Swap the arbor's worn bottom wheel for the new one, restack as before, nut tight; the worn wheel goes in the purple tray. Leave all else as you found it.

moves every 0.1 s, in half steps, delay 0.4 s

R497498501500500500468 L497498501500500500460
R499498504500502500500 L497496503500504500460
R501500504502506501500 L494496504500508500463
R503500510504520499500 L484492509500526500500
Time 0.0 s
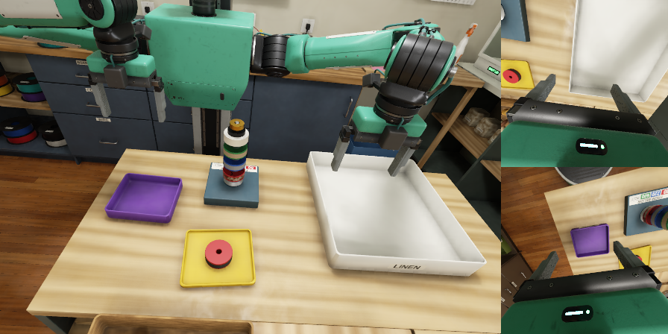C541 R440580377500600501600500498110e353538402 L565585350500600501600500498110e608542431

R507502515510538497500 L470488513500548500500
R512502521515556495500 L458486517498570499500
R515504524519568494500e499496502 L450484521499584497500e489492488
R519504526520572490500e494496506 L448482522501590498500e488488485
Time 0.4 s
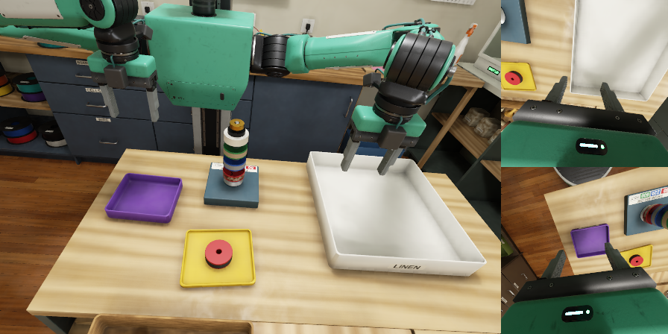C541 R440580377499600502600501495078e353538402 L564585350499600501600501494061e608542431

R520502526519574488500e484500509 L446478521500594500500e487490483
R521504524516576484500e476504513 L446480521500594500500e487494483
R522504522514576484500e471504517 L446482521501594498500e485494482
R521502520513576481500e467502520 L445482523501594498500e484494480
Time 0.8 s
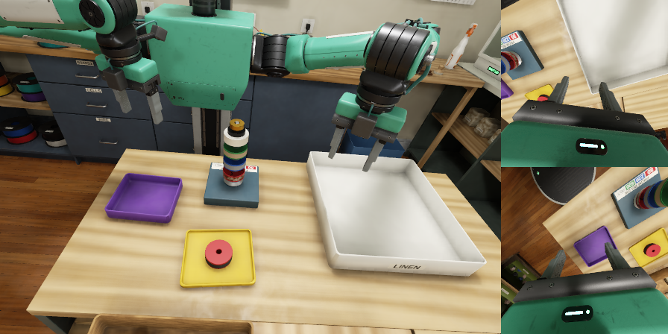C541 R444581381508599513586500448078e353537403 L554582354500600500578500437061e607541429

R521500518509576480500e466498524 L445482523500594500500e484494480
R522500516507574479500e465494528 L447480524500594500500e484494480
R522502516504574478500e468488531 L445480523500596500500e481496476
R519500513501568479500e473482529 L446482521500594500500e480496474
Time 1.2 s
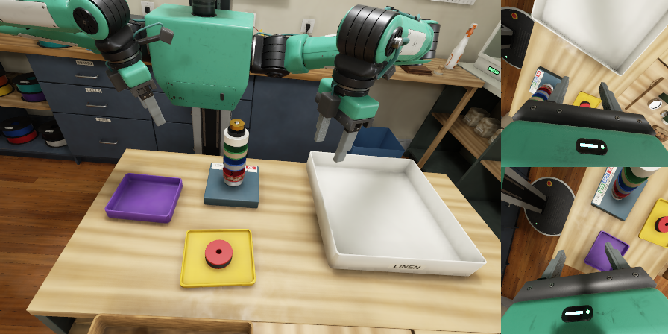C541 R449582385524596515552500414078e349537405 L545579358501600500529500404061e605540427

R517500512500560481500e483478526 L448484522502594501500e480496474
R512498508501546485500 L446484521500594500500e478496473
R506500506499526491500 L443486523500594500500e476496472
R501498503499512497500 L438492525501594498500e475498470
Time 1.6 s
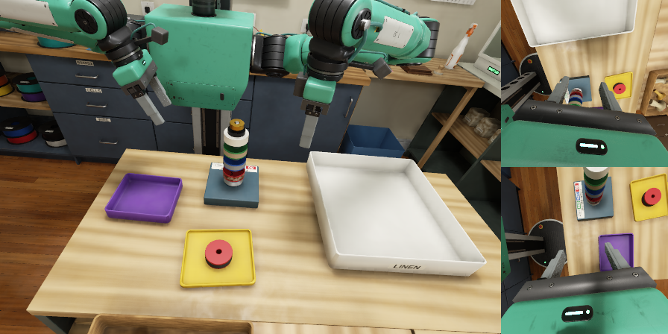C541 R454582388544590497495499400078e341534413 L532574363501600500454500411061e601538422

L436498526501594498500e471500467
L431502527500594500500e468502463
L428506530502594501500e466504463
L433510529502588501500e465506462
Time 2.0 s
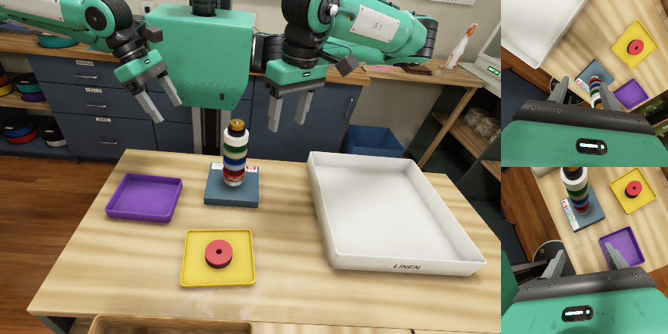C541 R456583389548586486473500404078e339531416 L522572367500600500412500452061e597538419

L440508526500576500500e468508465
L455506518500556500500e473504474
L475504512500532500500e484504484
L489500507499514502500
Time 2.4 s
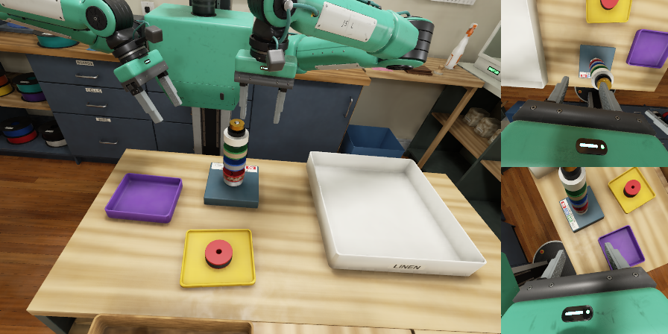C541 R456583389548587486472500404078e339530416 L508573373501600500402501519061e591537412

hold
L499498502500500500500
hold
hold
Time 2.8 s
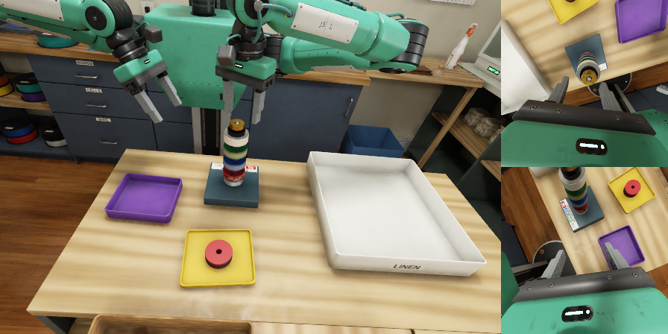C541 R456583389548587486472500404078e339530416 L500575376501600500414501551061e585538407

hold
hold
hold
hold
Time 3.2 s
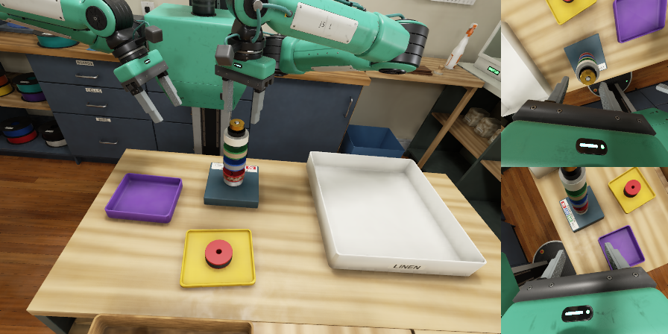C541 R456583389548587486472500404078e339530416 L500574376500600500415500552061e585538406

R501498504 L501498504
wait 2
R499498502
hold
L499498502500502500492
L497502503500506500500
L494506504500510500500
L492514504500520500500
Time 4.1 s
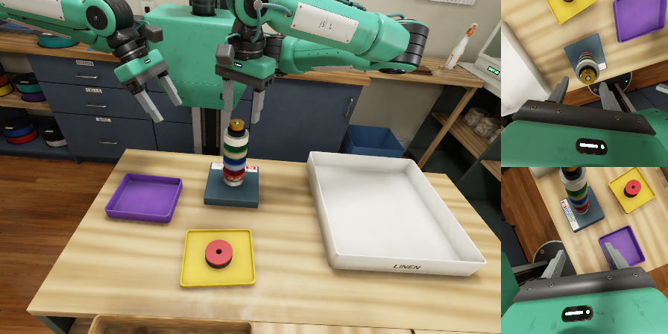C541 R456582389548587486472500404078e339530416 L500574376500600500415500552061e585538406

L489522502500530500500
L490530503500530500500
L495530502500524500500
L499522502500516500500
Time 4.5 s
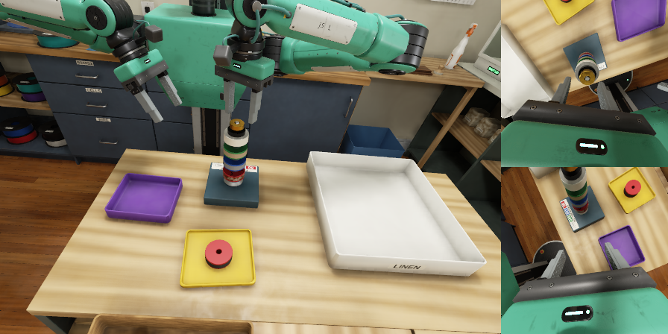C541 R456582389548587486472500404078e339530416 L500575377500600500417500555053e585539406

L501512504500510500500
hold
hold
L499498502500500500460
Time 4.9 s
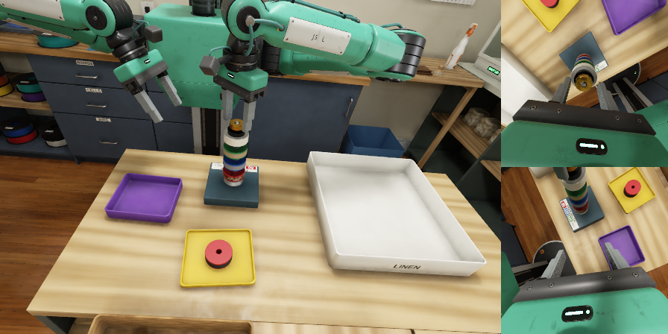C541 R456582389548587486472500404078e339530416 L498581377500600500429500570053e584543404

L500498500500500500460
L499498502500500500460
L498498506500500500468
hold
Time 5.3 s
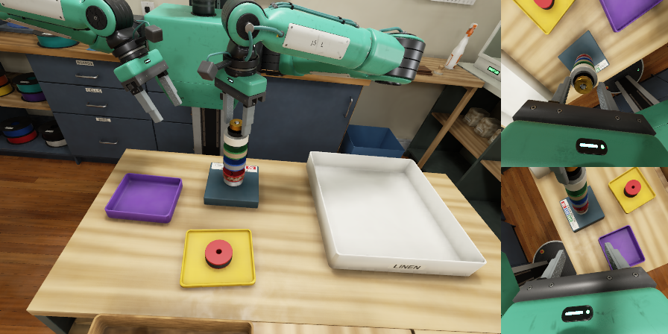C541 R456582389548587486472500404078e339530416 L498583377500600500432500573053e585544404

L498498506500494500500e499494502
L498498506500482500500e499494502
L498498506500464500500
L496498505499444502500e499488504
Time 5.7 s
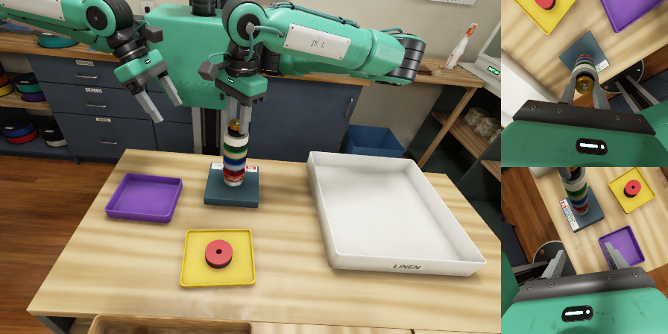C541 R456583389548587486472500404078e339530416 L498583377500600500432500573032e585544404

L497498503499422502500
L499498504500402500500e499478508
L499498504502388501500
L499498504499386502500e499476510
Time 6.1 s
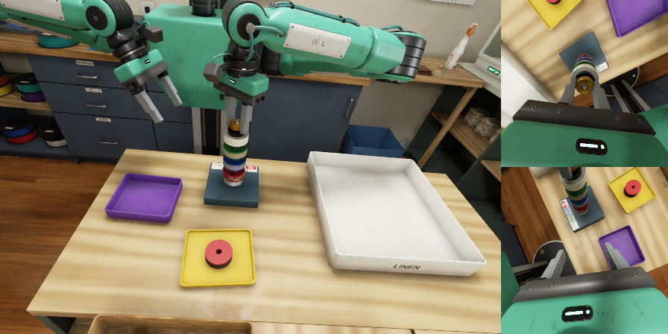C541 R456583389548587486472500404078e339530416 L498583377500600500421500561032e585543404

L499498504499388502500
L501498504499388502500e498474512
L501498503499388502500
L501498504499386502500e497472514
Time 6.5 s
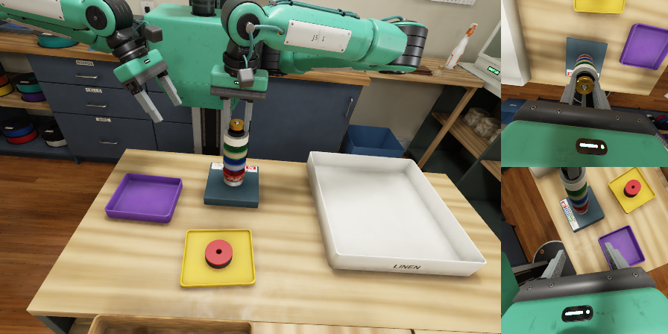C541 R456582389548587486472500404078e339530416 L498583377500600500400500494032e585539406

L502498505499388502500
L502498505499386502500e497472516
L504498506499388502500
L504498506500388500500e495470515
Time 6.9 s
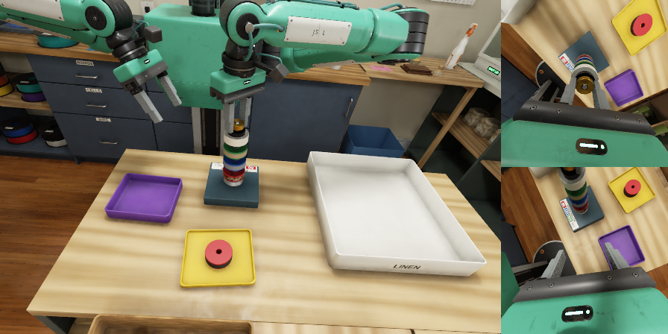C541 R455583389548587486472500404078e339530416 L498582377501600500435500424032e584533408

L504498508500386500500
L504498508500386500500e490468516
L503498510500388500500
L503498510500388500500e488466517
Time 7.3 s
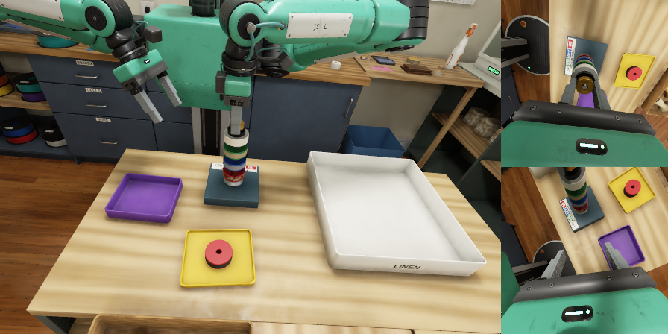C541 R455583389548587486472500404078e339530416 L497582376500600500511500401032e584527411

L503498510500388500500e485464518
L502498511500388500500e485464518
L502498511502388501500e483466517
L500498511502388501500e481464519
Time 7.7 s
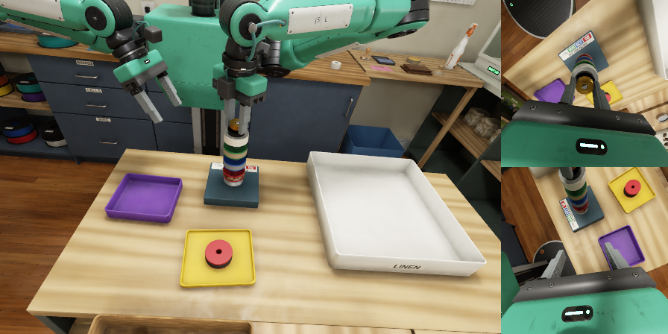C541 R456583389548587486472500404078e339530416 L498582376500600500586500449032e581519416

L500498511502386501500e478464520
L500498511501388503500
L499498510499388502500e488484509
L499496510499388502500e496498499
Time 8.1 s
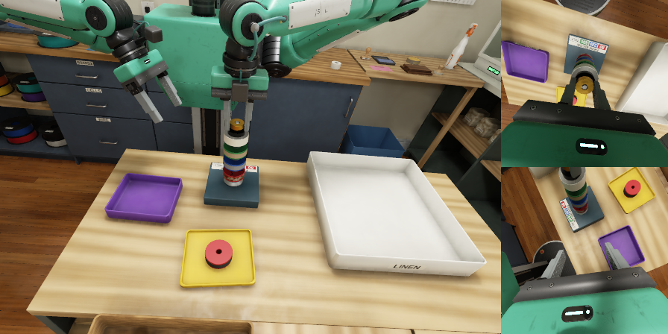C541 R456583389548587486472500404078e339530416 L498582376500600499596500527032e578511420

L499496510499386502500e496498499
L497496509499388502500e487482508
L497496509499416502500e483478511
L497496508499460502500
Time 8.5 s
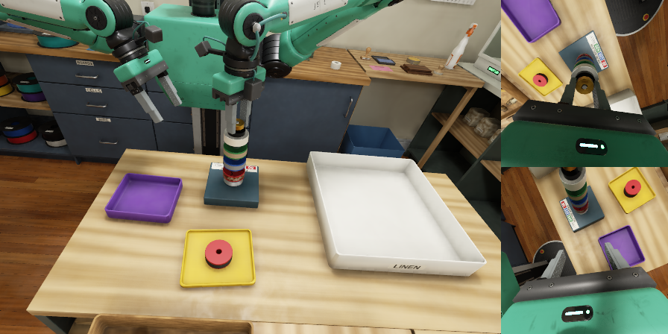C541 R456583389548587486472500404078e339530417 L498582376501600500546500589032e576506423

hold
hold
L497496508499500502512
hold
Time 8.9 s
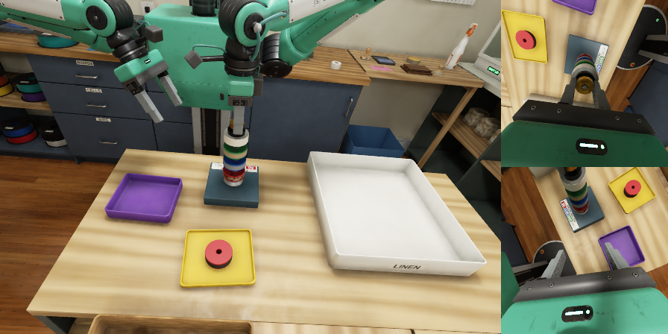C541 R456583389548587486472500404078e339530416 L498582376501600500490500600032e573503425

hold
L500500500500502500500
L501500498500512500500
L500500500500550500500
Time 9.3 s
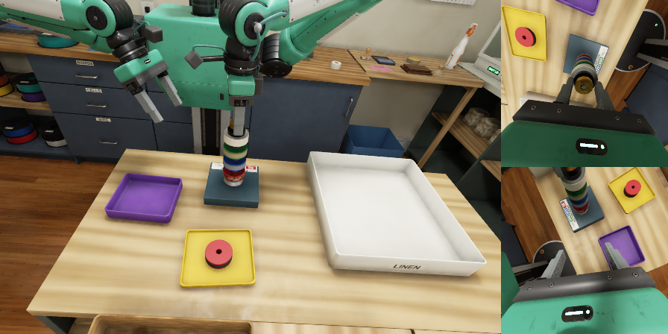C541 R456582389548587486472500404078e339530416 L498582377500600500489500599044e574503425

L499498502500590500500e519534477
L501500504500610500500
L499498502500612500500e519540475
L499500502501612498500
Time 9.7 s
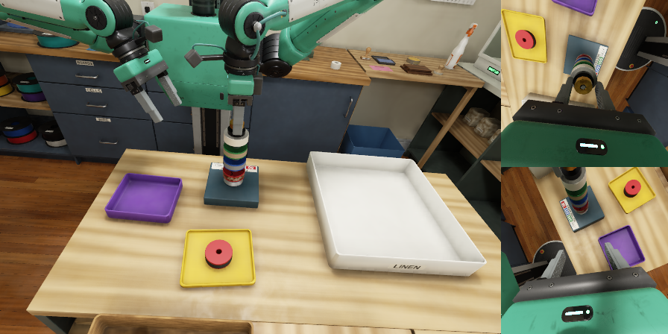C541 R456582389548587486472500404078e339530416 L498582377500600500504500600044e575505424

L499498502501612498500e513536475
L501500503500612500500
L501498503500612500500e514536479
L499500502500612500500
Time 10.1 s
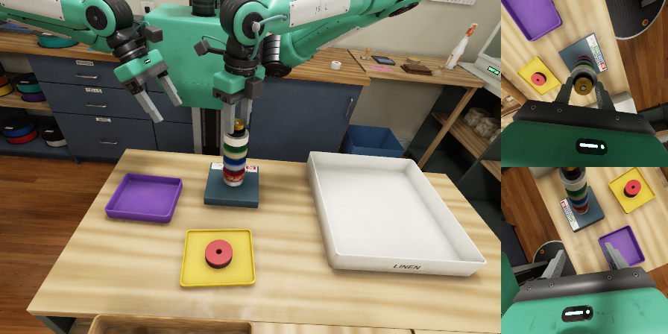C541 R456582389548587486472500404078e339530416 L498582377500600500575500567044e579513419

L499498502501612498500e507532479
L499498502501612498500
L499498502500612500500e504530482
L499500502500612500500
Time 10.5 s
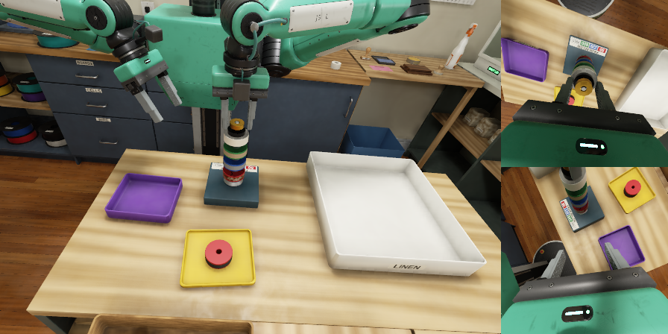C541 R456582389548587486472500404078e339530416 L498582377500600500600500501044e582519416

L499500502500612500500e503530484
L499498502500612500500
L499498502500614500500e502528484
L501500503499614497500
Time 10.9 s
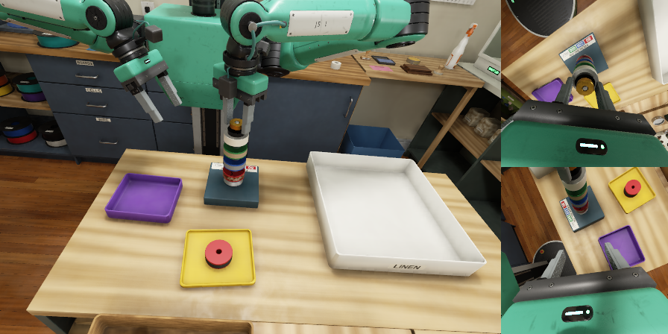C541 R456583389548587486472500404078e339530416 L498582377500600500570500429044e583526412

L499500502499612497500
L499498502500612500500e500526487
L499498502500612500500
L501498503500612500500
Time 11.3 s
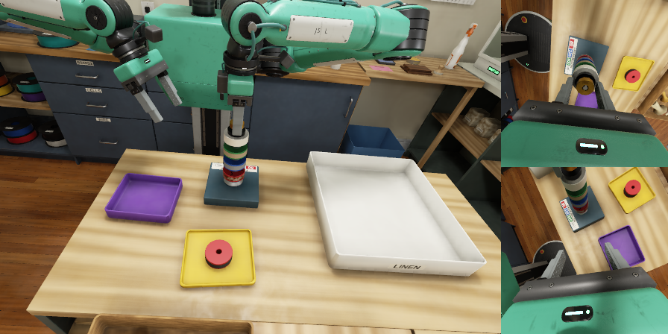C541 R456582389548587486472500404078e339530416 L498582377500600500495500400044e584532409

L499500502500612500500e498526487
L499500502500612500500
L499498502498614499500
L499498502499612497500e496526486
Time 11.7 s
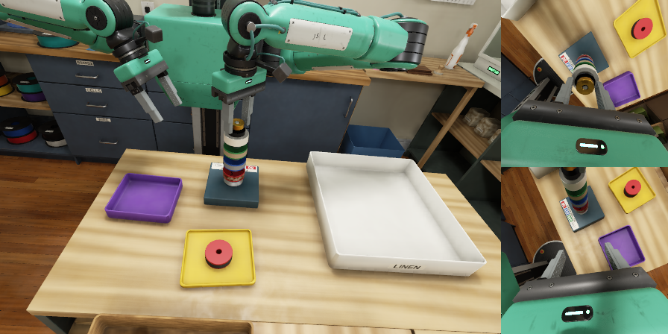C541 R456582389548587486472500404078e339530416 L498582377500600500425500434044e585537407

L499500502501612498500e496522488
L499498502500612500500
L499498502500602500500e499520491
L501498503500564500500
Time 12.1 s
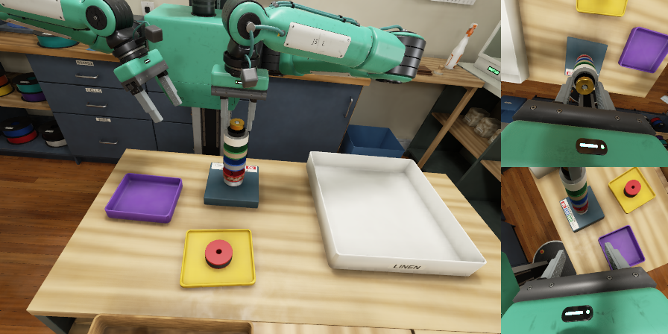C541 R456582389548587486472500404078e339530416 L498582376500600500401500510044e585543404

hold
hold
L499500502500500500460
L499500502500500500460
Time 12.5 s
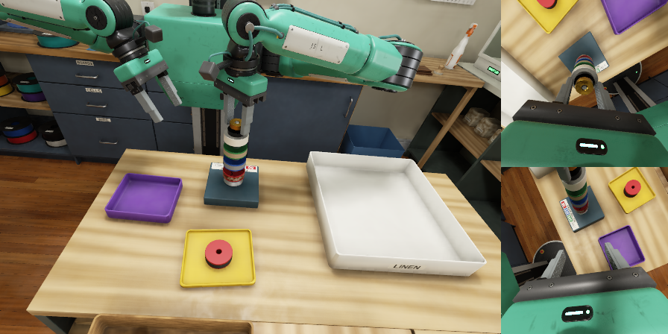C541 R456582389548587486472500404078e339530416 L498582376500600500434500575044e584548402

L499498502500500500460
hold
L499498504500488500500
L499498504500450500500
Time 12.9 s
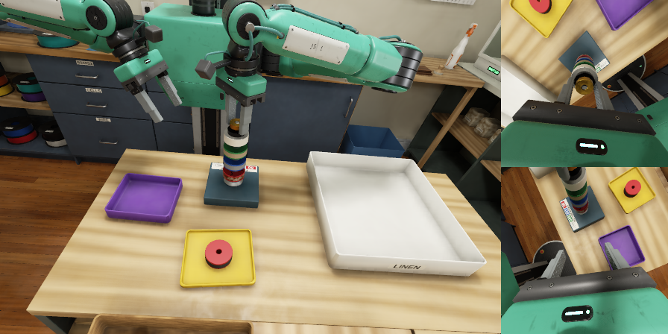C541 R456582389548587486472500404078e339530416 L498582376500600500437500578033e584548402

L499498504500410500500e500482506
L499498504500390500500
L499498502500388500500e502474511
L499498502500388500500
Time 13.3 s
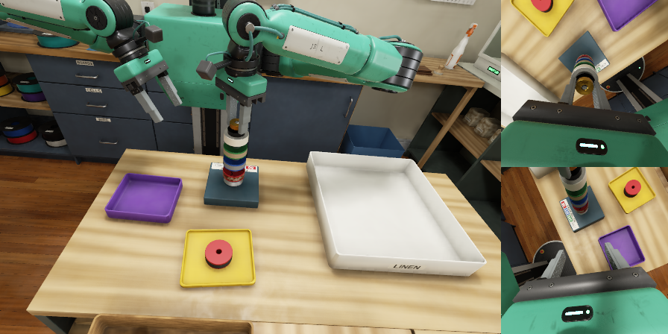C541 R456582389548587486472500404078e339530416 L498582376500600500432500573032e584548402

L499498502500388500500
L501498503499386502500e499476510
L501498503499388502500
L501496503500386500500
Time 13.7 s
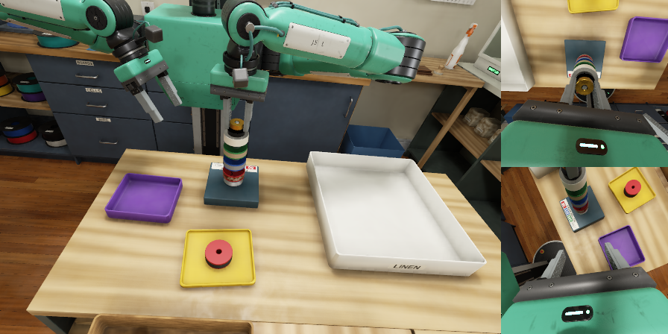C541 R456582389548587486472500404078e339530416 L498582376500600500400500505032e585543404

L501496503500388500500e496472511
L501496503498386499500
L501496503498388499500
L501496504500388500500e496474511
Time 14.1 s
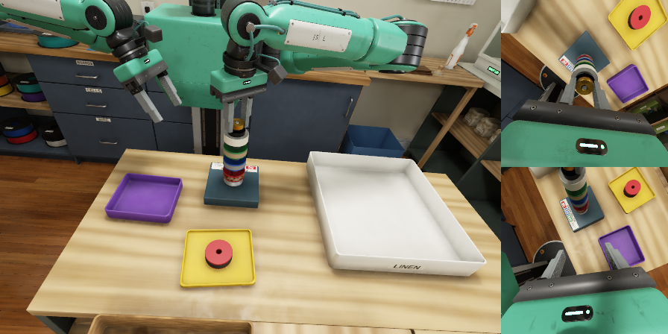C541 R455582389548587486472500404078e339530416 L498582376500600500427500431032e585538406

L501496504500388500500
L502496505498388499500e495470515
L502496505500386500500
L502496505500386500500e493468514
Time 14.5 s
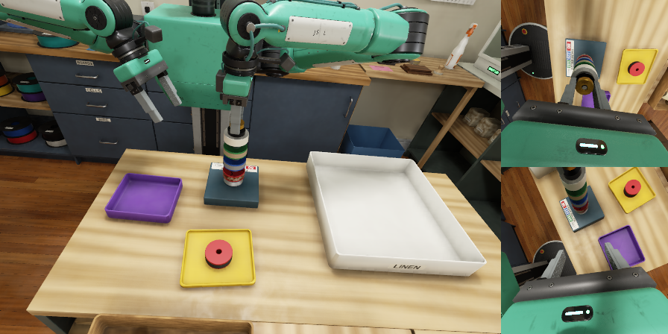C541 R456583389548587486472500404078e339530416 L498582376500600500511500401032e584532409

L502496505500388500500
L501496504500388500500e490466516
L501496504500386500500
L500496506500388500500e488466517
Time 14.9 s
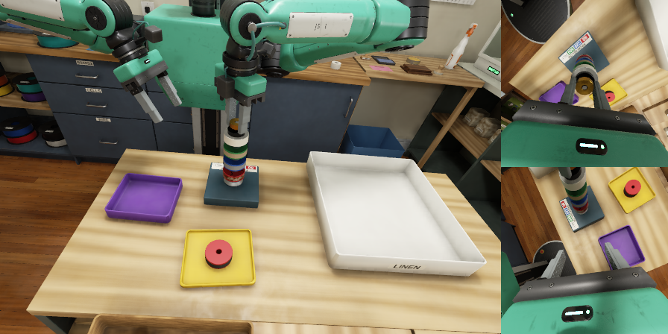C541 R456583389548587486472500404078e339530416 L498582376500600500573500432032e584527412

L500496506500388500500
L500496506500386500500e485464520
L500496506499388502500
L500496506498388499500e480462521
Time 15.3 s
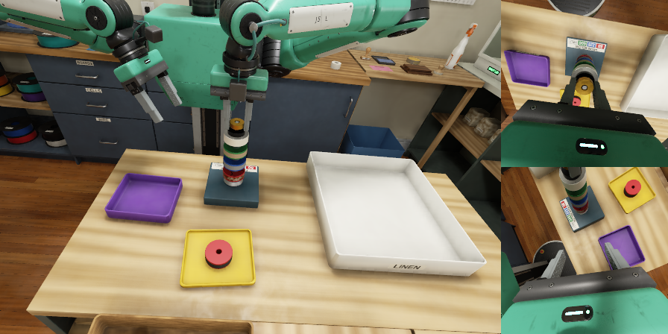C541 R456583389548587486472500404078e339530416 L498582376500600500599500517032e581518416

L500496506498386499500
L501496504498386499500e475458523
L499496504499398502500
L499496504497438501500
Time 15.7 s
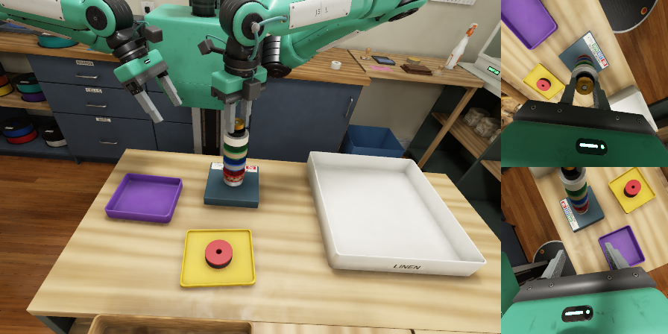C541 R456582389548587486472500404078e339530416 L498582376500600500556500583032e578511420

L499496504498476499500
hold
hold
L499496504500502500512
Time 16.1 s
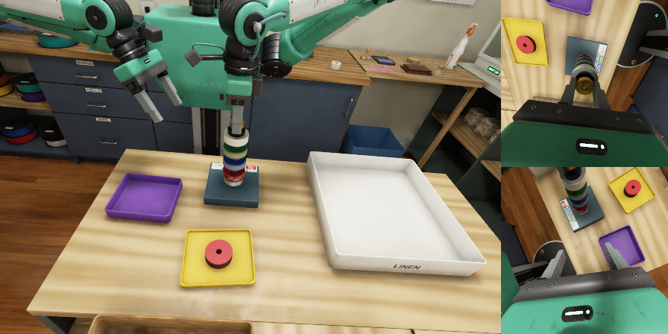C541 R456582389548587486472500404078e339530416 L498582376500600500494500600032e575505424

hold
hold
hold
L501500503498510499500
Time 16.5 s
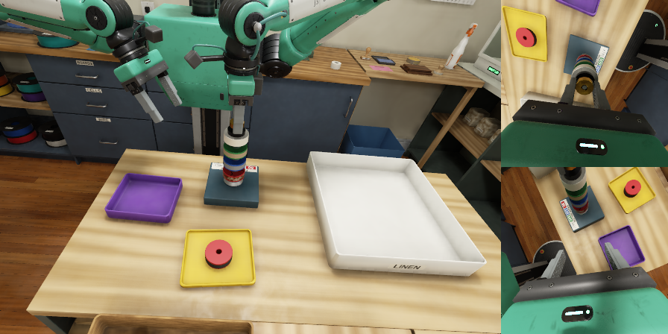C541 R456583389548587486472500404078e339530416 L498582376500600500489500599034e574504425

L501500503500550500500e508516488
L501498503500590500500
L499498502500608500500e520540473
L499500502500612500500
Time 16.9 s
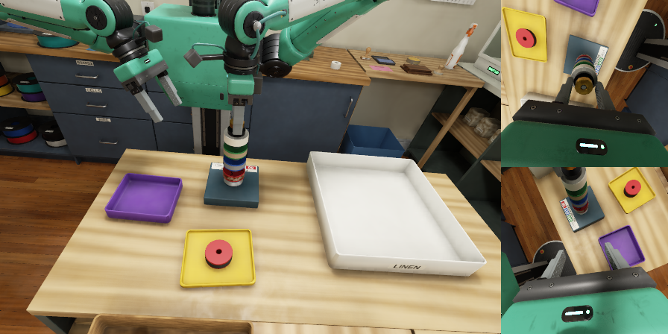C541 R456582389548587486472500404078e339530416 L498582376500600500491500600044e574504425

L499500502501612498500e516538474
L501498503501614498500
L501498503500612500500e514536479
L499500502500612500500
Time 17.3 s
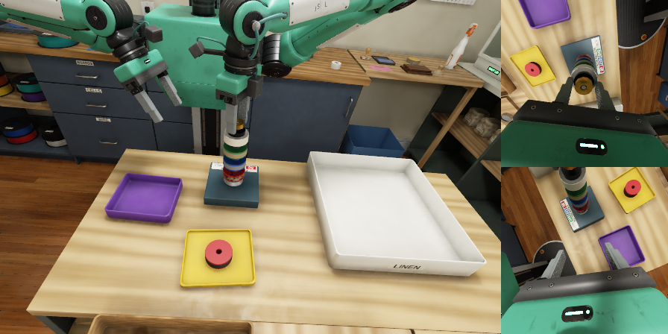C541 R456583389548587486472500404078e339530416 L498582376500600500551500586044e577509422

L499500502500614500500e508536477
L499498502501614498500
L499498502501614498500e507530481
L499498502500612500500
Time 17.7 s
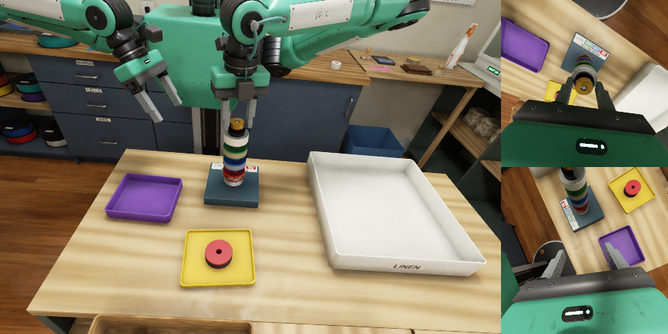C541 R456583389548587486472500404078e339530416 L498582376500600500598500522044e581517417

L501498503500612500500e507530486
L501500503501612498500
L499500502501612498500e502528484
L499500502500612500500
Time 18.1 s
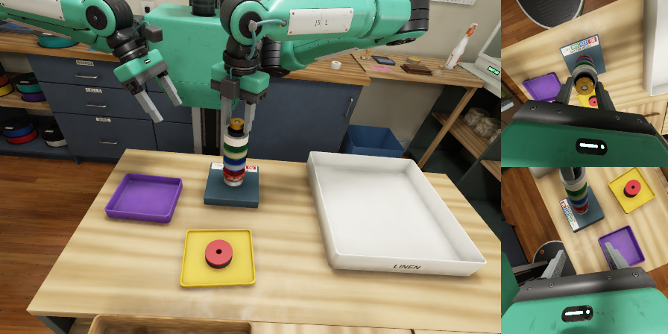C541 R456582389548587486472500404078e339530416 L498582376500600500582500443044e583524413

L499498502500612500500e503528486
L499498504500614500500
L499498504500614500500e499526485
L499500502498612499500
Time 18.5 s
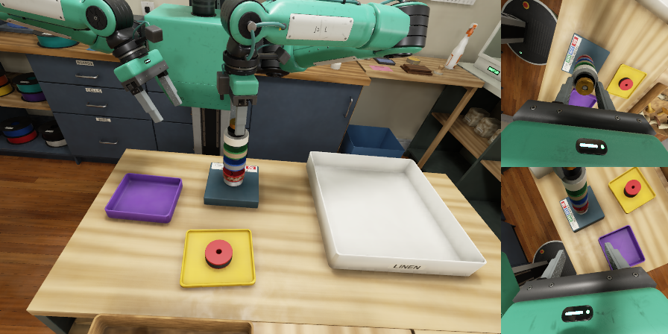C541 R456583389548587486472500404078e339530416 L498582376500600500506500400044e584532409

L499500502498612499500e498526487
L499498502501614498500
L501498503501612498500e498526487
L499498502500612500500
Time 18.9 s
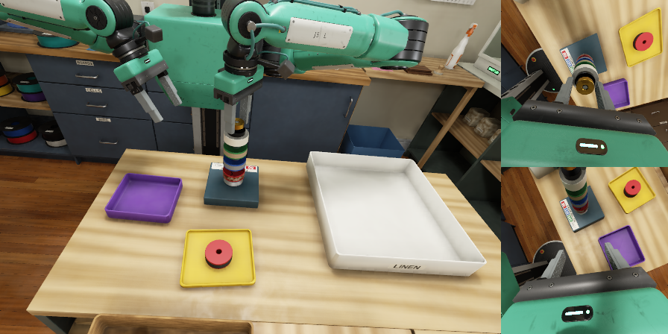C541 R456582389548587486472500404078e339530416 L498582376500600500431500427044e585538406

L499500502500614500500e500524489
L499500502500612500500
L499498502500614500500e497522490
L499498502500602500500
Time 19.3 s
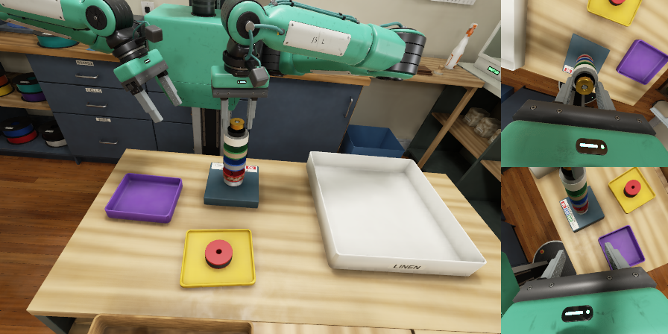C541 R456582389548587486472500404078e339530416 L498582376500600500400500500044e585543404

L501498503500564500500
hold
hold
L499500504498500499460
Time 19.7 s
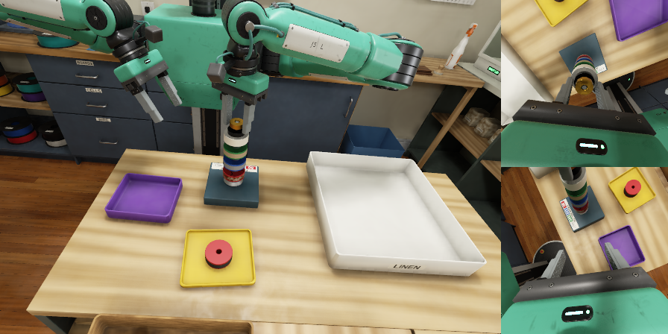C541 R456583389548587486472500404078e339530416 L498582376500600500424500565044e584547402

L499500504498500499460
L499498502500500500464
hold
L499498504500490500500
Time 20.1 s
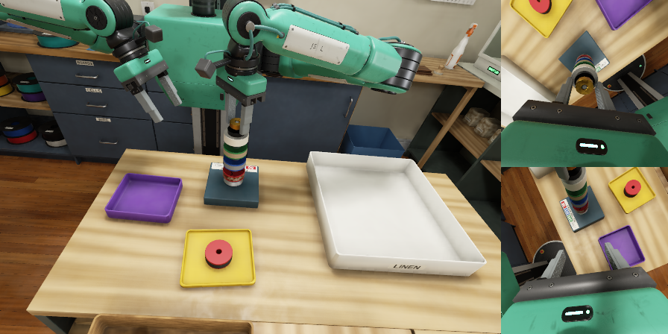C541 R456582389548587486472500404078e339530416 L498582376500600500438500578036e584549402

L499498504500450500500e502486505
L499498504500410500500
L499498504499390502500
L499498502499388502500e501480509
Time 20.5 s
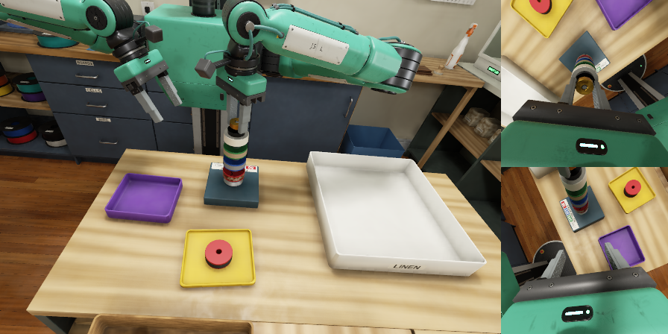C541 R456582389548587486472500404078e339530416 L498582376500600500436500577033e584548402

L499498502500386500500
L499498502500386500500e499472510
L499498502499388502500
L501498503499388502500
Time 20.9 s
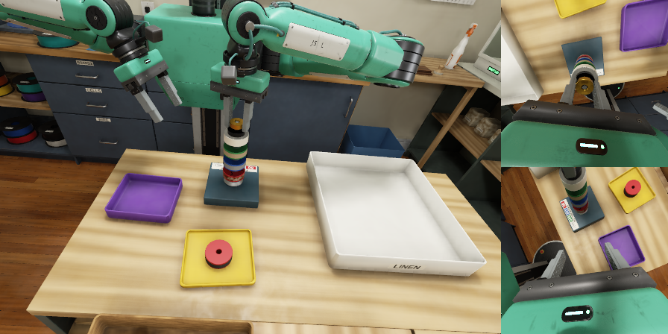C541 R456583389548587486472500404078e339530416 L498582376500600500401500516033e585544404

L501498503499386502500e499476510
L501498503500386500500
L501498503500386500500e496472511
L501496503500388500500
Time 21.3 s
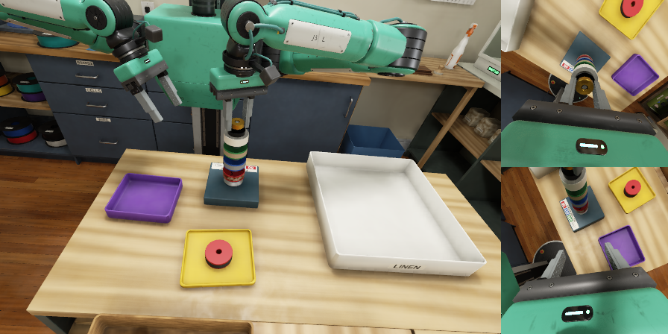C541 R456582389548587486472500404078e339530416 L498582376500600500415500447033e585540405

L501496503500386500500e495472513
L502496505500388500500
L502496505500386500500e495470513
L502496505500386500500
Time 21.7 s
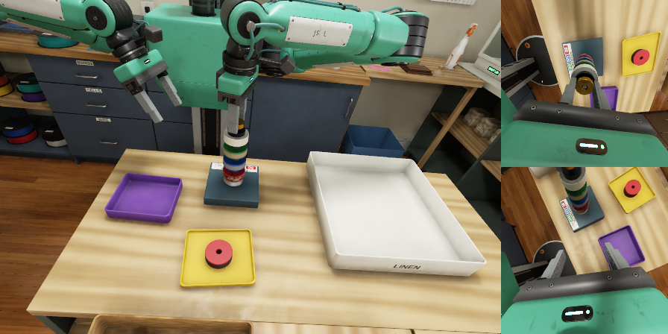C541 R456583389548587486472500404078e339530416 L498582376500600500490500400032e584533408

L502496505500386500500e493470514
L502496505500388500500
L502496505500388500500e490468516
L500496506500388500500
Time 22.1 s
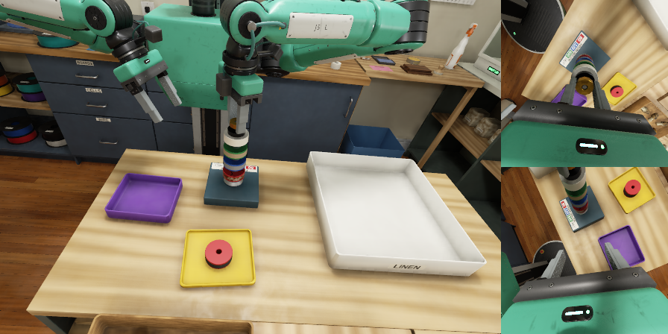C541 R456582389548587486472500404078e339530416 L498582376500600500566500425032e584527411

L500496506500386500500e486466516
L500496506500388500500
L500496506500388500500e485464518
L500496506499388502500
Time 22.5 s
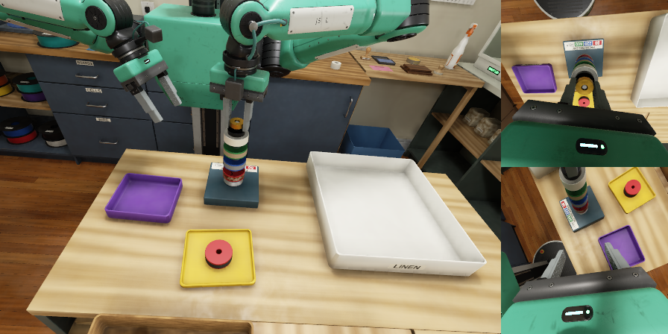C541 R456582389548587486472500404078e339530416 L498582376500600500599500486032e583522414

L500496506500386500500e480462521
L500496506500388500500
L500496506498388499500e475460523
L499496504498398499500
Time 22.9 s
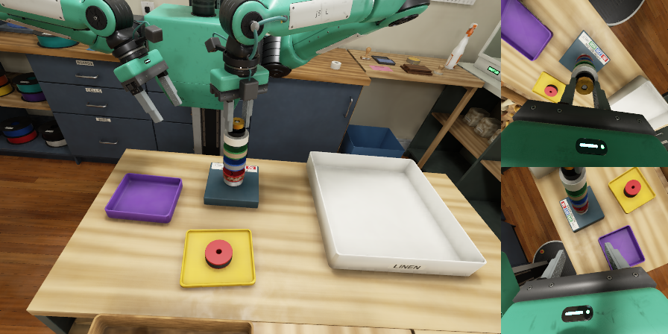C541 R456582389548587486472500404078e339530416 L498582376500600500571500570032e579513419

L499496504500436500500
hold
hold
hold
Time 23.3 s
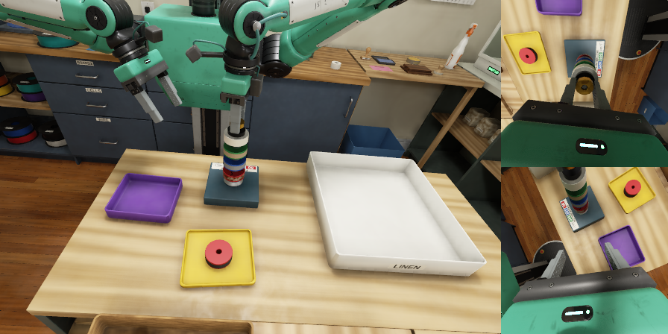C541 R456582389548587486472500404078e339530416 L498582376500600500500500600032e575505424

L499496504498500499512
hold
hold
hold
L501500503500510500500
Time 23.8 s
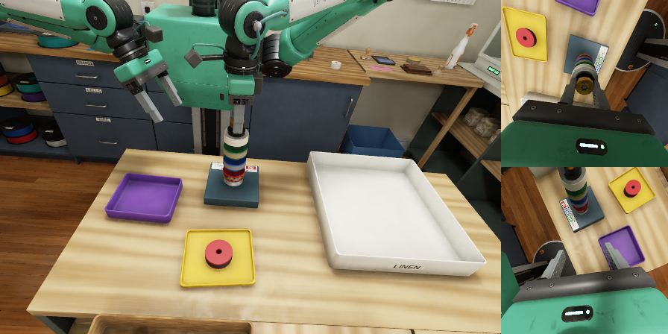C541 R456582389548587486472500404078e339530416 L498582376500600500490500600032e574505424

L501500503502550501500e511518487
L501500503502590501500
L499498502500608500500e520540473
L500498500500612500500
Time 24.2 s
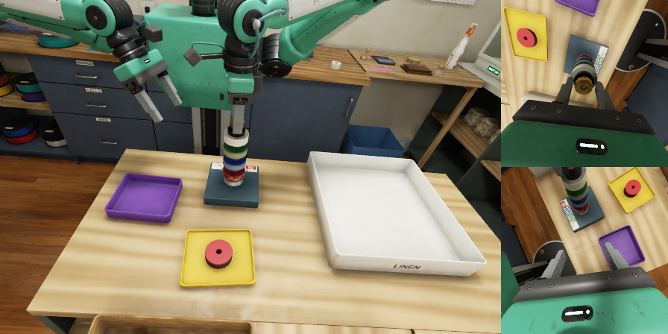C541 R456582389548587486472500404078e339530416 L498581377501600500490500599044e574504425

L499498502500614500500e517538476
L499500502500614500500
L499500502500612500500e512534479
L501500503501612498500
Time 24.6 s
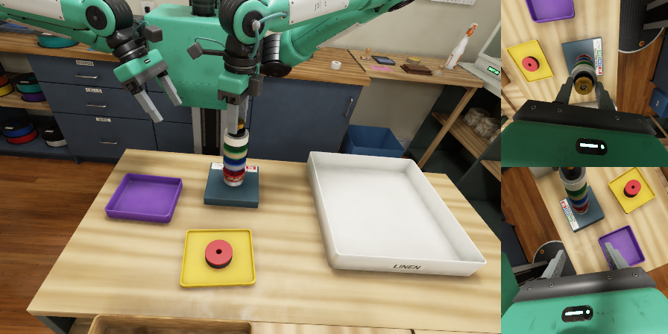C541 R456583389548587486472500404078e339530416 L498581376500600500551500586044e579512420

L501498503501612498500
L499498502500612500500e509534480
L499498502500612500500
L499498504500612500500e504530482
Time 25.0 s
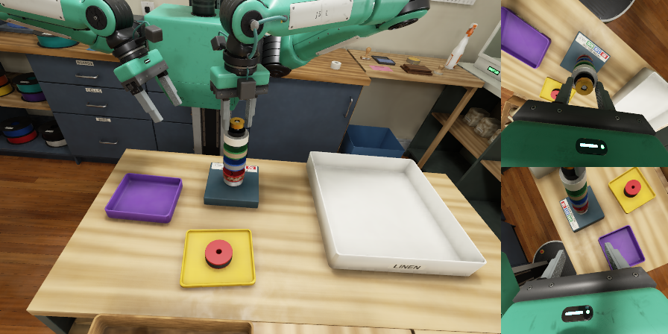C541 R456582389548587486472500404078e339530416 L498581376500600500595500532044e581518417

L501500504501614498500
L499500502500614500500e503530484
L499500502500612500500
L499498502500612500500e502528484
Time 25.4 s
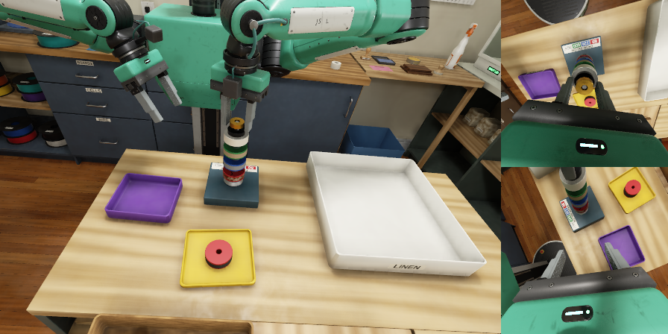C541 R456582389548587486472500404078e339530416 L498581376500600500583500444044e584526412

L499498502499612497500
L499498502498612499500e501526485
L499500502500612500500
L501498503500614500500e500528487
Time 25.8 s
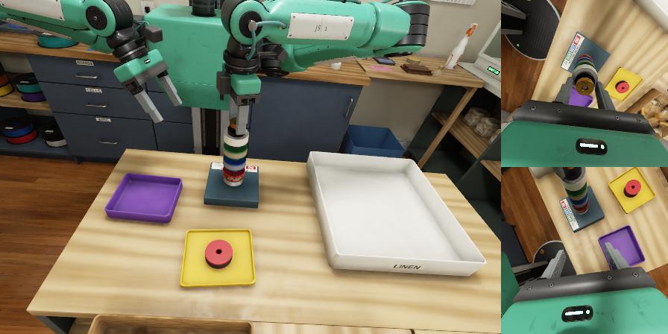C541 R456583389548587486472500404078e339530416 L498581376500600500526500403044e584531410

L501500503501612498500
L499498502501612498500e496524486
L499498502500612500500
L499498502500612500500e500524489
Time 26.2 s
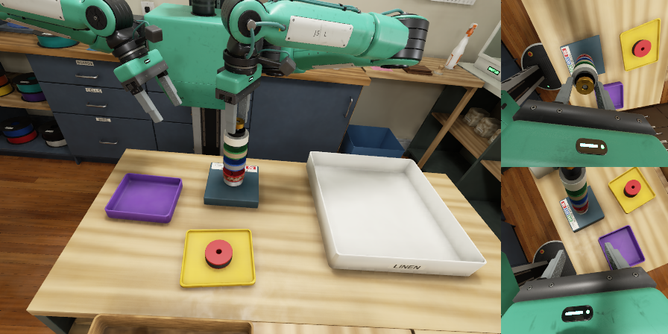C541 R456582389548587486472500404078e339530416 L498581376500600500447500415044e585537407

L499500504500612500500
L499500504498614499500e498526489
L499500502500614500500
L501498503500602500500e497522490
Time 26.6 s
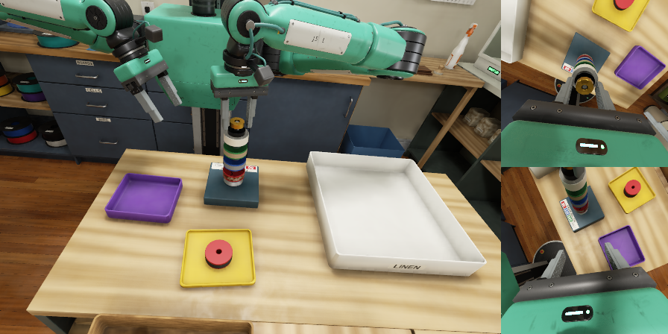C541 R456582389548587486472500404078e339530416 L498581376500600500401500490044e585543404

L499498502500564500500
hold
hold
L501498503500500500460
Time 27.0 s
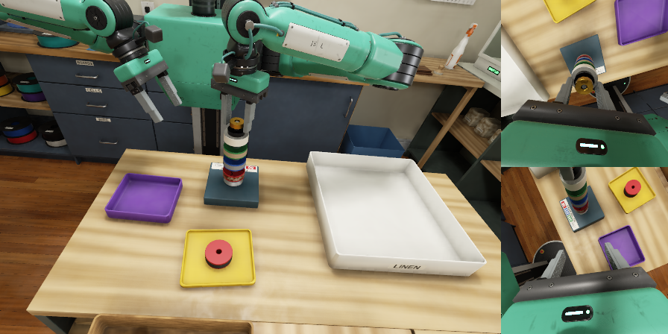C541 R456582389548587486472500404078e339530416 L498582376500600500424500565044e584548402

L501498503500500500460
L501500503500500500460
L499500504500500500490
L499500504500490500490
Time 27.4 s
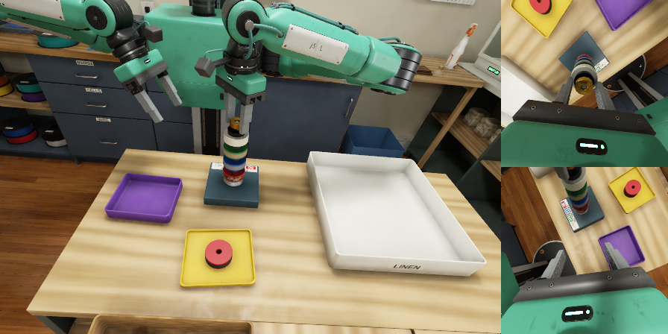C541 R456582389548587486472500404078e339530416 L498582376500600500438500578044e584549401

L499500504500450500490e499488504
L499498504500410500500
L499498504500390500500e501476509
L499498502500386500500
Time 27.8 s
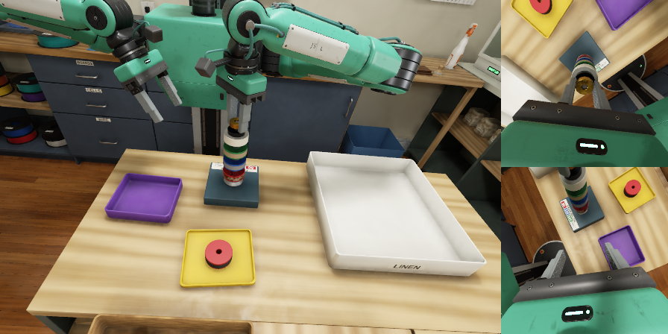C541 R456582389548587486472500404078e339530416 L498582376500600500437500578033e584549402

L499498502500386500500e501476509
L499498502499386502500
L499498502499388502500e500476511
L501498503500388500500
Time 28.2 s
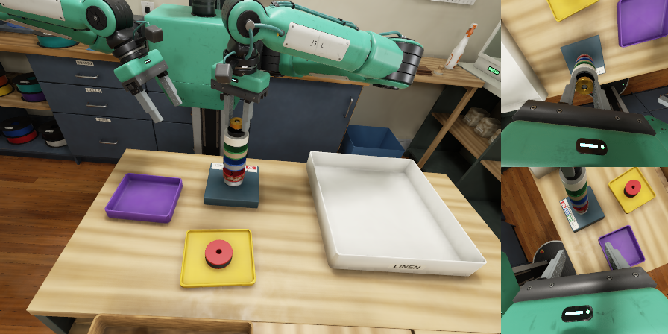C541 R456582389548587486472500404078e339530416 L498581376500600500403500526033e584544403

L501498503500388500500e498472512
L501498503500386500500
L501498503498386499500
L501498503498386499500e495476509
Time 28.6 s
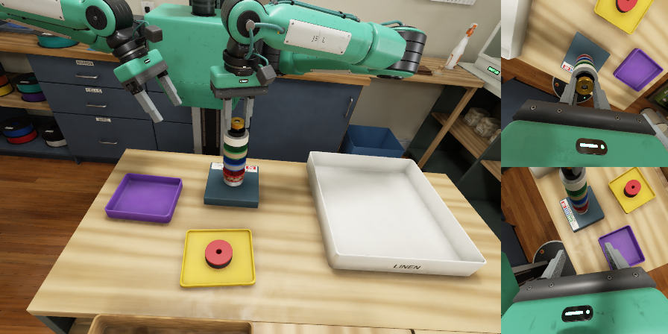C541 R456583389548587486472500404078e339530416 L498581376500600500415500447033e585539406

L501498503500388500500
L501498504499388502500e495472513
L502498505500388500500
L502498505500386500500e493468514
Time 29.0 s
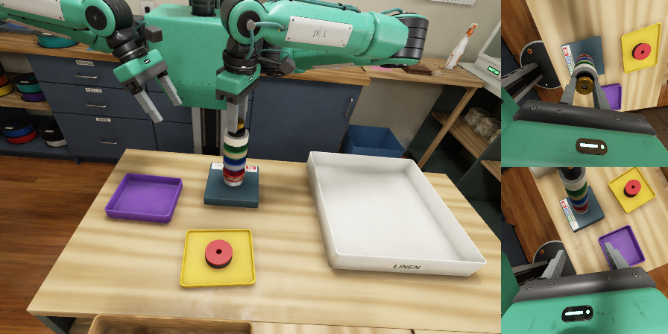C541 R456582389548587486472500404078e339530416 L498581376500600500480500402033e584533408

L501498504500386500500
L501498504500388500500e491470514
L501498504500388500500
L501498504500388500500e490468516
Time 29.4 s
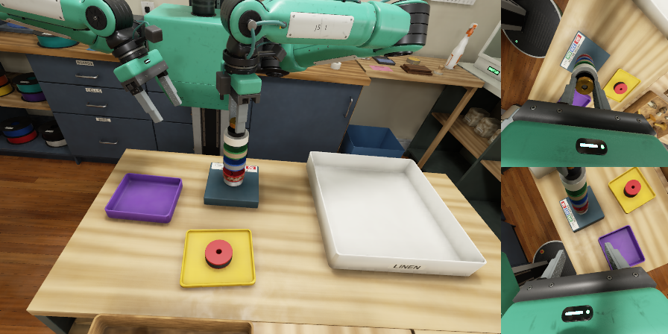C541 R456582389548587486472500404078e339530416 L498581376500600500549500413033e584529410

L501498504500386500500
L501498504500386500500e485464518
L501498504499386502500
L501498504500388500500e483464519
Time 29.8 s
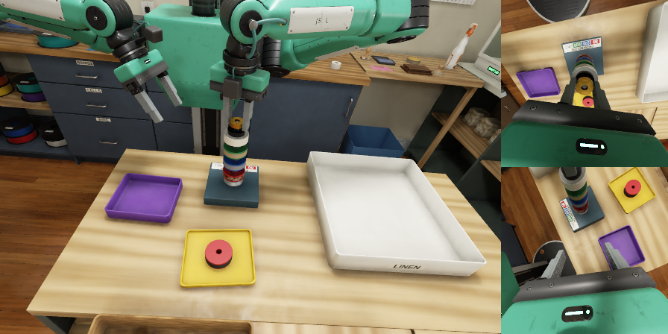C541 R456583389548587486472500404078e339530416 L498581376500600500597500476032e583523414

L501498504500388500500
L501498504498388499500
L501498504498386499500e476460521
L501498504498396499500
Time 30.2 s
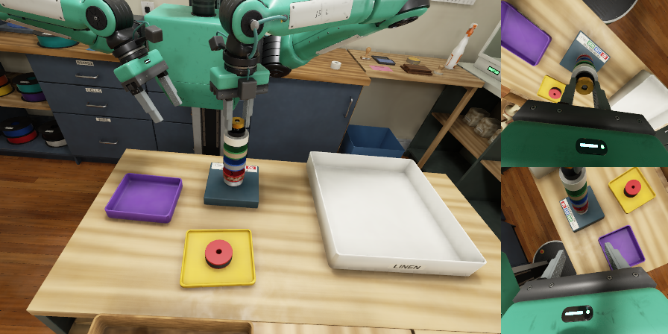C541 R456583389548587486472500404078e339530416 L498581376500600500584500554032e580515418

L501498504498436499500
hold
hold
L499498504500500500512
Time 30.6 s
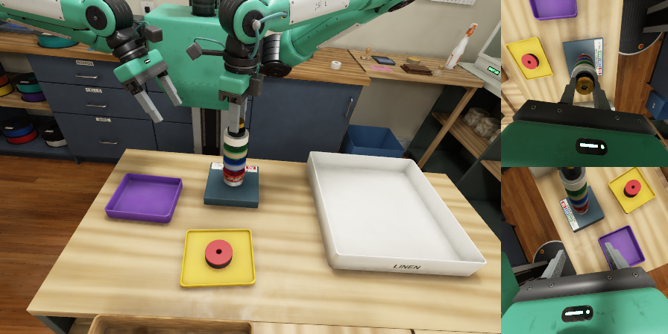C541 R456582389548587486472500404078e339530416 L498581376500600500508500600032e575506424

hold
hold
L501498503498528499500
L499498502498568499500e514522486
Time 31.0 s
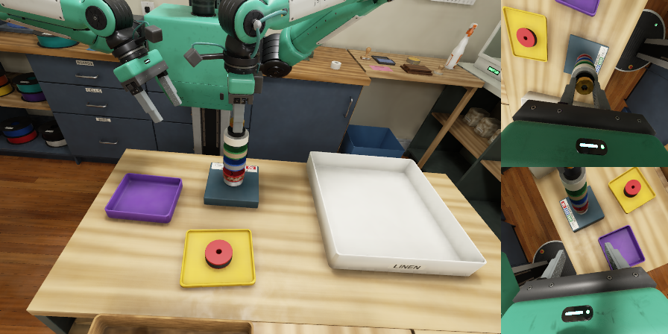C541 R456583389548587486472500404078e339530416 L498581376500600500490500599032e575505424

L499498502500594500500
L501498503500602500500e519536477
L501500503500604500500
L499500502500602500500e512536477
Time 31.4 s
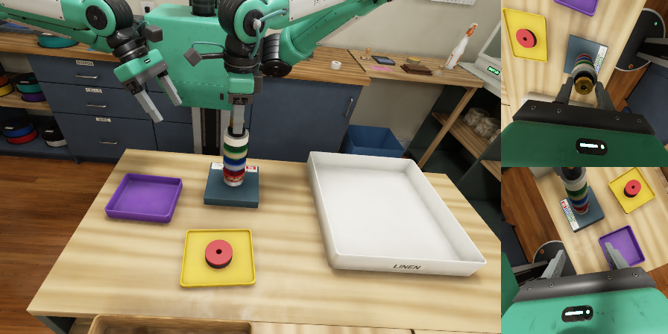C541 R456582389548587486472500404078e339530416 L498581377500600500503500600044e576507423

L499500502501604498500
L499498502501602498500e510532478
L499498502500602500500
L499498502500602500500e509530482
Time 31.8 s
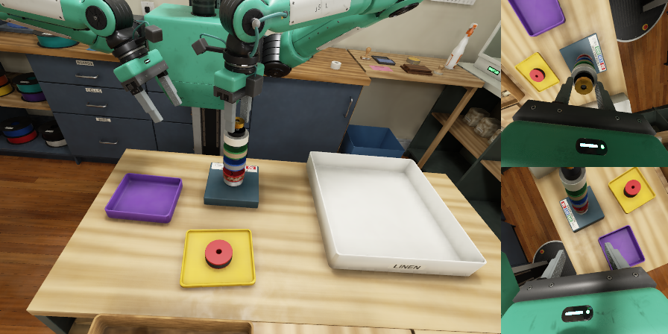C541 R456582389548587486472500404078e339530416 L498581377500600500569500572044e580514419

L501500503501604498500
L501498503501604498500e504528482
L499498502500604500500
L499498502500602500500
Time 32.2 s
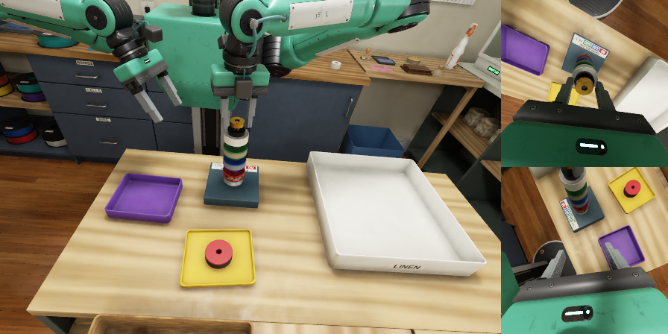C541 R456582389548587486472500404078e339530416 L498581376500600500599500516044e582519416

L499500502501602498500e502528484
L499500502501602498500
L499498504500578500500
L501498503500538500500
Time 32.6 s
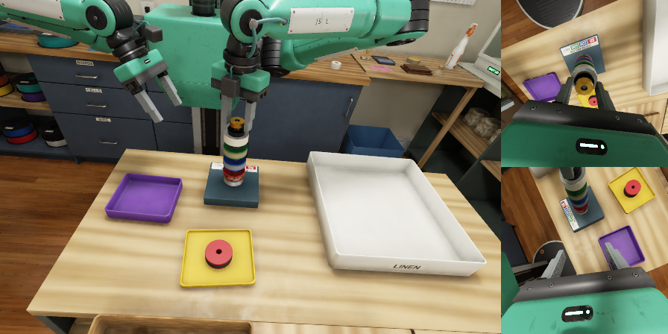C541 R456582389548587486472500404078e339530416 L498581376500600500578500437044e584527411

hold
L499500502500500500460
L499500504500498500460
L499498502500500500462
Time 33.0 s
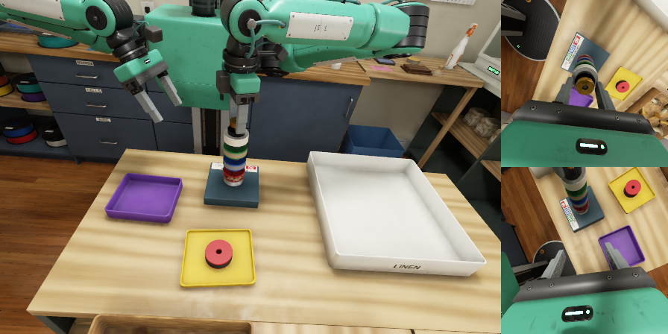C541 R456582389548587486472500404078e339530416 L498581376500600500530500405044e584531409

L499498504
hold
L499498504500474500500e497488503
L499498504500434500500
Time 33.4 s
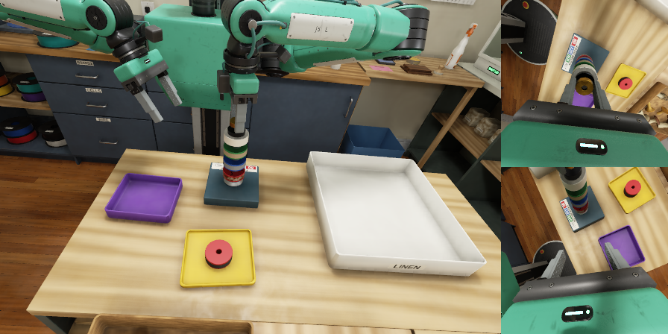C541 R456582389548587486472500404078e339530416 L498581376500600500526500403033e584532409

L499496504500406500500e494474511
L499496504500398500500
L499496504500396500500e493470514
L499496504499396502500
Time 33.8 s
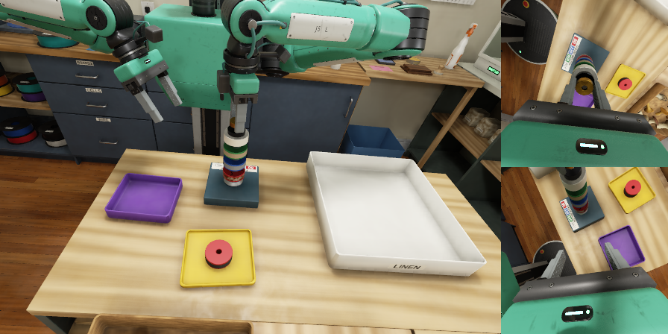C541 R456582389548587486472500404078e339530416 L498581376500600500531500405033e584531410

L499496504499396502500e490470516
L499494502500398500500
L501494503500398500500
L501494503499396502500e488468517
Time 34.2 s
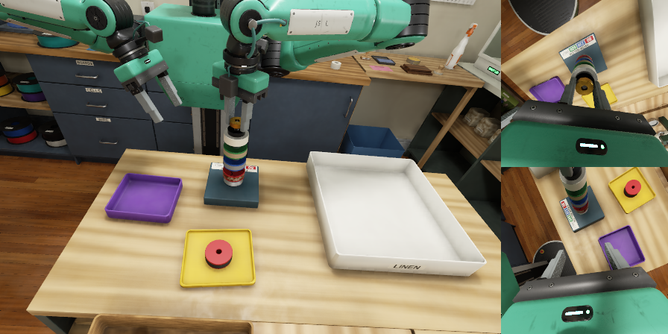C541 R456583389548587486472500404078e339530416 L498581376500600500590500457033e583524413

L501494503500396500500
L501492503498396499500
L501492503498396499500e483466519
L501492503498398499500e480462521
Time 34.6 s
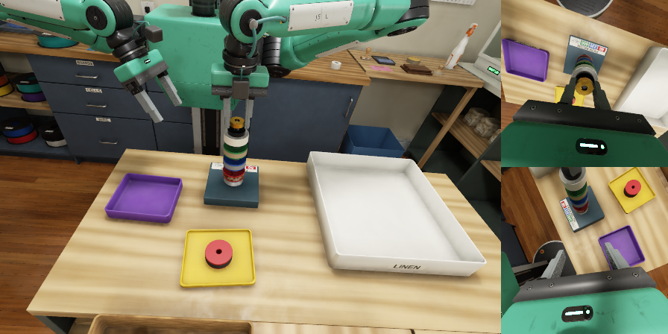C541 R456582389548587486472500404078e339530416 L498581376500600500598500520033e581519416

L501492503498396499500e479462522
L501494503497398501500e478464522
L501496503500422500500
L501498503500462500500
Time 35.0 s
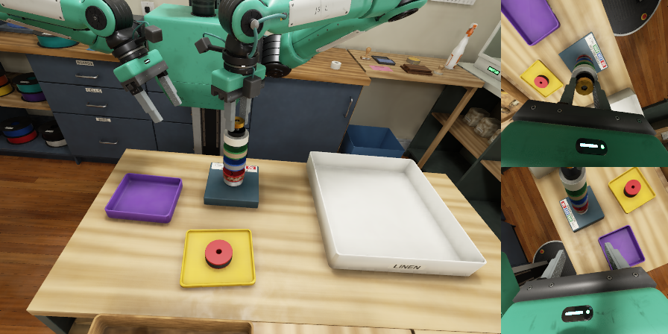C541 R456583389548587486472500404078e339530416 L498581376500600501551499586033e578510421

hold
hold
L501496503
L501492504
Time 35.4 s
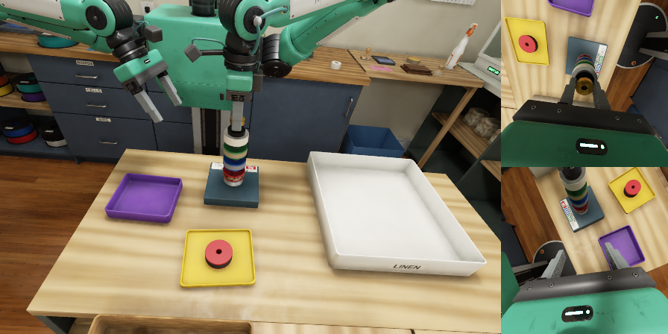C541 R456582389548587486472500404078e339530416 L498580376500600500494500600033e575505425

L501486504
L501474504
L503462503
L516460503
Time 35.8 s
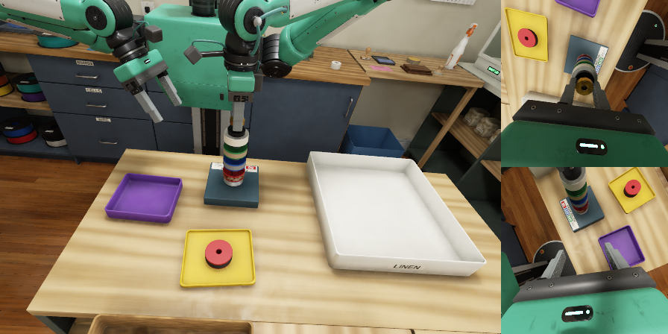C541 R456582389548587486472500404078e339530416 L498580376500600500490500599033e575504425

L531468502
R506498500 L552488501e535510521
R513496498 L570510501500502500500e547520523
R532494494 L576540501500504500500
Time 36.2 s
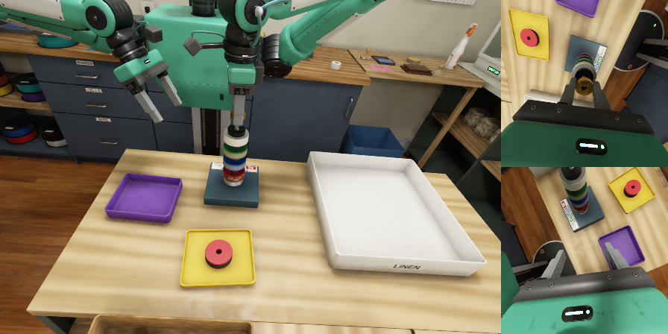C541 R456582389548587486472500404078e339530416 L498574377500600500490500599033e576503427

R555490489 L571562502500506500500e561558502
R578486483 L568576500500508500500e561572494
R595486478 L568582500500508500500e558574497
R602490476 L567584502500508500500e559582500
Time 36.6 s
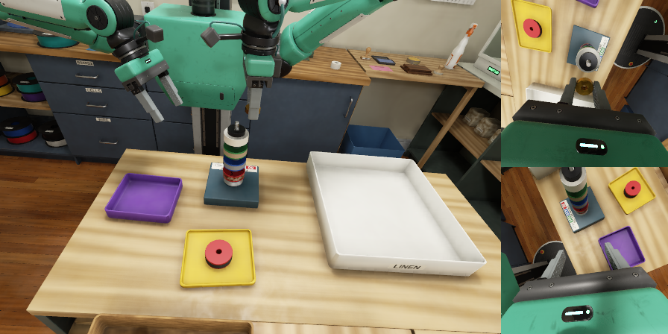C541 R457582389548587486472500404078e340530416 L508573376500600500490500600033e582505431

R601496478 L564584504500508500500e561594500
R585504481 L563584501498506499500e555590507
R565508485 L559586502499506497500e547584510
R537506492499500497500 L545590503501506498500e535580504
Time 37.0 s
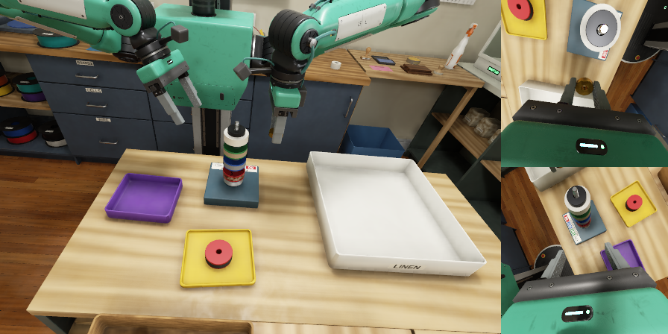C541 R471580385547587486472500404078e355525408 L522588376500600500495500600033e596519431

R516502497 L529594502e522562497
L513588500e510548489
L502576501e507546486
R497498501 L499556502
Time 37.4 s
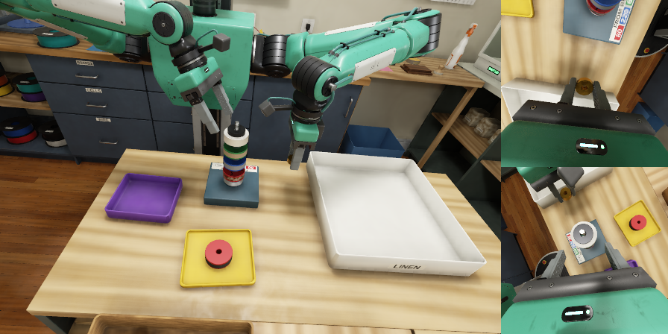C541 R490581379547587486472500404078e373523400 L536607375500600500500500600033e608538433

L499538502
L497516501
L497508503
hold
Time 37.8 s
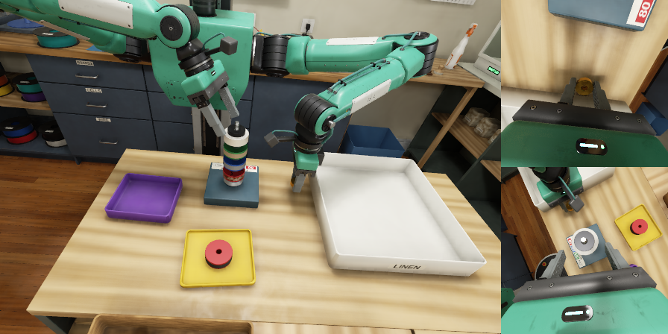C541 R492581379548587486472500404078e375524400 L540625375500600501502499600033e611549431

hold
hold
hold
hold
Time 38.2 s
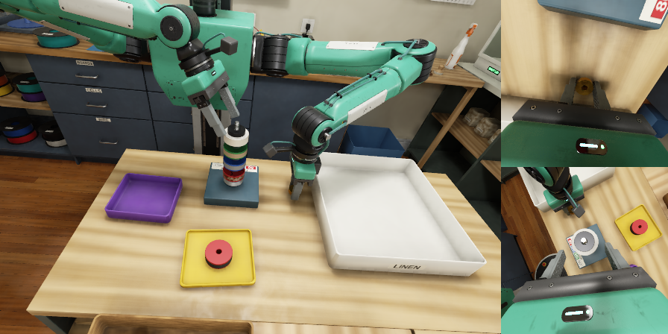C541 R492581379548587486472500404078e375524399 L541631375500600500502500600033e611552430

R497498503
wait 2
R497498501
hold
L497500501498500499517
R499500502
R502504501
R511512500
R518520496
R521524495
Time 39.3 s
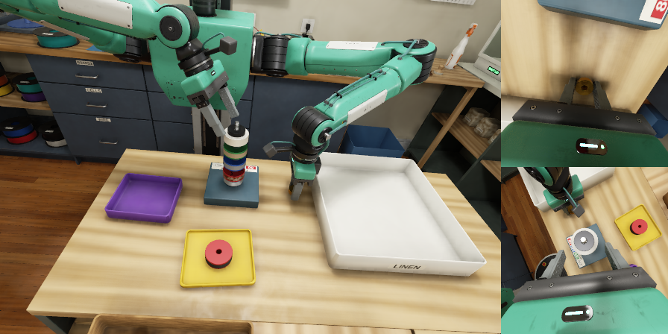C541 R492581379548587486472500404078e375524399 L541631375500600500502500600050e611552430

R519524494
R514516496 L498498506
R506506500500500500460 L498490506
R501500503500500500460 L499474504
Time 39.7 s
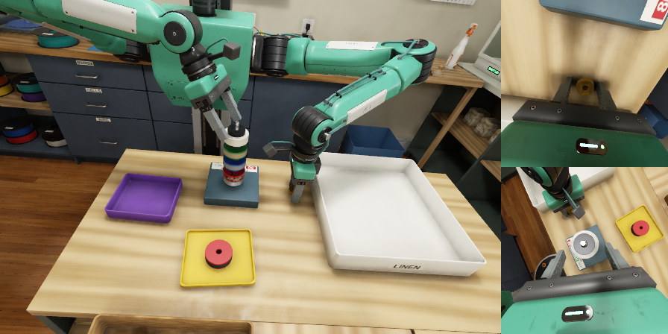C541 R495585378548587486472500404078e378525398 L541631375500600500502500600050e611552430

R497498503500500500460 L497452501
R497498503500500500460 L499430502501500504500
R497498501500500500490 L501416503501500509528
R499498502500500500490 L503412503500500517500e515490535
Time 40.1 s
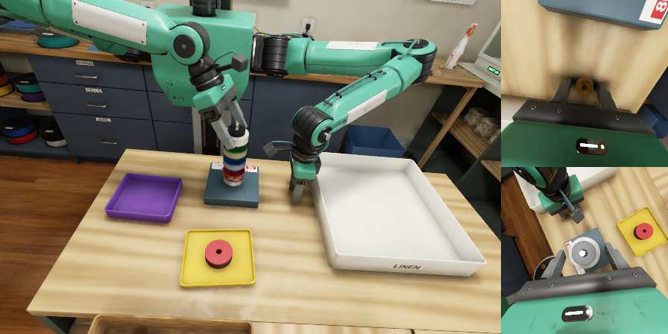C541 R498588376548587486472500404061e381526396 L541630376500600500502500600050e611552431

R499498502500500500490 L505416504500500525500e519498543
R497496503 L507426505500500532500
R497492503 L507436505501500534500
R497478501 L508446503501500534500
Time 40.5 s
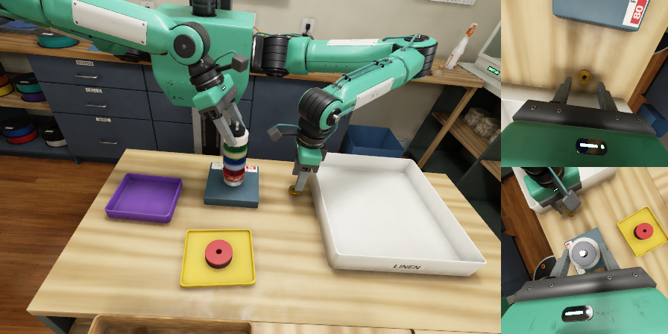C541 R497588376548587486472500404055e381526396 L541618375497600500502500600058e613550435

R497464501 L508448503501502534500
R497452503 L505452504500502532500
R497444503 L505458504501500528500
R497446501 L503472503500500519500
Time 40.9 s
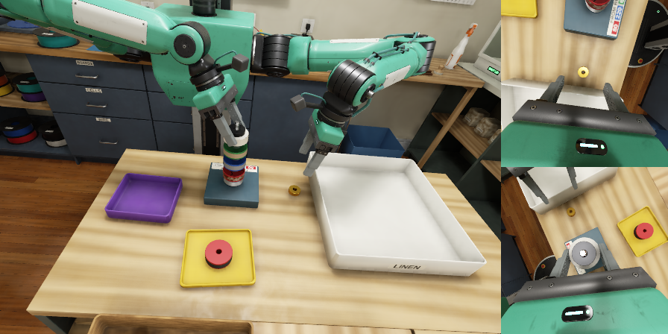C541 R498588377548587486472500404055e381526396 L542602376476597500502500600078e618552444

R497458501 L501484503500500511500
R497474501
R497486501
hold
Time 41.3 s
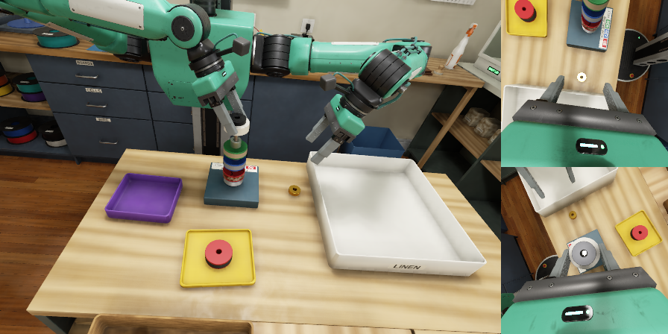C541 R497577377548587486472500404055e380523398 L544592376453588501502500600078e621557452

R499496504
hold
hold
hold
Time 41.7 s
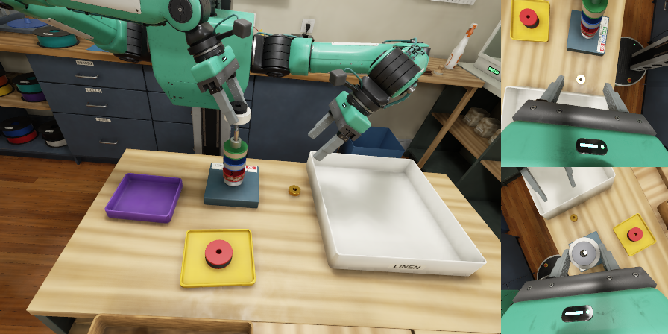C541 R497573376548587486472500404055e380522399 L545591376450587502503500600078e621557452

hold
hold
L495496502
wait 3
R494498500 L495498502
R487498493 L489498502
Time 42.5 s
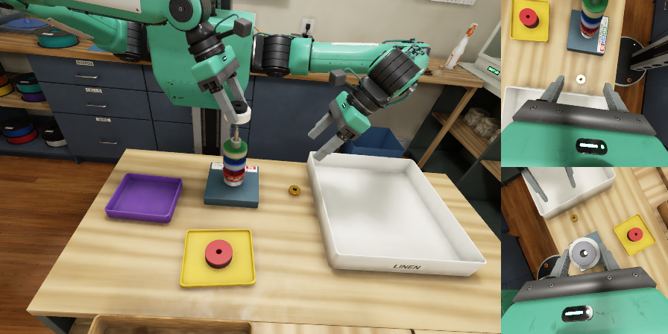C541 R498573377548587486472500404055e380522399 L544591376450587502502500600078e621557452

R471500481e478508501 L474496501
R454502467 L457492502
R434512452 L434490502e486474468
R421522441 L416490503e479466457
R416534437 L406490503e475462451
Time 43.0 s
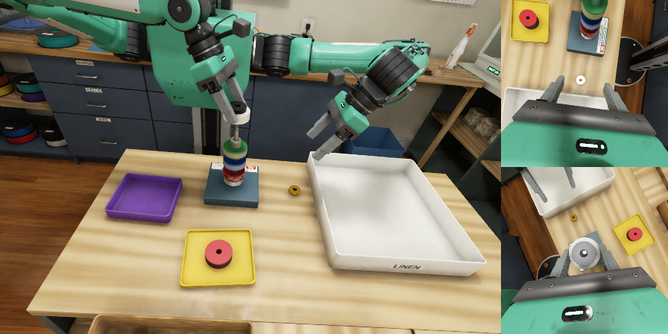C541 R496573375548587486472500404055e378523399 L543591376450587502503500600078e621557451

R418542437 L401492504e470464445
R420546438 L406498503e467466444
R420546438 L412504503499500502500e466470446
R418546437 L427506502
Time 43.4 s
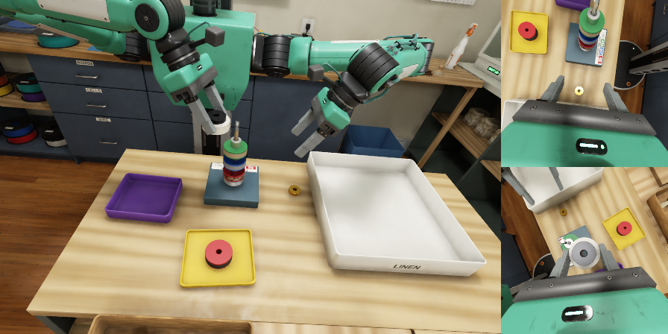C541 R485576367548587486472500404055e369527399 L531589376450587502502500600078e618552445

R417546439 L446506502
R418546437 L467506503
R420546438 L484502503
R420546438
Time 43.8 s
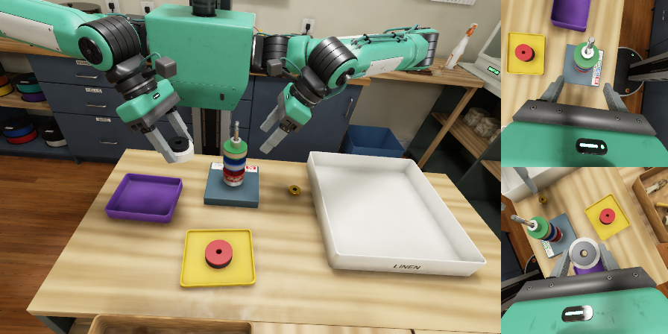C541 R466587352548587487472501404055e355540400 L510589377450587502502500600078e609544432

R419546440497502501500
R419546440e482532504
R421548441
R435562450500500500500
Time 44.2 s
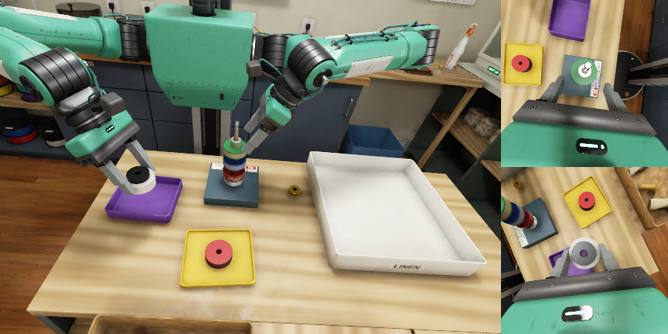C541 R451595340548586487472501404055e349547401 L504591377450587501502500600078e607543429

R453576464
R474584483
R491578497
R497560503 L499498504
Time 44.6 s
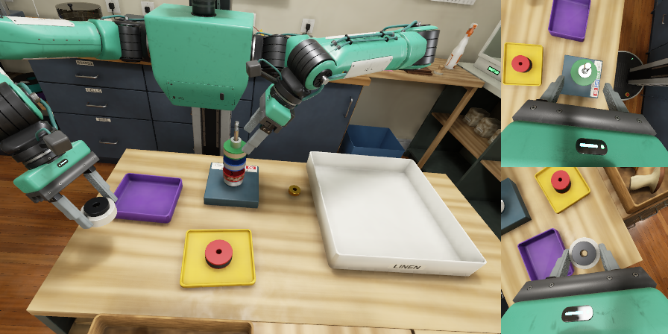C541 R434606327548586486472500404055e344555403 L504591377450587501502500600078e607543429

R501540503
R499520502
R499510502
hold
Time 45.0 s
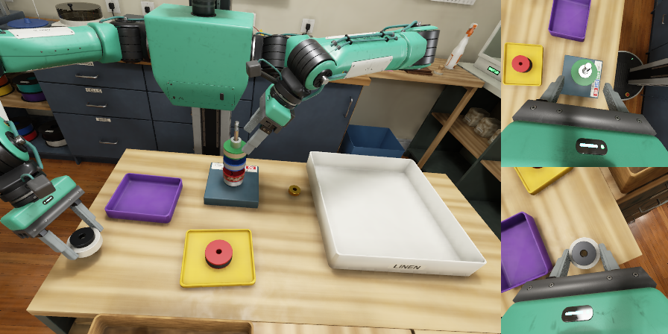C541 R427623322548587486472500404055e343565402 L504591377450587501502500600078e608543429

hold
hold
hold
R499502502 L497500501
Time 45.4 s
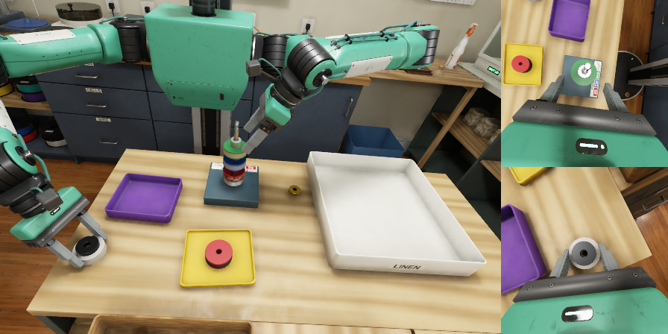C541 R427628322548586486472500404055e343568402 L504591377450587501502500600078e607543429

R499500502499500502519 L491504501
L483514500
L475524500
L470528500
L470526500
L478518501
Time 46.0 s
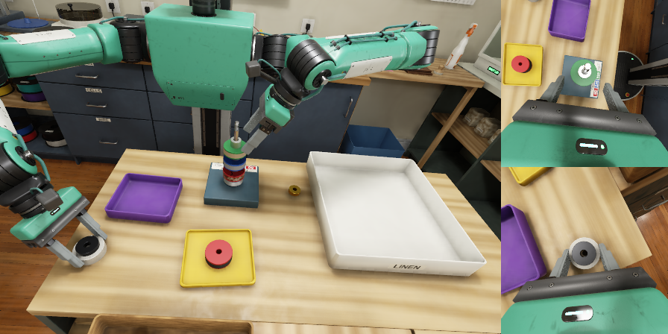C541 R427628322548587486472500404057e343568401 L503591377450586501502500600078e607543429

R499496502 L489510500498500499460
R501492503 L496502501498500499460
R501486503 L497498501500500500460
R499470502 L499498502500500500490
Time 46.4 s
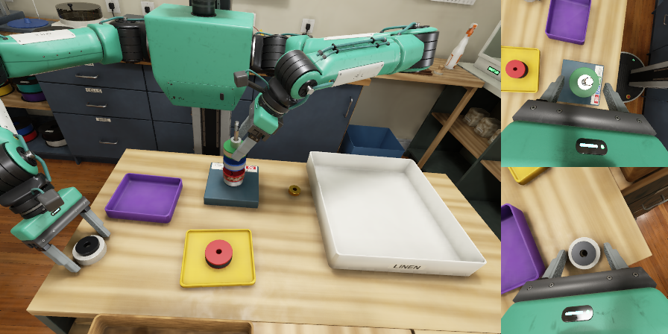C541 R427629322548587486472500404074e343567401 L498597377450587502502500600078e604543424

R499450504e502476501 L499498502500500500490e496492499
R500432511e499466504 L499498504500500500490e496494499
R505424521500500500504e495464509
R515432543e489466513 L499496502
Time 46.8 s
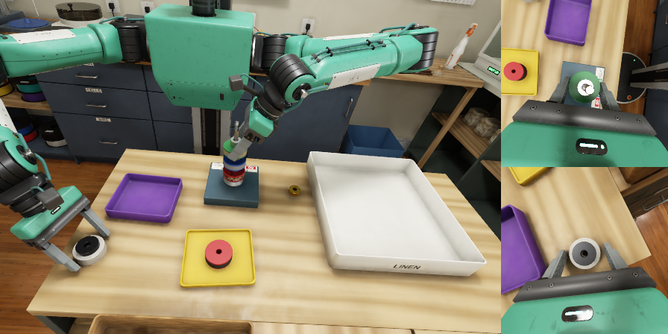C541 R427627322548587486472500404074e343567401 L496598376450587501502500600057e603543423

R523450567e480468521 L499490502
R529468586 L499478502
R532476596 L499464502
R533480600 L499448502
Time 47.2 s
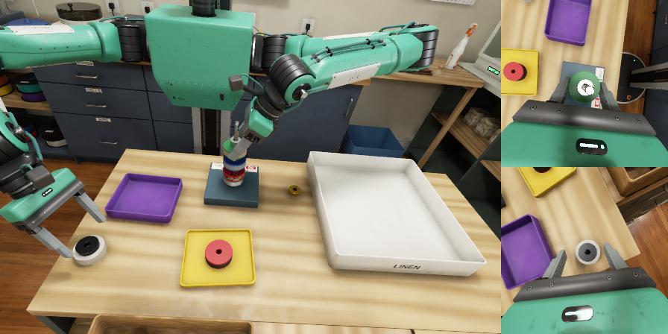C541 R428615324548587486471500404074e342560403 L496598376450587501502500600057e603542423

R534482603501498498500 L499432504
R532482602e487476519 L499424504
R534482603 L499424502
R535482601 L499440502e492476504
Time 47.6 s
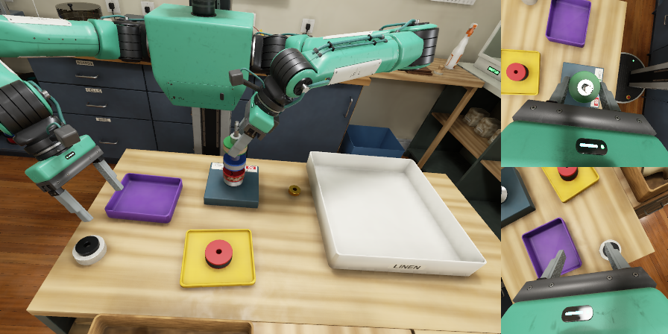C541 R434607340547587485471500404078e337554408 L496594376450587501502500600057e603541424

R533482599 L499456502
R531482598 L499474502
R531482593 L499486502
R526486577e510476501
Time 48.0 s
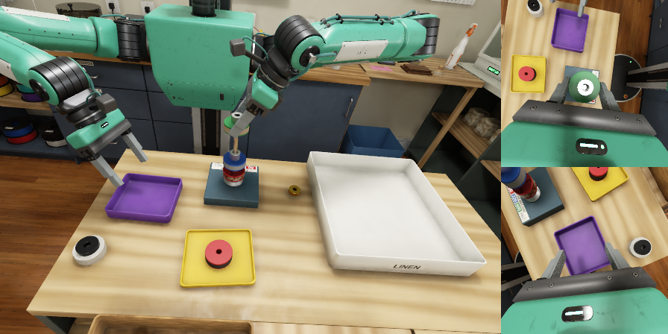C541 R442604364548587486472500404078e334547413 L496578376450587501502500600057e602535426

R519490560e508478501
R512494538
R506496519
R502498507
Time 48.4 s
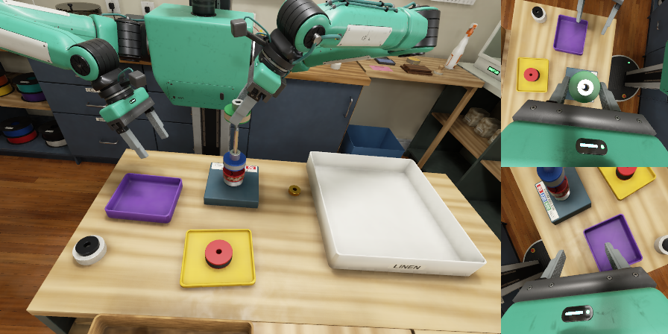C541 R448601381548587486472500404078e334544414 L496574376450587501502500600057e601534426

hold
hold
hold
hold
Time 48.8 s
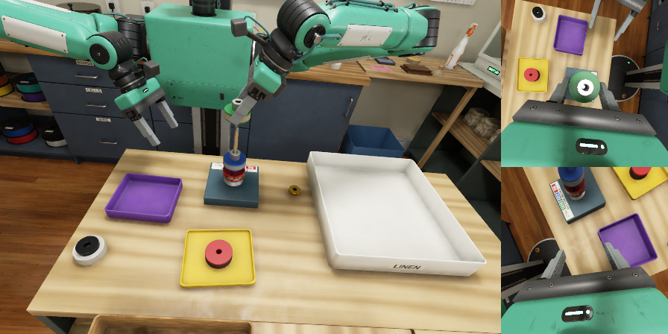C541 R452599390548587486472500404078e336540414 L496574376450587501502500600057e601534426

hold
L501498503
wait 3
R501498503 L503498499
R508498501 L508498494
R525496496 L524500481
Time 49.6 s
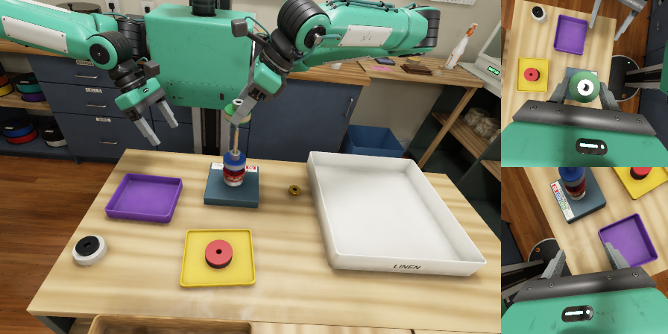C541 R452599390548587486472500404078e336540414 L496574376450587501502500600057e601534426

R541494491 L539506467
R562492486 L555524452
R578490483e575480454 L562544443
R589490480e584480453 L562562445
R592492479e590484455 L556574450e510534495
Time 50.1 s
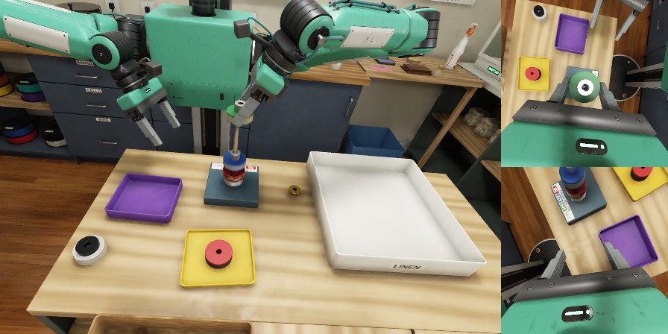C541 R454599389548587486472500404078e338540413 L498574374450587501503500600057e602535426

R590498479499500497500e589492459 L553580451e507534492
R583504480 L553580451e504534489
R565508485 L553578451e501534485
R548506489 L550580454
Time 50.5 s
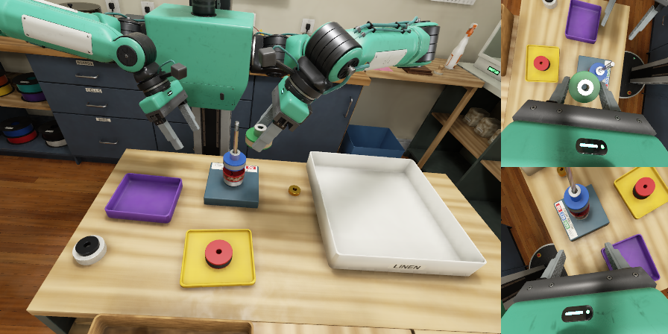C541 R469598385547587486472500404078e352536403 L510583363450587502503500600057e605542426

R527504495 L539586463
R511502500 L528594474
R502500501 L514590486e495530483
L503580497
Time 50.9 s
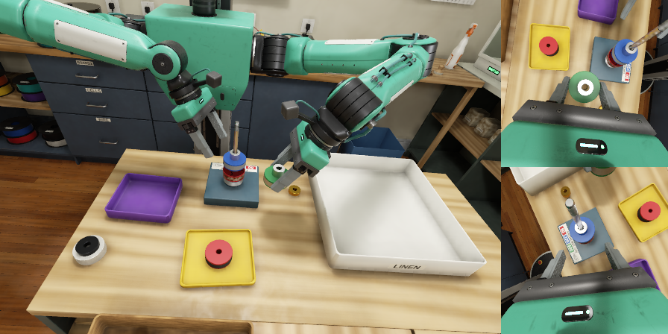C541 R486599380548587486472500404078e370534396 L522600352450587502503500600057e606549424

L499558502
R497498503 L499540502
L497520501
L497508501
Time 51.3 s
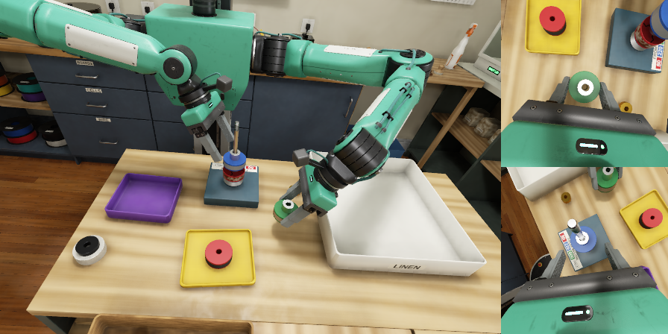C541 R490599378548587486472500404078e374535394 L529620345450587502503500600057e606556421

L497500501
hold
hold
R501500503 L499500504500500500517
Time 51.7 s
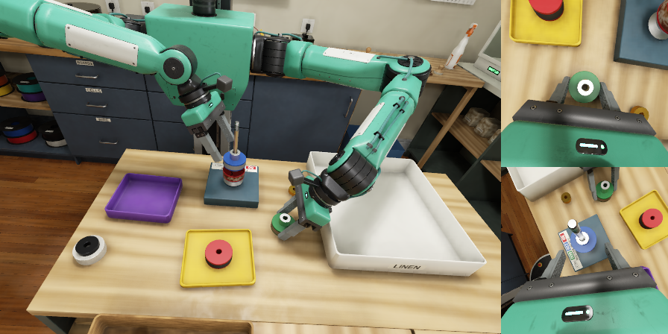C541 R490599378548587486472500404078e374535394 L529630345450587501502500600057e606560420

R504506501
R513516498
R523524495
R527528495500500500500
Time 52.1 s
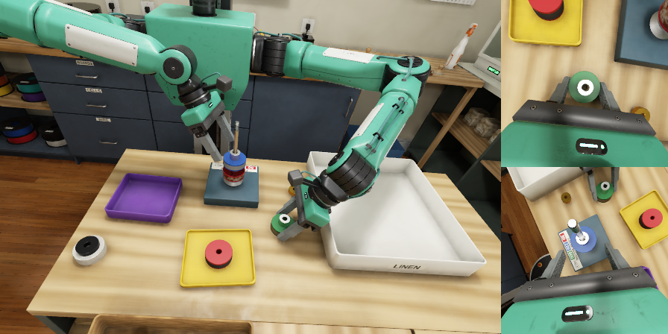C541 R491599378548587486472500404078e374535394 L529630345450587501502500600070e606560420

R525526496
R516520497 L497496503
R509510499500500500460 L497488503
R502502501500500500460 L497470501
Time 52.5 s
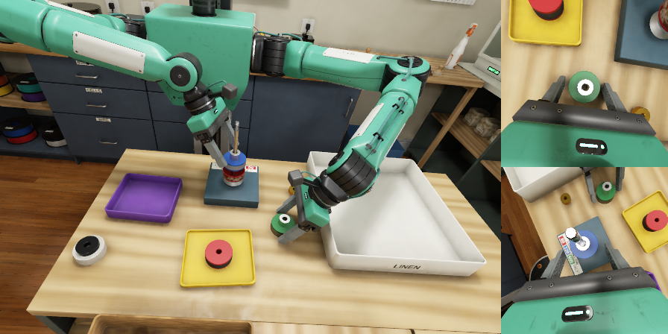C541 R495604377548587486472500404078e379537392 L529630345450587501502500600074e606560420

R499498504500500500460 L499452502
R497498503500500500460 L500432506499500502500e501474509
R499496504498500499490 L504420514501500504474e507474517
R499496502498500499490 L512422532499500508500
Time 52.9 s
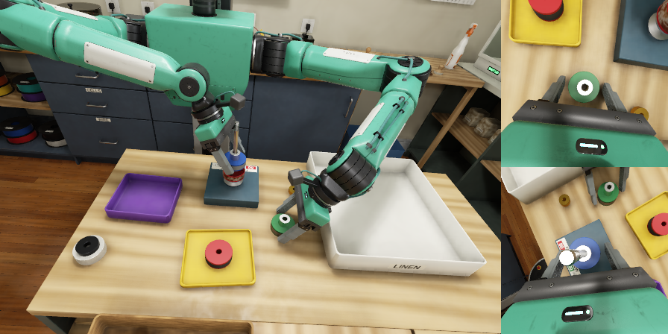C541 R498607376548587486472500404066e381539391 L529629345450587501502500600074e606560420

R499496502500500500490 L520432552500500513500
R499494504 L532452571502500520500
R497488503 L537464583500500525500
R497470501 L539472588500500525500
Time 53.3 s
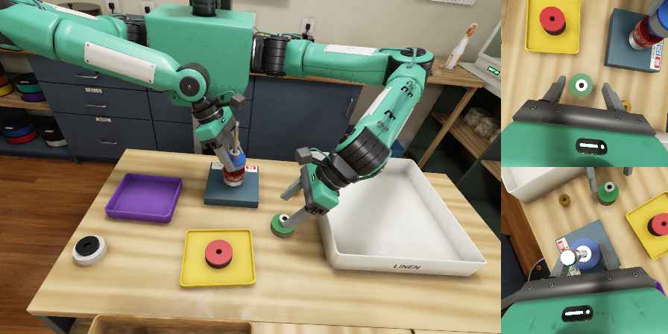C541 R498607376548587486472500404055e382539391 L529615347448586501502500600062e607556423

R497450501 L537474583500502523500
R497426501 L527478569502502520500
R497408501e494464517 L520484552501500515500
R497398501e495458520 L512488532501500509500
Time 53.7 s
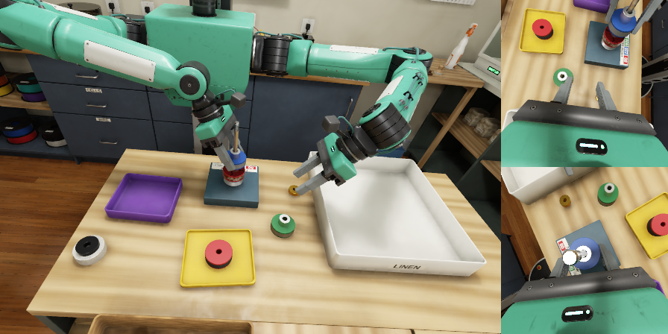C541 R498606376548587486472500404055e382538391 L537605362436577501502501600048e617559439

R497402501 L507492517501500504500
R497418501 L500496506
R497438501
R497462501
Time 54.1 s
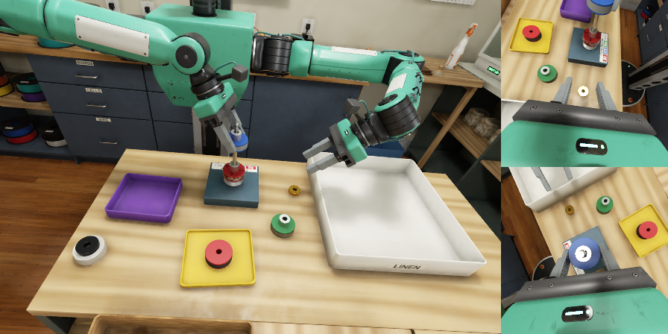C541 R498590376548587486472500404055e380533393 L543602374427568501502500600048e623566456

R499480502
hold
hold
hold
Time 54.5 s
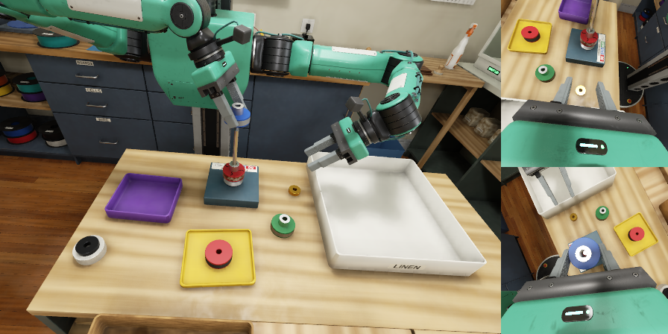C541 R498574376548587486472500404055e380526397 L543601375426567501502500600048e624567458

hold
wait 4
R494496498 L491498501
R490496492 L484498503
R478500478 L463500502
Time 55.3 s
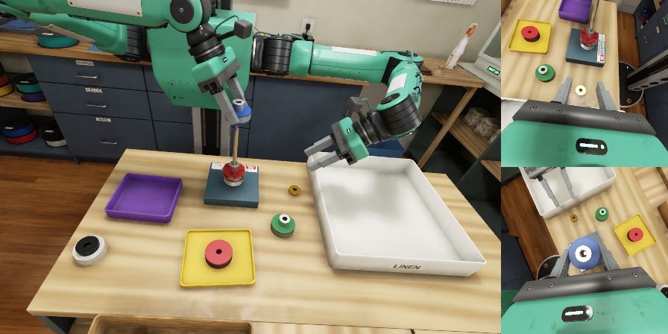C541 R498573376548587486472500404055e380526397 L543601375426567501502500600048e624567458

R466504463 L442500501e493484472
R454514444 L416504503
R444526430 L399504503
R442542424 L391510502
R443550427 L396510502e473478431
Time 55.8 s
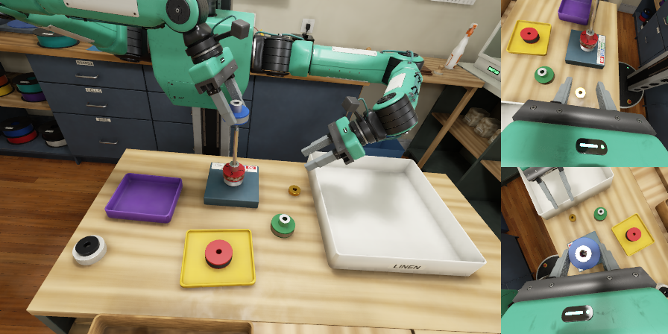C541 R496573374548587486472500404055e378527397 L540601375426567501502500600048e623567457

R442554429 L412512503499500502500e474480440
R442556429 L431510503e475482449
R444556430 L457506502e484490467
R444556430 L478502503e491496482
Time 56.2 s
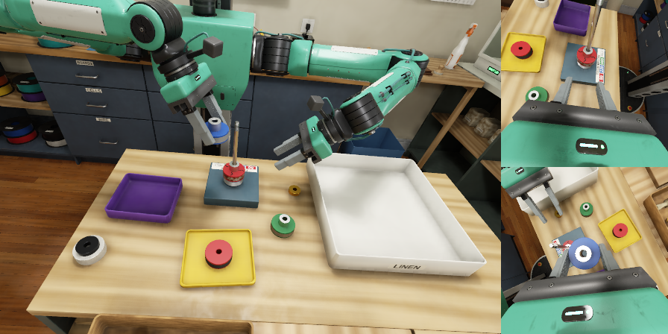C541 R485579361548587487472500404055e371535395 L521603376426567502502500600048e620563446

R444556430 L492500504e496500492
R444554430 L497498503e498500495
R442556429 Le498502495
R445560432
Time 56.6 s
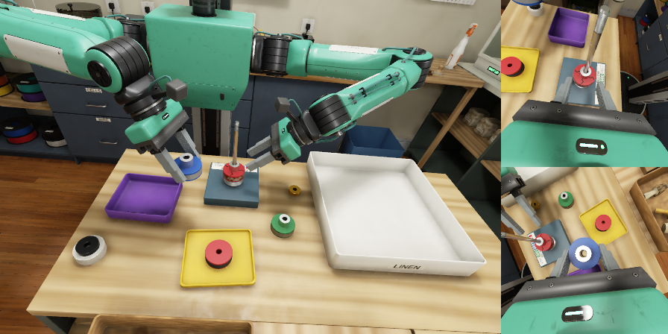C541 R472592343548587487472500404055e363548394 L506606376426567502502500600048e615559436

R458572449
R470584466e503544492
R484584484
R493576495
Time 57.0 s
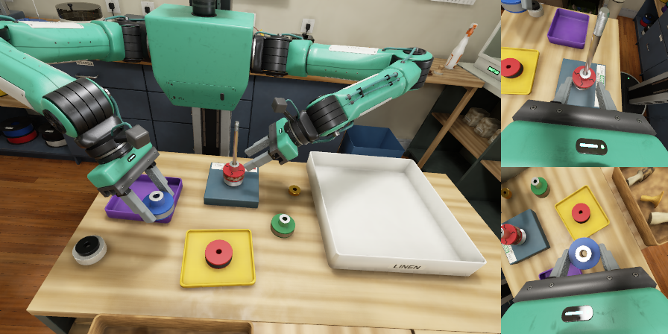C541 R460605328548587487473501404055e360557393 L505606376426567501502500600048e615559436

R499556502
R499536504
R499518504
R499508504
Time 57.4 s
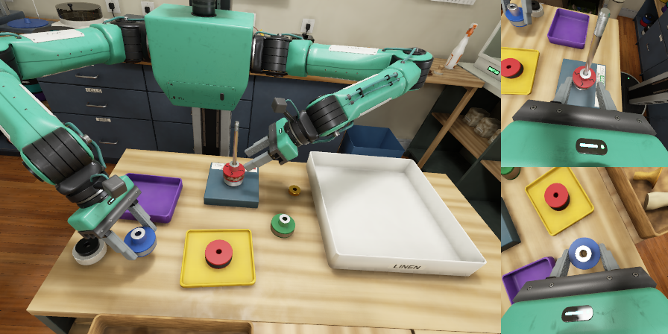C541 R455620322548586486472500404055e360564392 L505606376426567501502500600048e615559436

hold
R499506502499502502500
hold
hold
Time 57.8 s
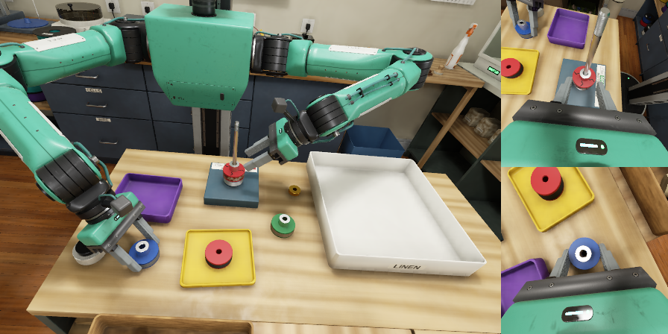C541 R455629322548586486472500404055e360569391 L505606376426567501502500600048e615559436

R499502502 L496502501
R499502502500498500519 L489504500
L478510503
L465516503
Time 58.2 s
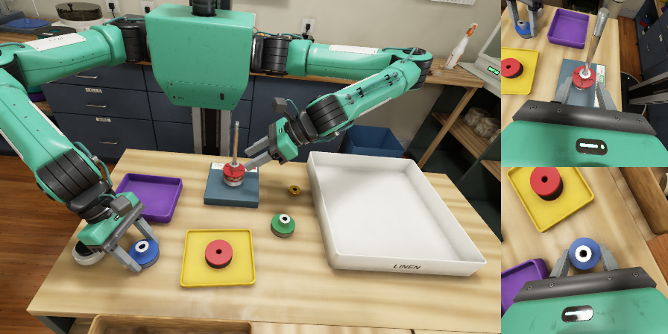C541 R455629322548586486471500404055e361569391 L505606376426567501502500600048e615559436

L460522501
L461520501
L473514503
R500500500 L484508503500500500460
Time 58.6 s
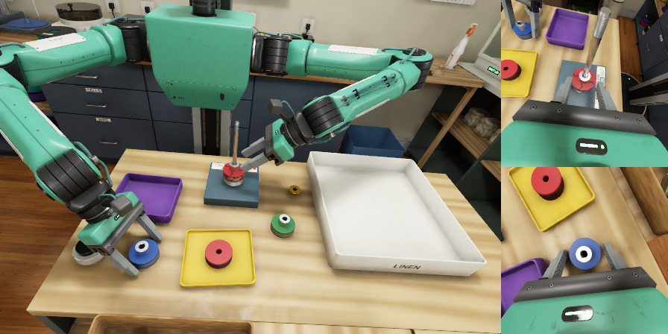C541 R455629322548586486472500404074e361569391 L502607376426567501502500600048e615559435

R500496500 L493502502500500500460
R500488500 L497498501500500500462
R499464502
R498440506498502499504
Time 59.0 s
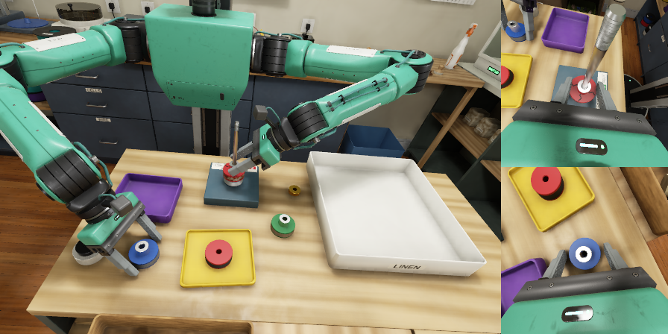C541 R455629322548586486472500404074e361569391 L496612377426567502502500600038e611559428

R497422516
R496420530499500497500
R495434557498498493500 L497496501
R494456585498500489500e442478533 L497490501
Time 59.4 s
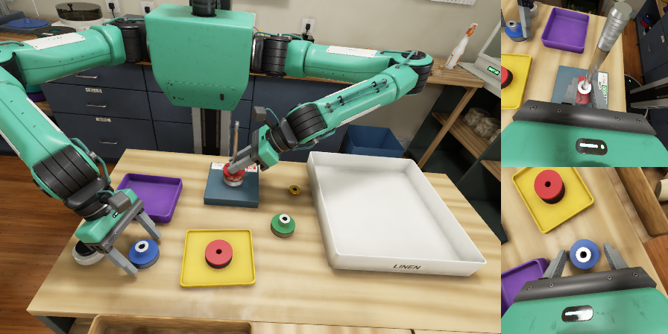C541 R455624322548586486472500404074e361568391 L495612376426567502502500600025e611559428

R491470603496500486500 L497476501
R493478612497500484500 L499460504
R492480614497498484500 L499440504e497474503
R492482614497498484500 L499422502
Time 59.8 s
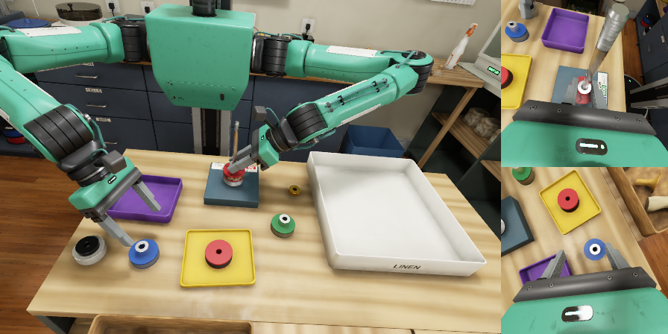C541 R455609333552584484472500404078e352559397 L495611376426567502502500600025e611558428

R491482616496500486500 L499408502
R492482614496500486500e448500545 L499404502
R492482614497498484500e454494547 L497404501
R494484608496498486500e455502544 L497414503
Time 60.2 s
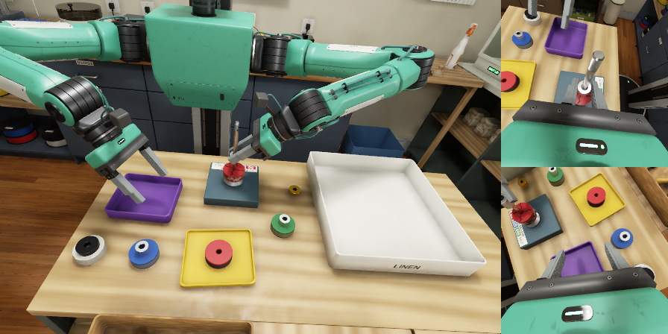C541 R454606353559578482472500404078e341558404 L495602376426567502502500600025e611556429

R495486594498500489500e464504536 L499432504
R496488573499500491500e478504526 L499450502
R497492545500498494500e485502518 L499470502
R498496523 L500486500
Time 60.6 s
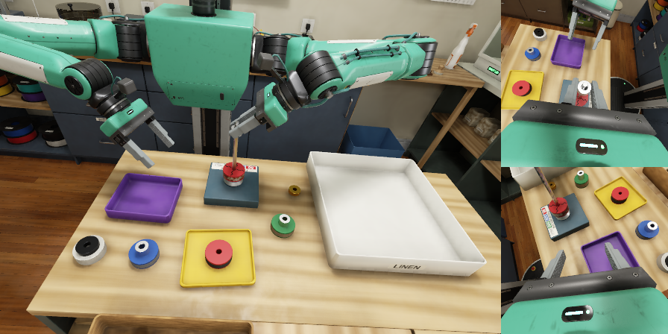C541 R453602379568570479471499404078e327557417 L495580377426567502502500600025e610548431

R499498508 L500494500
hold
hold
hold
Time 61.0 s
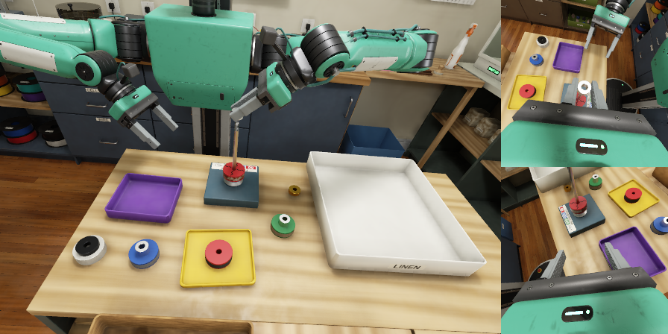C541 R452601389571567479472500404078e323557422 L495573377426567502502500600025e610546431

hold
R501500503
L501500503
hold
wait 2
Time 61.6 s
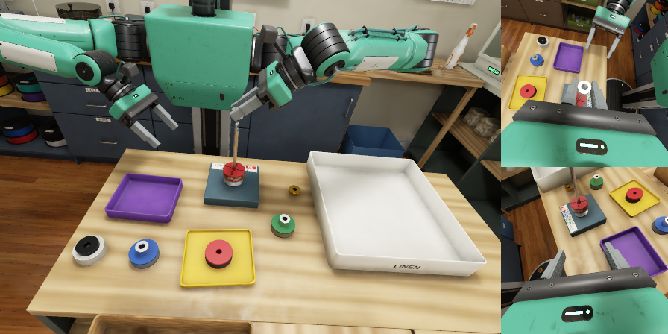C541 R452601390571567479472500404078e323557422 L495573376426567502502500600025e610546431

R504500501 L503498503
R513502498 L509498503
R534508495 L525498502
R555512489 L544498501
R579518481 L568498500
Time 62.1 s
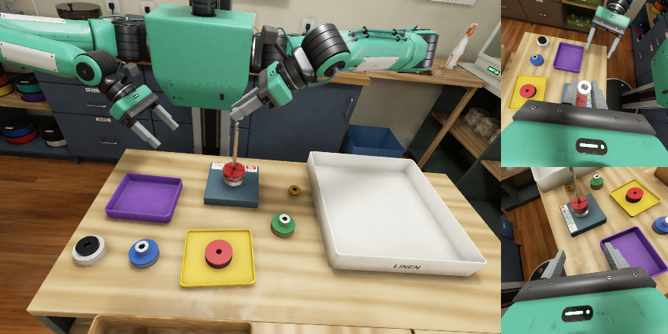C541 R453601390571567479472500404078e324557421 L496573377426567502502500600025e610546432

R595524476e591504422 L586498503e528524546
R602526476e599506422 L597500502e528524552
R601524478e598512431 L599498503
R587520482e587516446 L597498502
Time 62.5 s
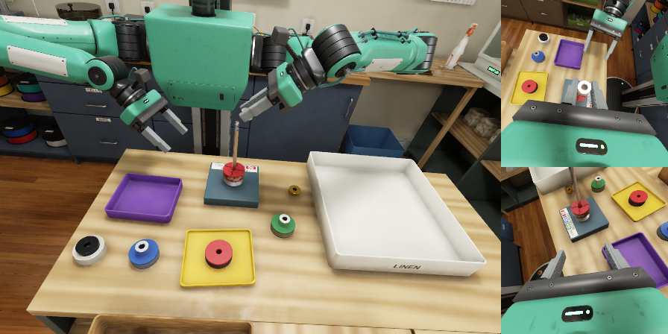C541 R461603387571567479472500404078e329557415 L502573376426567501502500600025e612548434

R567514485e566516462 L590498502
R537508490e541510478 L571496502
R518504496e523504489 L552496503
Re508502496 L529498502
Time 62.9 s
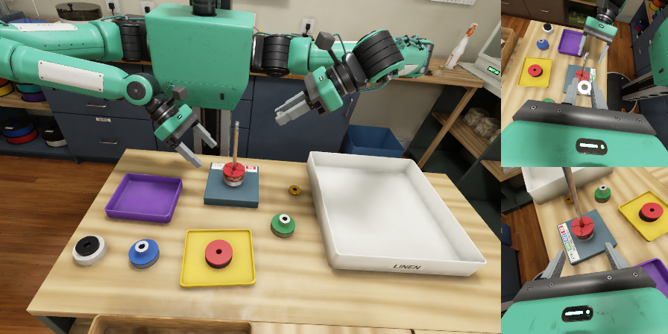C541 R482609381571568480472500404078e349558399 L523573376425566502502500600025e618554445

L514498503
hold
hold
hold
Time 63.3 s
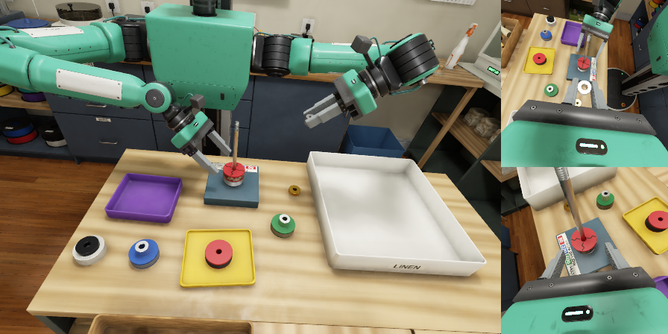C541 R489611379571567479472500404078e359560393 L537573376425567502502500600025e622559453

hold
hold
R497498503 L496498501
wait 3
R502500501
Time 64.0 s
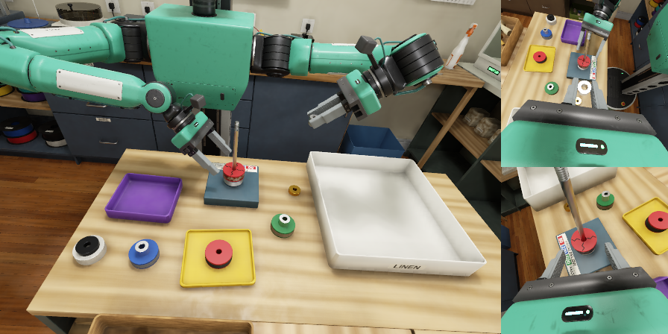C541 R489610379571567479472500404078e359560393 L538573375426567502502500600025e622559453

R506502500
R518510498501500498500
R528516493
R535522491
R534520493e541510485
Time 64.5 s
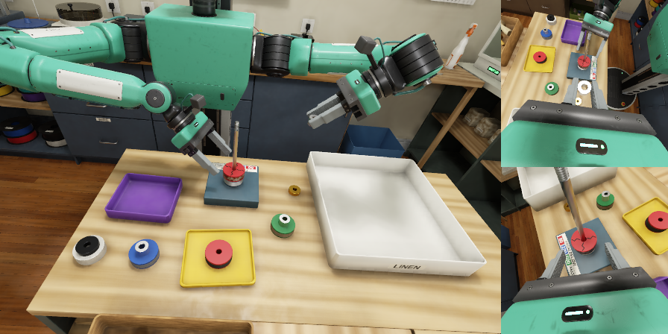C541 R489611379571567479472500404078e359560393 L538573375426567502502500600025e622559453

R525512496e529504489
R511504500
R502500501
L497498503
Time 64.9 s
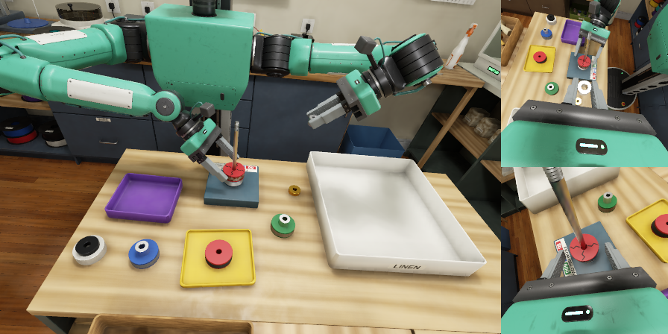C541 R496614377571567479472500404078e364564390 L538573375426567502502500600025e622559453

hold
R499498504500500500460
R499498504500500500460
R499498504498500499460
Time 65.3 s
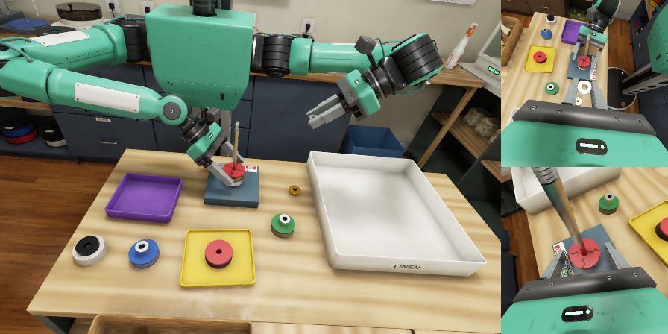C541 R498616376571567479472500404078e368564389 L538573375426567502502500600025e622559453

R497498501498500499460
R497498501500500500490
R497496501500500500490
R499488502500500500490
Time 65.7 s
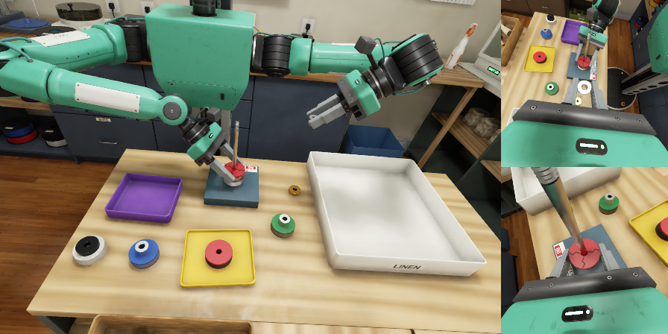C541 R498616376571567479472500404055e368564389 L538573375426567502502500600025e622559453

R499472504
R497454503
R497430501
R497410501e499442510
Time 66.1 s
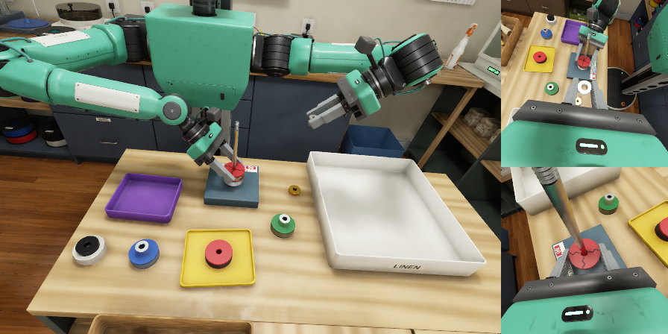C541 R498616376571567479472500404055e368564389 L538573375426567502502500600025e622559453

R497398501e495436513
R499392502e497440514
R499394502e497448514
R497402501e500458513
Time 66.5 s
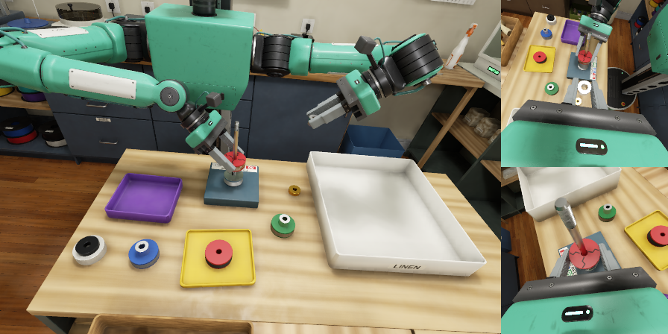C541 R498602376571567479472500404055e367555390 L538573375426567502502500600025e622559453

R497422501e501470509
R497442501e502478507
R499466502
R499482502
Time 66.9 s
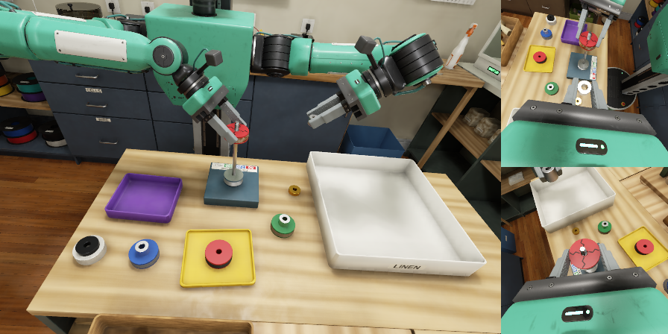C541 R498581376571567479472500404055e367544393 L538573375426567502502500600025e622559453

R497492501
hold
hold
R499498504
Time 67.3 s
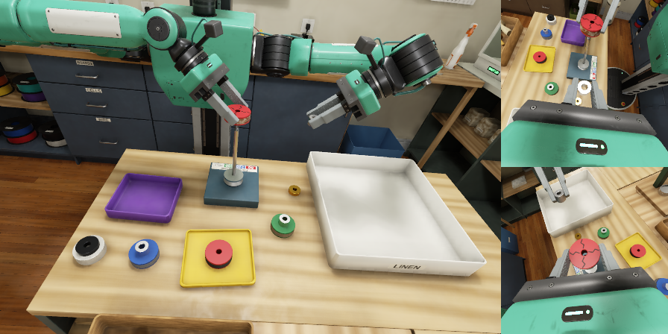C541 R498573376571567479472500404055e367540394 L538573375426567502502500600025e622559453

hold
R493498502
R485498499
R465502492
R444506485
R421518477
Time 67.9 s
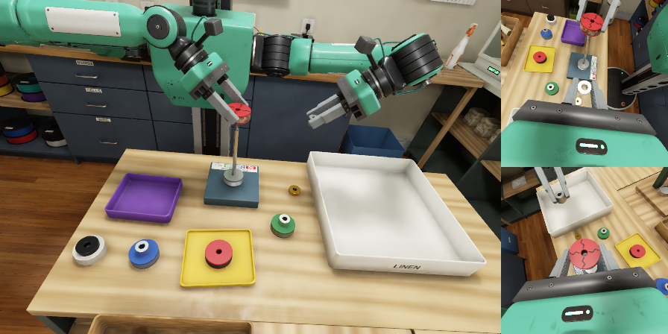C541 R498572376571567479472500404055e367540395 L538573375426567502502500600025e622559453

R410534473
R406550471
R410560473e425550533
R411564475
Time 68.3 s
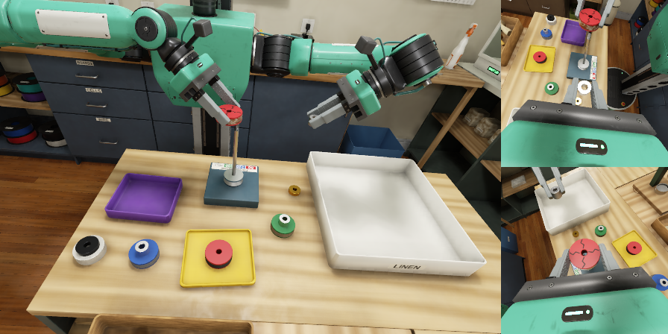C541 R490574374571567479472500404055e357545397 L538573375425567502502500600025e622559453

R411564475
R409568475
R413572476
R429582479
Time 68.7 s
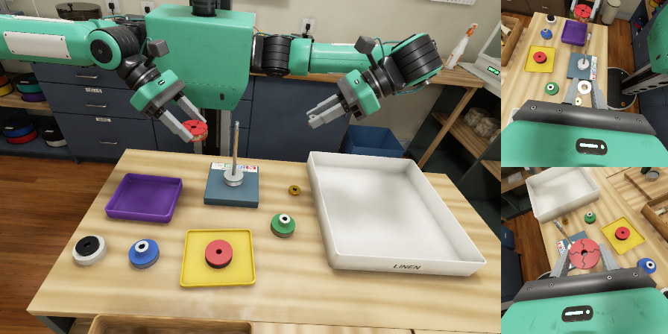C541 R471585368572567479472500404055e341556405 L538573375426567502502500600025e622559453

R448588486e469542527
R468582493e485534514 Le498494495
R486564497499502502500
R496540501
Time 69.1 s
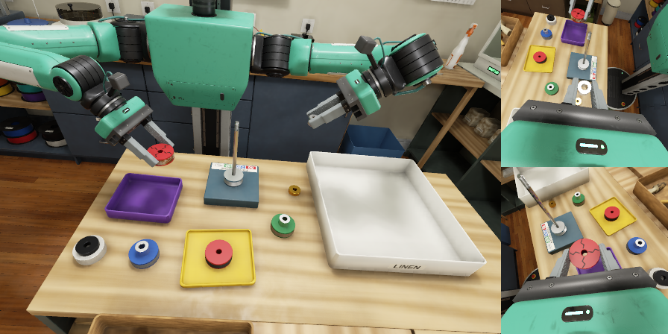C541 R455597364572566479472500404055e331565412 L538573375426567502502500600025e622559453

R499522502
R499506502
hold
hold
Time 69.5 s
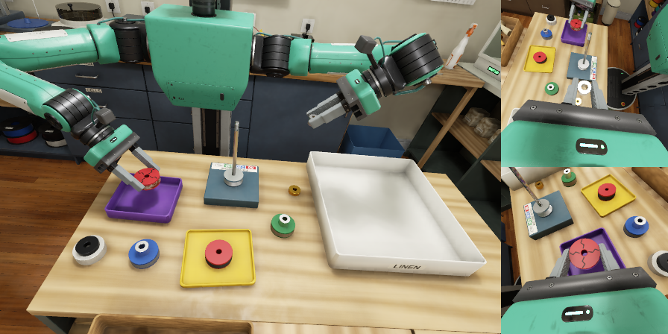C541 R448615361571567479472500404055e327573416 L538573375426567502502500600025e622559454

hold
hold
R498502499
R499508497
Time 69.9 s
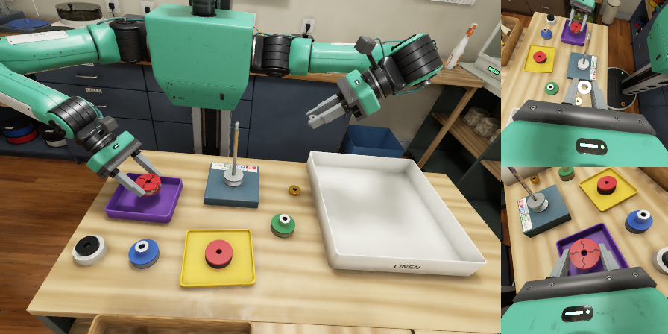C541 R448617361571567479471500404055e327574416 L538573375426567502502500600025e622559454

R498524493
R499538491
R498542493
R498532499
R499520502
R499510502
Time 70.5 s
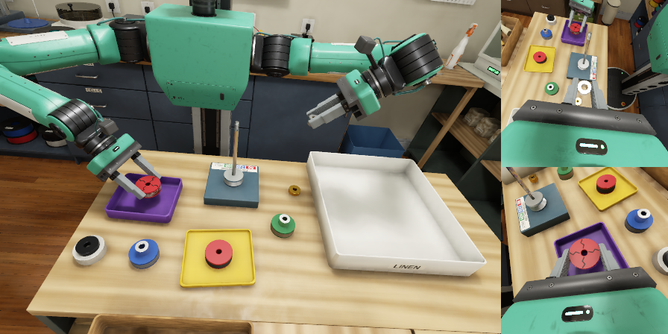C541 R448620360571567479471500404055e327575415 L538573375426567502502500600025e622559454

R499504502
hold
hold
R499502502
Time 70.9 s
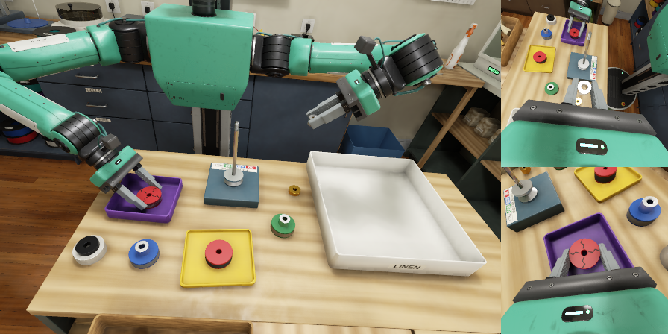C541 R447627359571567479471500404055e328579415 L538573375426567502502500600025e622559454

R499500502500498500513
hold
hold
R499498504
hold
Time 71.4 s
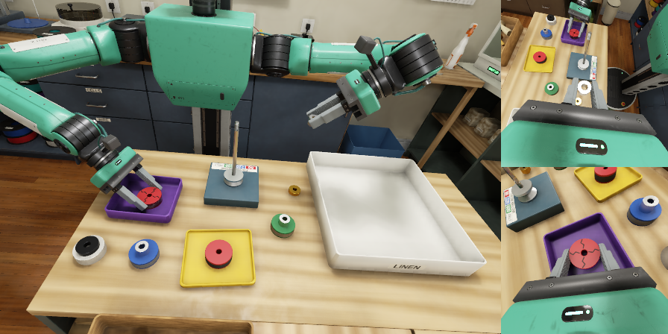C541 R448627359572567479472501404055e328579415 L538573375426567502502500600025e622559454

R499492504
R499484502
R497464501
R500444500498502499510
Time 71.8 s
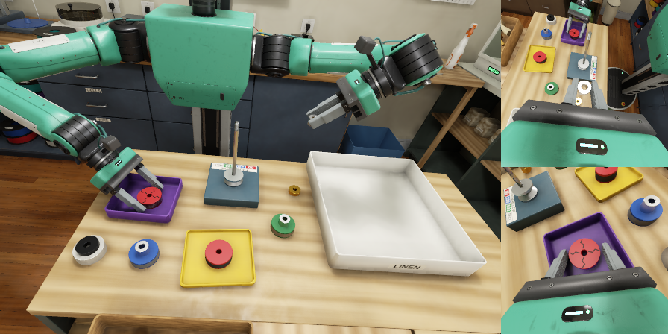C541 R448627359572567480472501404068e328579415 L538573375426567502502500600025e622559454

R509430493e508462490
R525430483500502500500e523462476
R548446466500504500500
R567472454500508500500
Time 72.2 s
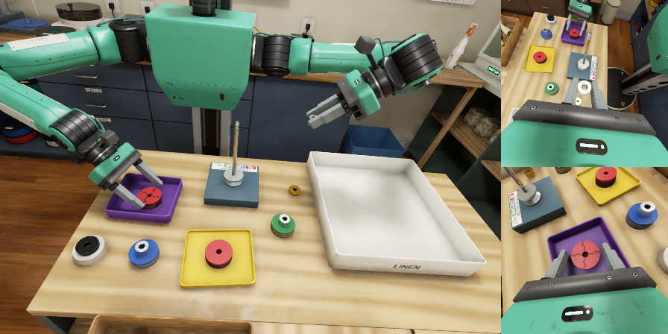C541 R448620359572566479472500404070e327577415 L538573375426567502502500600025e622559454

R584488442500510500500
R590496438500510500500
R592500437500510500500e598490439
R590500436498510499500
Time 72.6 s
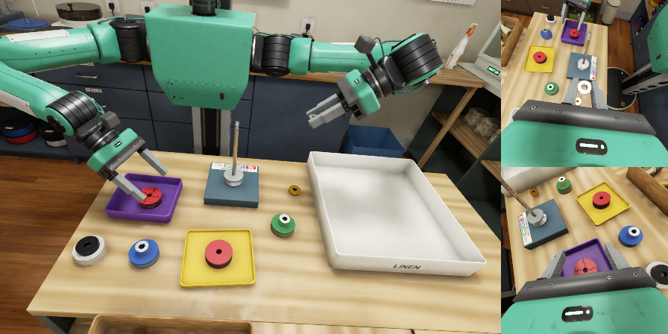C541 R454610354571567477470500405078e332571411 L538573376426567502502500600025e622558454

R590500436498510499500
R588502437498510499500
R579512445498508499500
R565524453500508500500
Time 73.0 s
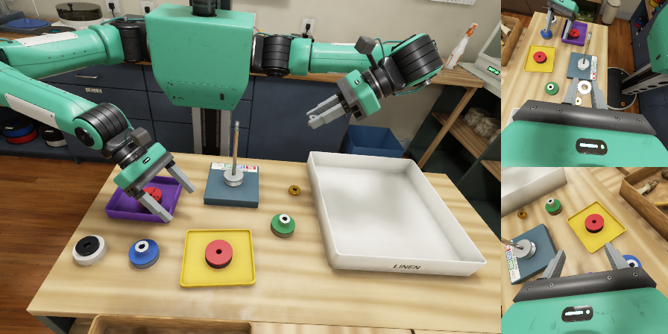C541 R473610340569567473463501407078e350569397 L538573375426567502502500600025e622559454

R540538470
R520546486498504499500
R503536497
R498518499
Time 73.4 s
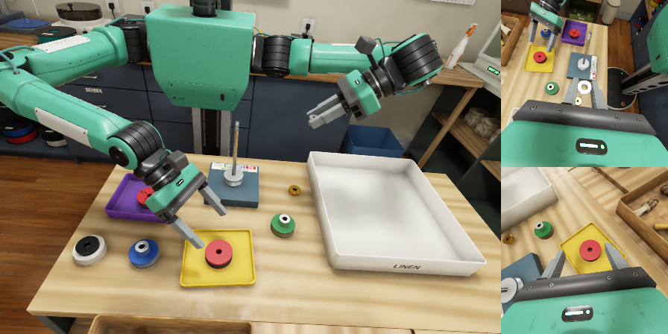C541 R491612327567567469458500409078e370569388 L538573375426567502502500600025e622559454

R497506501
hold
hold
hold
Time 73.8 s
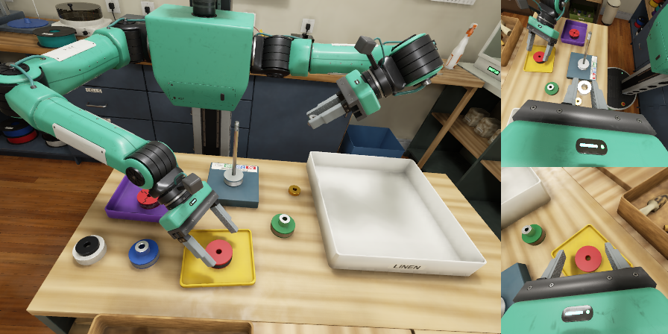C541 R495620323567567467456500410078e377574385 L538573375426567502502500600025e622559454

hold
R497500503
R497504501
R496514501
R494522500
R494526500
R496524501e504512499
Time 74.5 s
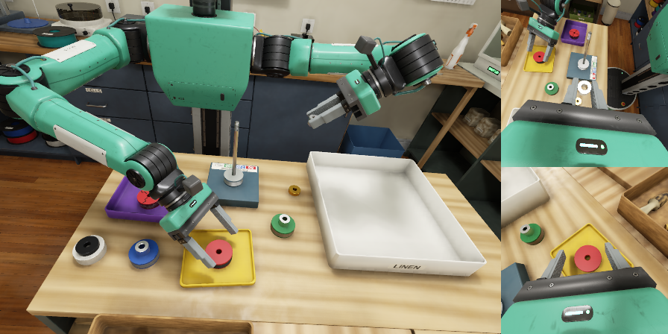C541 R495620323566567467456500410078e377574385 L538573375426567502502500600025e622559454

R499516504e504506499
R499508504
hold
hold
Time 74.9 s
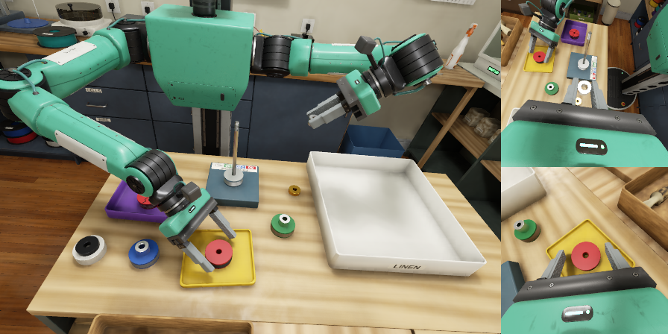C541 R494625322566567467455500410078e377577386 L538573375426567502502500600025e622559454

R497498501500500500460
R499498502500500500460
R499498502500500500460
R499498502500500500490
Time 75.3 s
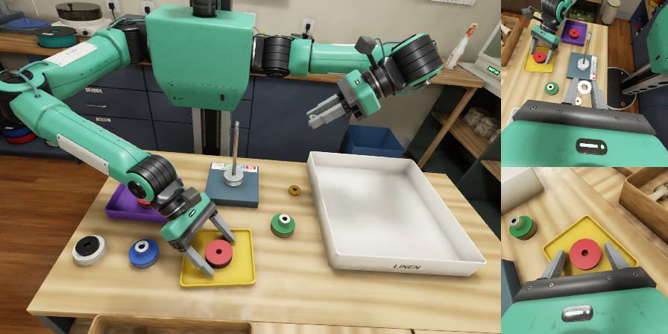C541 R494627323567567467455500410078e377577386 L538573375426567502502500600025e622559454

R497498501500500500490
R497494501500500500490
R497488501
R499468502
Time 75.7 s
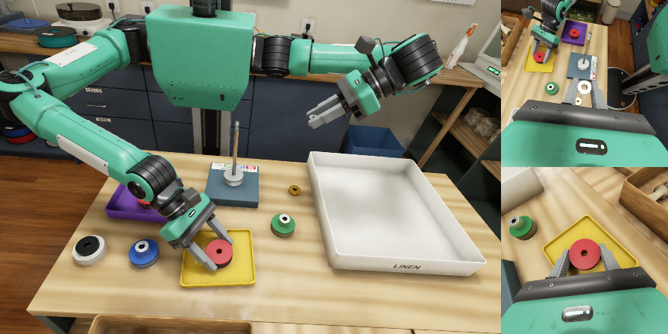C541 R494627323567567467455500410057e377577386 L538573375426567502502500600025e622559453

R499448504
R499424504
R495408507
R493400519500498500500
R492400535501496498500
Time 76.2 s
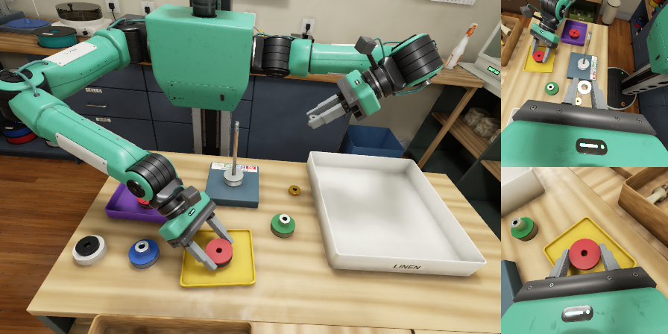C541 R494625322566567467455500410057e377576385 L538573375426567502502500600025e622559453

R489408555501494498500e475448510
R484420571500494500500
R481434584500492500500
R481444591500492500500
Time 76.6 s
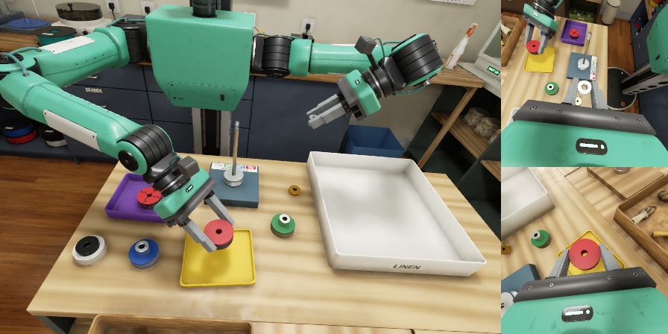C541 R494608324567567467456500410057e375568386 L538573375425567502502500600025e622559454

R480446593500492500500
R482444593500492500500
R482444593500490500500
R480448595500490500500e467468522
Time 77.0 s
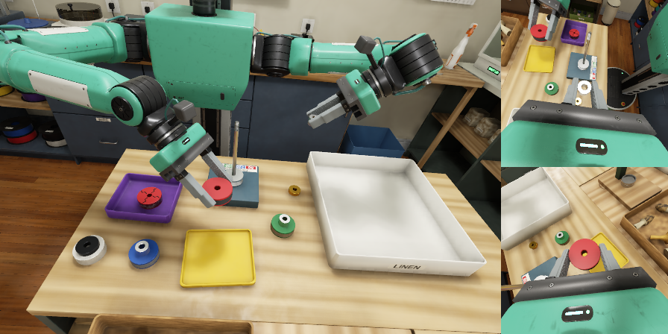C541 R491590340568567471460500408057e366555391 L538573376426567502502500600025e622559454

R480452595501492498500e469468523
R481460591501492498500e471474522
R483472579502492501500
R488480559502494501500
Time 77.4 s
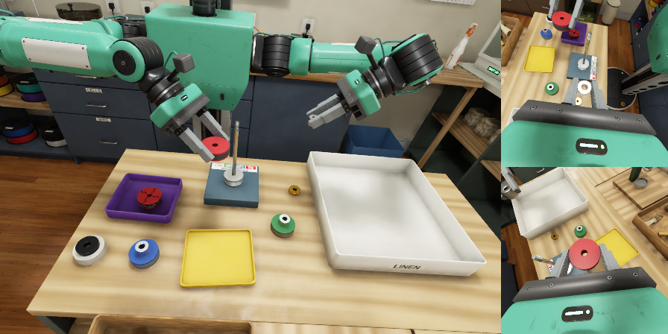C541 R488580357569567474465500406057e361550394 L538573375425567502502500600025e622558454

R491488537
R495494520
hold
R499498504
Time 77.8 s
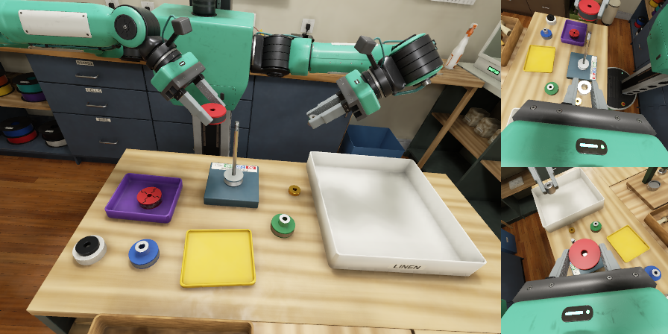C541 R485572377571567478471500404057e354543400 L538573376426567502502500600025e622559454

hold
hold
hold
R502498501
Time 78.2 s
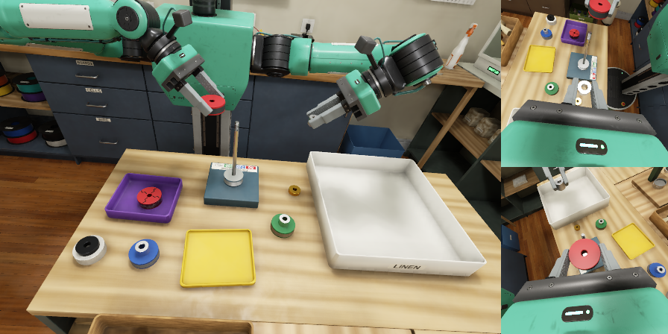C541 R484571380571567479472501404057e353543400 L538573375426567502502500600025e622558454

R509498499
R525498496
R539498492498500499500
R552500491
R555502489
R541510493
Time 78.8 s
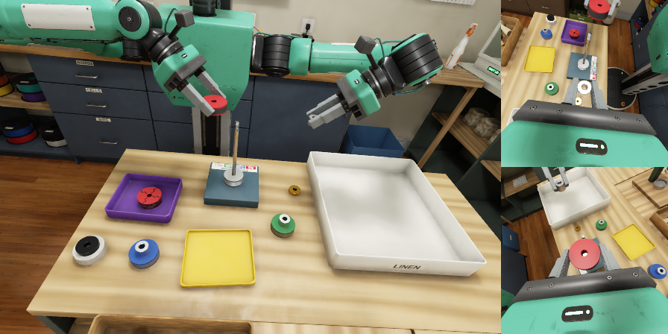C541 R486571380571567479472501404057e354542399 L538573375426567502502500600025e622558454

R520518497e522504491
R504522499e508508494
R499518504e504510495
R499514504e501508496
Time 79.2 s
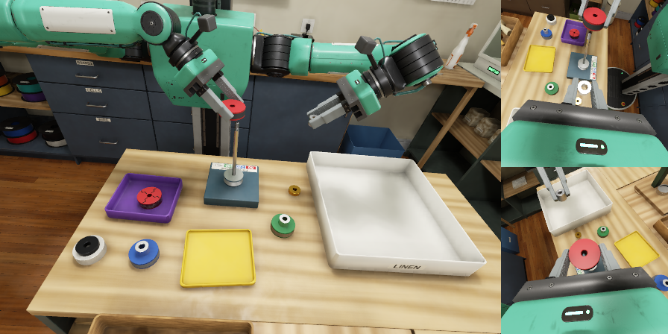C541 R497572377571567479472500404057e364541395 L538573375426567502502500600025e622558454

R499510504
hold
hold
R497498503
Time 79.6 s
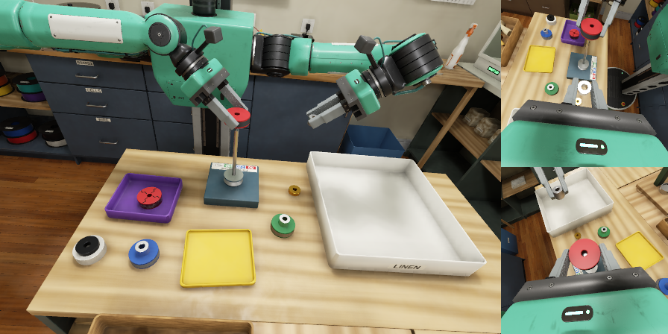C541 R498576377572567479471500404057e367542394 L538573375426567502502500600025e622558453

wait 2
R497502503 L493496502
R497508503 L487496502
R497524503500498500500 L471496503
R497544503 L454496503
R497566503 L431496503
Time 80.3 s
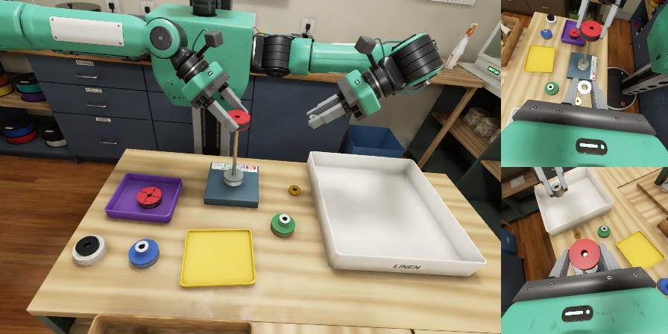C541 R498577376571567479471500404057e367543393 L538573375426567502502500600025e622558453

R497582503e504540489 L412494503
R499590504e507544487 L404494502
R499592504e505552487 L408492504
R499586504e508554488 L422494504
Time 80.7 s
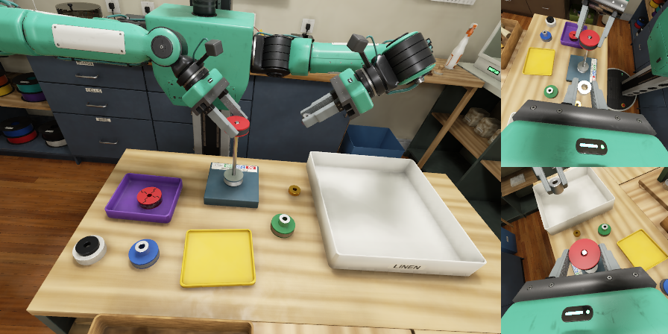C541 R498584376572567479472500404057e367548392 L531573376426567502502500600025e620556449

R499578504e503552491 L442494503
R499558504e500540494 L465496503
R497540503 L482496502
R499522504
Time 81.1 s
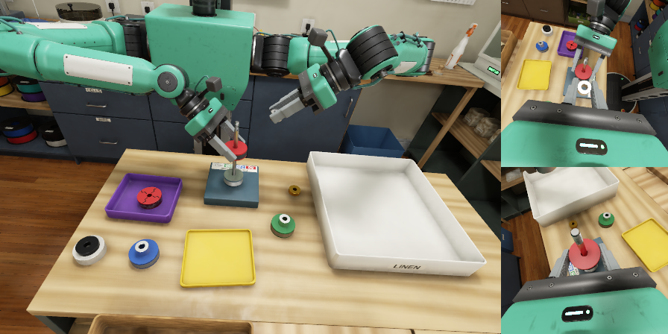C541 R499601376572567479472500404057e367555390 L514572376426567502502500600025e617552442

R499510504500500500519 L497498503
hold
hold
R497498501
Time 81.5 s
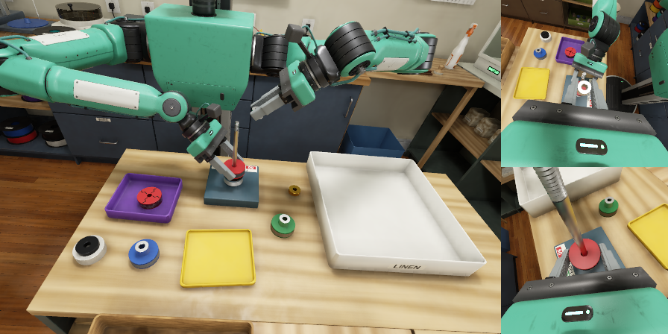C541 R499614376572567479472500404057e368564389 L506571376426567502502500600025e614549438

hold
R495496502
R490490505
R478478507
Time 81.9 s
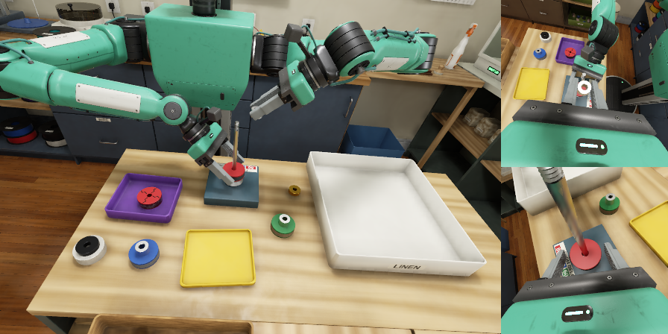C541 R499616376572567479472500404076e368565388 L506571376426567502502500600025e614549438

R465468509500500500503
R452464498501500503500
R445466483501500504500e453462524
R446476456502500507500
R448490431502500511500
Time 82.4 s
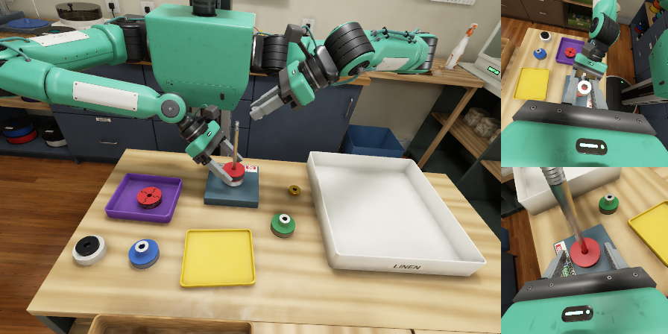C541 R496613377572567479472500404076e364563390 L506572376426567502502500600025e614549438

R448498414504500514500
R445498409504500514500
R445498409504500514500
R445498409503500516500
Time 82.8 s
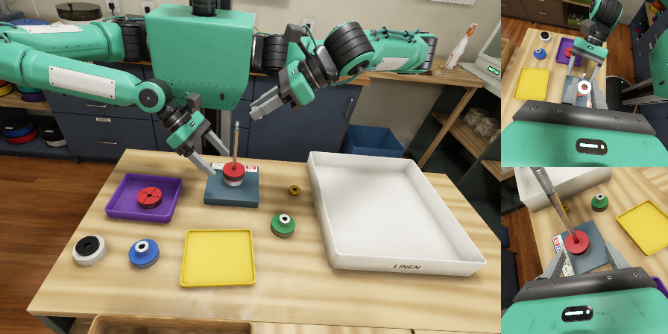C541 R486608373570569480472500404079e357557394 L506571376426567502502500600025e614549438

R443498408503502516500
R445498409504502514500
R446498411504500514500
R448502414502500513500
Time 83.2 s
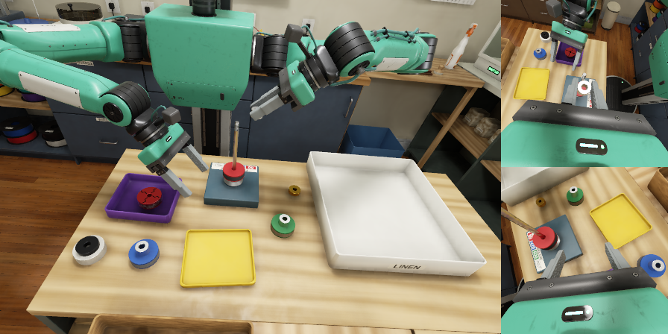C541 R475607355563576482472500404079e354558396 L506572376426567502502500600025e614549438

R454514425502500513500
R462526440501502509500
R477538464500502506500e519516490
R487542483e511516493
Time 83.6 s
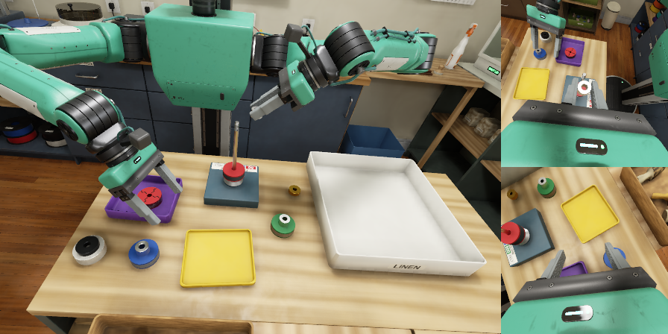C541 R463607335554582485472501404079e356560394 L506571376426567502502500600025e614549438

R495530496
R497516501500500500500
hold
hold
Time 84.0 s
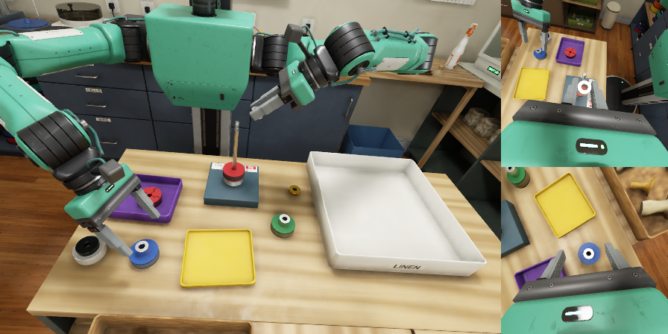C541 R455612323549586486472500404079e360562392 L506572376426567502502500600025e614549438

hold
hold
L495498502
L489498502
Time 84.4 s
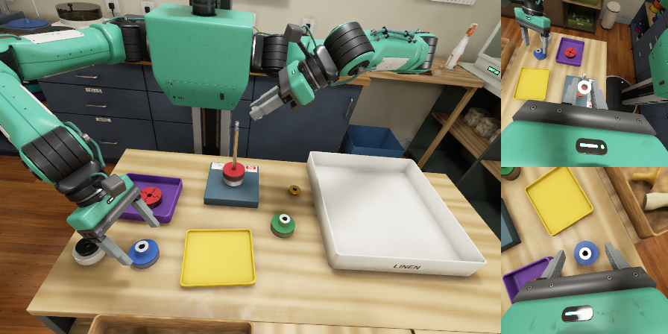C541 R455617322548587486472500404079e360564392 L506571376426567502502500600025e614549438

L476500502
L463500502
L457502502
L457506502
L470512502
L482518502
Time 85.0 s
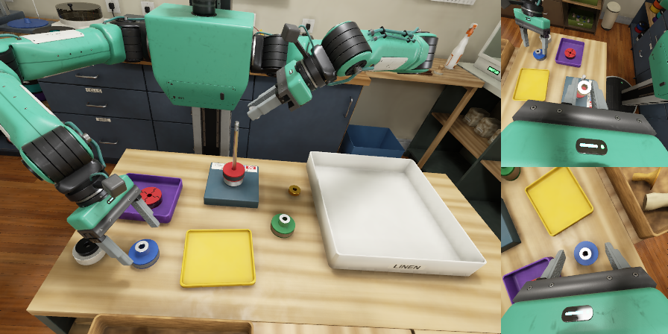C541 R455617322548587486472500404079e360564392 L504572376426567502502500600025e613548436

L493520502
L499520502
L499514502
L499508502
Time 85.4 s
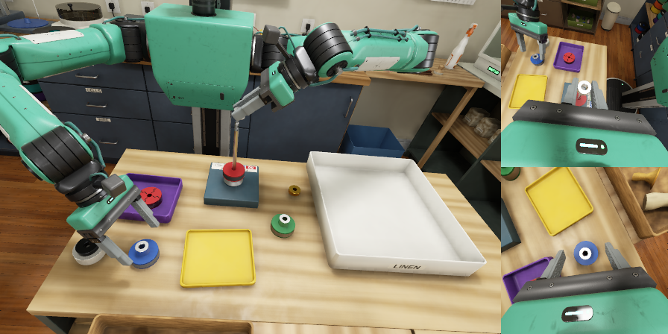C541 R455617322548586486472500404079e360564392 L496573376426567502502500600025e610546431

hold
hold
hold
R499502502 L497502503
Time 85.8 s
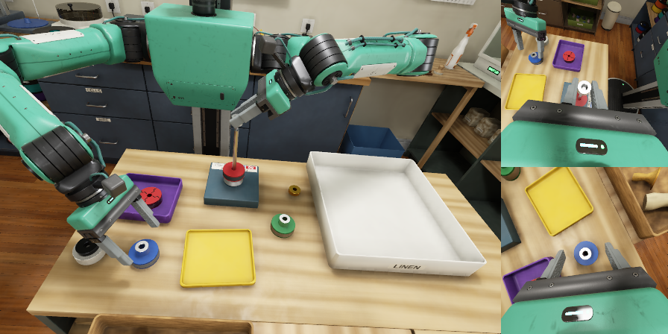C541 R455617322548587486472500404079e360564392 L495578376426567502502500600025e610548431

R499510504 L497512503
R499524504 L497532501e499506496
R499538504 L499554502e499512496
R499544502 L499576502
R499542502 L499592502
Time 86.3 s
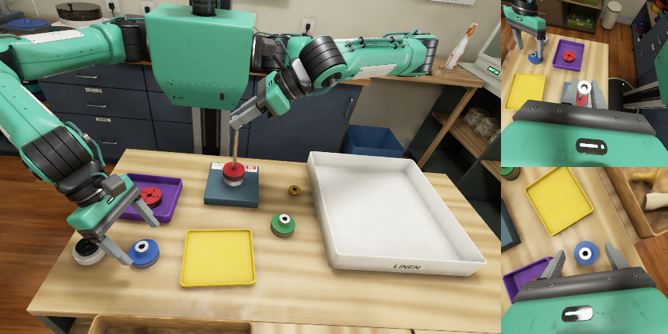C541 R455617322548586486472500404079e360564392 L495578376426567502502500600025e610548431

R497528501 L499596502
R497512503498500499460 L499588502
R499502504500500500460 L497568501e495516485
R499500502500500500460 L497548501
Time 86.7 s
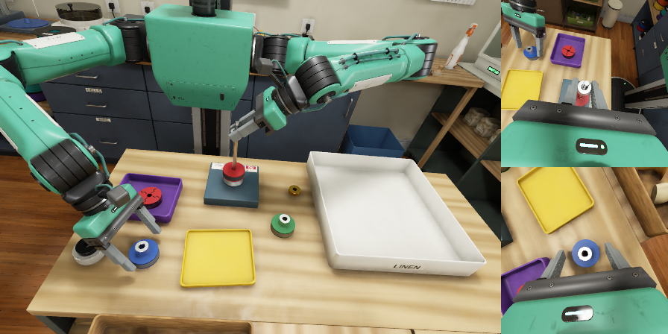C541 R455624322548587486472500404079e360568392 L495589376426567502502500600025e611551431

R499500502500500500490 L497528501
R497500501500500500490 L499514502498502499521
R497500501500500500490
L497498501500500500500
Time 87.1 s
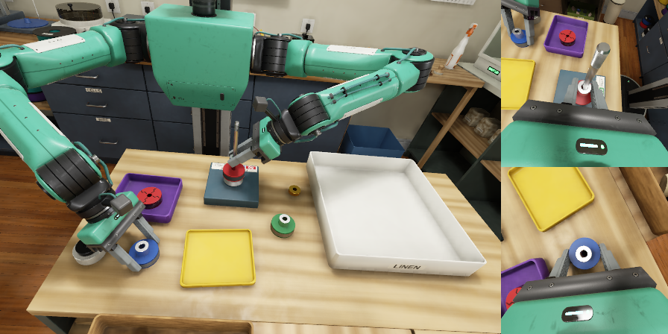C541 R455628322548586486472500404056e360570391 L495608376426567502502500600025e611557429

hold
hold
R499494504
R499486504 L499498502
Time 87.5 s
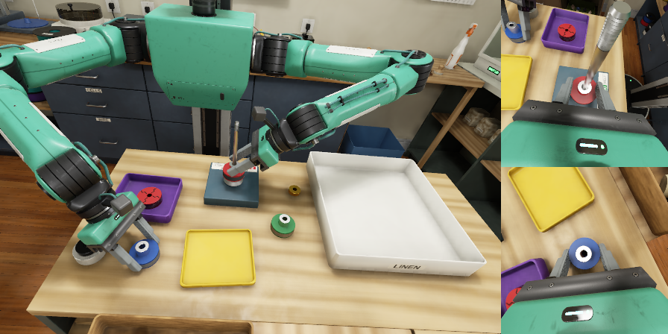C541 R455628322548586486472500404055e360570391 L495612376426567502503501600046e611558428

R499464502
R499440502
R499414504 L501496503
R501400509e503450503 L508490503
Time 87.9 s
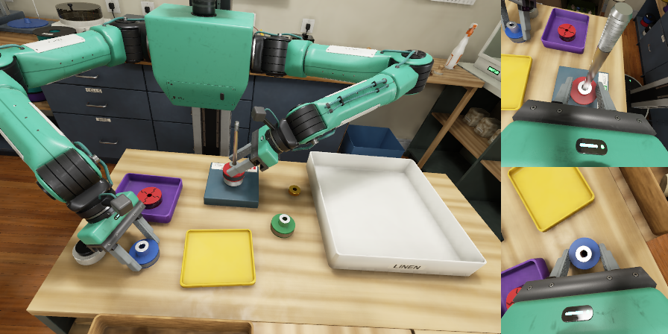C541 R455628322548586486472500404055e360570391 L495612376426567502503500600046e611558428

R510394525e502446505 L523476502
R521400543e502448507 L539466499501500498532
R531414564e499450510 L553466487500500494500
R538428579 L562472467500500489500
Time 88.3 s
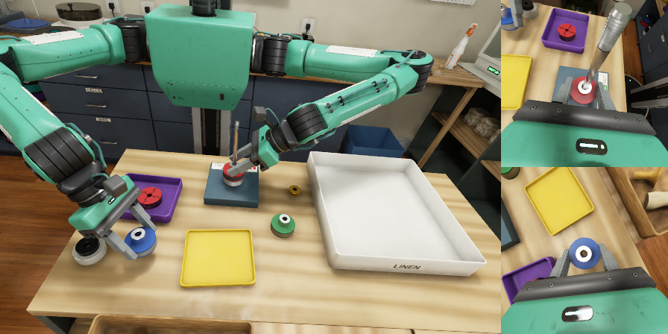C541 R455612322548586486472500404055e360562392 L496611376426567502503500600046e611558429

R542440587 L567488443500500483500
R543446589 L566504426500500477500
R544446592 L568512416499500472500
R543446594 L568514416499500472500e468478453
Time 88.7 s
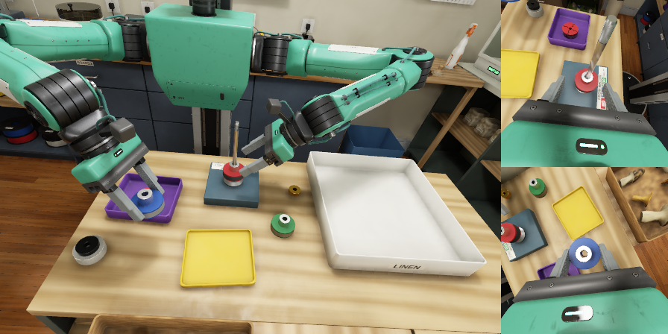C541 R461596332548587485472500404055e359553394 L505605374427569502503500600078e614558433

R543446594e516454510 L561522424500500477500e469482455
R542450593e519452511 L550532437498498480500
R544454592e522454510 L533546461498498487500
R543458589e527460507 L515550480499500491500
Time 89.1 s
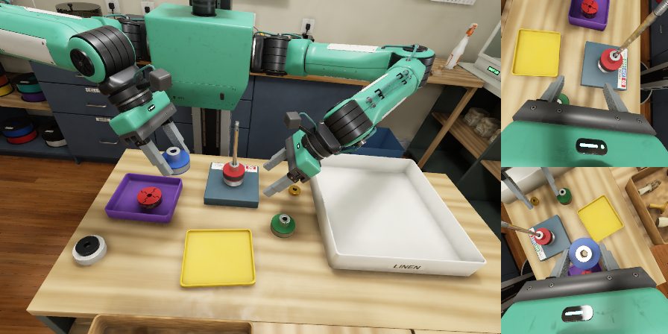C541 R470585350548587485472500404055e360544396 L519606357439580502503500600078e611555430

R536466578e523466506 L505536493
R527478562e520476505 L500518500
R516488539501500498500e512488502
R508492520e506496500 L497500503
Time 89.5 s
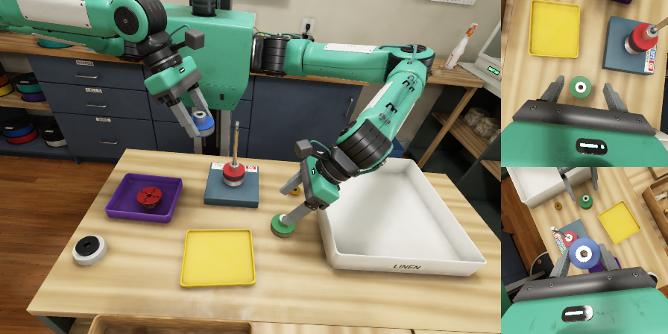C541 R481574371548587485472499404055e365531399 L529616346450586501503500600078e606554422

R501496509
L497498501
hold
hold
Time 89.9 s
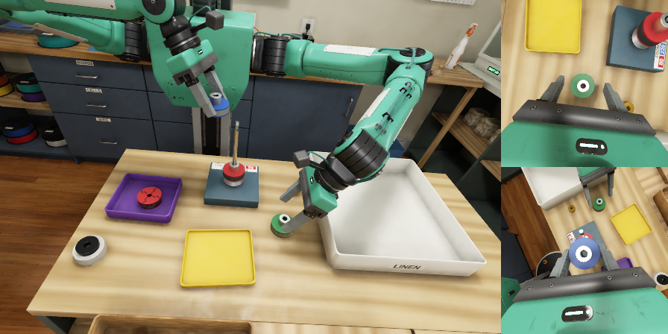C541 R486572380548587485472500404055e368527400 L529618345450587501503500600078e606555422

hold
R500498500
R506498500
R520498497
R534498493
R544500490
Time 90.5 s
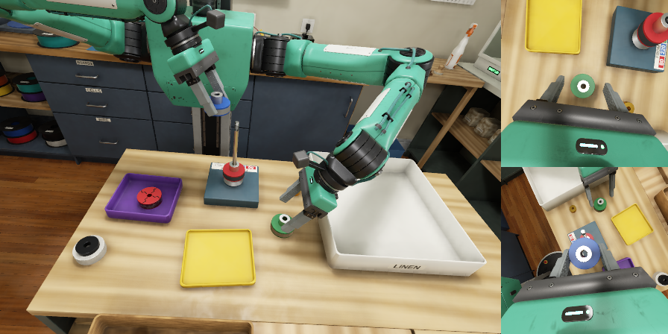C541 R486572380548587486472500404055e368527400 L529618345450587501503500600078e606555422

R546504491
R532512492
R516518497
R502520501
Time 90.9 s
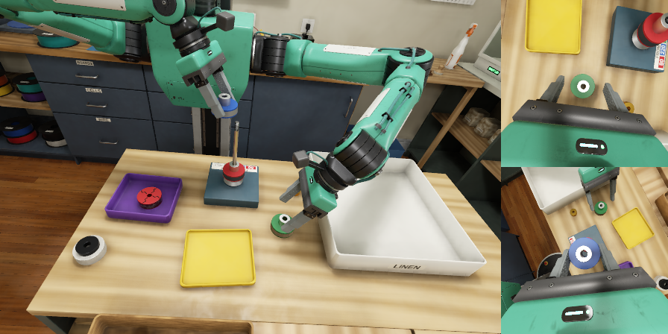C541 R493572378548587486472500404055e375526398 L529618345450587501503500600078e606555422

R499518504
R497514503
R499508504
hold
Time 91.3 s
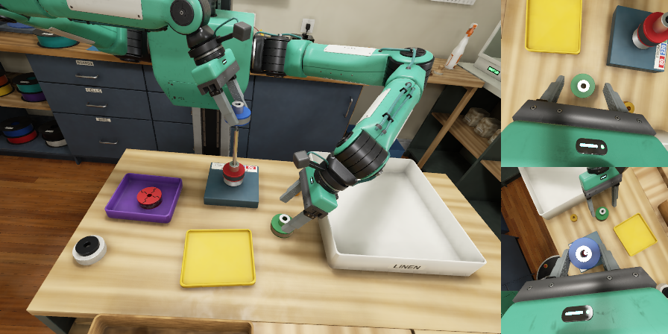C541 R498576377548587486472500404055e379528396 L529618345450587501503500600078e606555422

hold
hold
R497500503 L497502501
R497506501 L497508501
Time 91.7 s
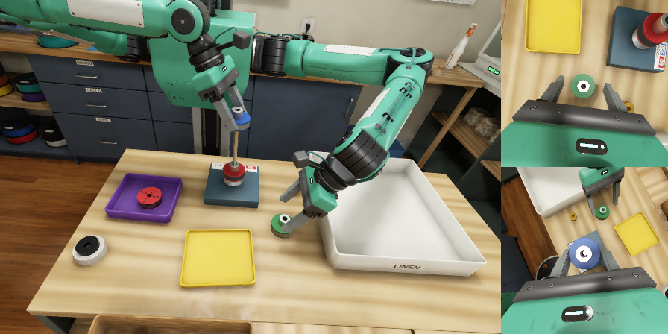C541 R498578377548587486472500404055e380529395 L529618345450587501503500600078e606555422

R497516501 L499524504
R499524504500498500500 L499538504
R499536504e503512492 L499544502
R497550503 L497540501
R499566504 L499526502
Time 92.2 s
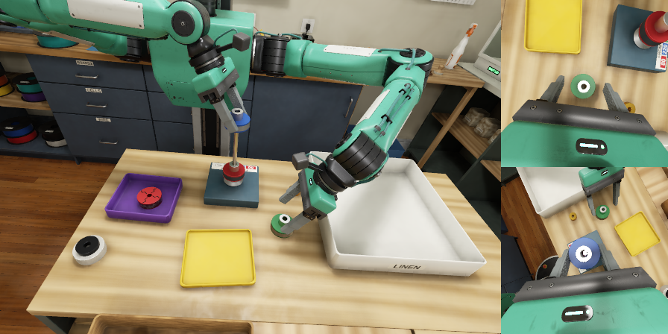C541 R498579377548587486472500404055e379529395 L529620345450587501503500600078e606555421

R499576504 L497514501500500500460
R499574504 L497504501500500500460
R499566504 L499500504500500500460
R499550504 L499498504500500500460
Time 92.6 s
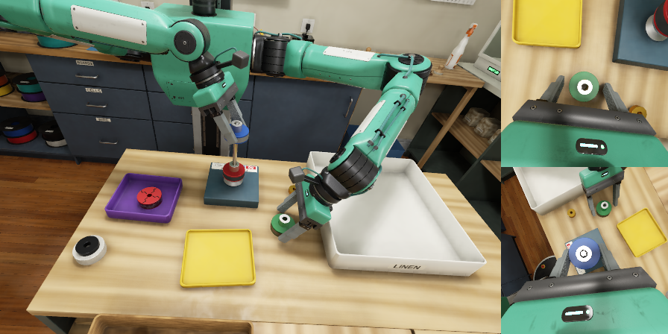C541 R498588377548587486472500404055e380531394 L529629345450587501503500600078e606559420

R499532504 L499498504500500500490
R499518504e503508497 L497498501500500500490
R499508504501500498521 L497496501500500500490
L499492502
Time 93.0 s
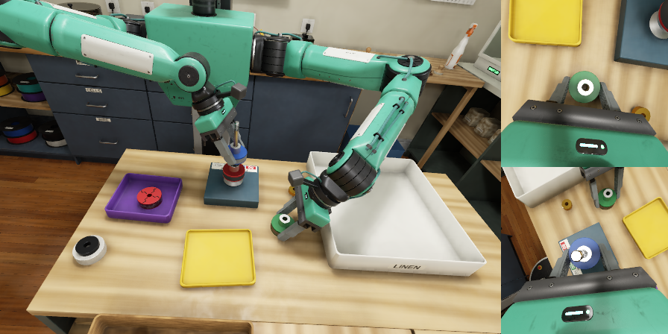C541 R498604376548587486472500404055e381539390 L529630345450587501503500600057e606560420

R499500504500500500500 L499484504
L497464503
L497440501e499478504
L497414503e496464505
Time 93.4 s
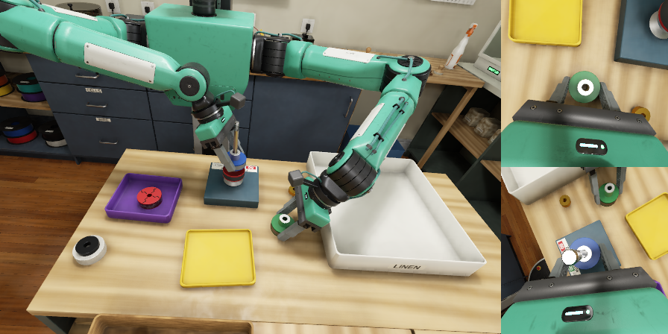C541 R498607377548586486472500404068e381540390 L529630345450587502503500600057e606560420

R495496502 L495396507
R495492502 L487388519
R492486504 L481390529
R483472507 L470398543e500462517
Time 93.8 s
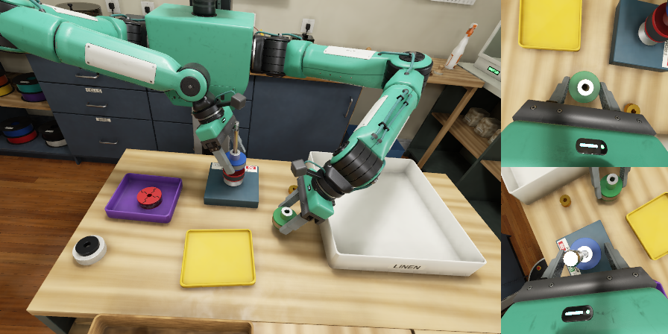C541 R498607377548587486472500404076e381540390 L529619345450587501503500600057e606555422

R470456507 L463402553
R456452493 L457408561
R444464478 L454414564
R432486457 L450426569
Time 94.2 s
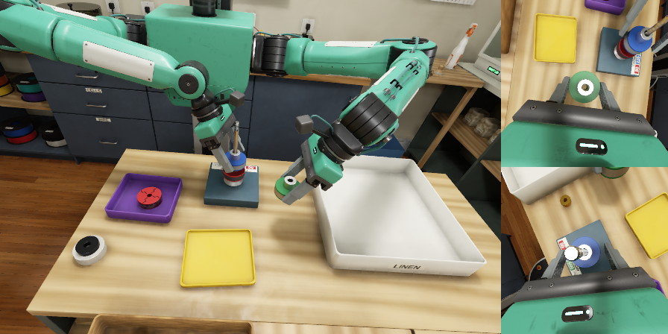C541 R496605377548587486472500404076e379539391 L525597351450587501503500600057e607548426

R424504439 L449438573500500500500e498470516
R417516429 L453456566e499476515
R416516424 L462470554e499482510
R416516424 L477484536
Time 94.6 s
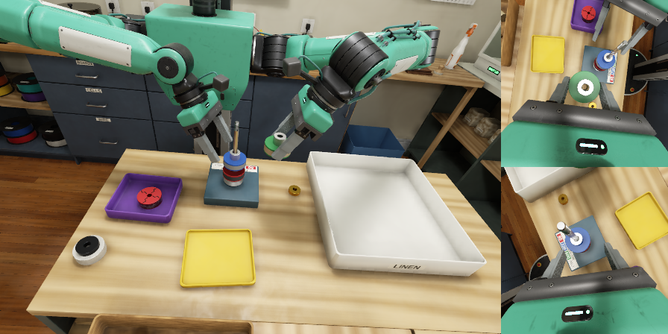C541 R487597375548586486472500404076e372537394 L518581362450587501503500600057e607543429

R416516424 L487492519
R414516425499502502500e457532515 L495498509
R414516425e463526515
R416514426e471528511
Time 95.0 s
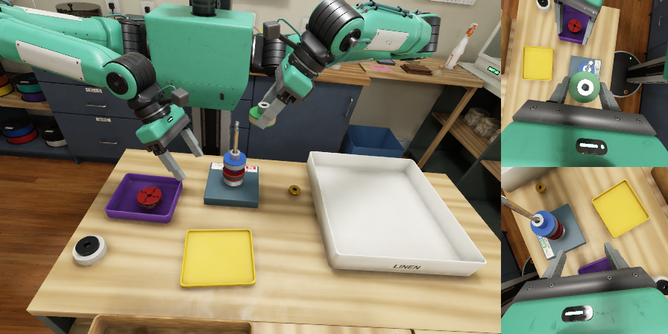C541 R470600360549586486472500404076e358545397 L509572375450587501502501600057e607538433

R416516426e473532510
R416516426e481530506
R418516427
R427524436
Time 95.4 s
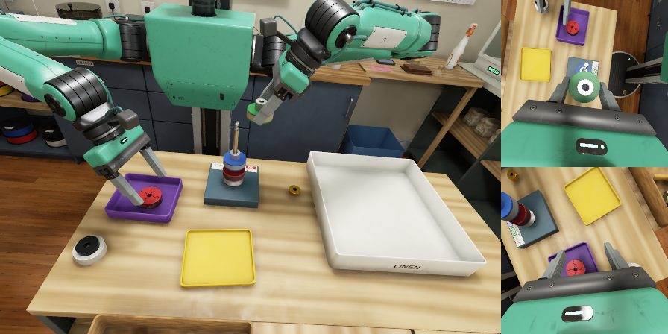C541 R450604342548586486472500404076e347553401 L509572376450587501503500600057e607537433

R438534447
R459546466
R478550484
R493536495
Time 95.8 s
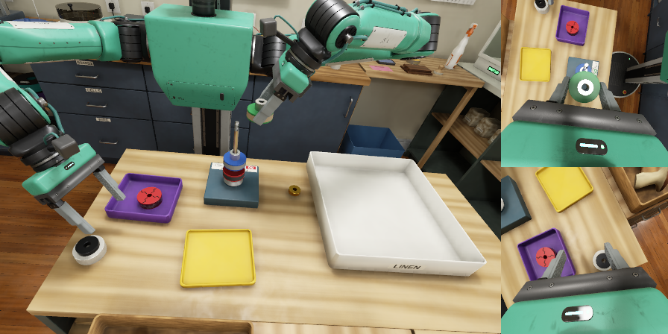C541 R433608327549586486472500404076e343559402 L508572376450587501503500600057e607537433

R498518499
R499504502
hold
hold
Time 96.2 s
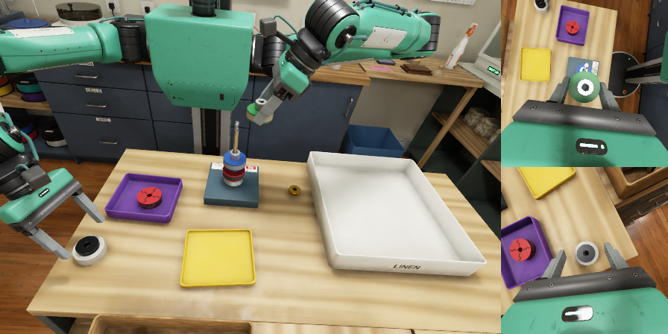C541 R427617322549586486472500404076e342564402 L508572376450587501503500600057e607537433

hold
hold
R501498503
hold
R501498503 L501498503
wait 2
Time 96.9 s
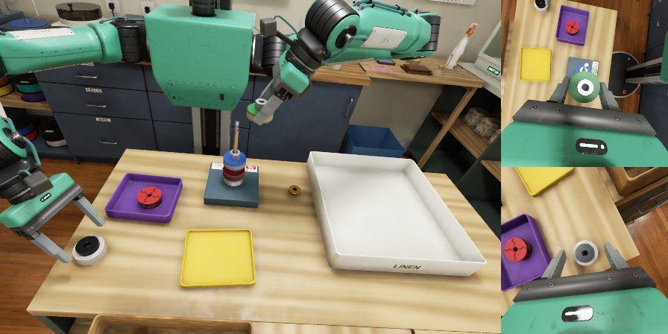C541 R427619322548586486472500404076e342565402 L509572376450587501503500600057e607537433

hold
L495498502
L489498502
L475498504
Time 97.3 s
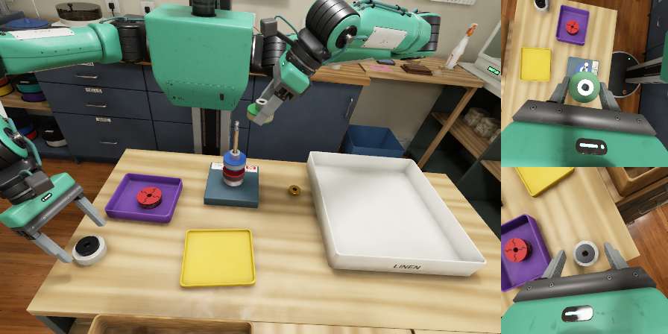C541 R428619322548586486472500404076e343565402 L509572376450587501503500600057e608538433

L461498503
R499498502 L451500502
L451504502
L465510503
L480518503e488492487
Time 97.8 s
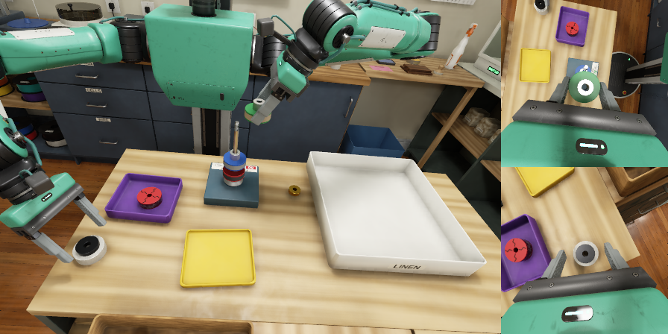C541 R428619322548586486472500404076e343565402 L506572376450587501503500600057e606537432

L492522504e496500492
L499518504
R499498502 L501514503
L500508500
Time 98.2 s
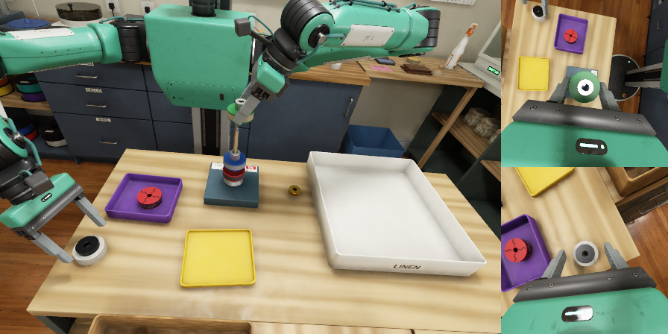C541 R427619322548586486472500404076e343565402 L497574376450587501503500600057e601534427

L499502502
hold
hold
hold
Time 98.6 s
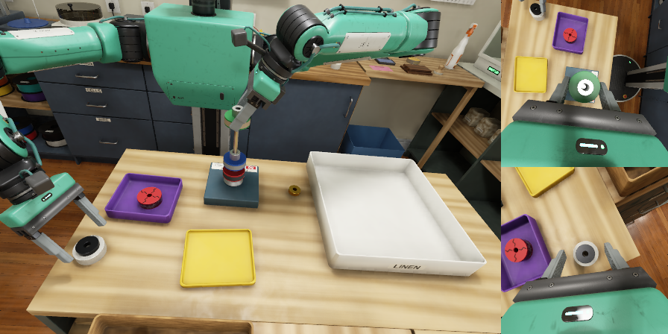C541 R428619322548586486472500404076e343565402 L496578376450587501503500600057e602535426

R499500502 L499502502
R499506502 L499506502
R499520504 L499514502
R499532504 L499522502
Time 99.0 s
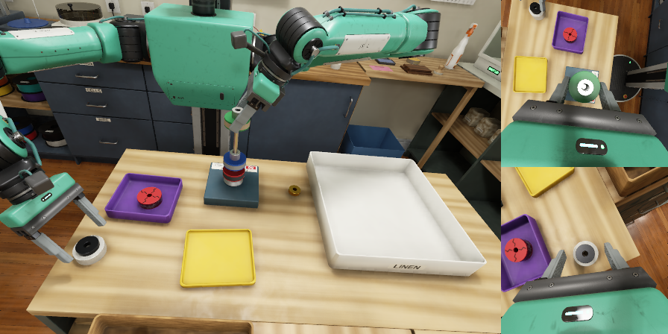C541 R428619322548586486472500404076e343565402 L496579376450587501503500600057e602535426

R499536504 L499536502
R499532502 L499548502
R501522503 L501556503e501516492
R499512502499500502460 L501556503
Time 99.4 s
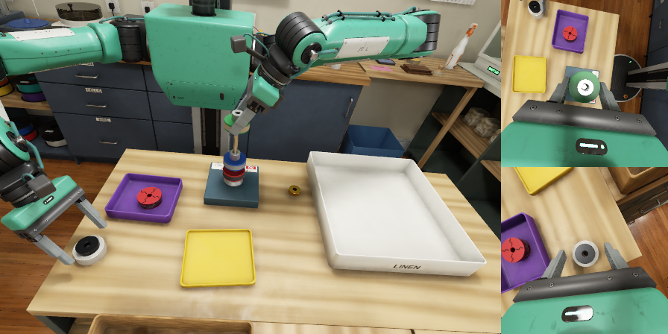C541 R427623322548586486472500404076e343567402 L496582376450587501503500600057e602536425

R499502502499500502460 L499544502
R499498502500500500460 L499532504
R499498502500500500460 L499518504
R499498504500500500490 L499508502500500500519
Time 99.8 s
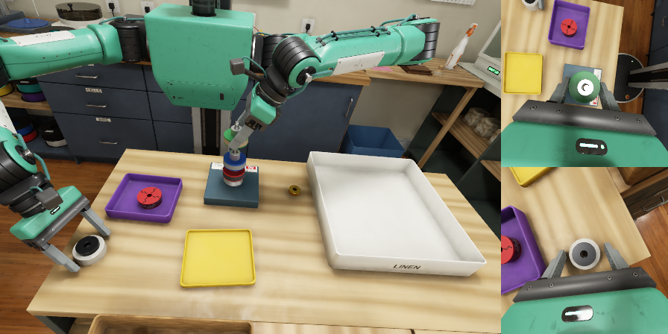C541 R428628322548587486472500404073e343569401 L496593376450587501503500600057e603539424

R499498504500500500490
R499498502500500500490
hold
R499496502
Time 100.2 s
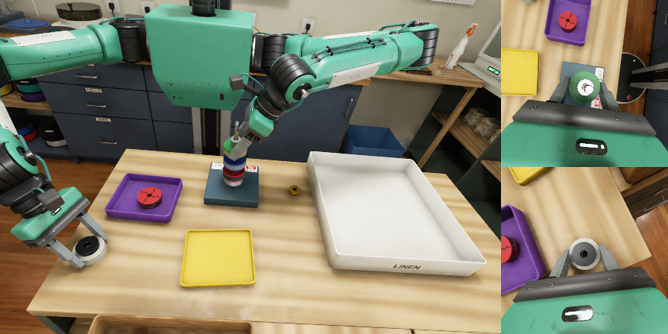C541 R428628322548587486472500404055e343569401 L496598376450587501503500600059e603541423

R499492502
R499484502
R499462502e502478501
R501438503
R502412505 L503494503
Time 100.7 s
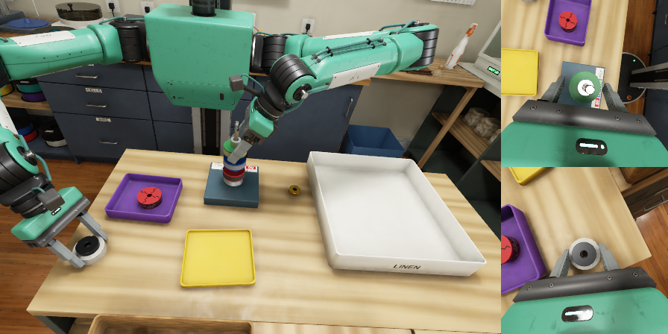C541 R427628322548587486472500404055e343569401 L496598376450587501503500600076e603541423

R507396511 L508488503
R521394524 L514474503
R539402541501500498500 L524462504501500498478
R556422558 L539462503499498496500
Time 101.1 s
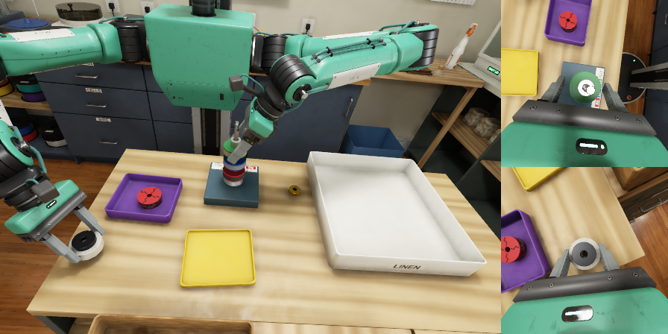C541 R427622322548587486472500404055e343565402 L496598376450587501503500600076e603541423

R567438570e512458502 L552476501500496489500e514492526
R572450578e517458500 L563508501500492481500e511492523
R574454579e520462498 L574538501501490473500
R574458579e525464496 L580556501501488466500
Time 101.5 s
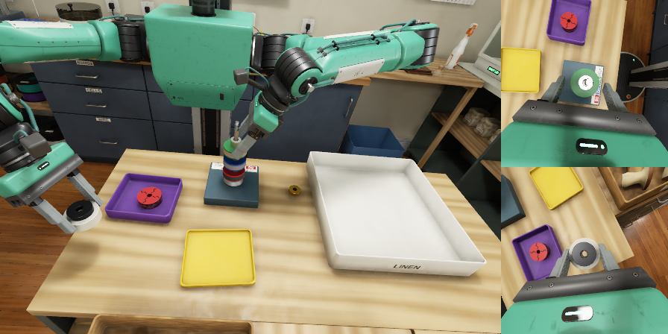C541 R432601327548587486472500404055e343556403 L499594376450587501503500600076e604541426

R574458579 L585560500502488465500
R573456581 L589562501504488463500
R573456581 L588564503504488463500
R574456579 L580570502503488467500e503506499
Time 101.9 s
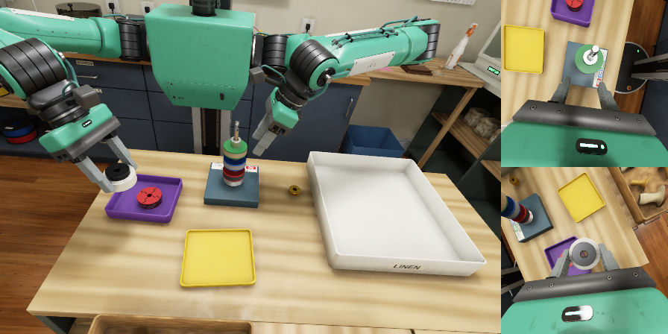C541 R449589343548587486472500404055e347545403 L514596376464593499497500600054e608541432

R572458578 L566572504503490473500e501518492
R572460578 L544568503502494482500e505534487
R568464577 L520558503
R560470565 L504536501
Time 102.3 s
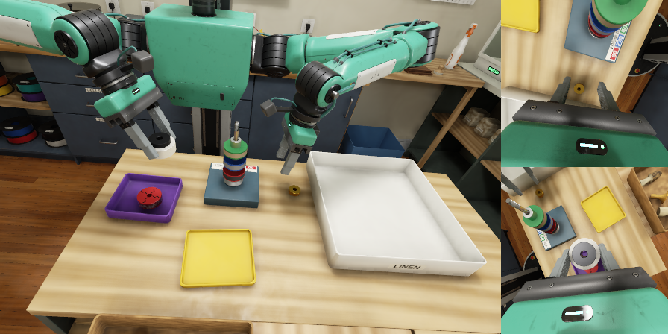C541 R465581359547587486472500404055e354536402 L533610375489599499488500599054e610543434

R545478554 L499516502499500497500
R526486535 L497504501
R513490517
hold
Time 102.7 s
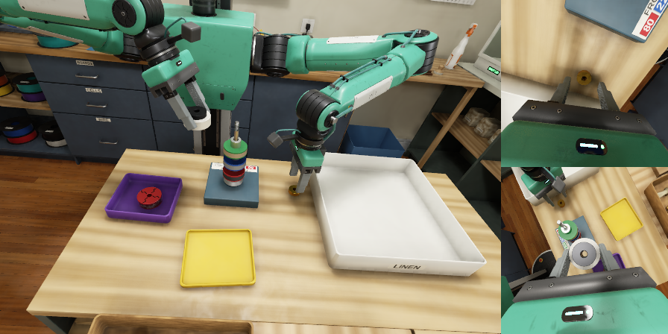C541 R480574375547587486472500404055e365527401 L541624376499600500484500599054e611548433

hold
R497498503
hold
hold
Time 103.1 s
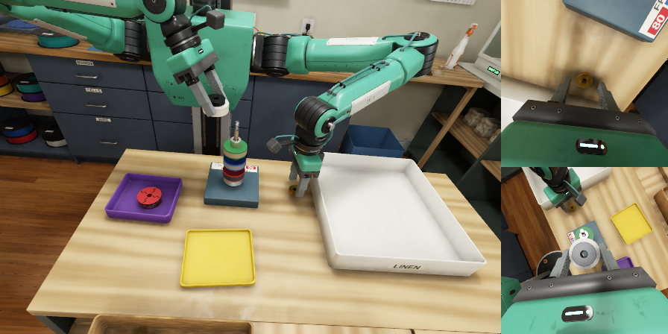C541 R486572380547587486472500404055e368525401 L541625375500600500484500599054e611548432

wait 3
R495498502
Re497498503
L497498503
hold
hold
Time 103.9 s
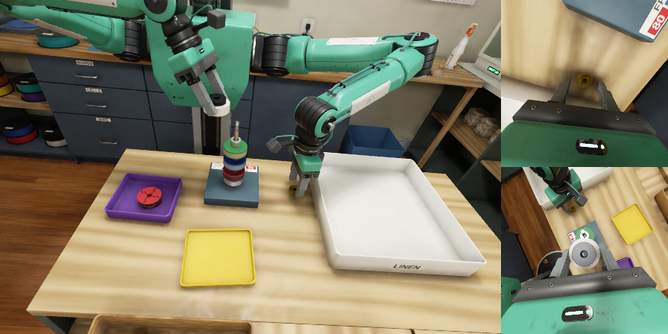C541 R486572380547587486472500404055e368525401 L541625375500600500484500599054e611548432

R501498503
R506498500
R520498497
R535500491
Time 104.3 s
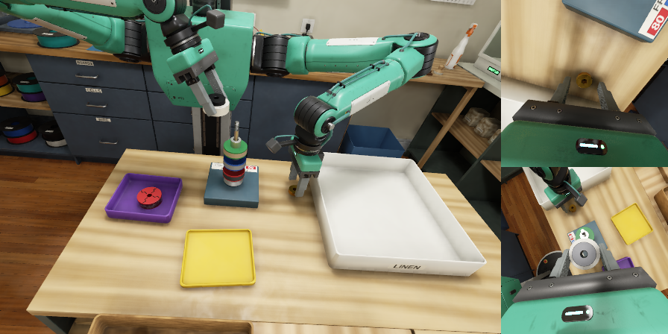C541 R486572380547587486472500404055e368524402 L541625376500600500484500599054e611549432

R546502491499500497500
R546504489
R532510492
R516516497
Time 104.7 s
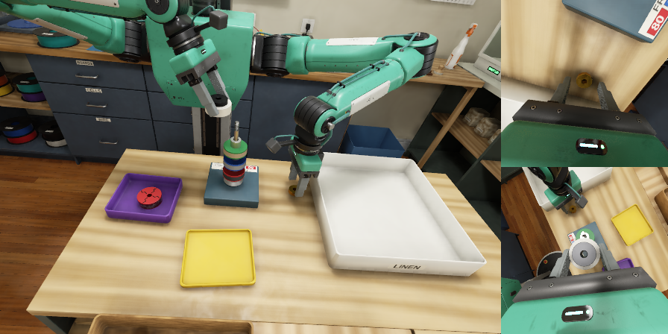C541 R489572379547587486472500404055e373524400 L541625376500600500484500599054e611549432

R504518501
R499518504
R499514504
R499508504
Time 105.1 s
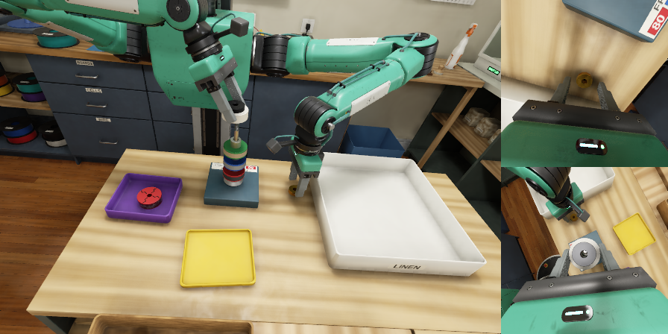C541 R497573377548587486472500404055e379524398 L541625376500600500484500599054e611549432

hold
hold
hold
R497500501 L499502502
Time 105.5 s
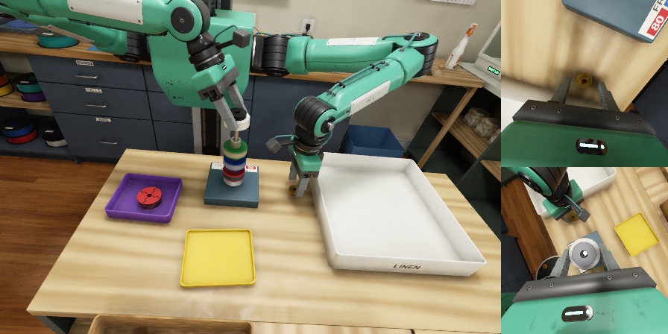C541 R498578377548586486472500404055e380526397 L541625376500600500484500599054e611549432

R497504501 L499508502
R497512503 L499518502
R497520503 L499526502
R497526503 L499522502e501524492
R499530504e505510493 L499512502500500500460e504526495
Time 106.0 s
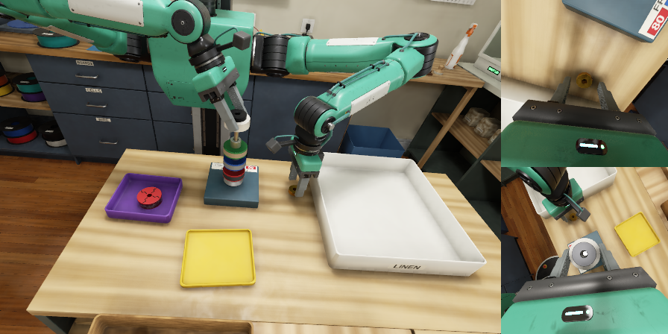C541 R498578377548586486472500404055e380526396 L541626376500600500484500599054e611549432

R499528504e505510493 L499504502500500500460
R497522503e504510495 L499500502500500500460
R497514503e502512494 L497500501500500500490
R499508504500498500521e501508496 L497500501500500500490
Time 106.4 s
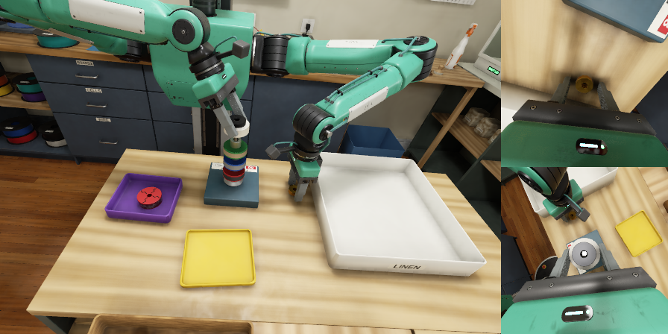C541 R498583377548586485472500404055e380528396 L541631376501600500484500599053e611553431

L499500502500500500490
hold
hold
L499498502
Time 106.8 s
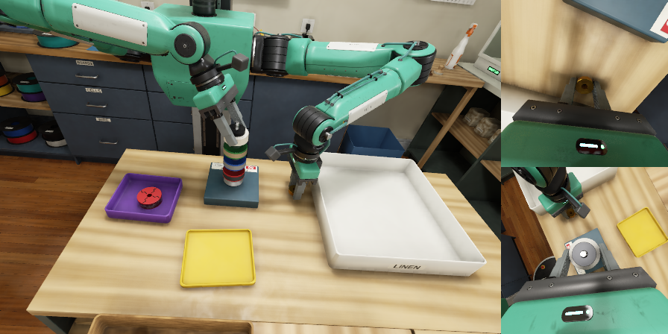C541 R498588377548586485472500404055e380529395 L541631375500600500484500599033e612553431

L499496502
L499488502
L497470503
L497450503
R495494502 L497426503
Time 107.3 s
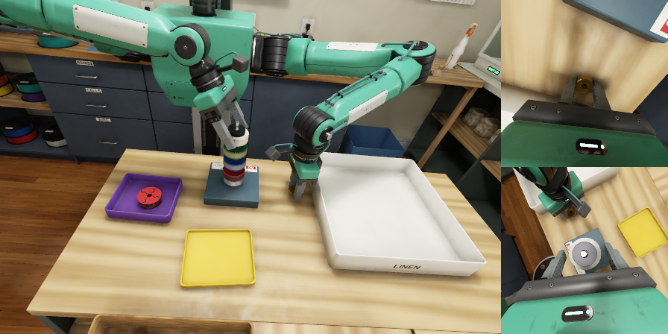C541 R498588377548586486472500404076e380529395 L541631375500600500484500599033e612553431

R492488504 L495408502e499470510
R483474507 L487398502e490460503
R473460510500500500534 L476396502500502500500e485458495
R453450513 L463400502500504500500e476458483
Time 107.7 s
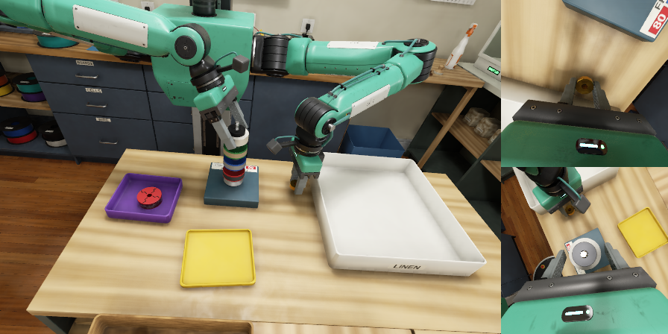C541 R498588377548586486472500404076e380529395 L541622376500600500484500599033e612551433

R435452517 L451406502501506498500e469452474
R416466521 L440412502501508498500e462448470
R404482526 L434416502500510500500e457450466
R397490528 L429420503500510500500e453450464
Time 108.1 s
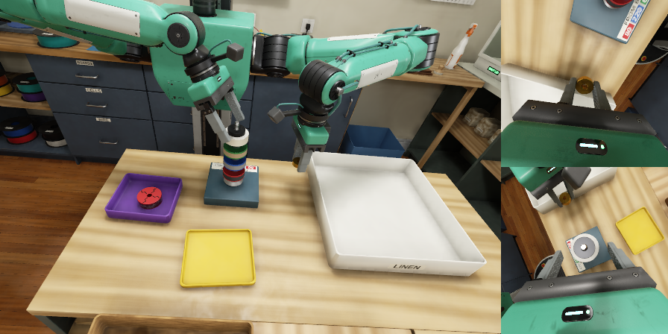C541 R494582378548586486472500404100e377528397 L538603376500600500485500599033e611545434

R396492529 L425422501500508500500e449448465
R397492528 L418436503500508500500e443452463
R404492526 L416452503500508500500e440458460
R418494522 L425472503500508500500e447470463
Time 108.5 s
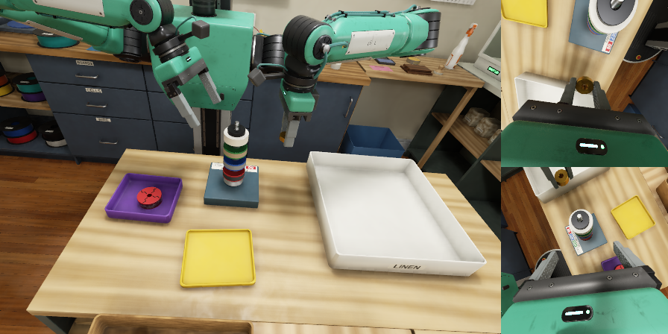C541 R474576383548586486472499404110e356527406 L524583376500600500492500600033e601532427

R438496519 L442488503e457480470
R464498511 L465498503499502502500e475490481
R485498507 L485498501
R497498503 L497498501
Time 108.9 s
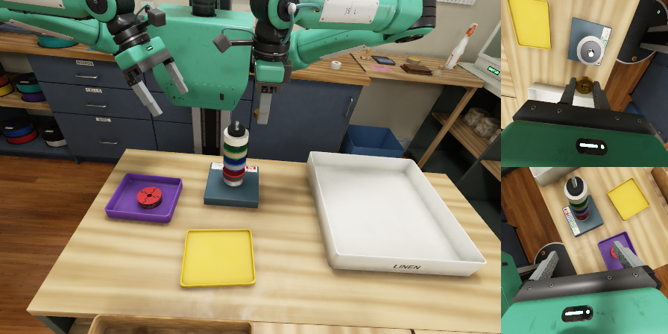C541 R456575389549586486473500404110e342531414 L509573376501600500497500600033e592524421

hold
R499498502500502500500
hold
hold
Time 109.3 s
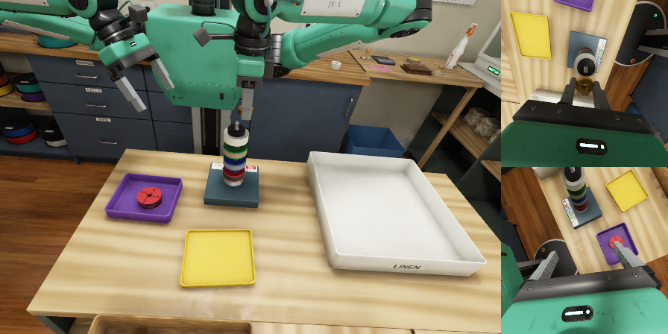C541 R449575391548586486473500404110e334533420 L503573376500600500499500600033e586521418

hold
hold
L499498502
R504498501
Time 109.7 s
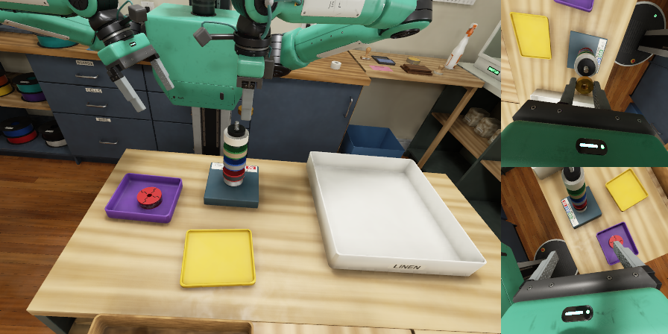C541 R449575391548586486472500404110e333533420 L503573376500600500499500600033e586521417

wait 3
L497498503
L492500504
L484504503
L478510501
L482516502
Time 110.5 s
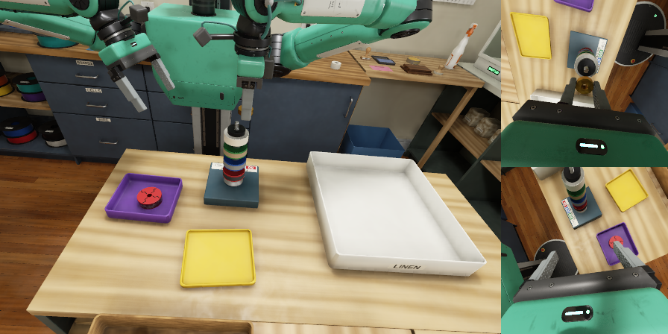C541 R450575391548586486472500404110e334533420 L502573376500600500499500600033e585521417

L489520502
L497522503500502500500
L499520502
L499514502
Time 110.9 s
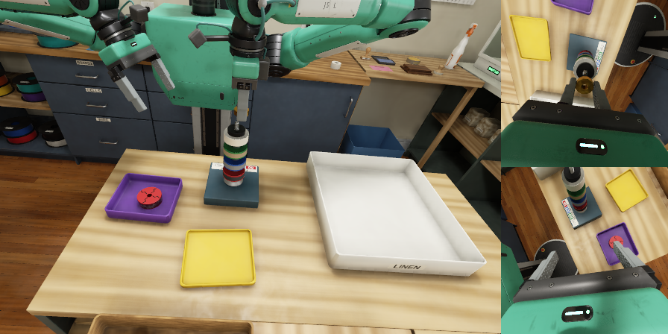C541 R450575391548586486472500404110e334533420 L500574376500600500499500600033e583521416

L499508502
hold
hold
hold
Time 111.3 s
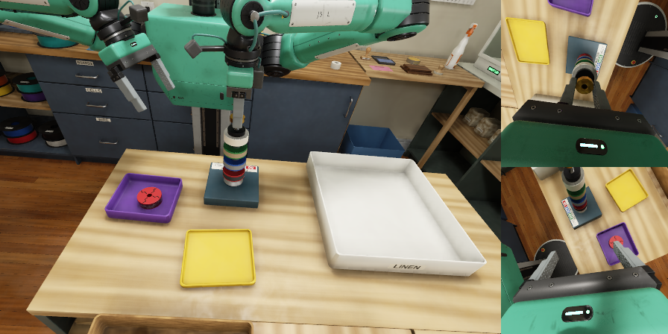C541 R450575391548586486472500404110e334533420 L498579376500600500499500600033e583523414

L501500503
L499502502
L499504502
L499504502500506500500
L499502502500546500500
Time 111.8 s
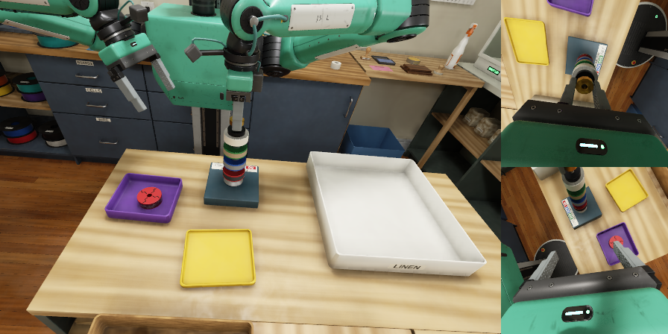C541 R450575391548586486472500404110e334533420 L498580376500600500499500600033e583523414

L499502502500588500500e503524486
L499502502500610500500
L497502501500614500500
L497502503500616500500e502532482
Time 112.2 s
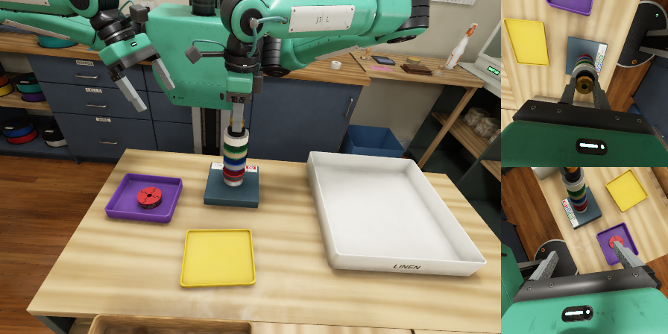C541 R450575391548586486472500404110e334533420 L498581376500600500504500600033e583523413

L497502503500616500500
L497502503501616498500
L497502503501616498500e500530483
L497502503501616498500
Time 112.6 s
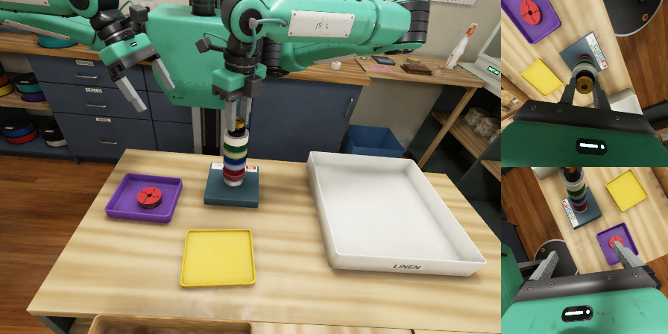C541 R450575391548586486472500404110e334533420 L498581376500600500579500561033e584530410

L499502504501616498500e499528485
L499502504501616498500
L499502504501616498500e496524486
L499502504500616500500
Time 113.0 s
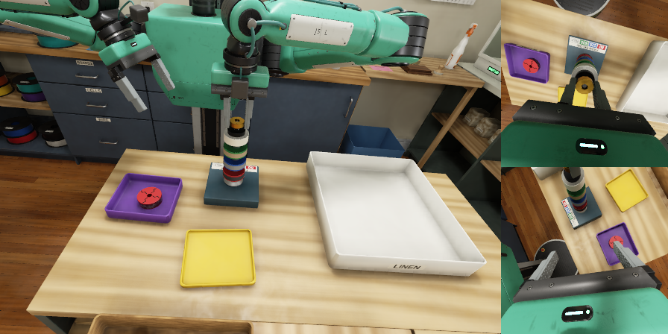C541 R450575391548586486472500404110e334533420 L498581376500600500599500483033e584536407

L499502504500616500500
L499502504500616500500e496528486
L499502504500616500500
L499502504498614499500
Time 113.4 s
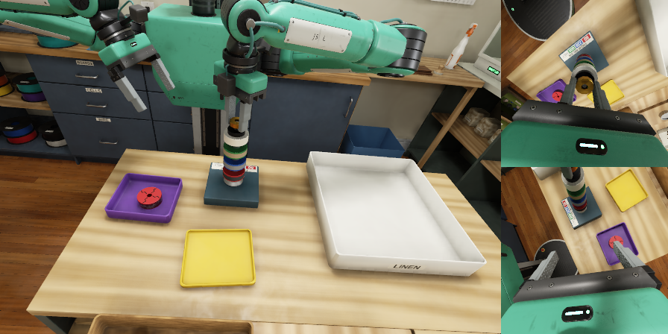C541 R450575391548586486472500404110e334533420 L498581376500600500563500422033e584540405

L499502504498616499500e494526487
L499502504500616500500e499506497
L499502504500616500500e501496503
L501502504500616500500
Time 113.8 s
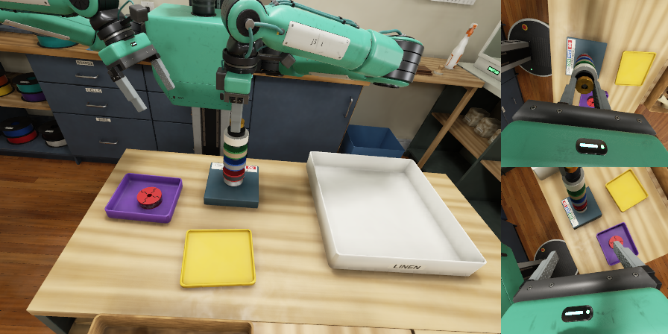C541 R450575391548586486472500404110e334533420 L498581376500600501486500401033e584545403

L501502504500614500500e501506498
L501502503500616500500e501494503
L499502502500616500500
L499502502500616500500e499504497
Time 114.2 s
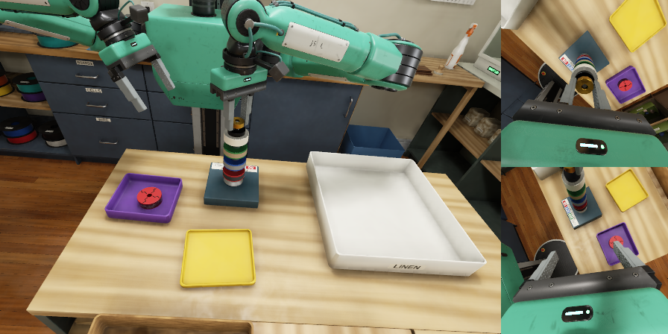C541 R450575391548586486472500404110e334533420 L498581376500600500418500443033e584547402

L499502502500614500500e501494503
L499502502498614499500
L499502502498608499500
L499502502500570500500
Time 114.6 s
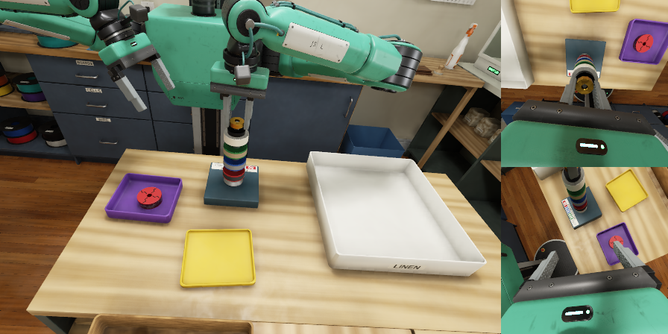C541 R450575391548586486472500404110e334533420 L498581377500600501402500522033e584548402

L499502502500528500500
hold
hold
L499502504500500500511
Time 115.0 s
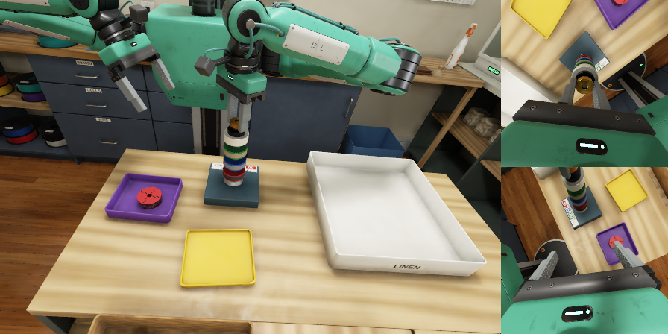C541 R450575390548586486472500404110e334533420 L498581376500600500445500583033e584549401

Le501494503
hold
hold
L499498502500494500500
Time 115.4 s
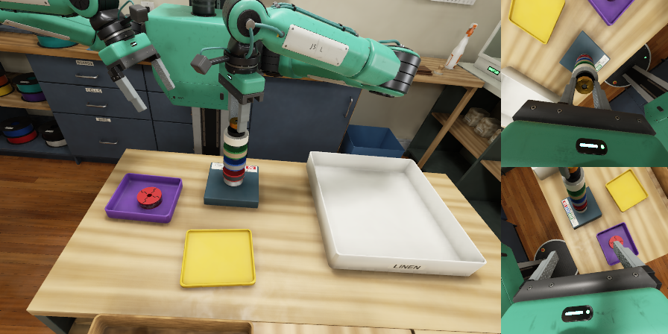C541 R450575391548586486472500404110e334533420 L498581376500600500449500586037e584550401

L499498502500454500500
L499498502500412500500
L501498503500390500500e501478509
L501498503500386500500
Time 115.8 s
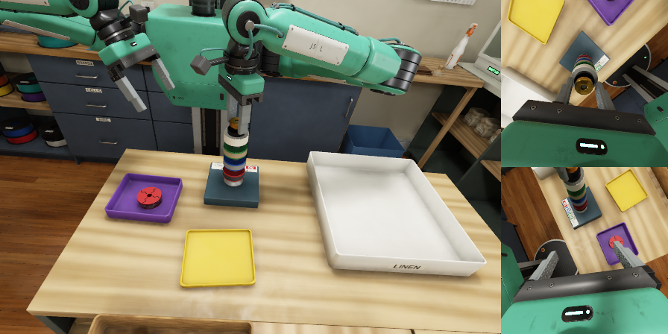C541 R450575391548586486472500404110e334533420 L498582377500600500448500585044e584549401

L501498503498386499500e500472511
L499498502498384499500
L499498502500386500500
L499498502499386502500e499480508
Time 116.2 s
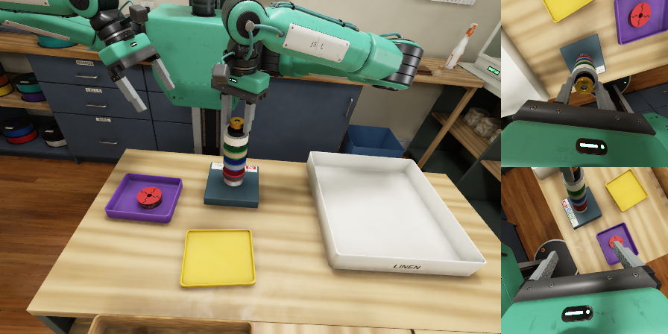C541 R450575391548586486472500404110e334533420 L498582376500600501409500541044e584547402

L499498502499386502500
L501498503500386500500e498472512
L501498503500386500500
L499498502500386500500e496472511
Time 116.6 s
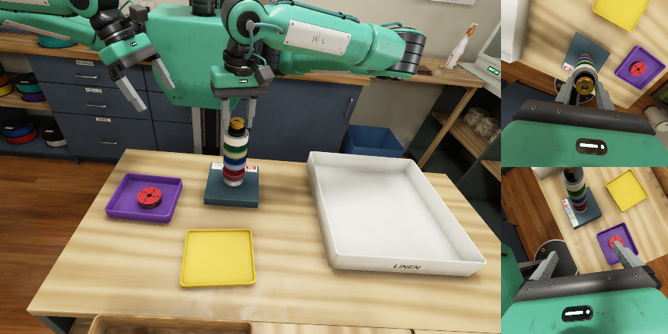C541 R450575390548586486472500404110e334533420 L498582376500600500413500451044e585540405

L499500502500384500500
L499498502500384500500e496472511
L499498502499386502500
L501498503500386500500e495470513
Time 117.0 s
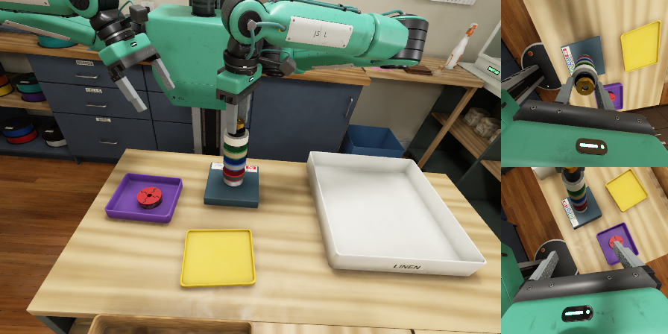C541 R450575391548586486472500404110e334533420 L498581376500600500467500406044e585536407

L501498503500386500500
L499498502500384500500e491468514
L499500502500384500500
L501498503500386500500e490468516
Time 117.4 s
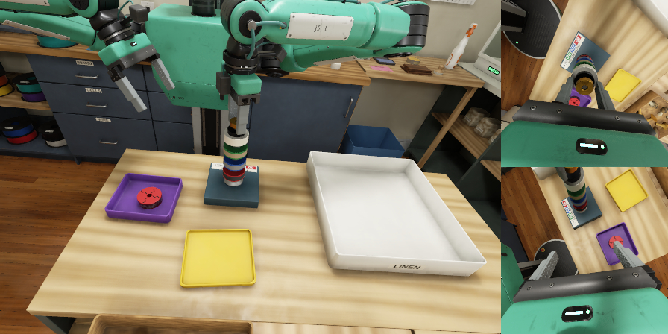C541 R450575391548586486472500404110e334533420 L498582376500600500556500417044e584529411

L501498503498386499500
L499498504497386501500e488466517
L499498504499386502500
L501498503499386502500e485466518
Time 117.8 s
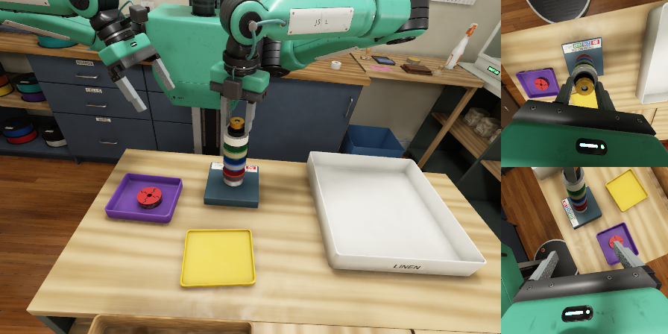C541 R450575391548586486472500404110e334533420 L498582376500600501597500476044e583524413

L502498501500384500500
L499498502500386500500e478462520
L499498502500386500500
L499498502498392499500
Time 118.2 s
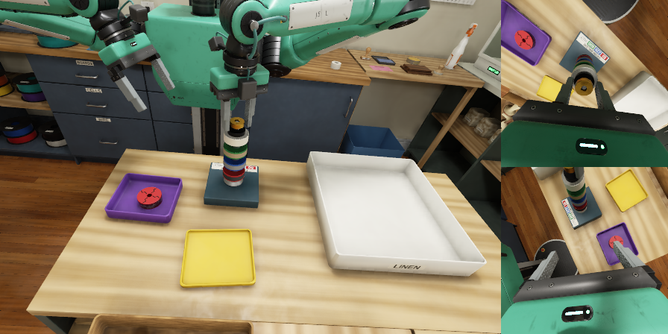C541 R450575391548586486472500404110e334533420 L498581377500600500583500555044e581517417

L501498503498432499500e483476513
L501498503500474500500
hold
L499500502499500502460
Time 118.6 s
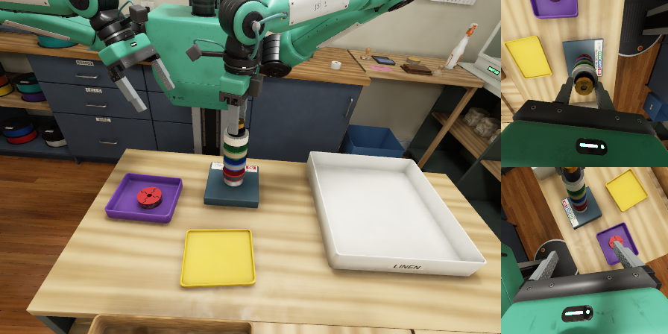C541 R450575391548586486472500404110e334533420 L498582376500600501516499599044e577509422

L499500502499500502460
L501498504500500500467
hold
L501498504500508500500
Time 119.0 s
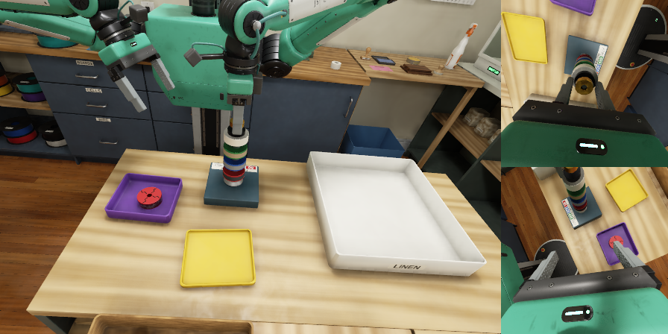C541 R450575391548586486472500404110e334533420 L498581376500600500495500600040e575506424

L501498504500546500500
L501498504500588500500e517532476
L501498504500612500500
L501498504500616500500e517540474
L501498504500616500500
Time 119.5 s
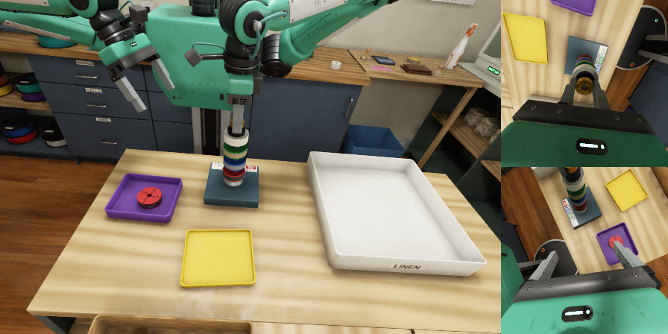C541 R450575390548586486472500404110e334533420 L498581376500600500496500600033e575506424

L501498504500616500500e512538477
L501498504501618498500
L501498504501616498500
L501498504501616498500e508536477
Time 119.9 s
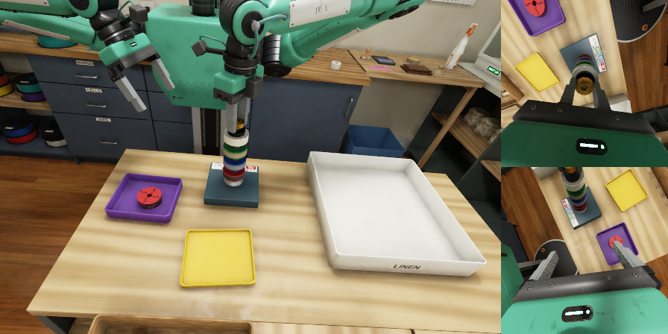C541 R450575390548586486472500404110e334533420 L498582376500600500570500571033e580515418

L501498504500616500500
L501498504500616500500e506532483
L501498504501614498500
L501498504501614498500e502530482
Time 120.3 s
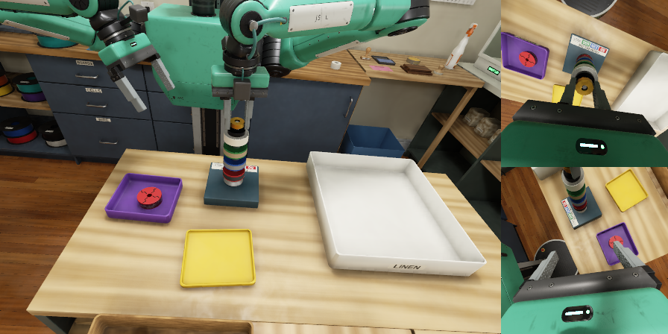C541 R450575390548586486472500404110e334533420 L498582376500600500600500506033e582521415

L501498504501616498500
L501498504500616500500e502530484
L501498504500614500500
L501498504500614500500e501528485
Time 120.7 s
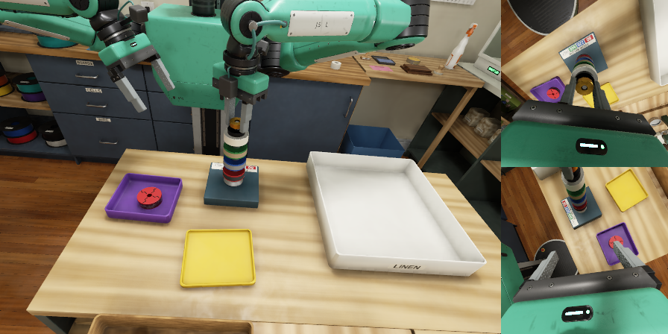C541 R450575390548586486472500404110e334533420 L498582376500600500565500424032e584529411

L501498504501616498500
L501498504501614498500e499528485
L501498504500614500500
L501498504500614500500e498526487
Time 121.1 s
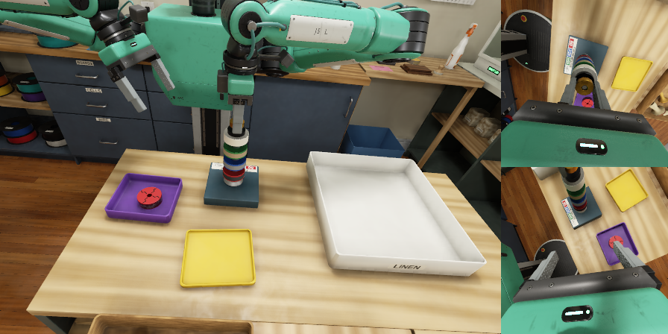C541 R450575390548586486472500404110e334533420 L498582376500600500487500401032e585535408

L501498504500616500500
L501498504500616500500e498524489
L501498504501616498500
L501498504501614498500e496524488
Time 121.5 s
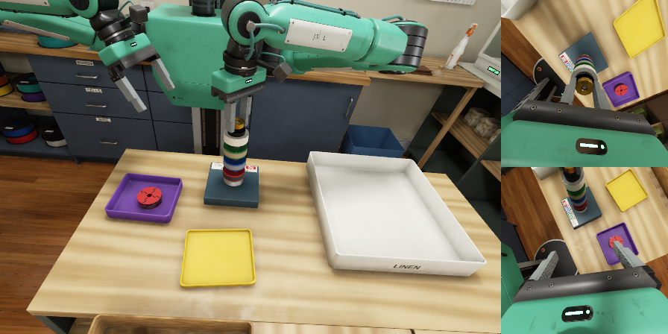C541 R450575390548586486472500404110e334533420 L498582376500600500418500442032e585541405

L501498504500616500500
L501498504500614500500e494526487
L501498504500608500500
L501498504500568500500
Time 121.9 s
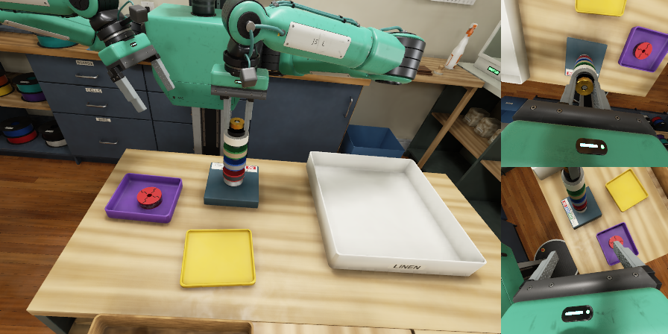C541 R450575390548586486472500404110e334533420 L498582376500600500401500511032e585544403

L501498504500526500500
hold
hold
L501498504500500500512
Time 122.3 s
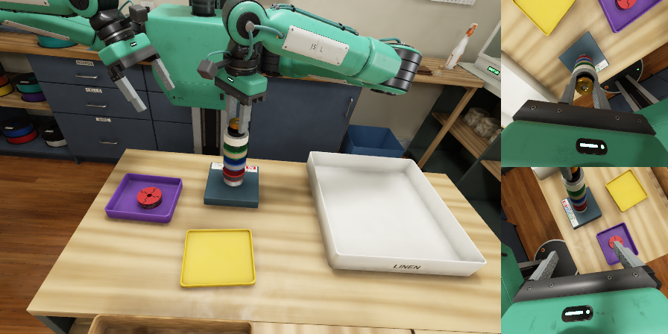C541 R450575390548586486472500404110e334533420 L498582376500600500446499584032e584551401

hold
hold
hold
L500498500498492499500
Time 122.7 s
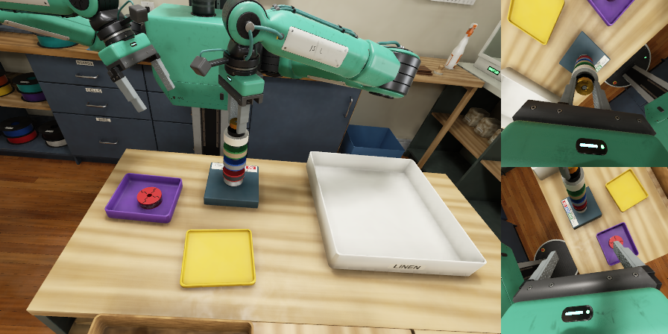C541 R450575390548586486472500404110e334533420 L498582376500600500450499586032e584551401

L499498502498454499500e501486504
L499498502500412500500
L501498503500390500500e501474509
L499498502500386500500
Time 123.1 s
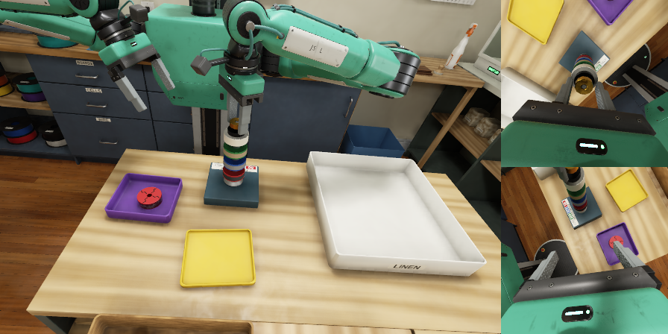C541 R450575391548586486472500404110e334533420 L498582377500600500449499586044e584551401

L499498502500386500500e499476508
L499500502500384500500
L501498503499384502500e502478511
L501498503499386502500
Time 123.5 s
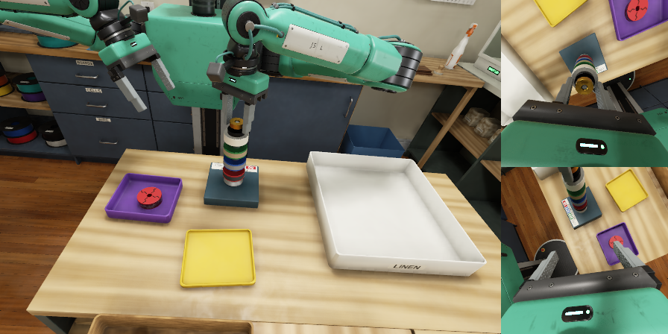C541 R450575391548586486472500404110e334533420 L498582376500600500413500550044e584547402

L501498503500386500500e499474510
L499498502500386500500
L499498502500384500500e496472511
L499498504500386500500
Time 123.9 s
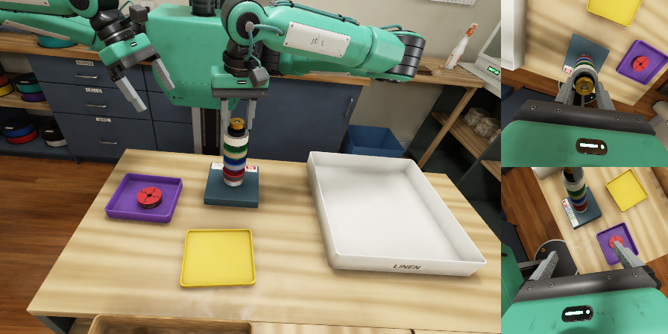C541 R450575390548586486472500404110e334533420 L498582376500600500409500459044e585541405

L499498502500386500500e496472511
L501498503500386500500
L501498503500386500500e497470514
L499498502500386500500
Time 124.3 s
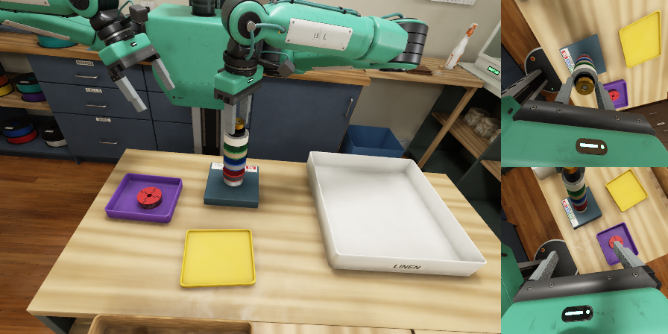C541 R450575391548586486472500404110e334533420 L498582376500600500458500409044e585537407

L499498502499386502500
L501498503500386500500e493472513
L501498503500384500500
L499498502498384499500e488466515
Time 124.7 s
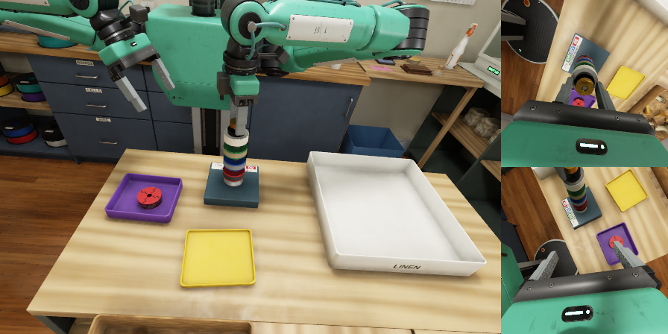C541 R450575391548586486472500404110e334533420 L498582376500600500548500412044e584529410

L499500502498386499500
L499498502499386502500e488466517
L499498502499384502500
L501496503500384500500e485464518
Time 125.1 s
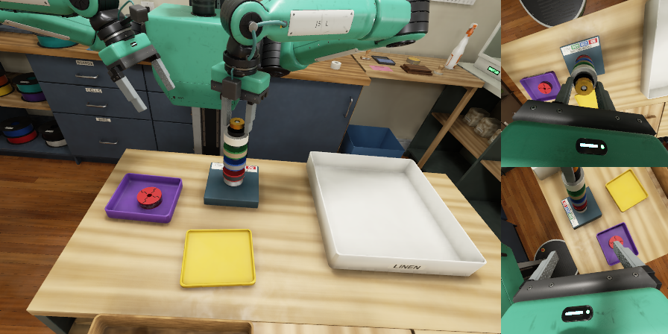C541 R450575391548586486472500404110e334533420 L498582376500600501597500476044e583523414

L501498504500386500500
L499498502498386499500e481464519
L499500502497386501500e478462522
L499498502499394502500
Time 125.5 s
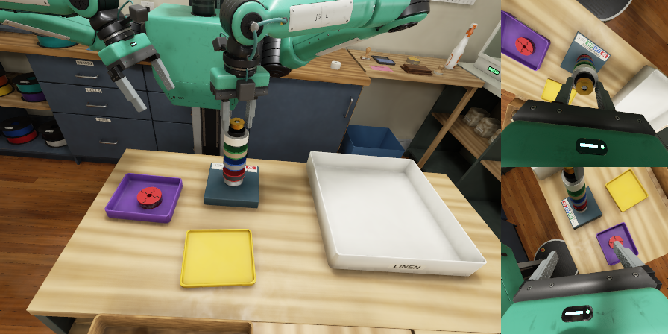C541 R450575391548586486472500404110e334533420 L498582376500600500588500547044e581517417

L501498503500432500500
L501498503500472500500
hold
L501498503500502500460
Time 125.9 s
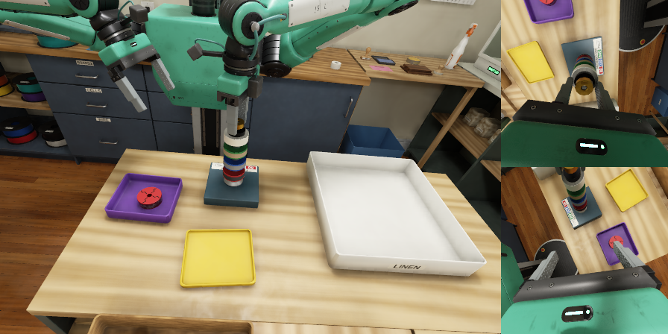C541 R450575390548586486472500404110e334533420 L498582376500600500525500597044e577509421

L501498503500502500460
L501498504500500500468
hold
L501498504500508500500
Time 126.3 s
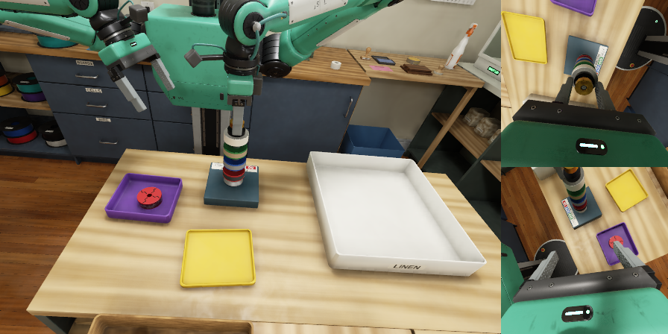C541 R450575390548586486472500404110e334533420 L498582376500600500494500600044e576507423

L501498504500548500500e507514487
L501498504500588500500
L501498504500612500500e517538474
L501498504500616500500
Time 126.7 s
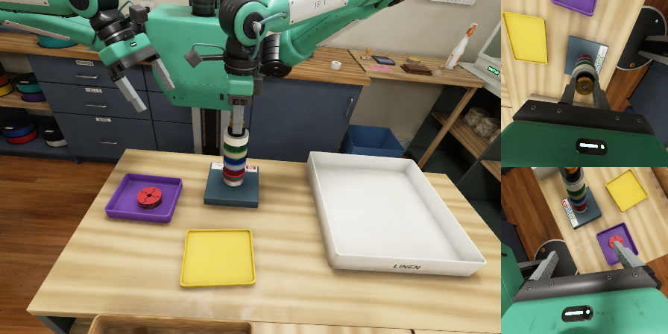C541 R450575390548586486472500404110e334533420 L498582376500600500495500600032e576507423

L501498504500616500500
L501498504501616498500e512538477
L501498504501616498500
L501498504500616500500e509534480
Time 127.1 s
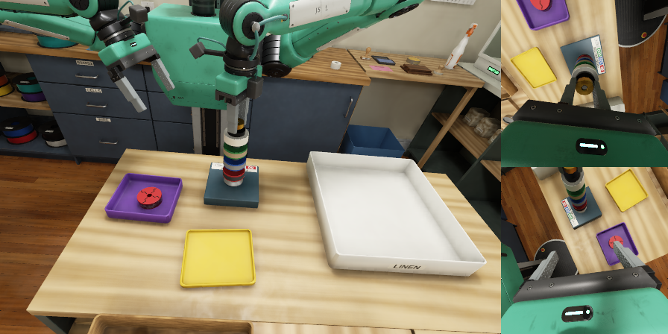C541 R450575390548586486472500404110e334533420 L498582376500600500554500584032e579511420

L501498504501618498500
L501498504501618498500
L501498504501616498500e505534480
L501498504501616498500
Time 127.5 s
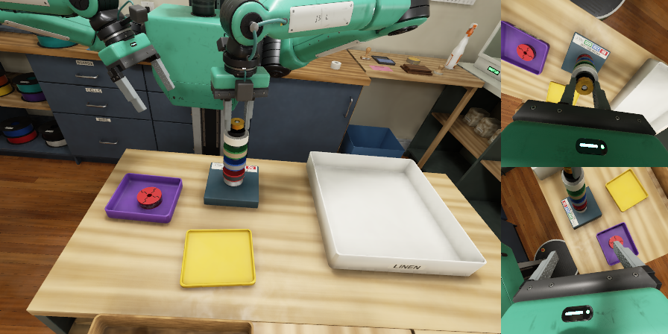C541 R450575390548586486472500404110e334533420 L498582376500600500600500507032e582521415

L501498504501616498500e503528484
L501498504501616498500
L501498504501616498500e502528484
L501498504500616500500
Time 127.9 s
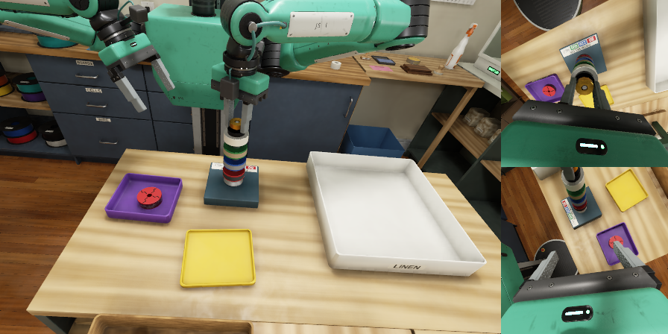C541 R450575390548586486472500404110e334533420 L498582376500600500579500439032e584527412

L501498504500616500500e501528485
L501498504498616499500
L501498504498616499500e500526487
L501498503500614500500
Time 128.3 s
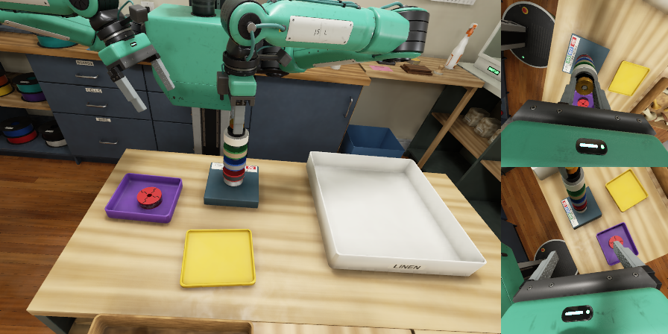C541 R450575390548586486472500404110e334533420 L498582376500600500508500400032e584533409

L501498503500614500500e498526487
L501498503498614499500
L501498503498616499500
L501498503500616500500e498524489
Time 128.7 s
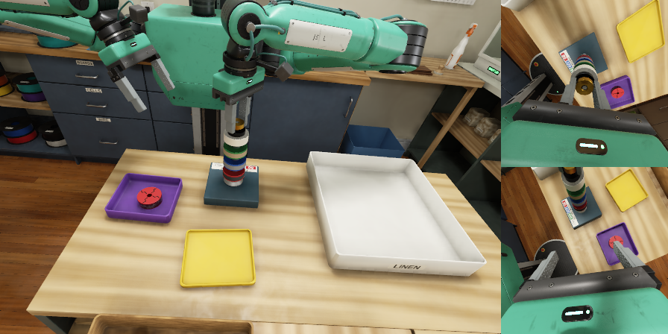C541 R450575390548586486472500404110e334533420 L498582376500600501425500434032e585540406

L501498503500616500500
L501498503500614500500
L501498503500614500500e495524490
L499498502498608499500
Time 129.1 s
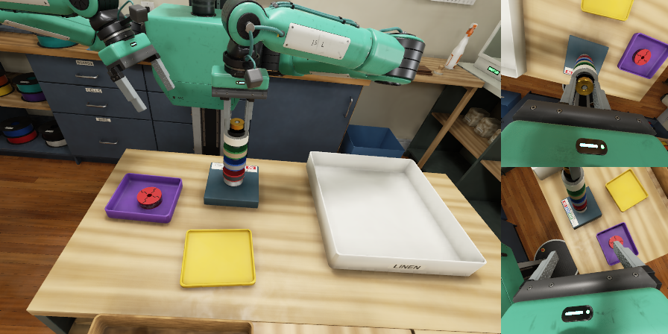C541 R450575390548586486472500404110e334533420 L498582376500600500400500501032e585544404

L499498504498568499500
L499498504500526500500
hold
hold
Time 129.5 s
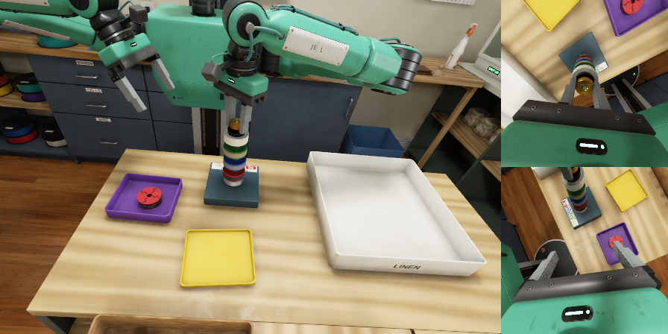C541 R450575390548586486472500404110e334533420 L498582376500600500433500574032e584549402

L501498504500500500512
hold
hold
L499498502
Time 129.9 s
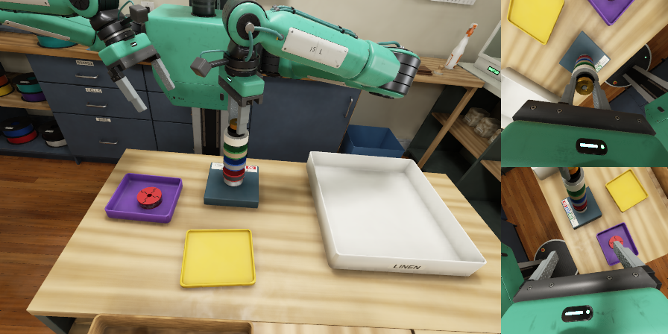C541 R450575390548586486472500404110e334533420 L498582376500600500450500586032e584551401

L500498500500492500500
L500498500500454500500e499490502
L499498502500412500500
L501498504500388500500e501474509
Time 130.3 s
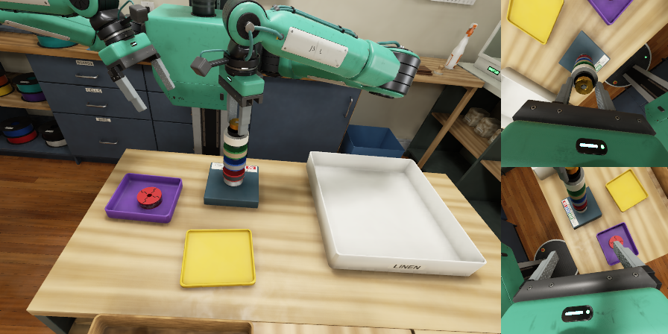C541 R450575391548586486472500404110e334533420 L498582377500600500450500587044e584551401

L501500504500386500500
L499498502500384500500e500472511
L499498502500386500500
L499496502498384499500
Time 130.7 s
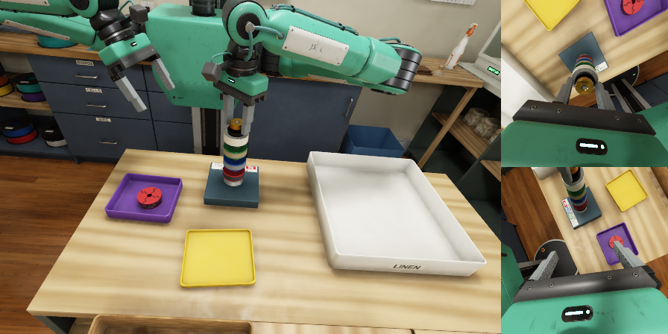C541 R450575391548586486472500404110e334533420 L498582376500600501413500550044e584548402

L499498502500386500500e499478508
L499500502500386500500
L501498503500386500500e499474510
L501498503500386500500
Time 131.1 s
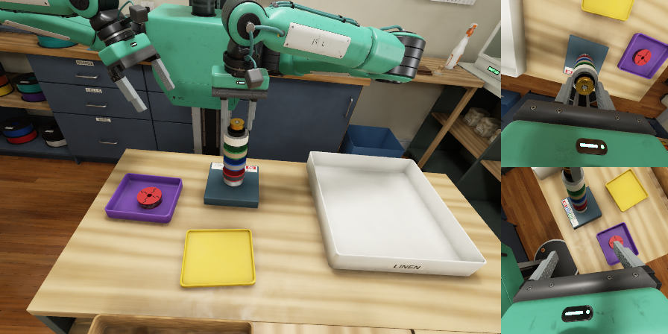C541 R450575391548586486472500404110e334533420 L498582376500600500402500480044e585543404

L501498503500384500500e498472512
L499498502500384500500
L499498502498386499500
L499498502500386500500e495472513
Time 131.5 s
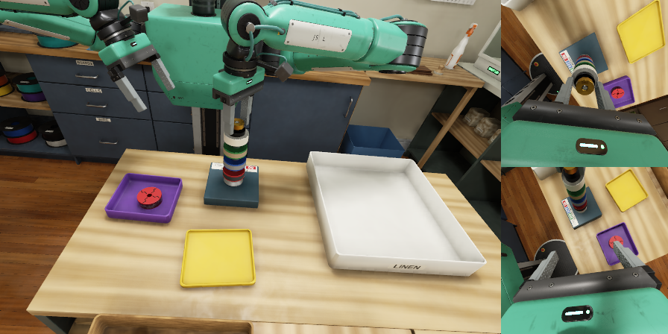C541 R450575391548586486472500404110e334533420 L498582376500600500458500409044e585537407

L501498503499384502500
L499498502499384502500
L501498503500386500500e492470512
L499498502500386500500
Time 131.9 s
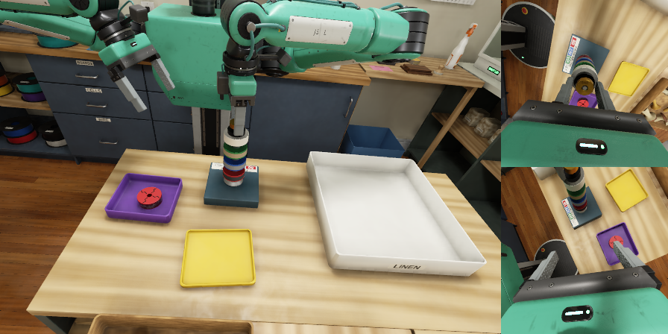C541 R450575390548586486472500404110e334533420 L498582376500600500538500408044e584531409

L499498502500384500500e490466516
L501500504500386500500
L501498503498386499500
L499498502500386500500e486466516
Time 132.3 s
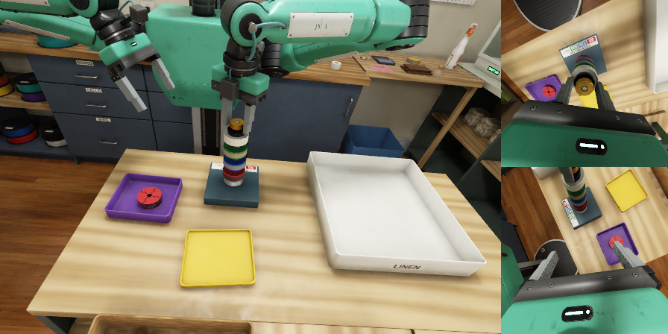C541 R450575390548586486472500404110e334533420 L498582376500600500590500457044e584527412

L499498502499386502500
L501498503499386502500
L501498503498386499500e481462519
L499498502500384500500
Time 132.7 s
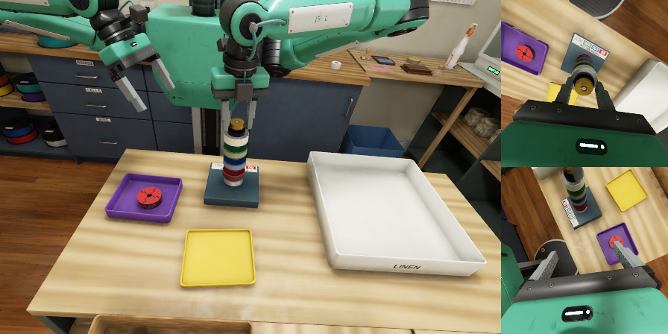C541 R450575391548586486472500404110e334533420 L498582377501600500593499537044e582520415

L499498502500392500500e476462519
L501498503500432500500
L501498503498474499500
hold
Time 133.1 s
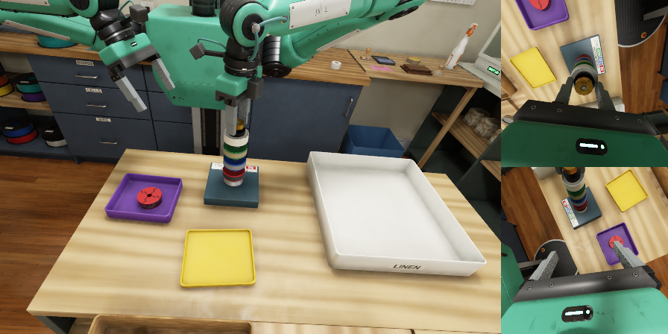C541 R450575390548586486472500404110e334533420 L498582376500600500535500594044e579512420

L499498502500500500460
L499498502500500500460
L499498502500500500462
hold
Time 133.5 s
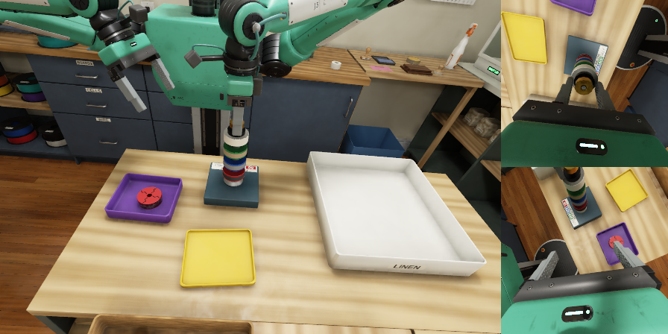C541 R450575391548586486472500404110e334533420 L498582377500600500494500600044e576507423

L501498504500508500500
L501498504500548500500
L501498504500590500500e516534478
L501498504500610500500
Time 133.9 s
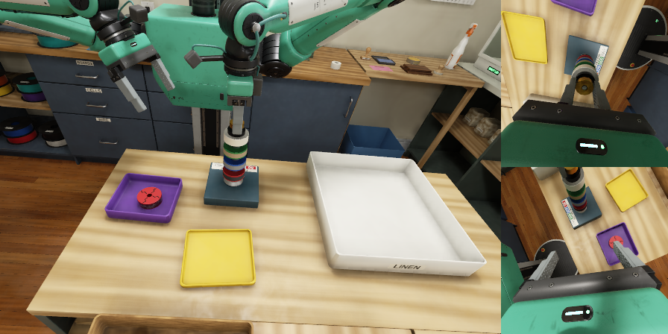C541 R450575390548586486472500404110e334533420 L498582376500600500494500600032e576507423

L499498504500614500500e517540474
L501498504502616501500
L501498504502616501500e512538477
L501498504500614500500
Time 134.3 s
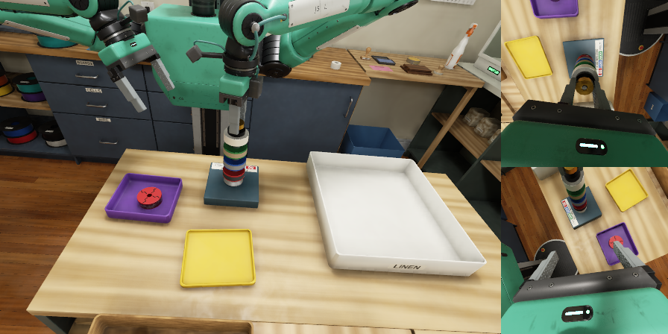C541 R450575390548586486472500404110e334533420 L498582376500600500545500589032e579512420

L501498504500616500500e509534480
L501498504501616498500
L501498504501616498500
L501498504501616498500e505534480
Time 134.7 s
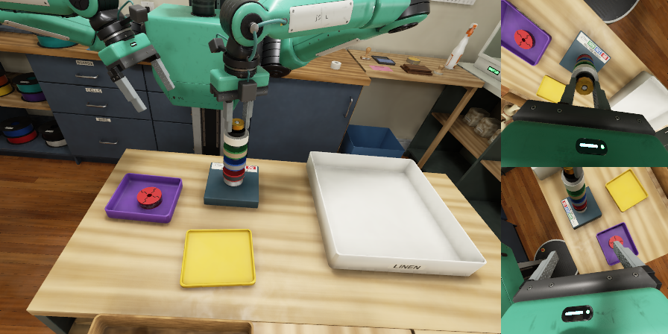C541 R450575390548586486472500404110e334533420 L498582376500600500596500527032e582520415

L501498504501616498500
L501498504501616498500e503528484
L501498504501616498500
L501498504501614498500e502528484
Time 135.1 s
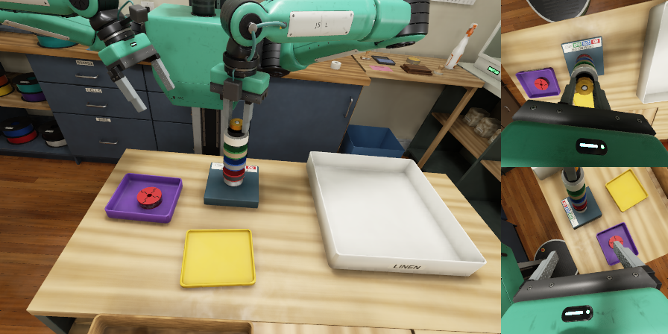C541 R450575390548586486472500404110e334533420 L498582376500600500590500456032e583526412

L501498504501614498500
L501498504500614500500e501528485
L501498504500614500500
L501498504500616500500e500526487
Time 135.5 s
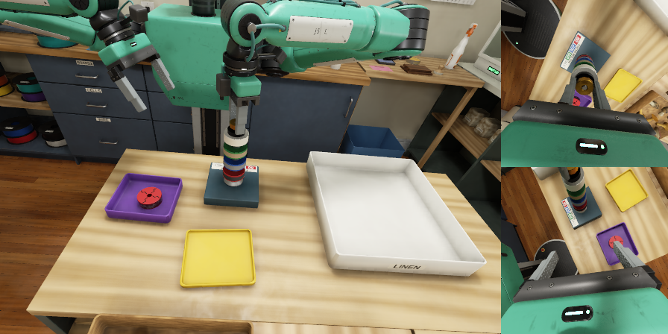C541 R450575390548586486472500404110e334533420 L498582376500600500528500404032e584532409

L501498503500616500500
L501498503500616500500e498528487
L501498503500616500500
L501498503498614499500e498524489
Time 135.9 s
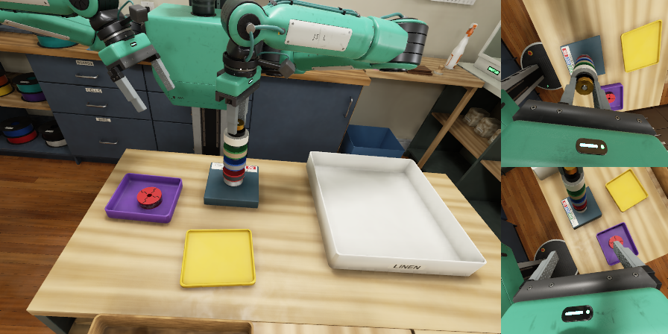C541 R450575390548586486472500404110e334533420 L498582376500600500440500420032e585539406

L501498503500616500500
L501498503500614500500e497522490
L501498503500614500500
L501498503500616500500
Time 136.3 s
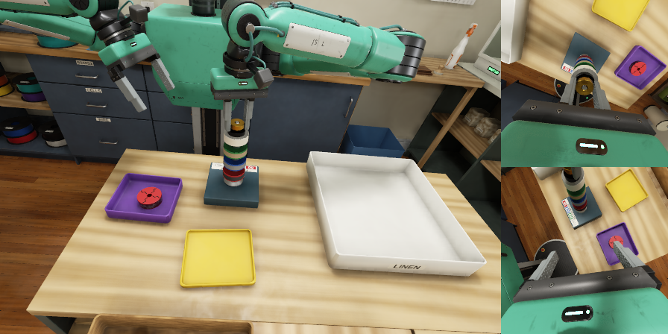C541 R450575390548586486472500404110e334533420 L498583376500600500400500491032e585544404

L501498504500608500500e495522490
L499498504498570499500
hold
L501498504500504500500
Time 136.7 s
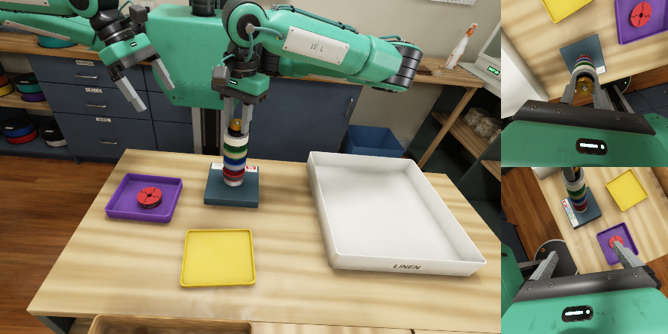C541 R450575391548586486472500404110e334533420 L498583376500600500426500567032e584550401

hold
hold
L501498504500500500512
hold
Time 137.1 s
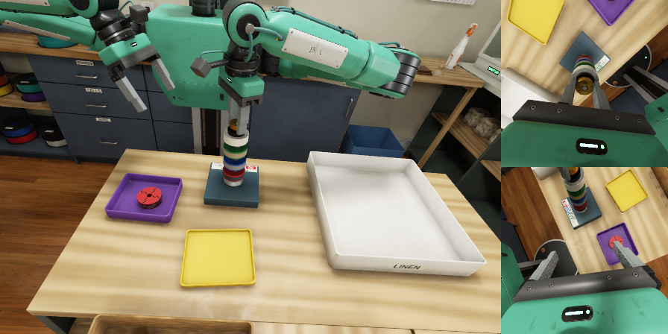C541 R450575390548586486472500404110e334533420 L498583376500600500450500587032e584551401

hold
hold
L500500500500492500500
L500498500500456500500
L499498502500418500500e499484504
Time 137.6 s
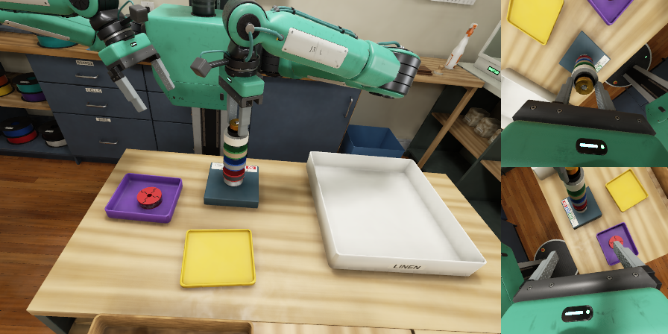C541 R450575391548586486472500404110e334533420 L498583377500600500450500587044e584551401

L499498504500398500500
L499498504500394500500e501476509
L499498502500394500500
L502498501500392500500
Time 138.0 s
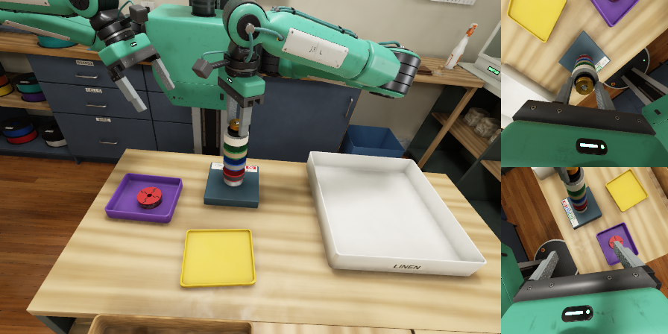C541 R450575390548586486472500404110e334533420 L498583376500600500434500575044e584549402

L499498502500394500500e501476509
L501498503500394500500
L499498504498394499500
L499500502500394500500e499480508
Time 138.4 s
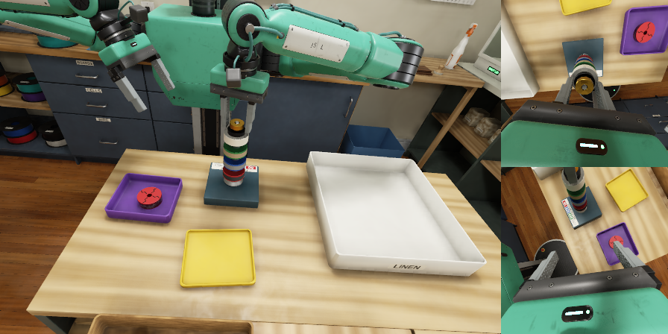C541 R450575391548586486472500404110e334533420 L498583377500600500402500518044e584546403

L499498502500394500500
L501496503500394500500e499476510
L501498503500394500500
L499498502499394502500e499476510
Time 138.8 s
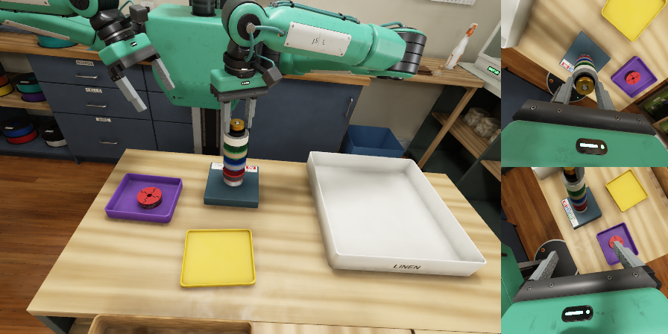C541 R450575391548586486472500404110e334533420 L498583377500600500423500437044e585540405

L499500502500394500500
L499498502500400500500e494474511
L501498503500436500500
hold
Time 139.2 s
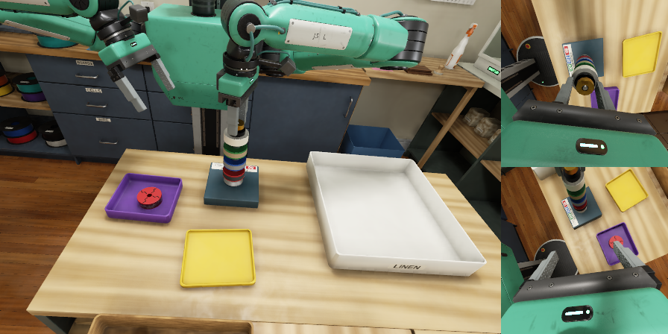C541 R450575391548586486472500404110e334533420 L498583376500600500489500401044e585535408

hold
L499500502500500500460
L499500502500500500460
L499498504500500500467
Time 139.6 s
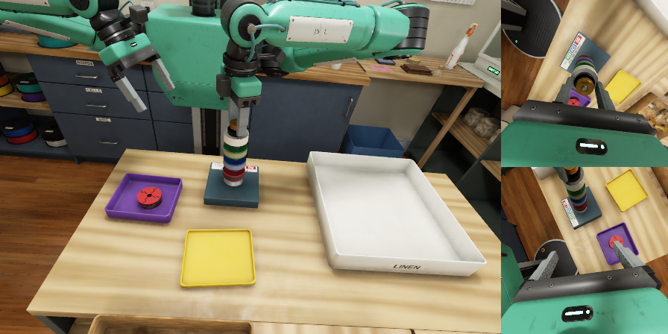C541 R450575391548586486472500404110e334533420 L498583376500600500543500410044e584531410

hold
L499498504500506500500
L499498504500538500500
L499498504500572500500
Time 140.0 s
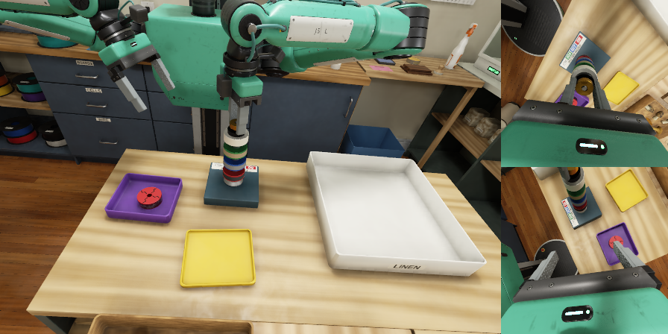C541 R450575390548586486472500404110e334533420 L498583376500600500544500410032e584531410

L499498504500590500500e500522487
L499498504500594500500
L499498504500594500500
L499498504500594500500e500520489
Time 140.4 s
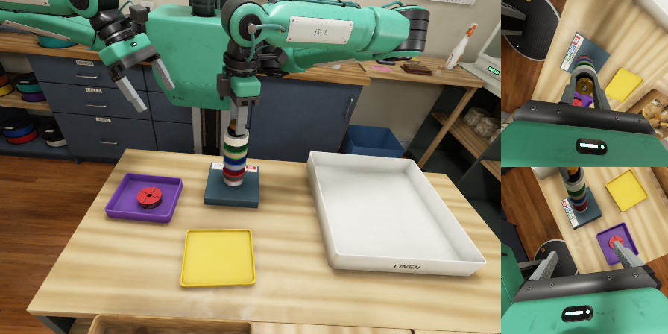C541 R450575390548586486472500404110e334533420 L498583376500600500528500404032e584532409

L499498504500594500500
L499498504500594500500
L499498504500594500500e498522489
L498498506500594500500
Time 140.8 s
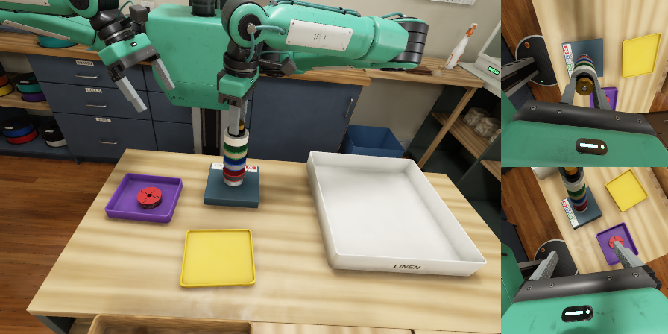C541 R450575390548586486472500404110e334533420 L498583376500600500455500411032e585538406

L500498506500590500500
L500498506500588500500e497520490
L500498506500586500500
L500498506498584499500
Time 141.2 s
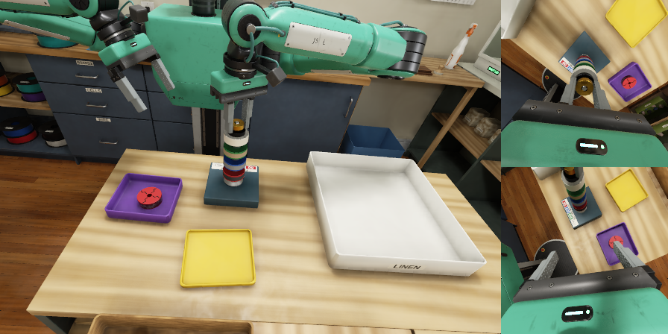C541 R450575390548586486472500404110e334533420 L498583376500600500409500458032e585542405

L501498503498580499500e497518490
L500498500500576500500
L500498500500568500500
L499500502500556500500
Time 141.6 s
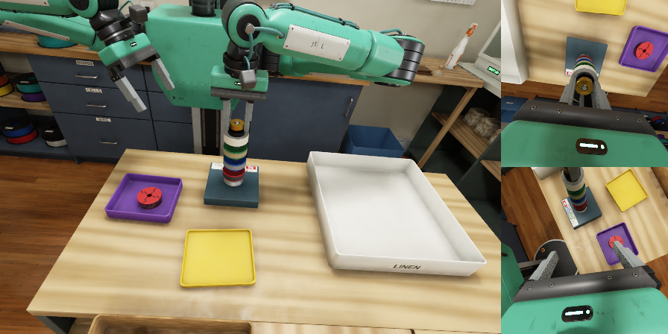C541 R450575391548586486472500404110e334533420 L498583377500600501400500509034e585545403

L499500504500536500500e499506497
L499500504500516500500
hold
hold
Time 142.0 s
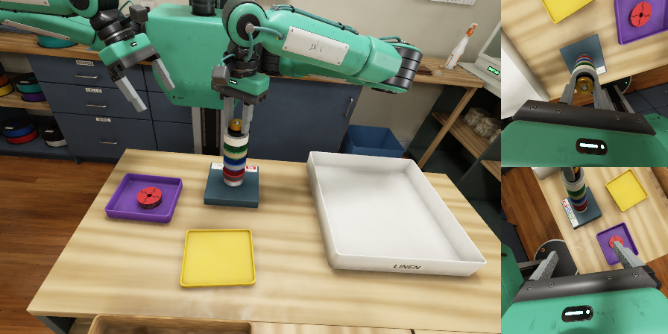C541 R450575390548586486472500404110e334533420 L498583376500600500416500555034e584548402

hold
L499500502500502500523
hold
hold
hold
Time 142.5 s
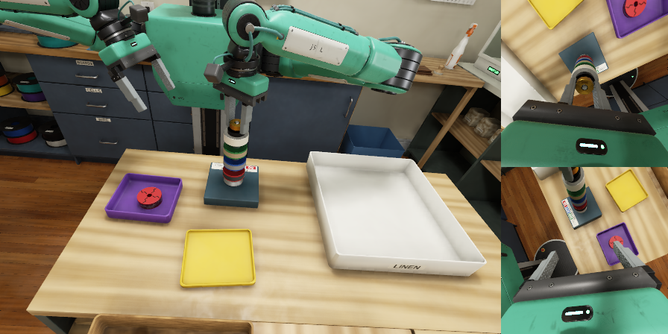C541 R450575391548586486472500404110e334533420 L498583376500600500423500563033e584549402

L501494503
L501490503
L499478502
L499460504
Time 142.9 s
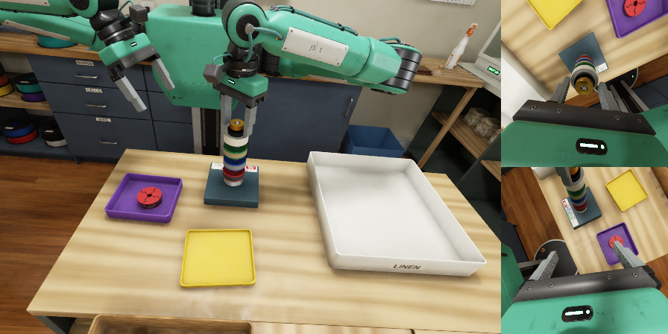C541 R450575391548586486472500404110e334533420 L498583376500600500423500564056e584549402

L508444503500500500540
L525438502500500500540e509460522
L550452503500500500540e530462540
L575470503500500500531e549486549
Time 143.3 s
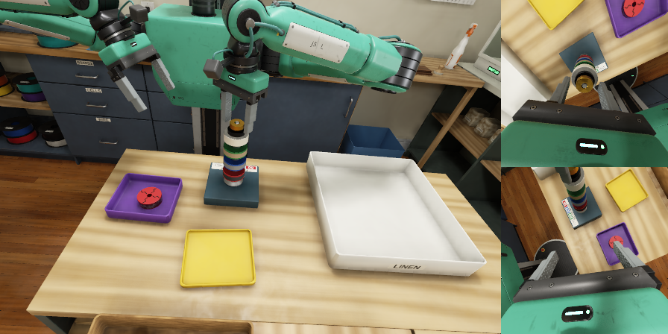C541 R450575391548586486472500404110e334533420 L498580376500600500423500564056e584548402

L595486501e559512550
L604492500e562524553
L595496501e554524551
L575496503
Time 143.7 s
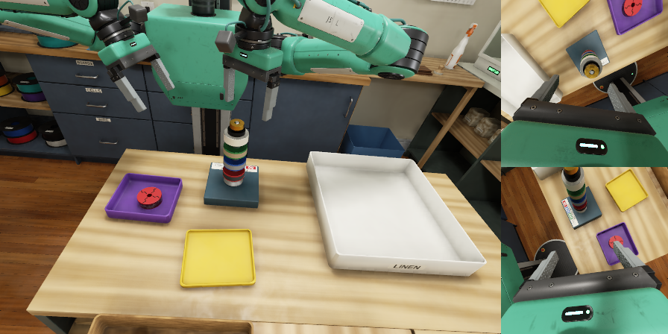C541 R450575391548586486472500404110e334533420 L507569376500600500423500564110e589541409

L552496503
L527496501
L510498501
L501498503
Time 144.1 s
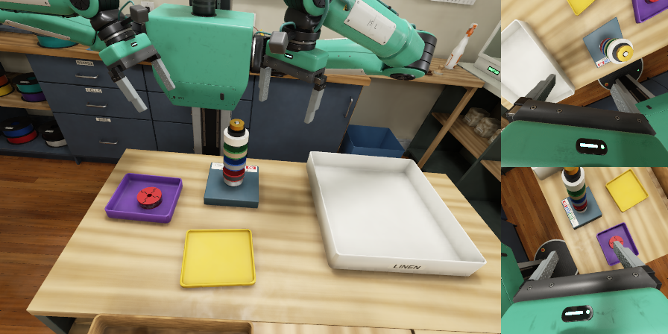C541 R450575391548586486472500404110e334533420 L527568376499600500423499564110e601546419

hold
L499498502
hold
hold
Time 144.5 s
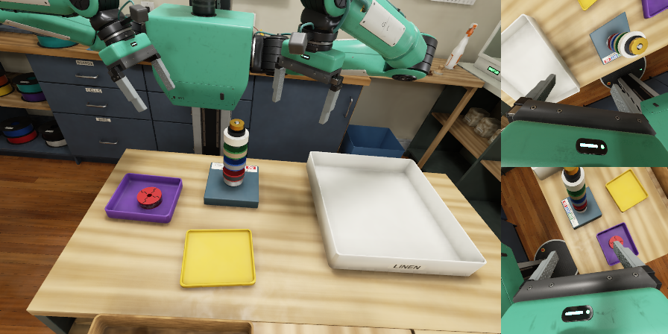C541 R450575390548586486472500404110e334533420 L531568376500600500423499564110e603547421

hold
hold
hold
hold
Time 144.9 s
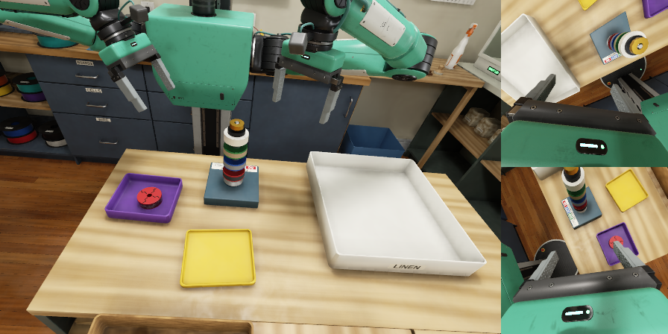C541 R450575391548586486472500404110e334533420 L531568376500600500423500564110e603547421

hold
hold
hold
hold
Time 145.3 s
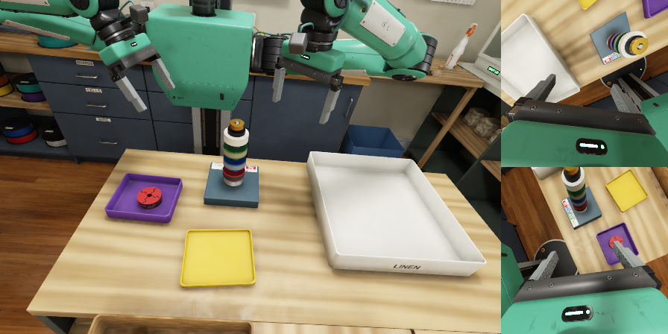C541 R450575391548586486472500404110e334533420 L531568376500600500423500564110e603547421

done
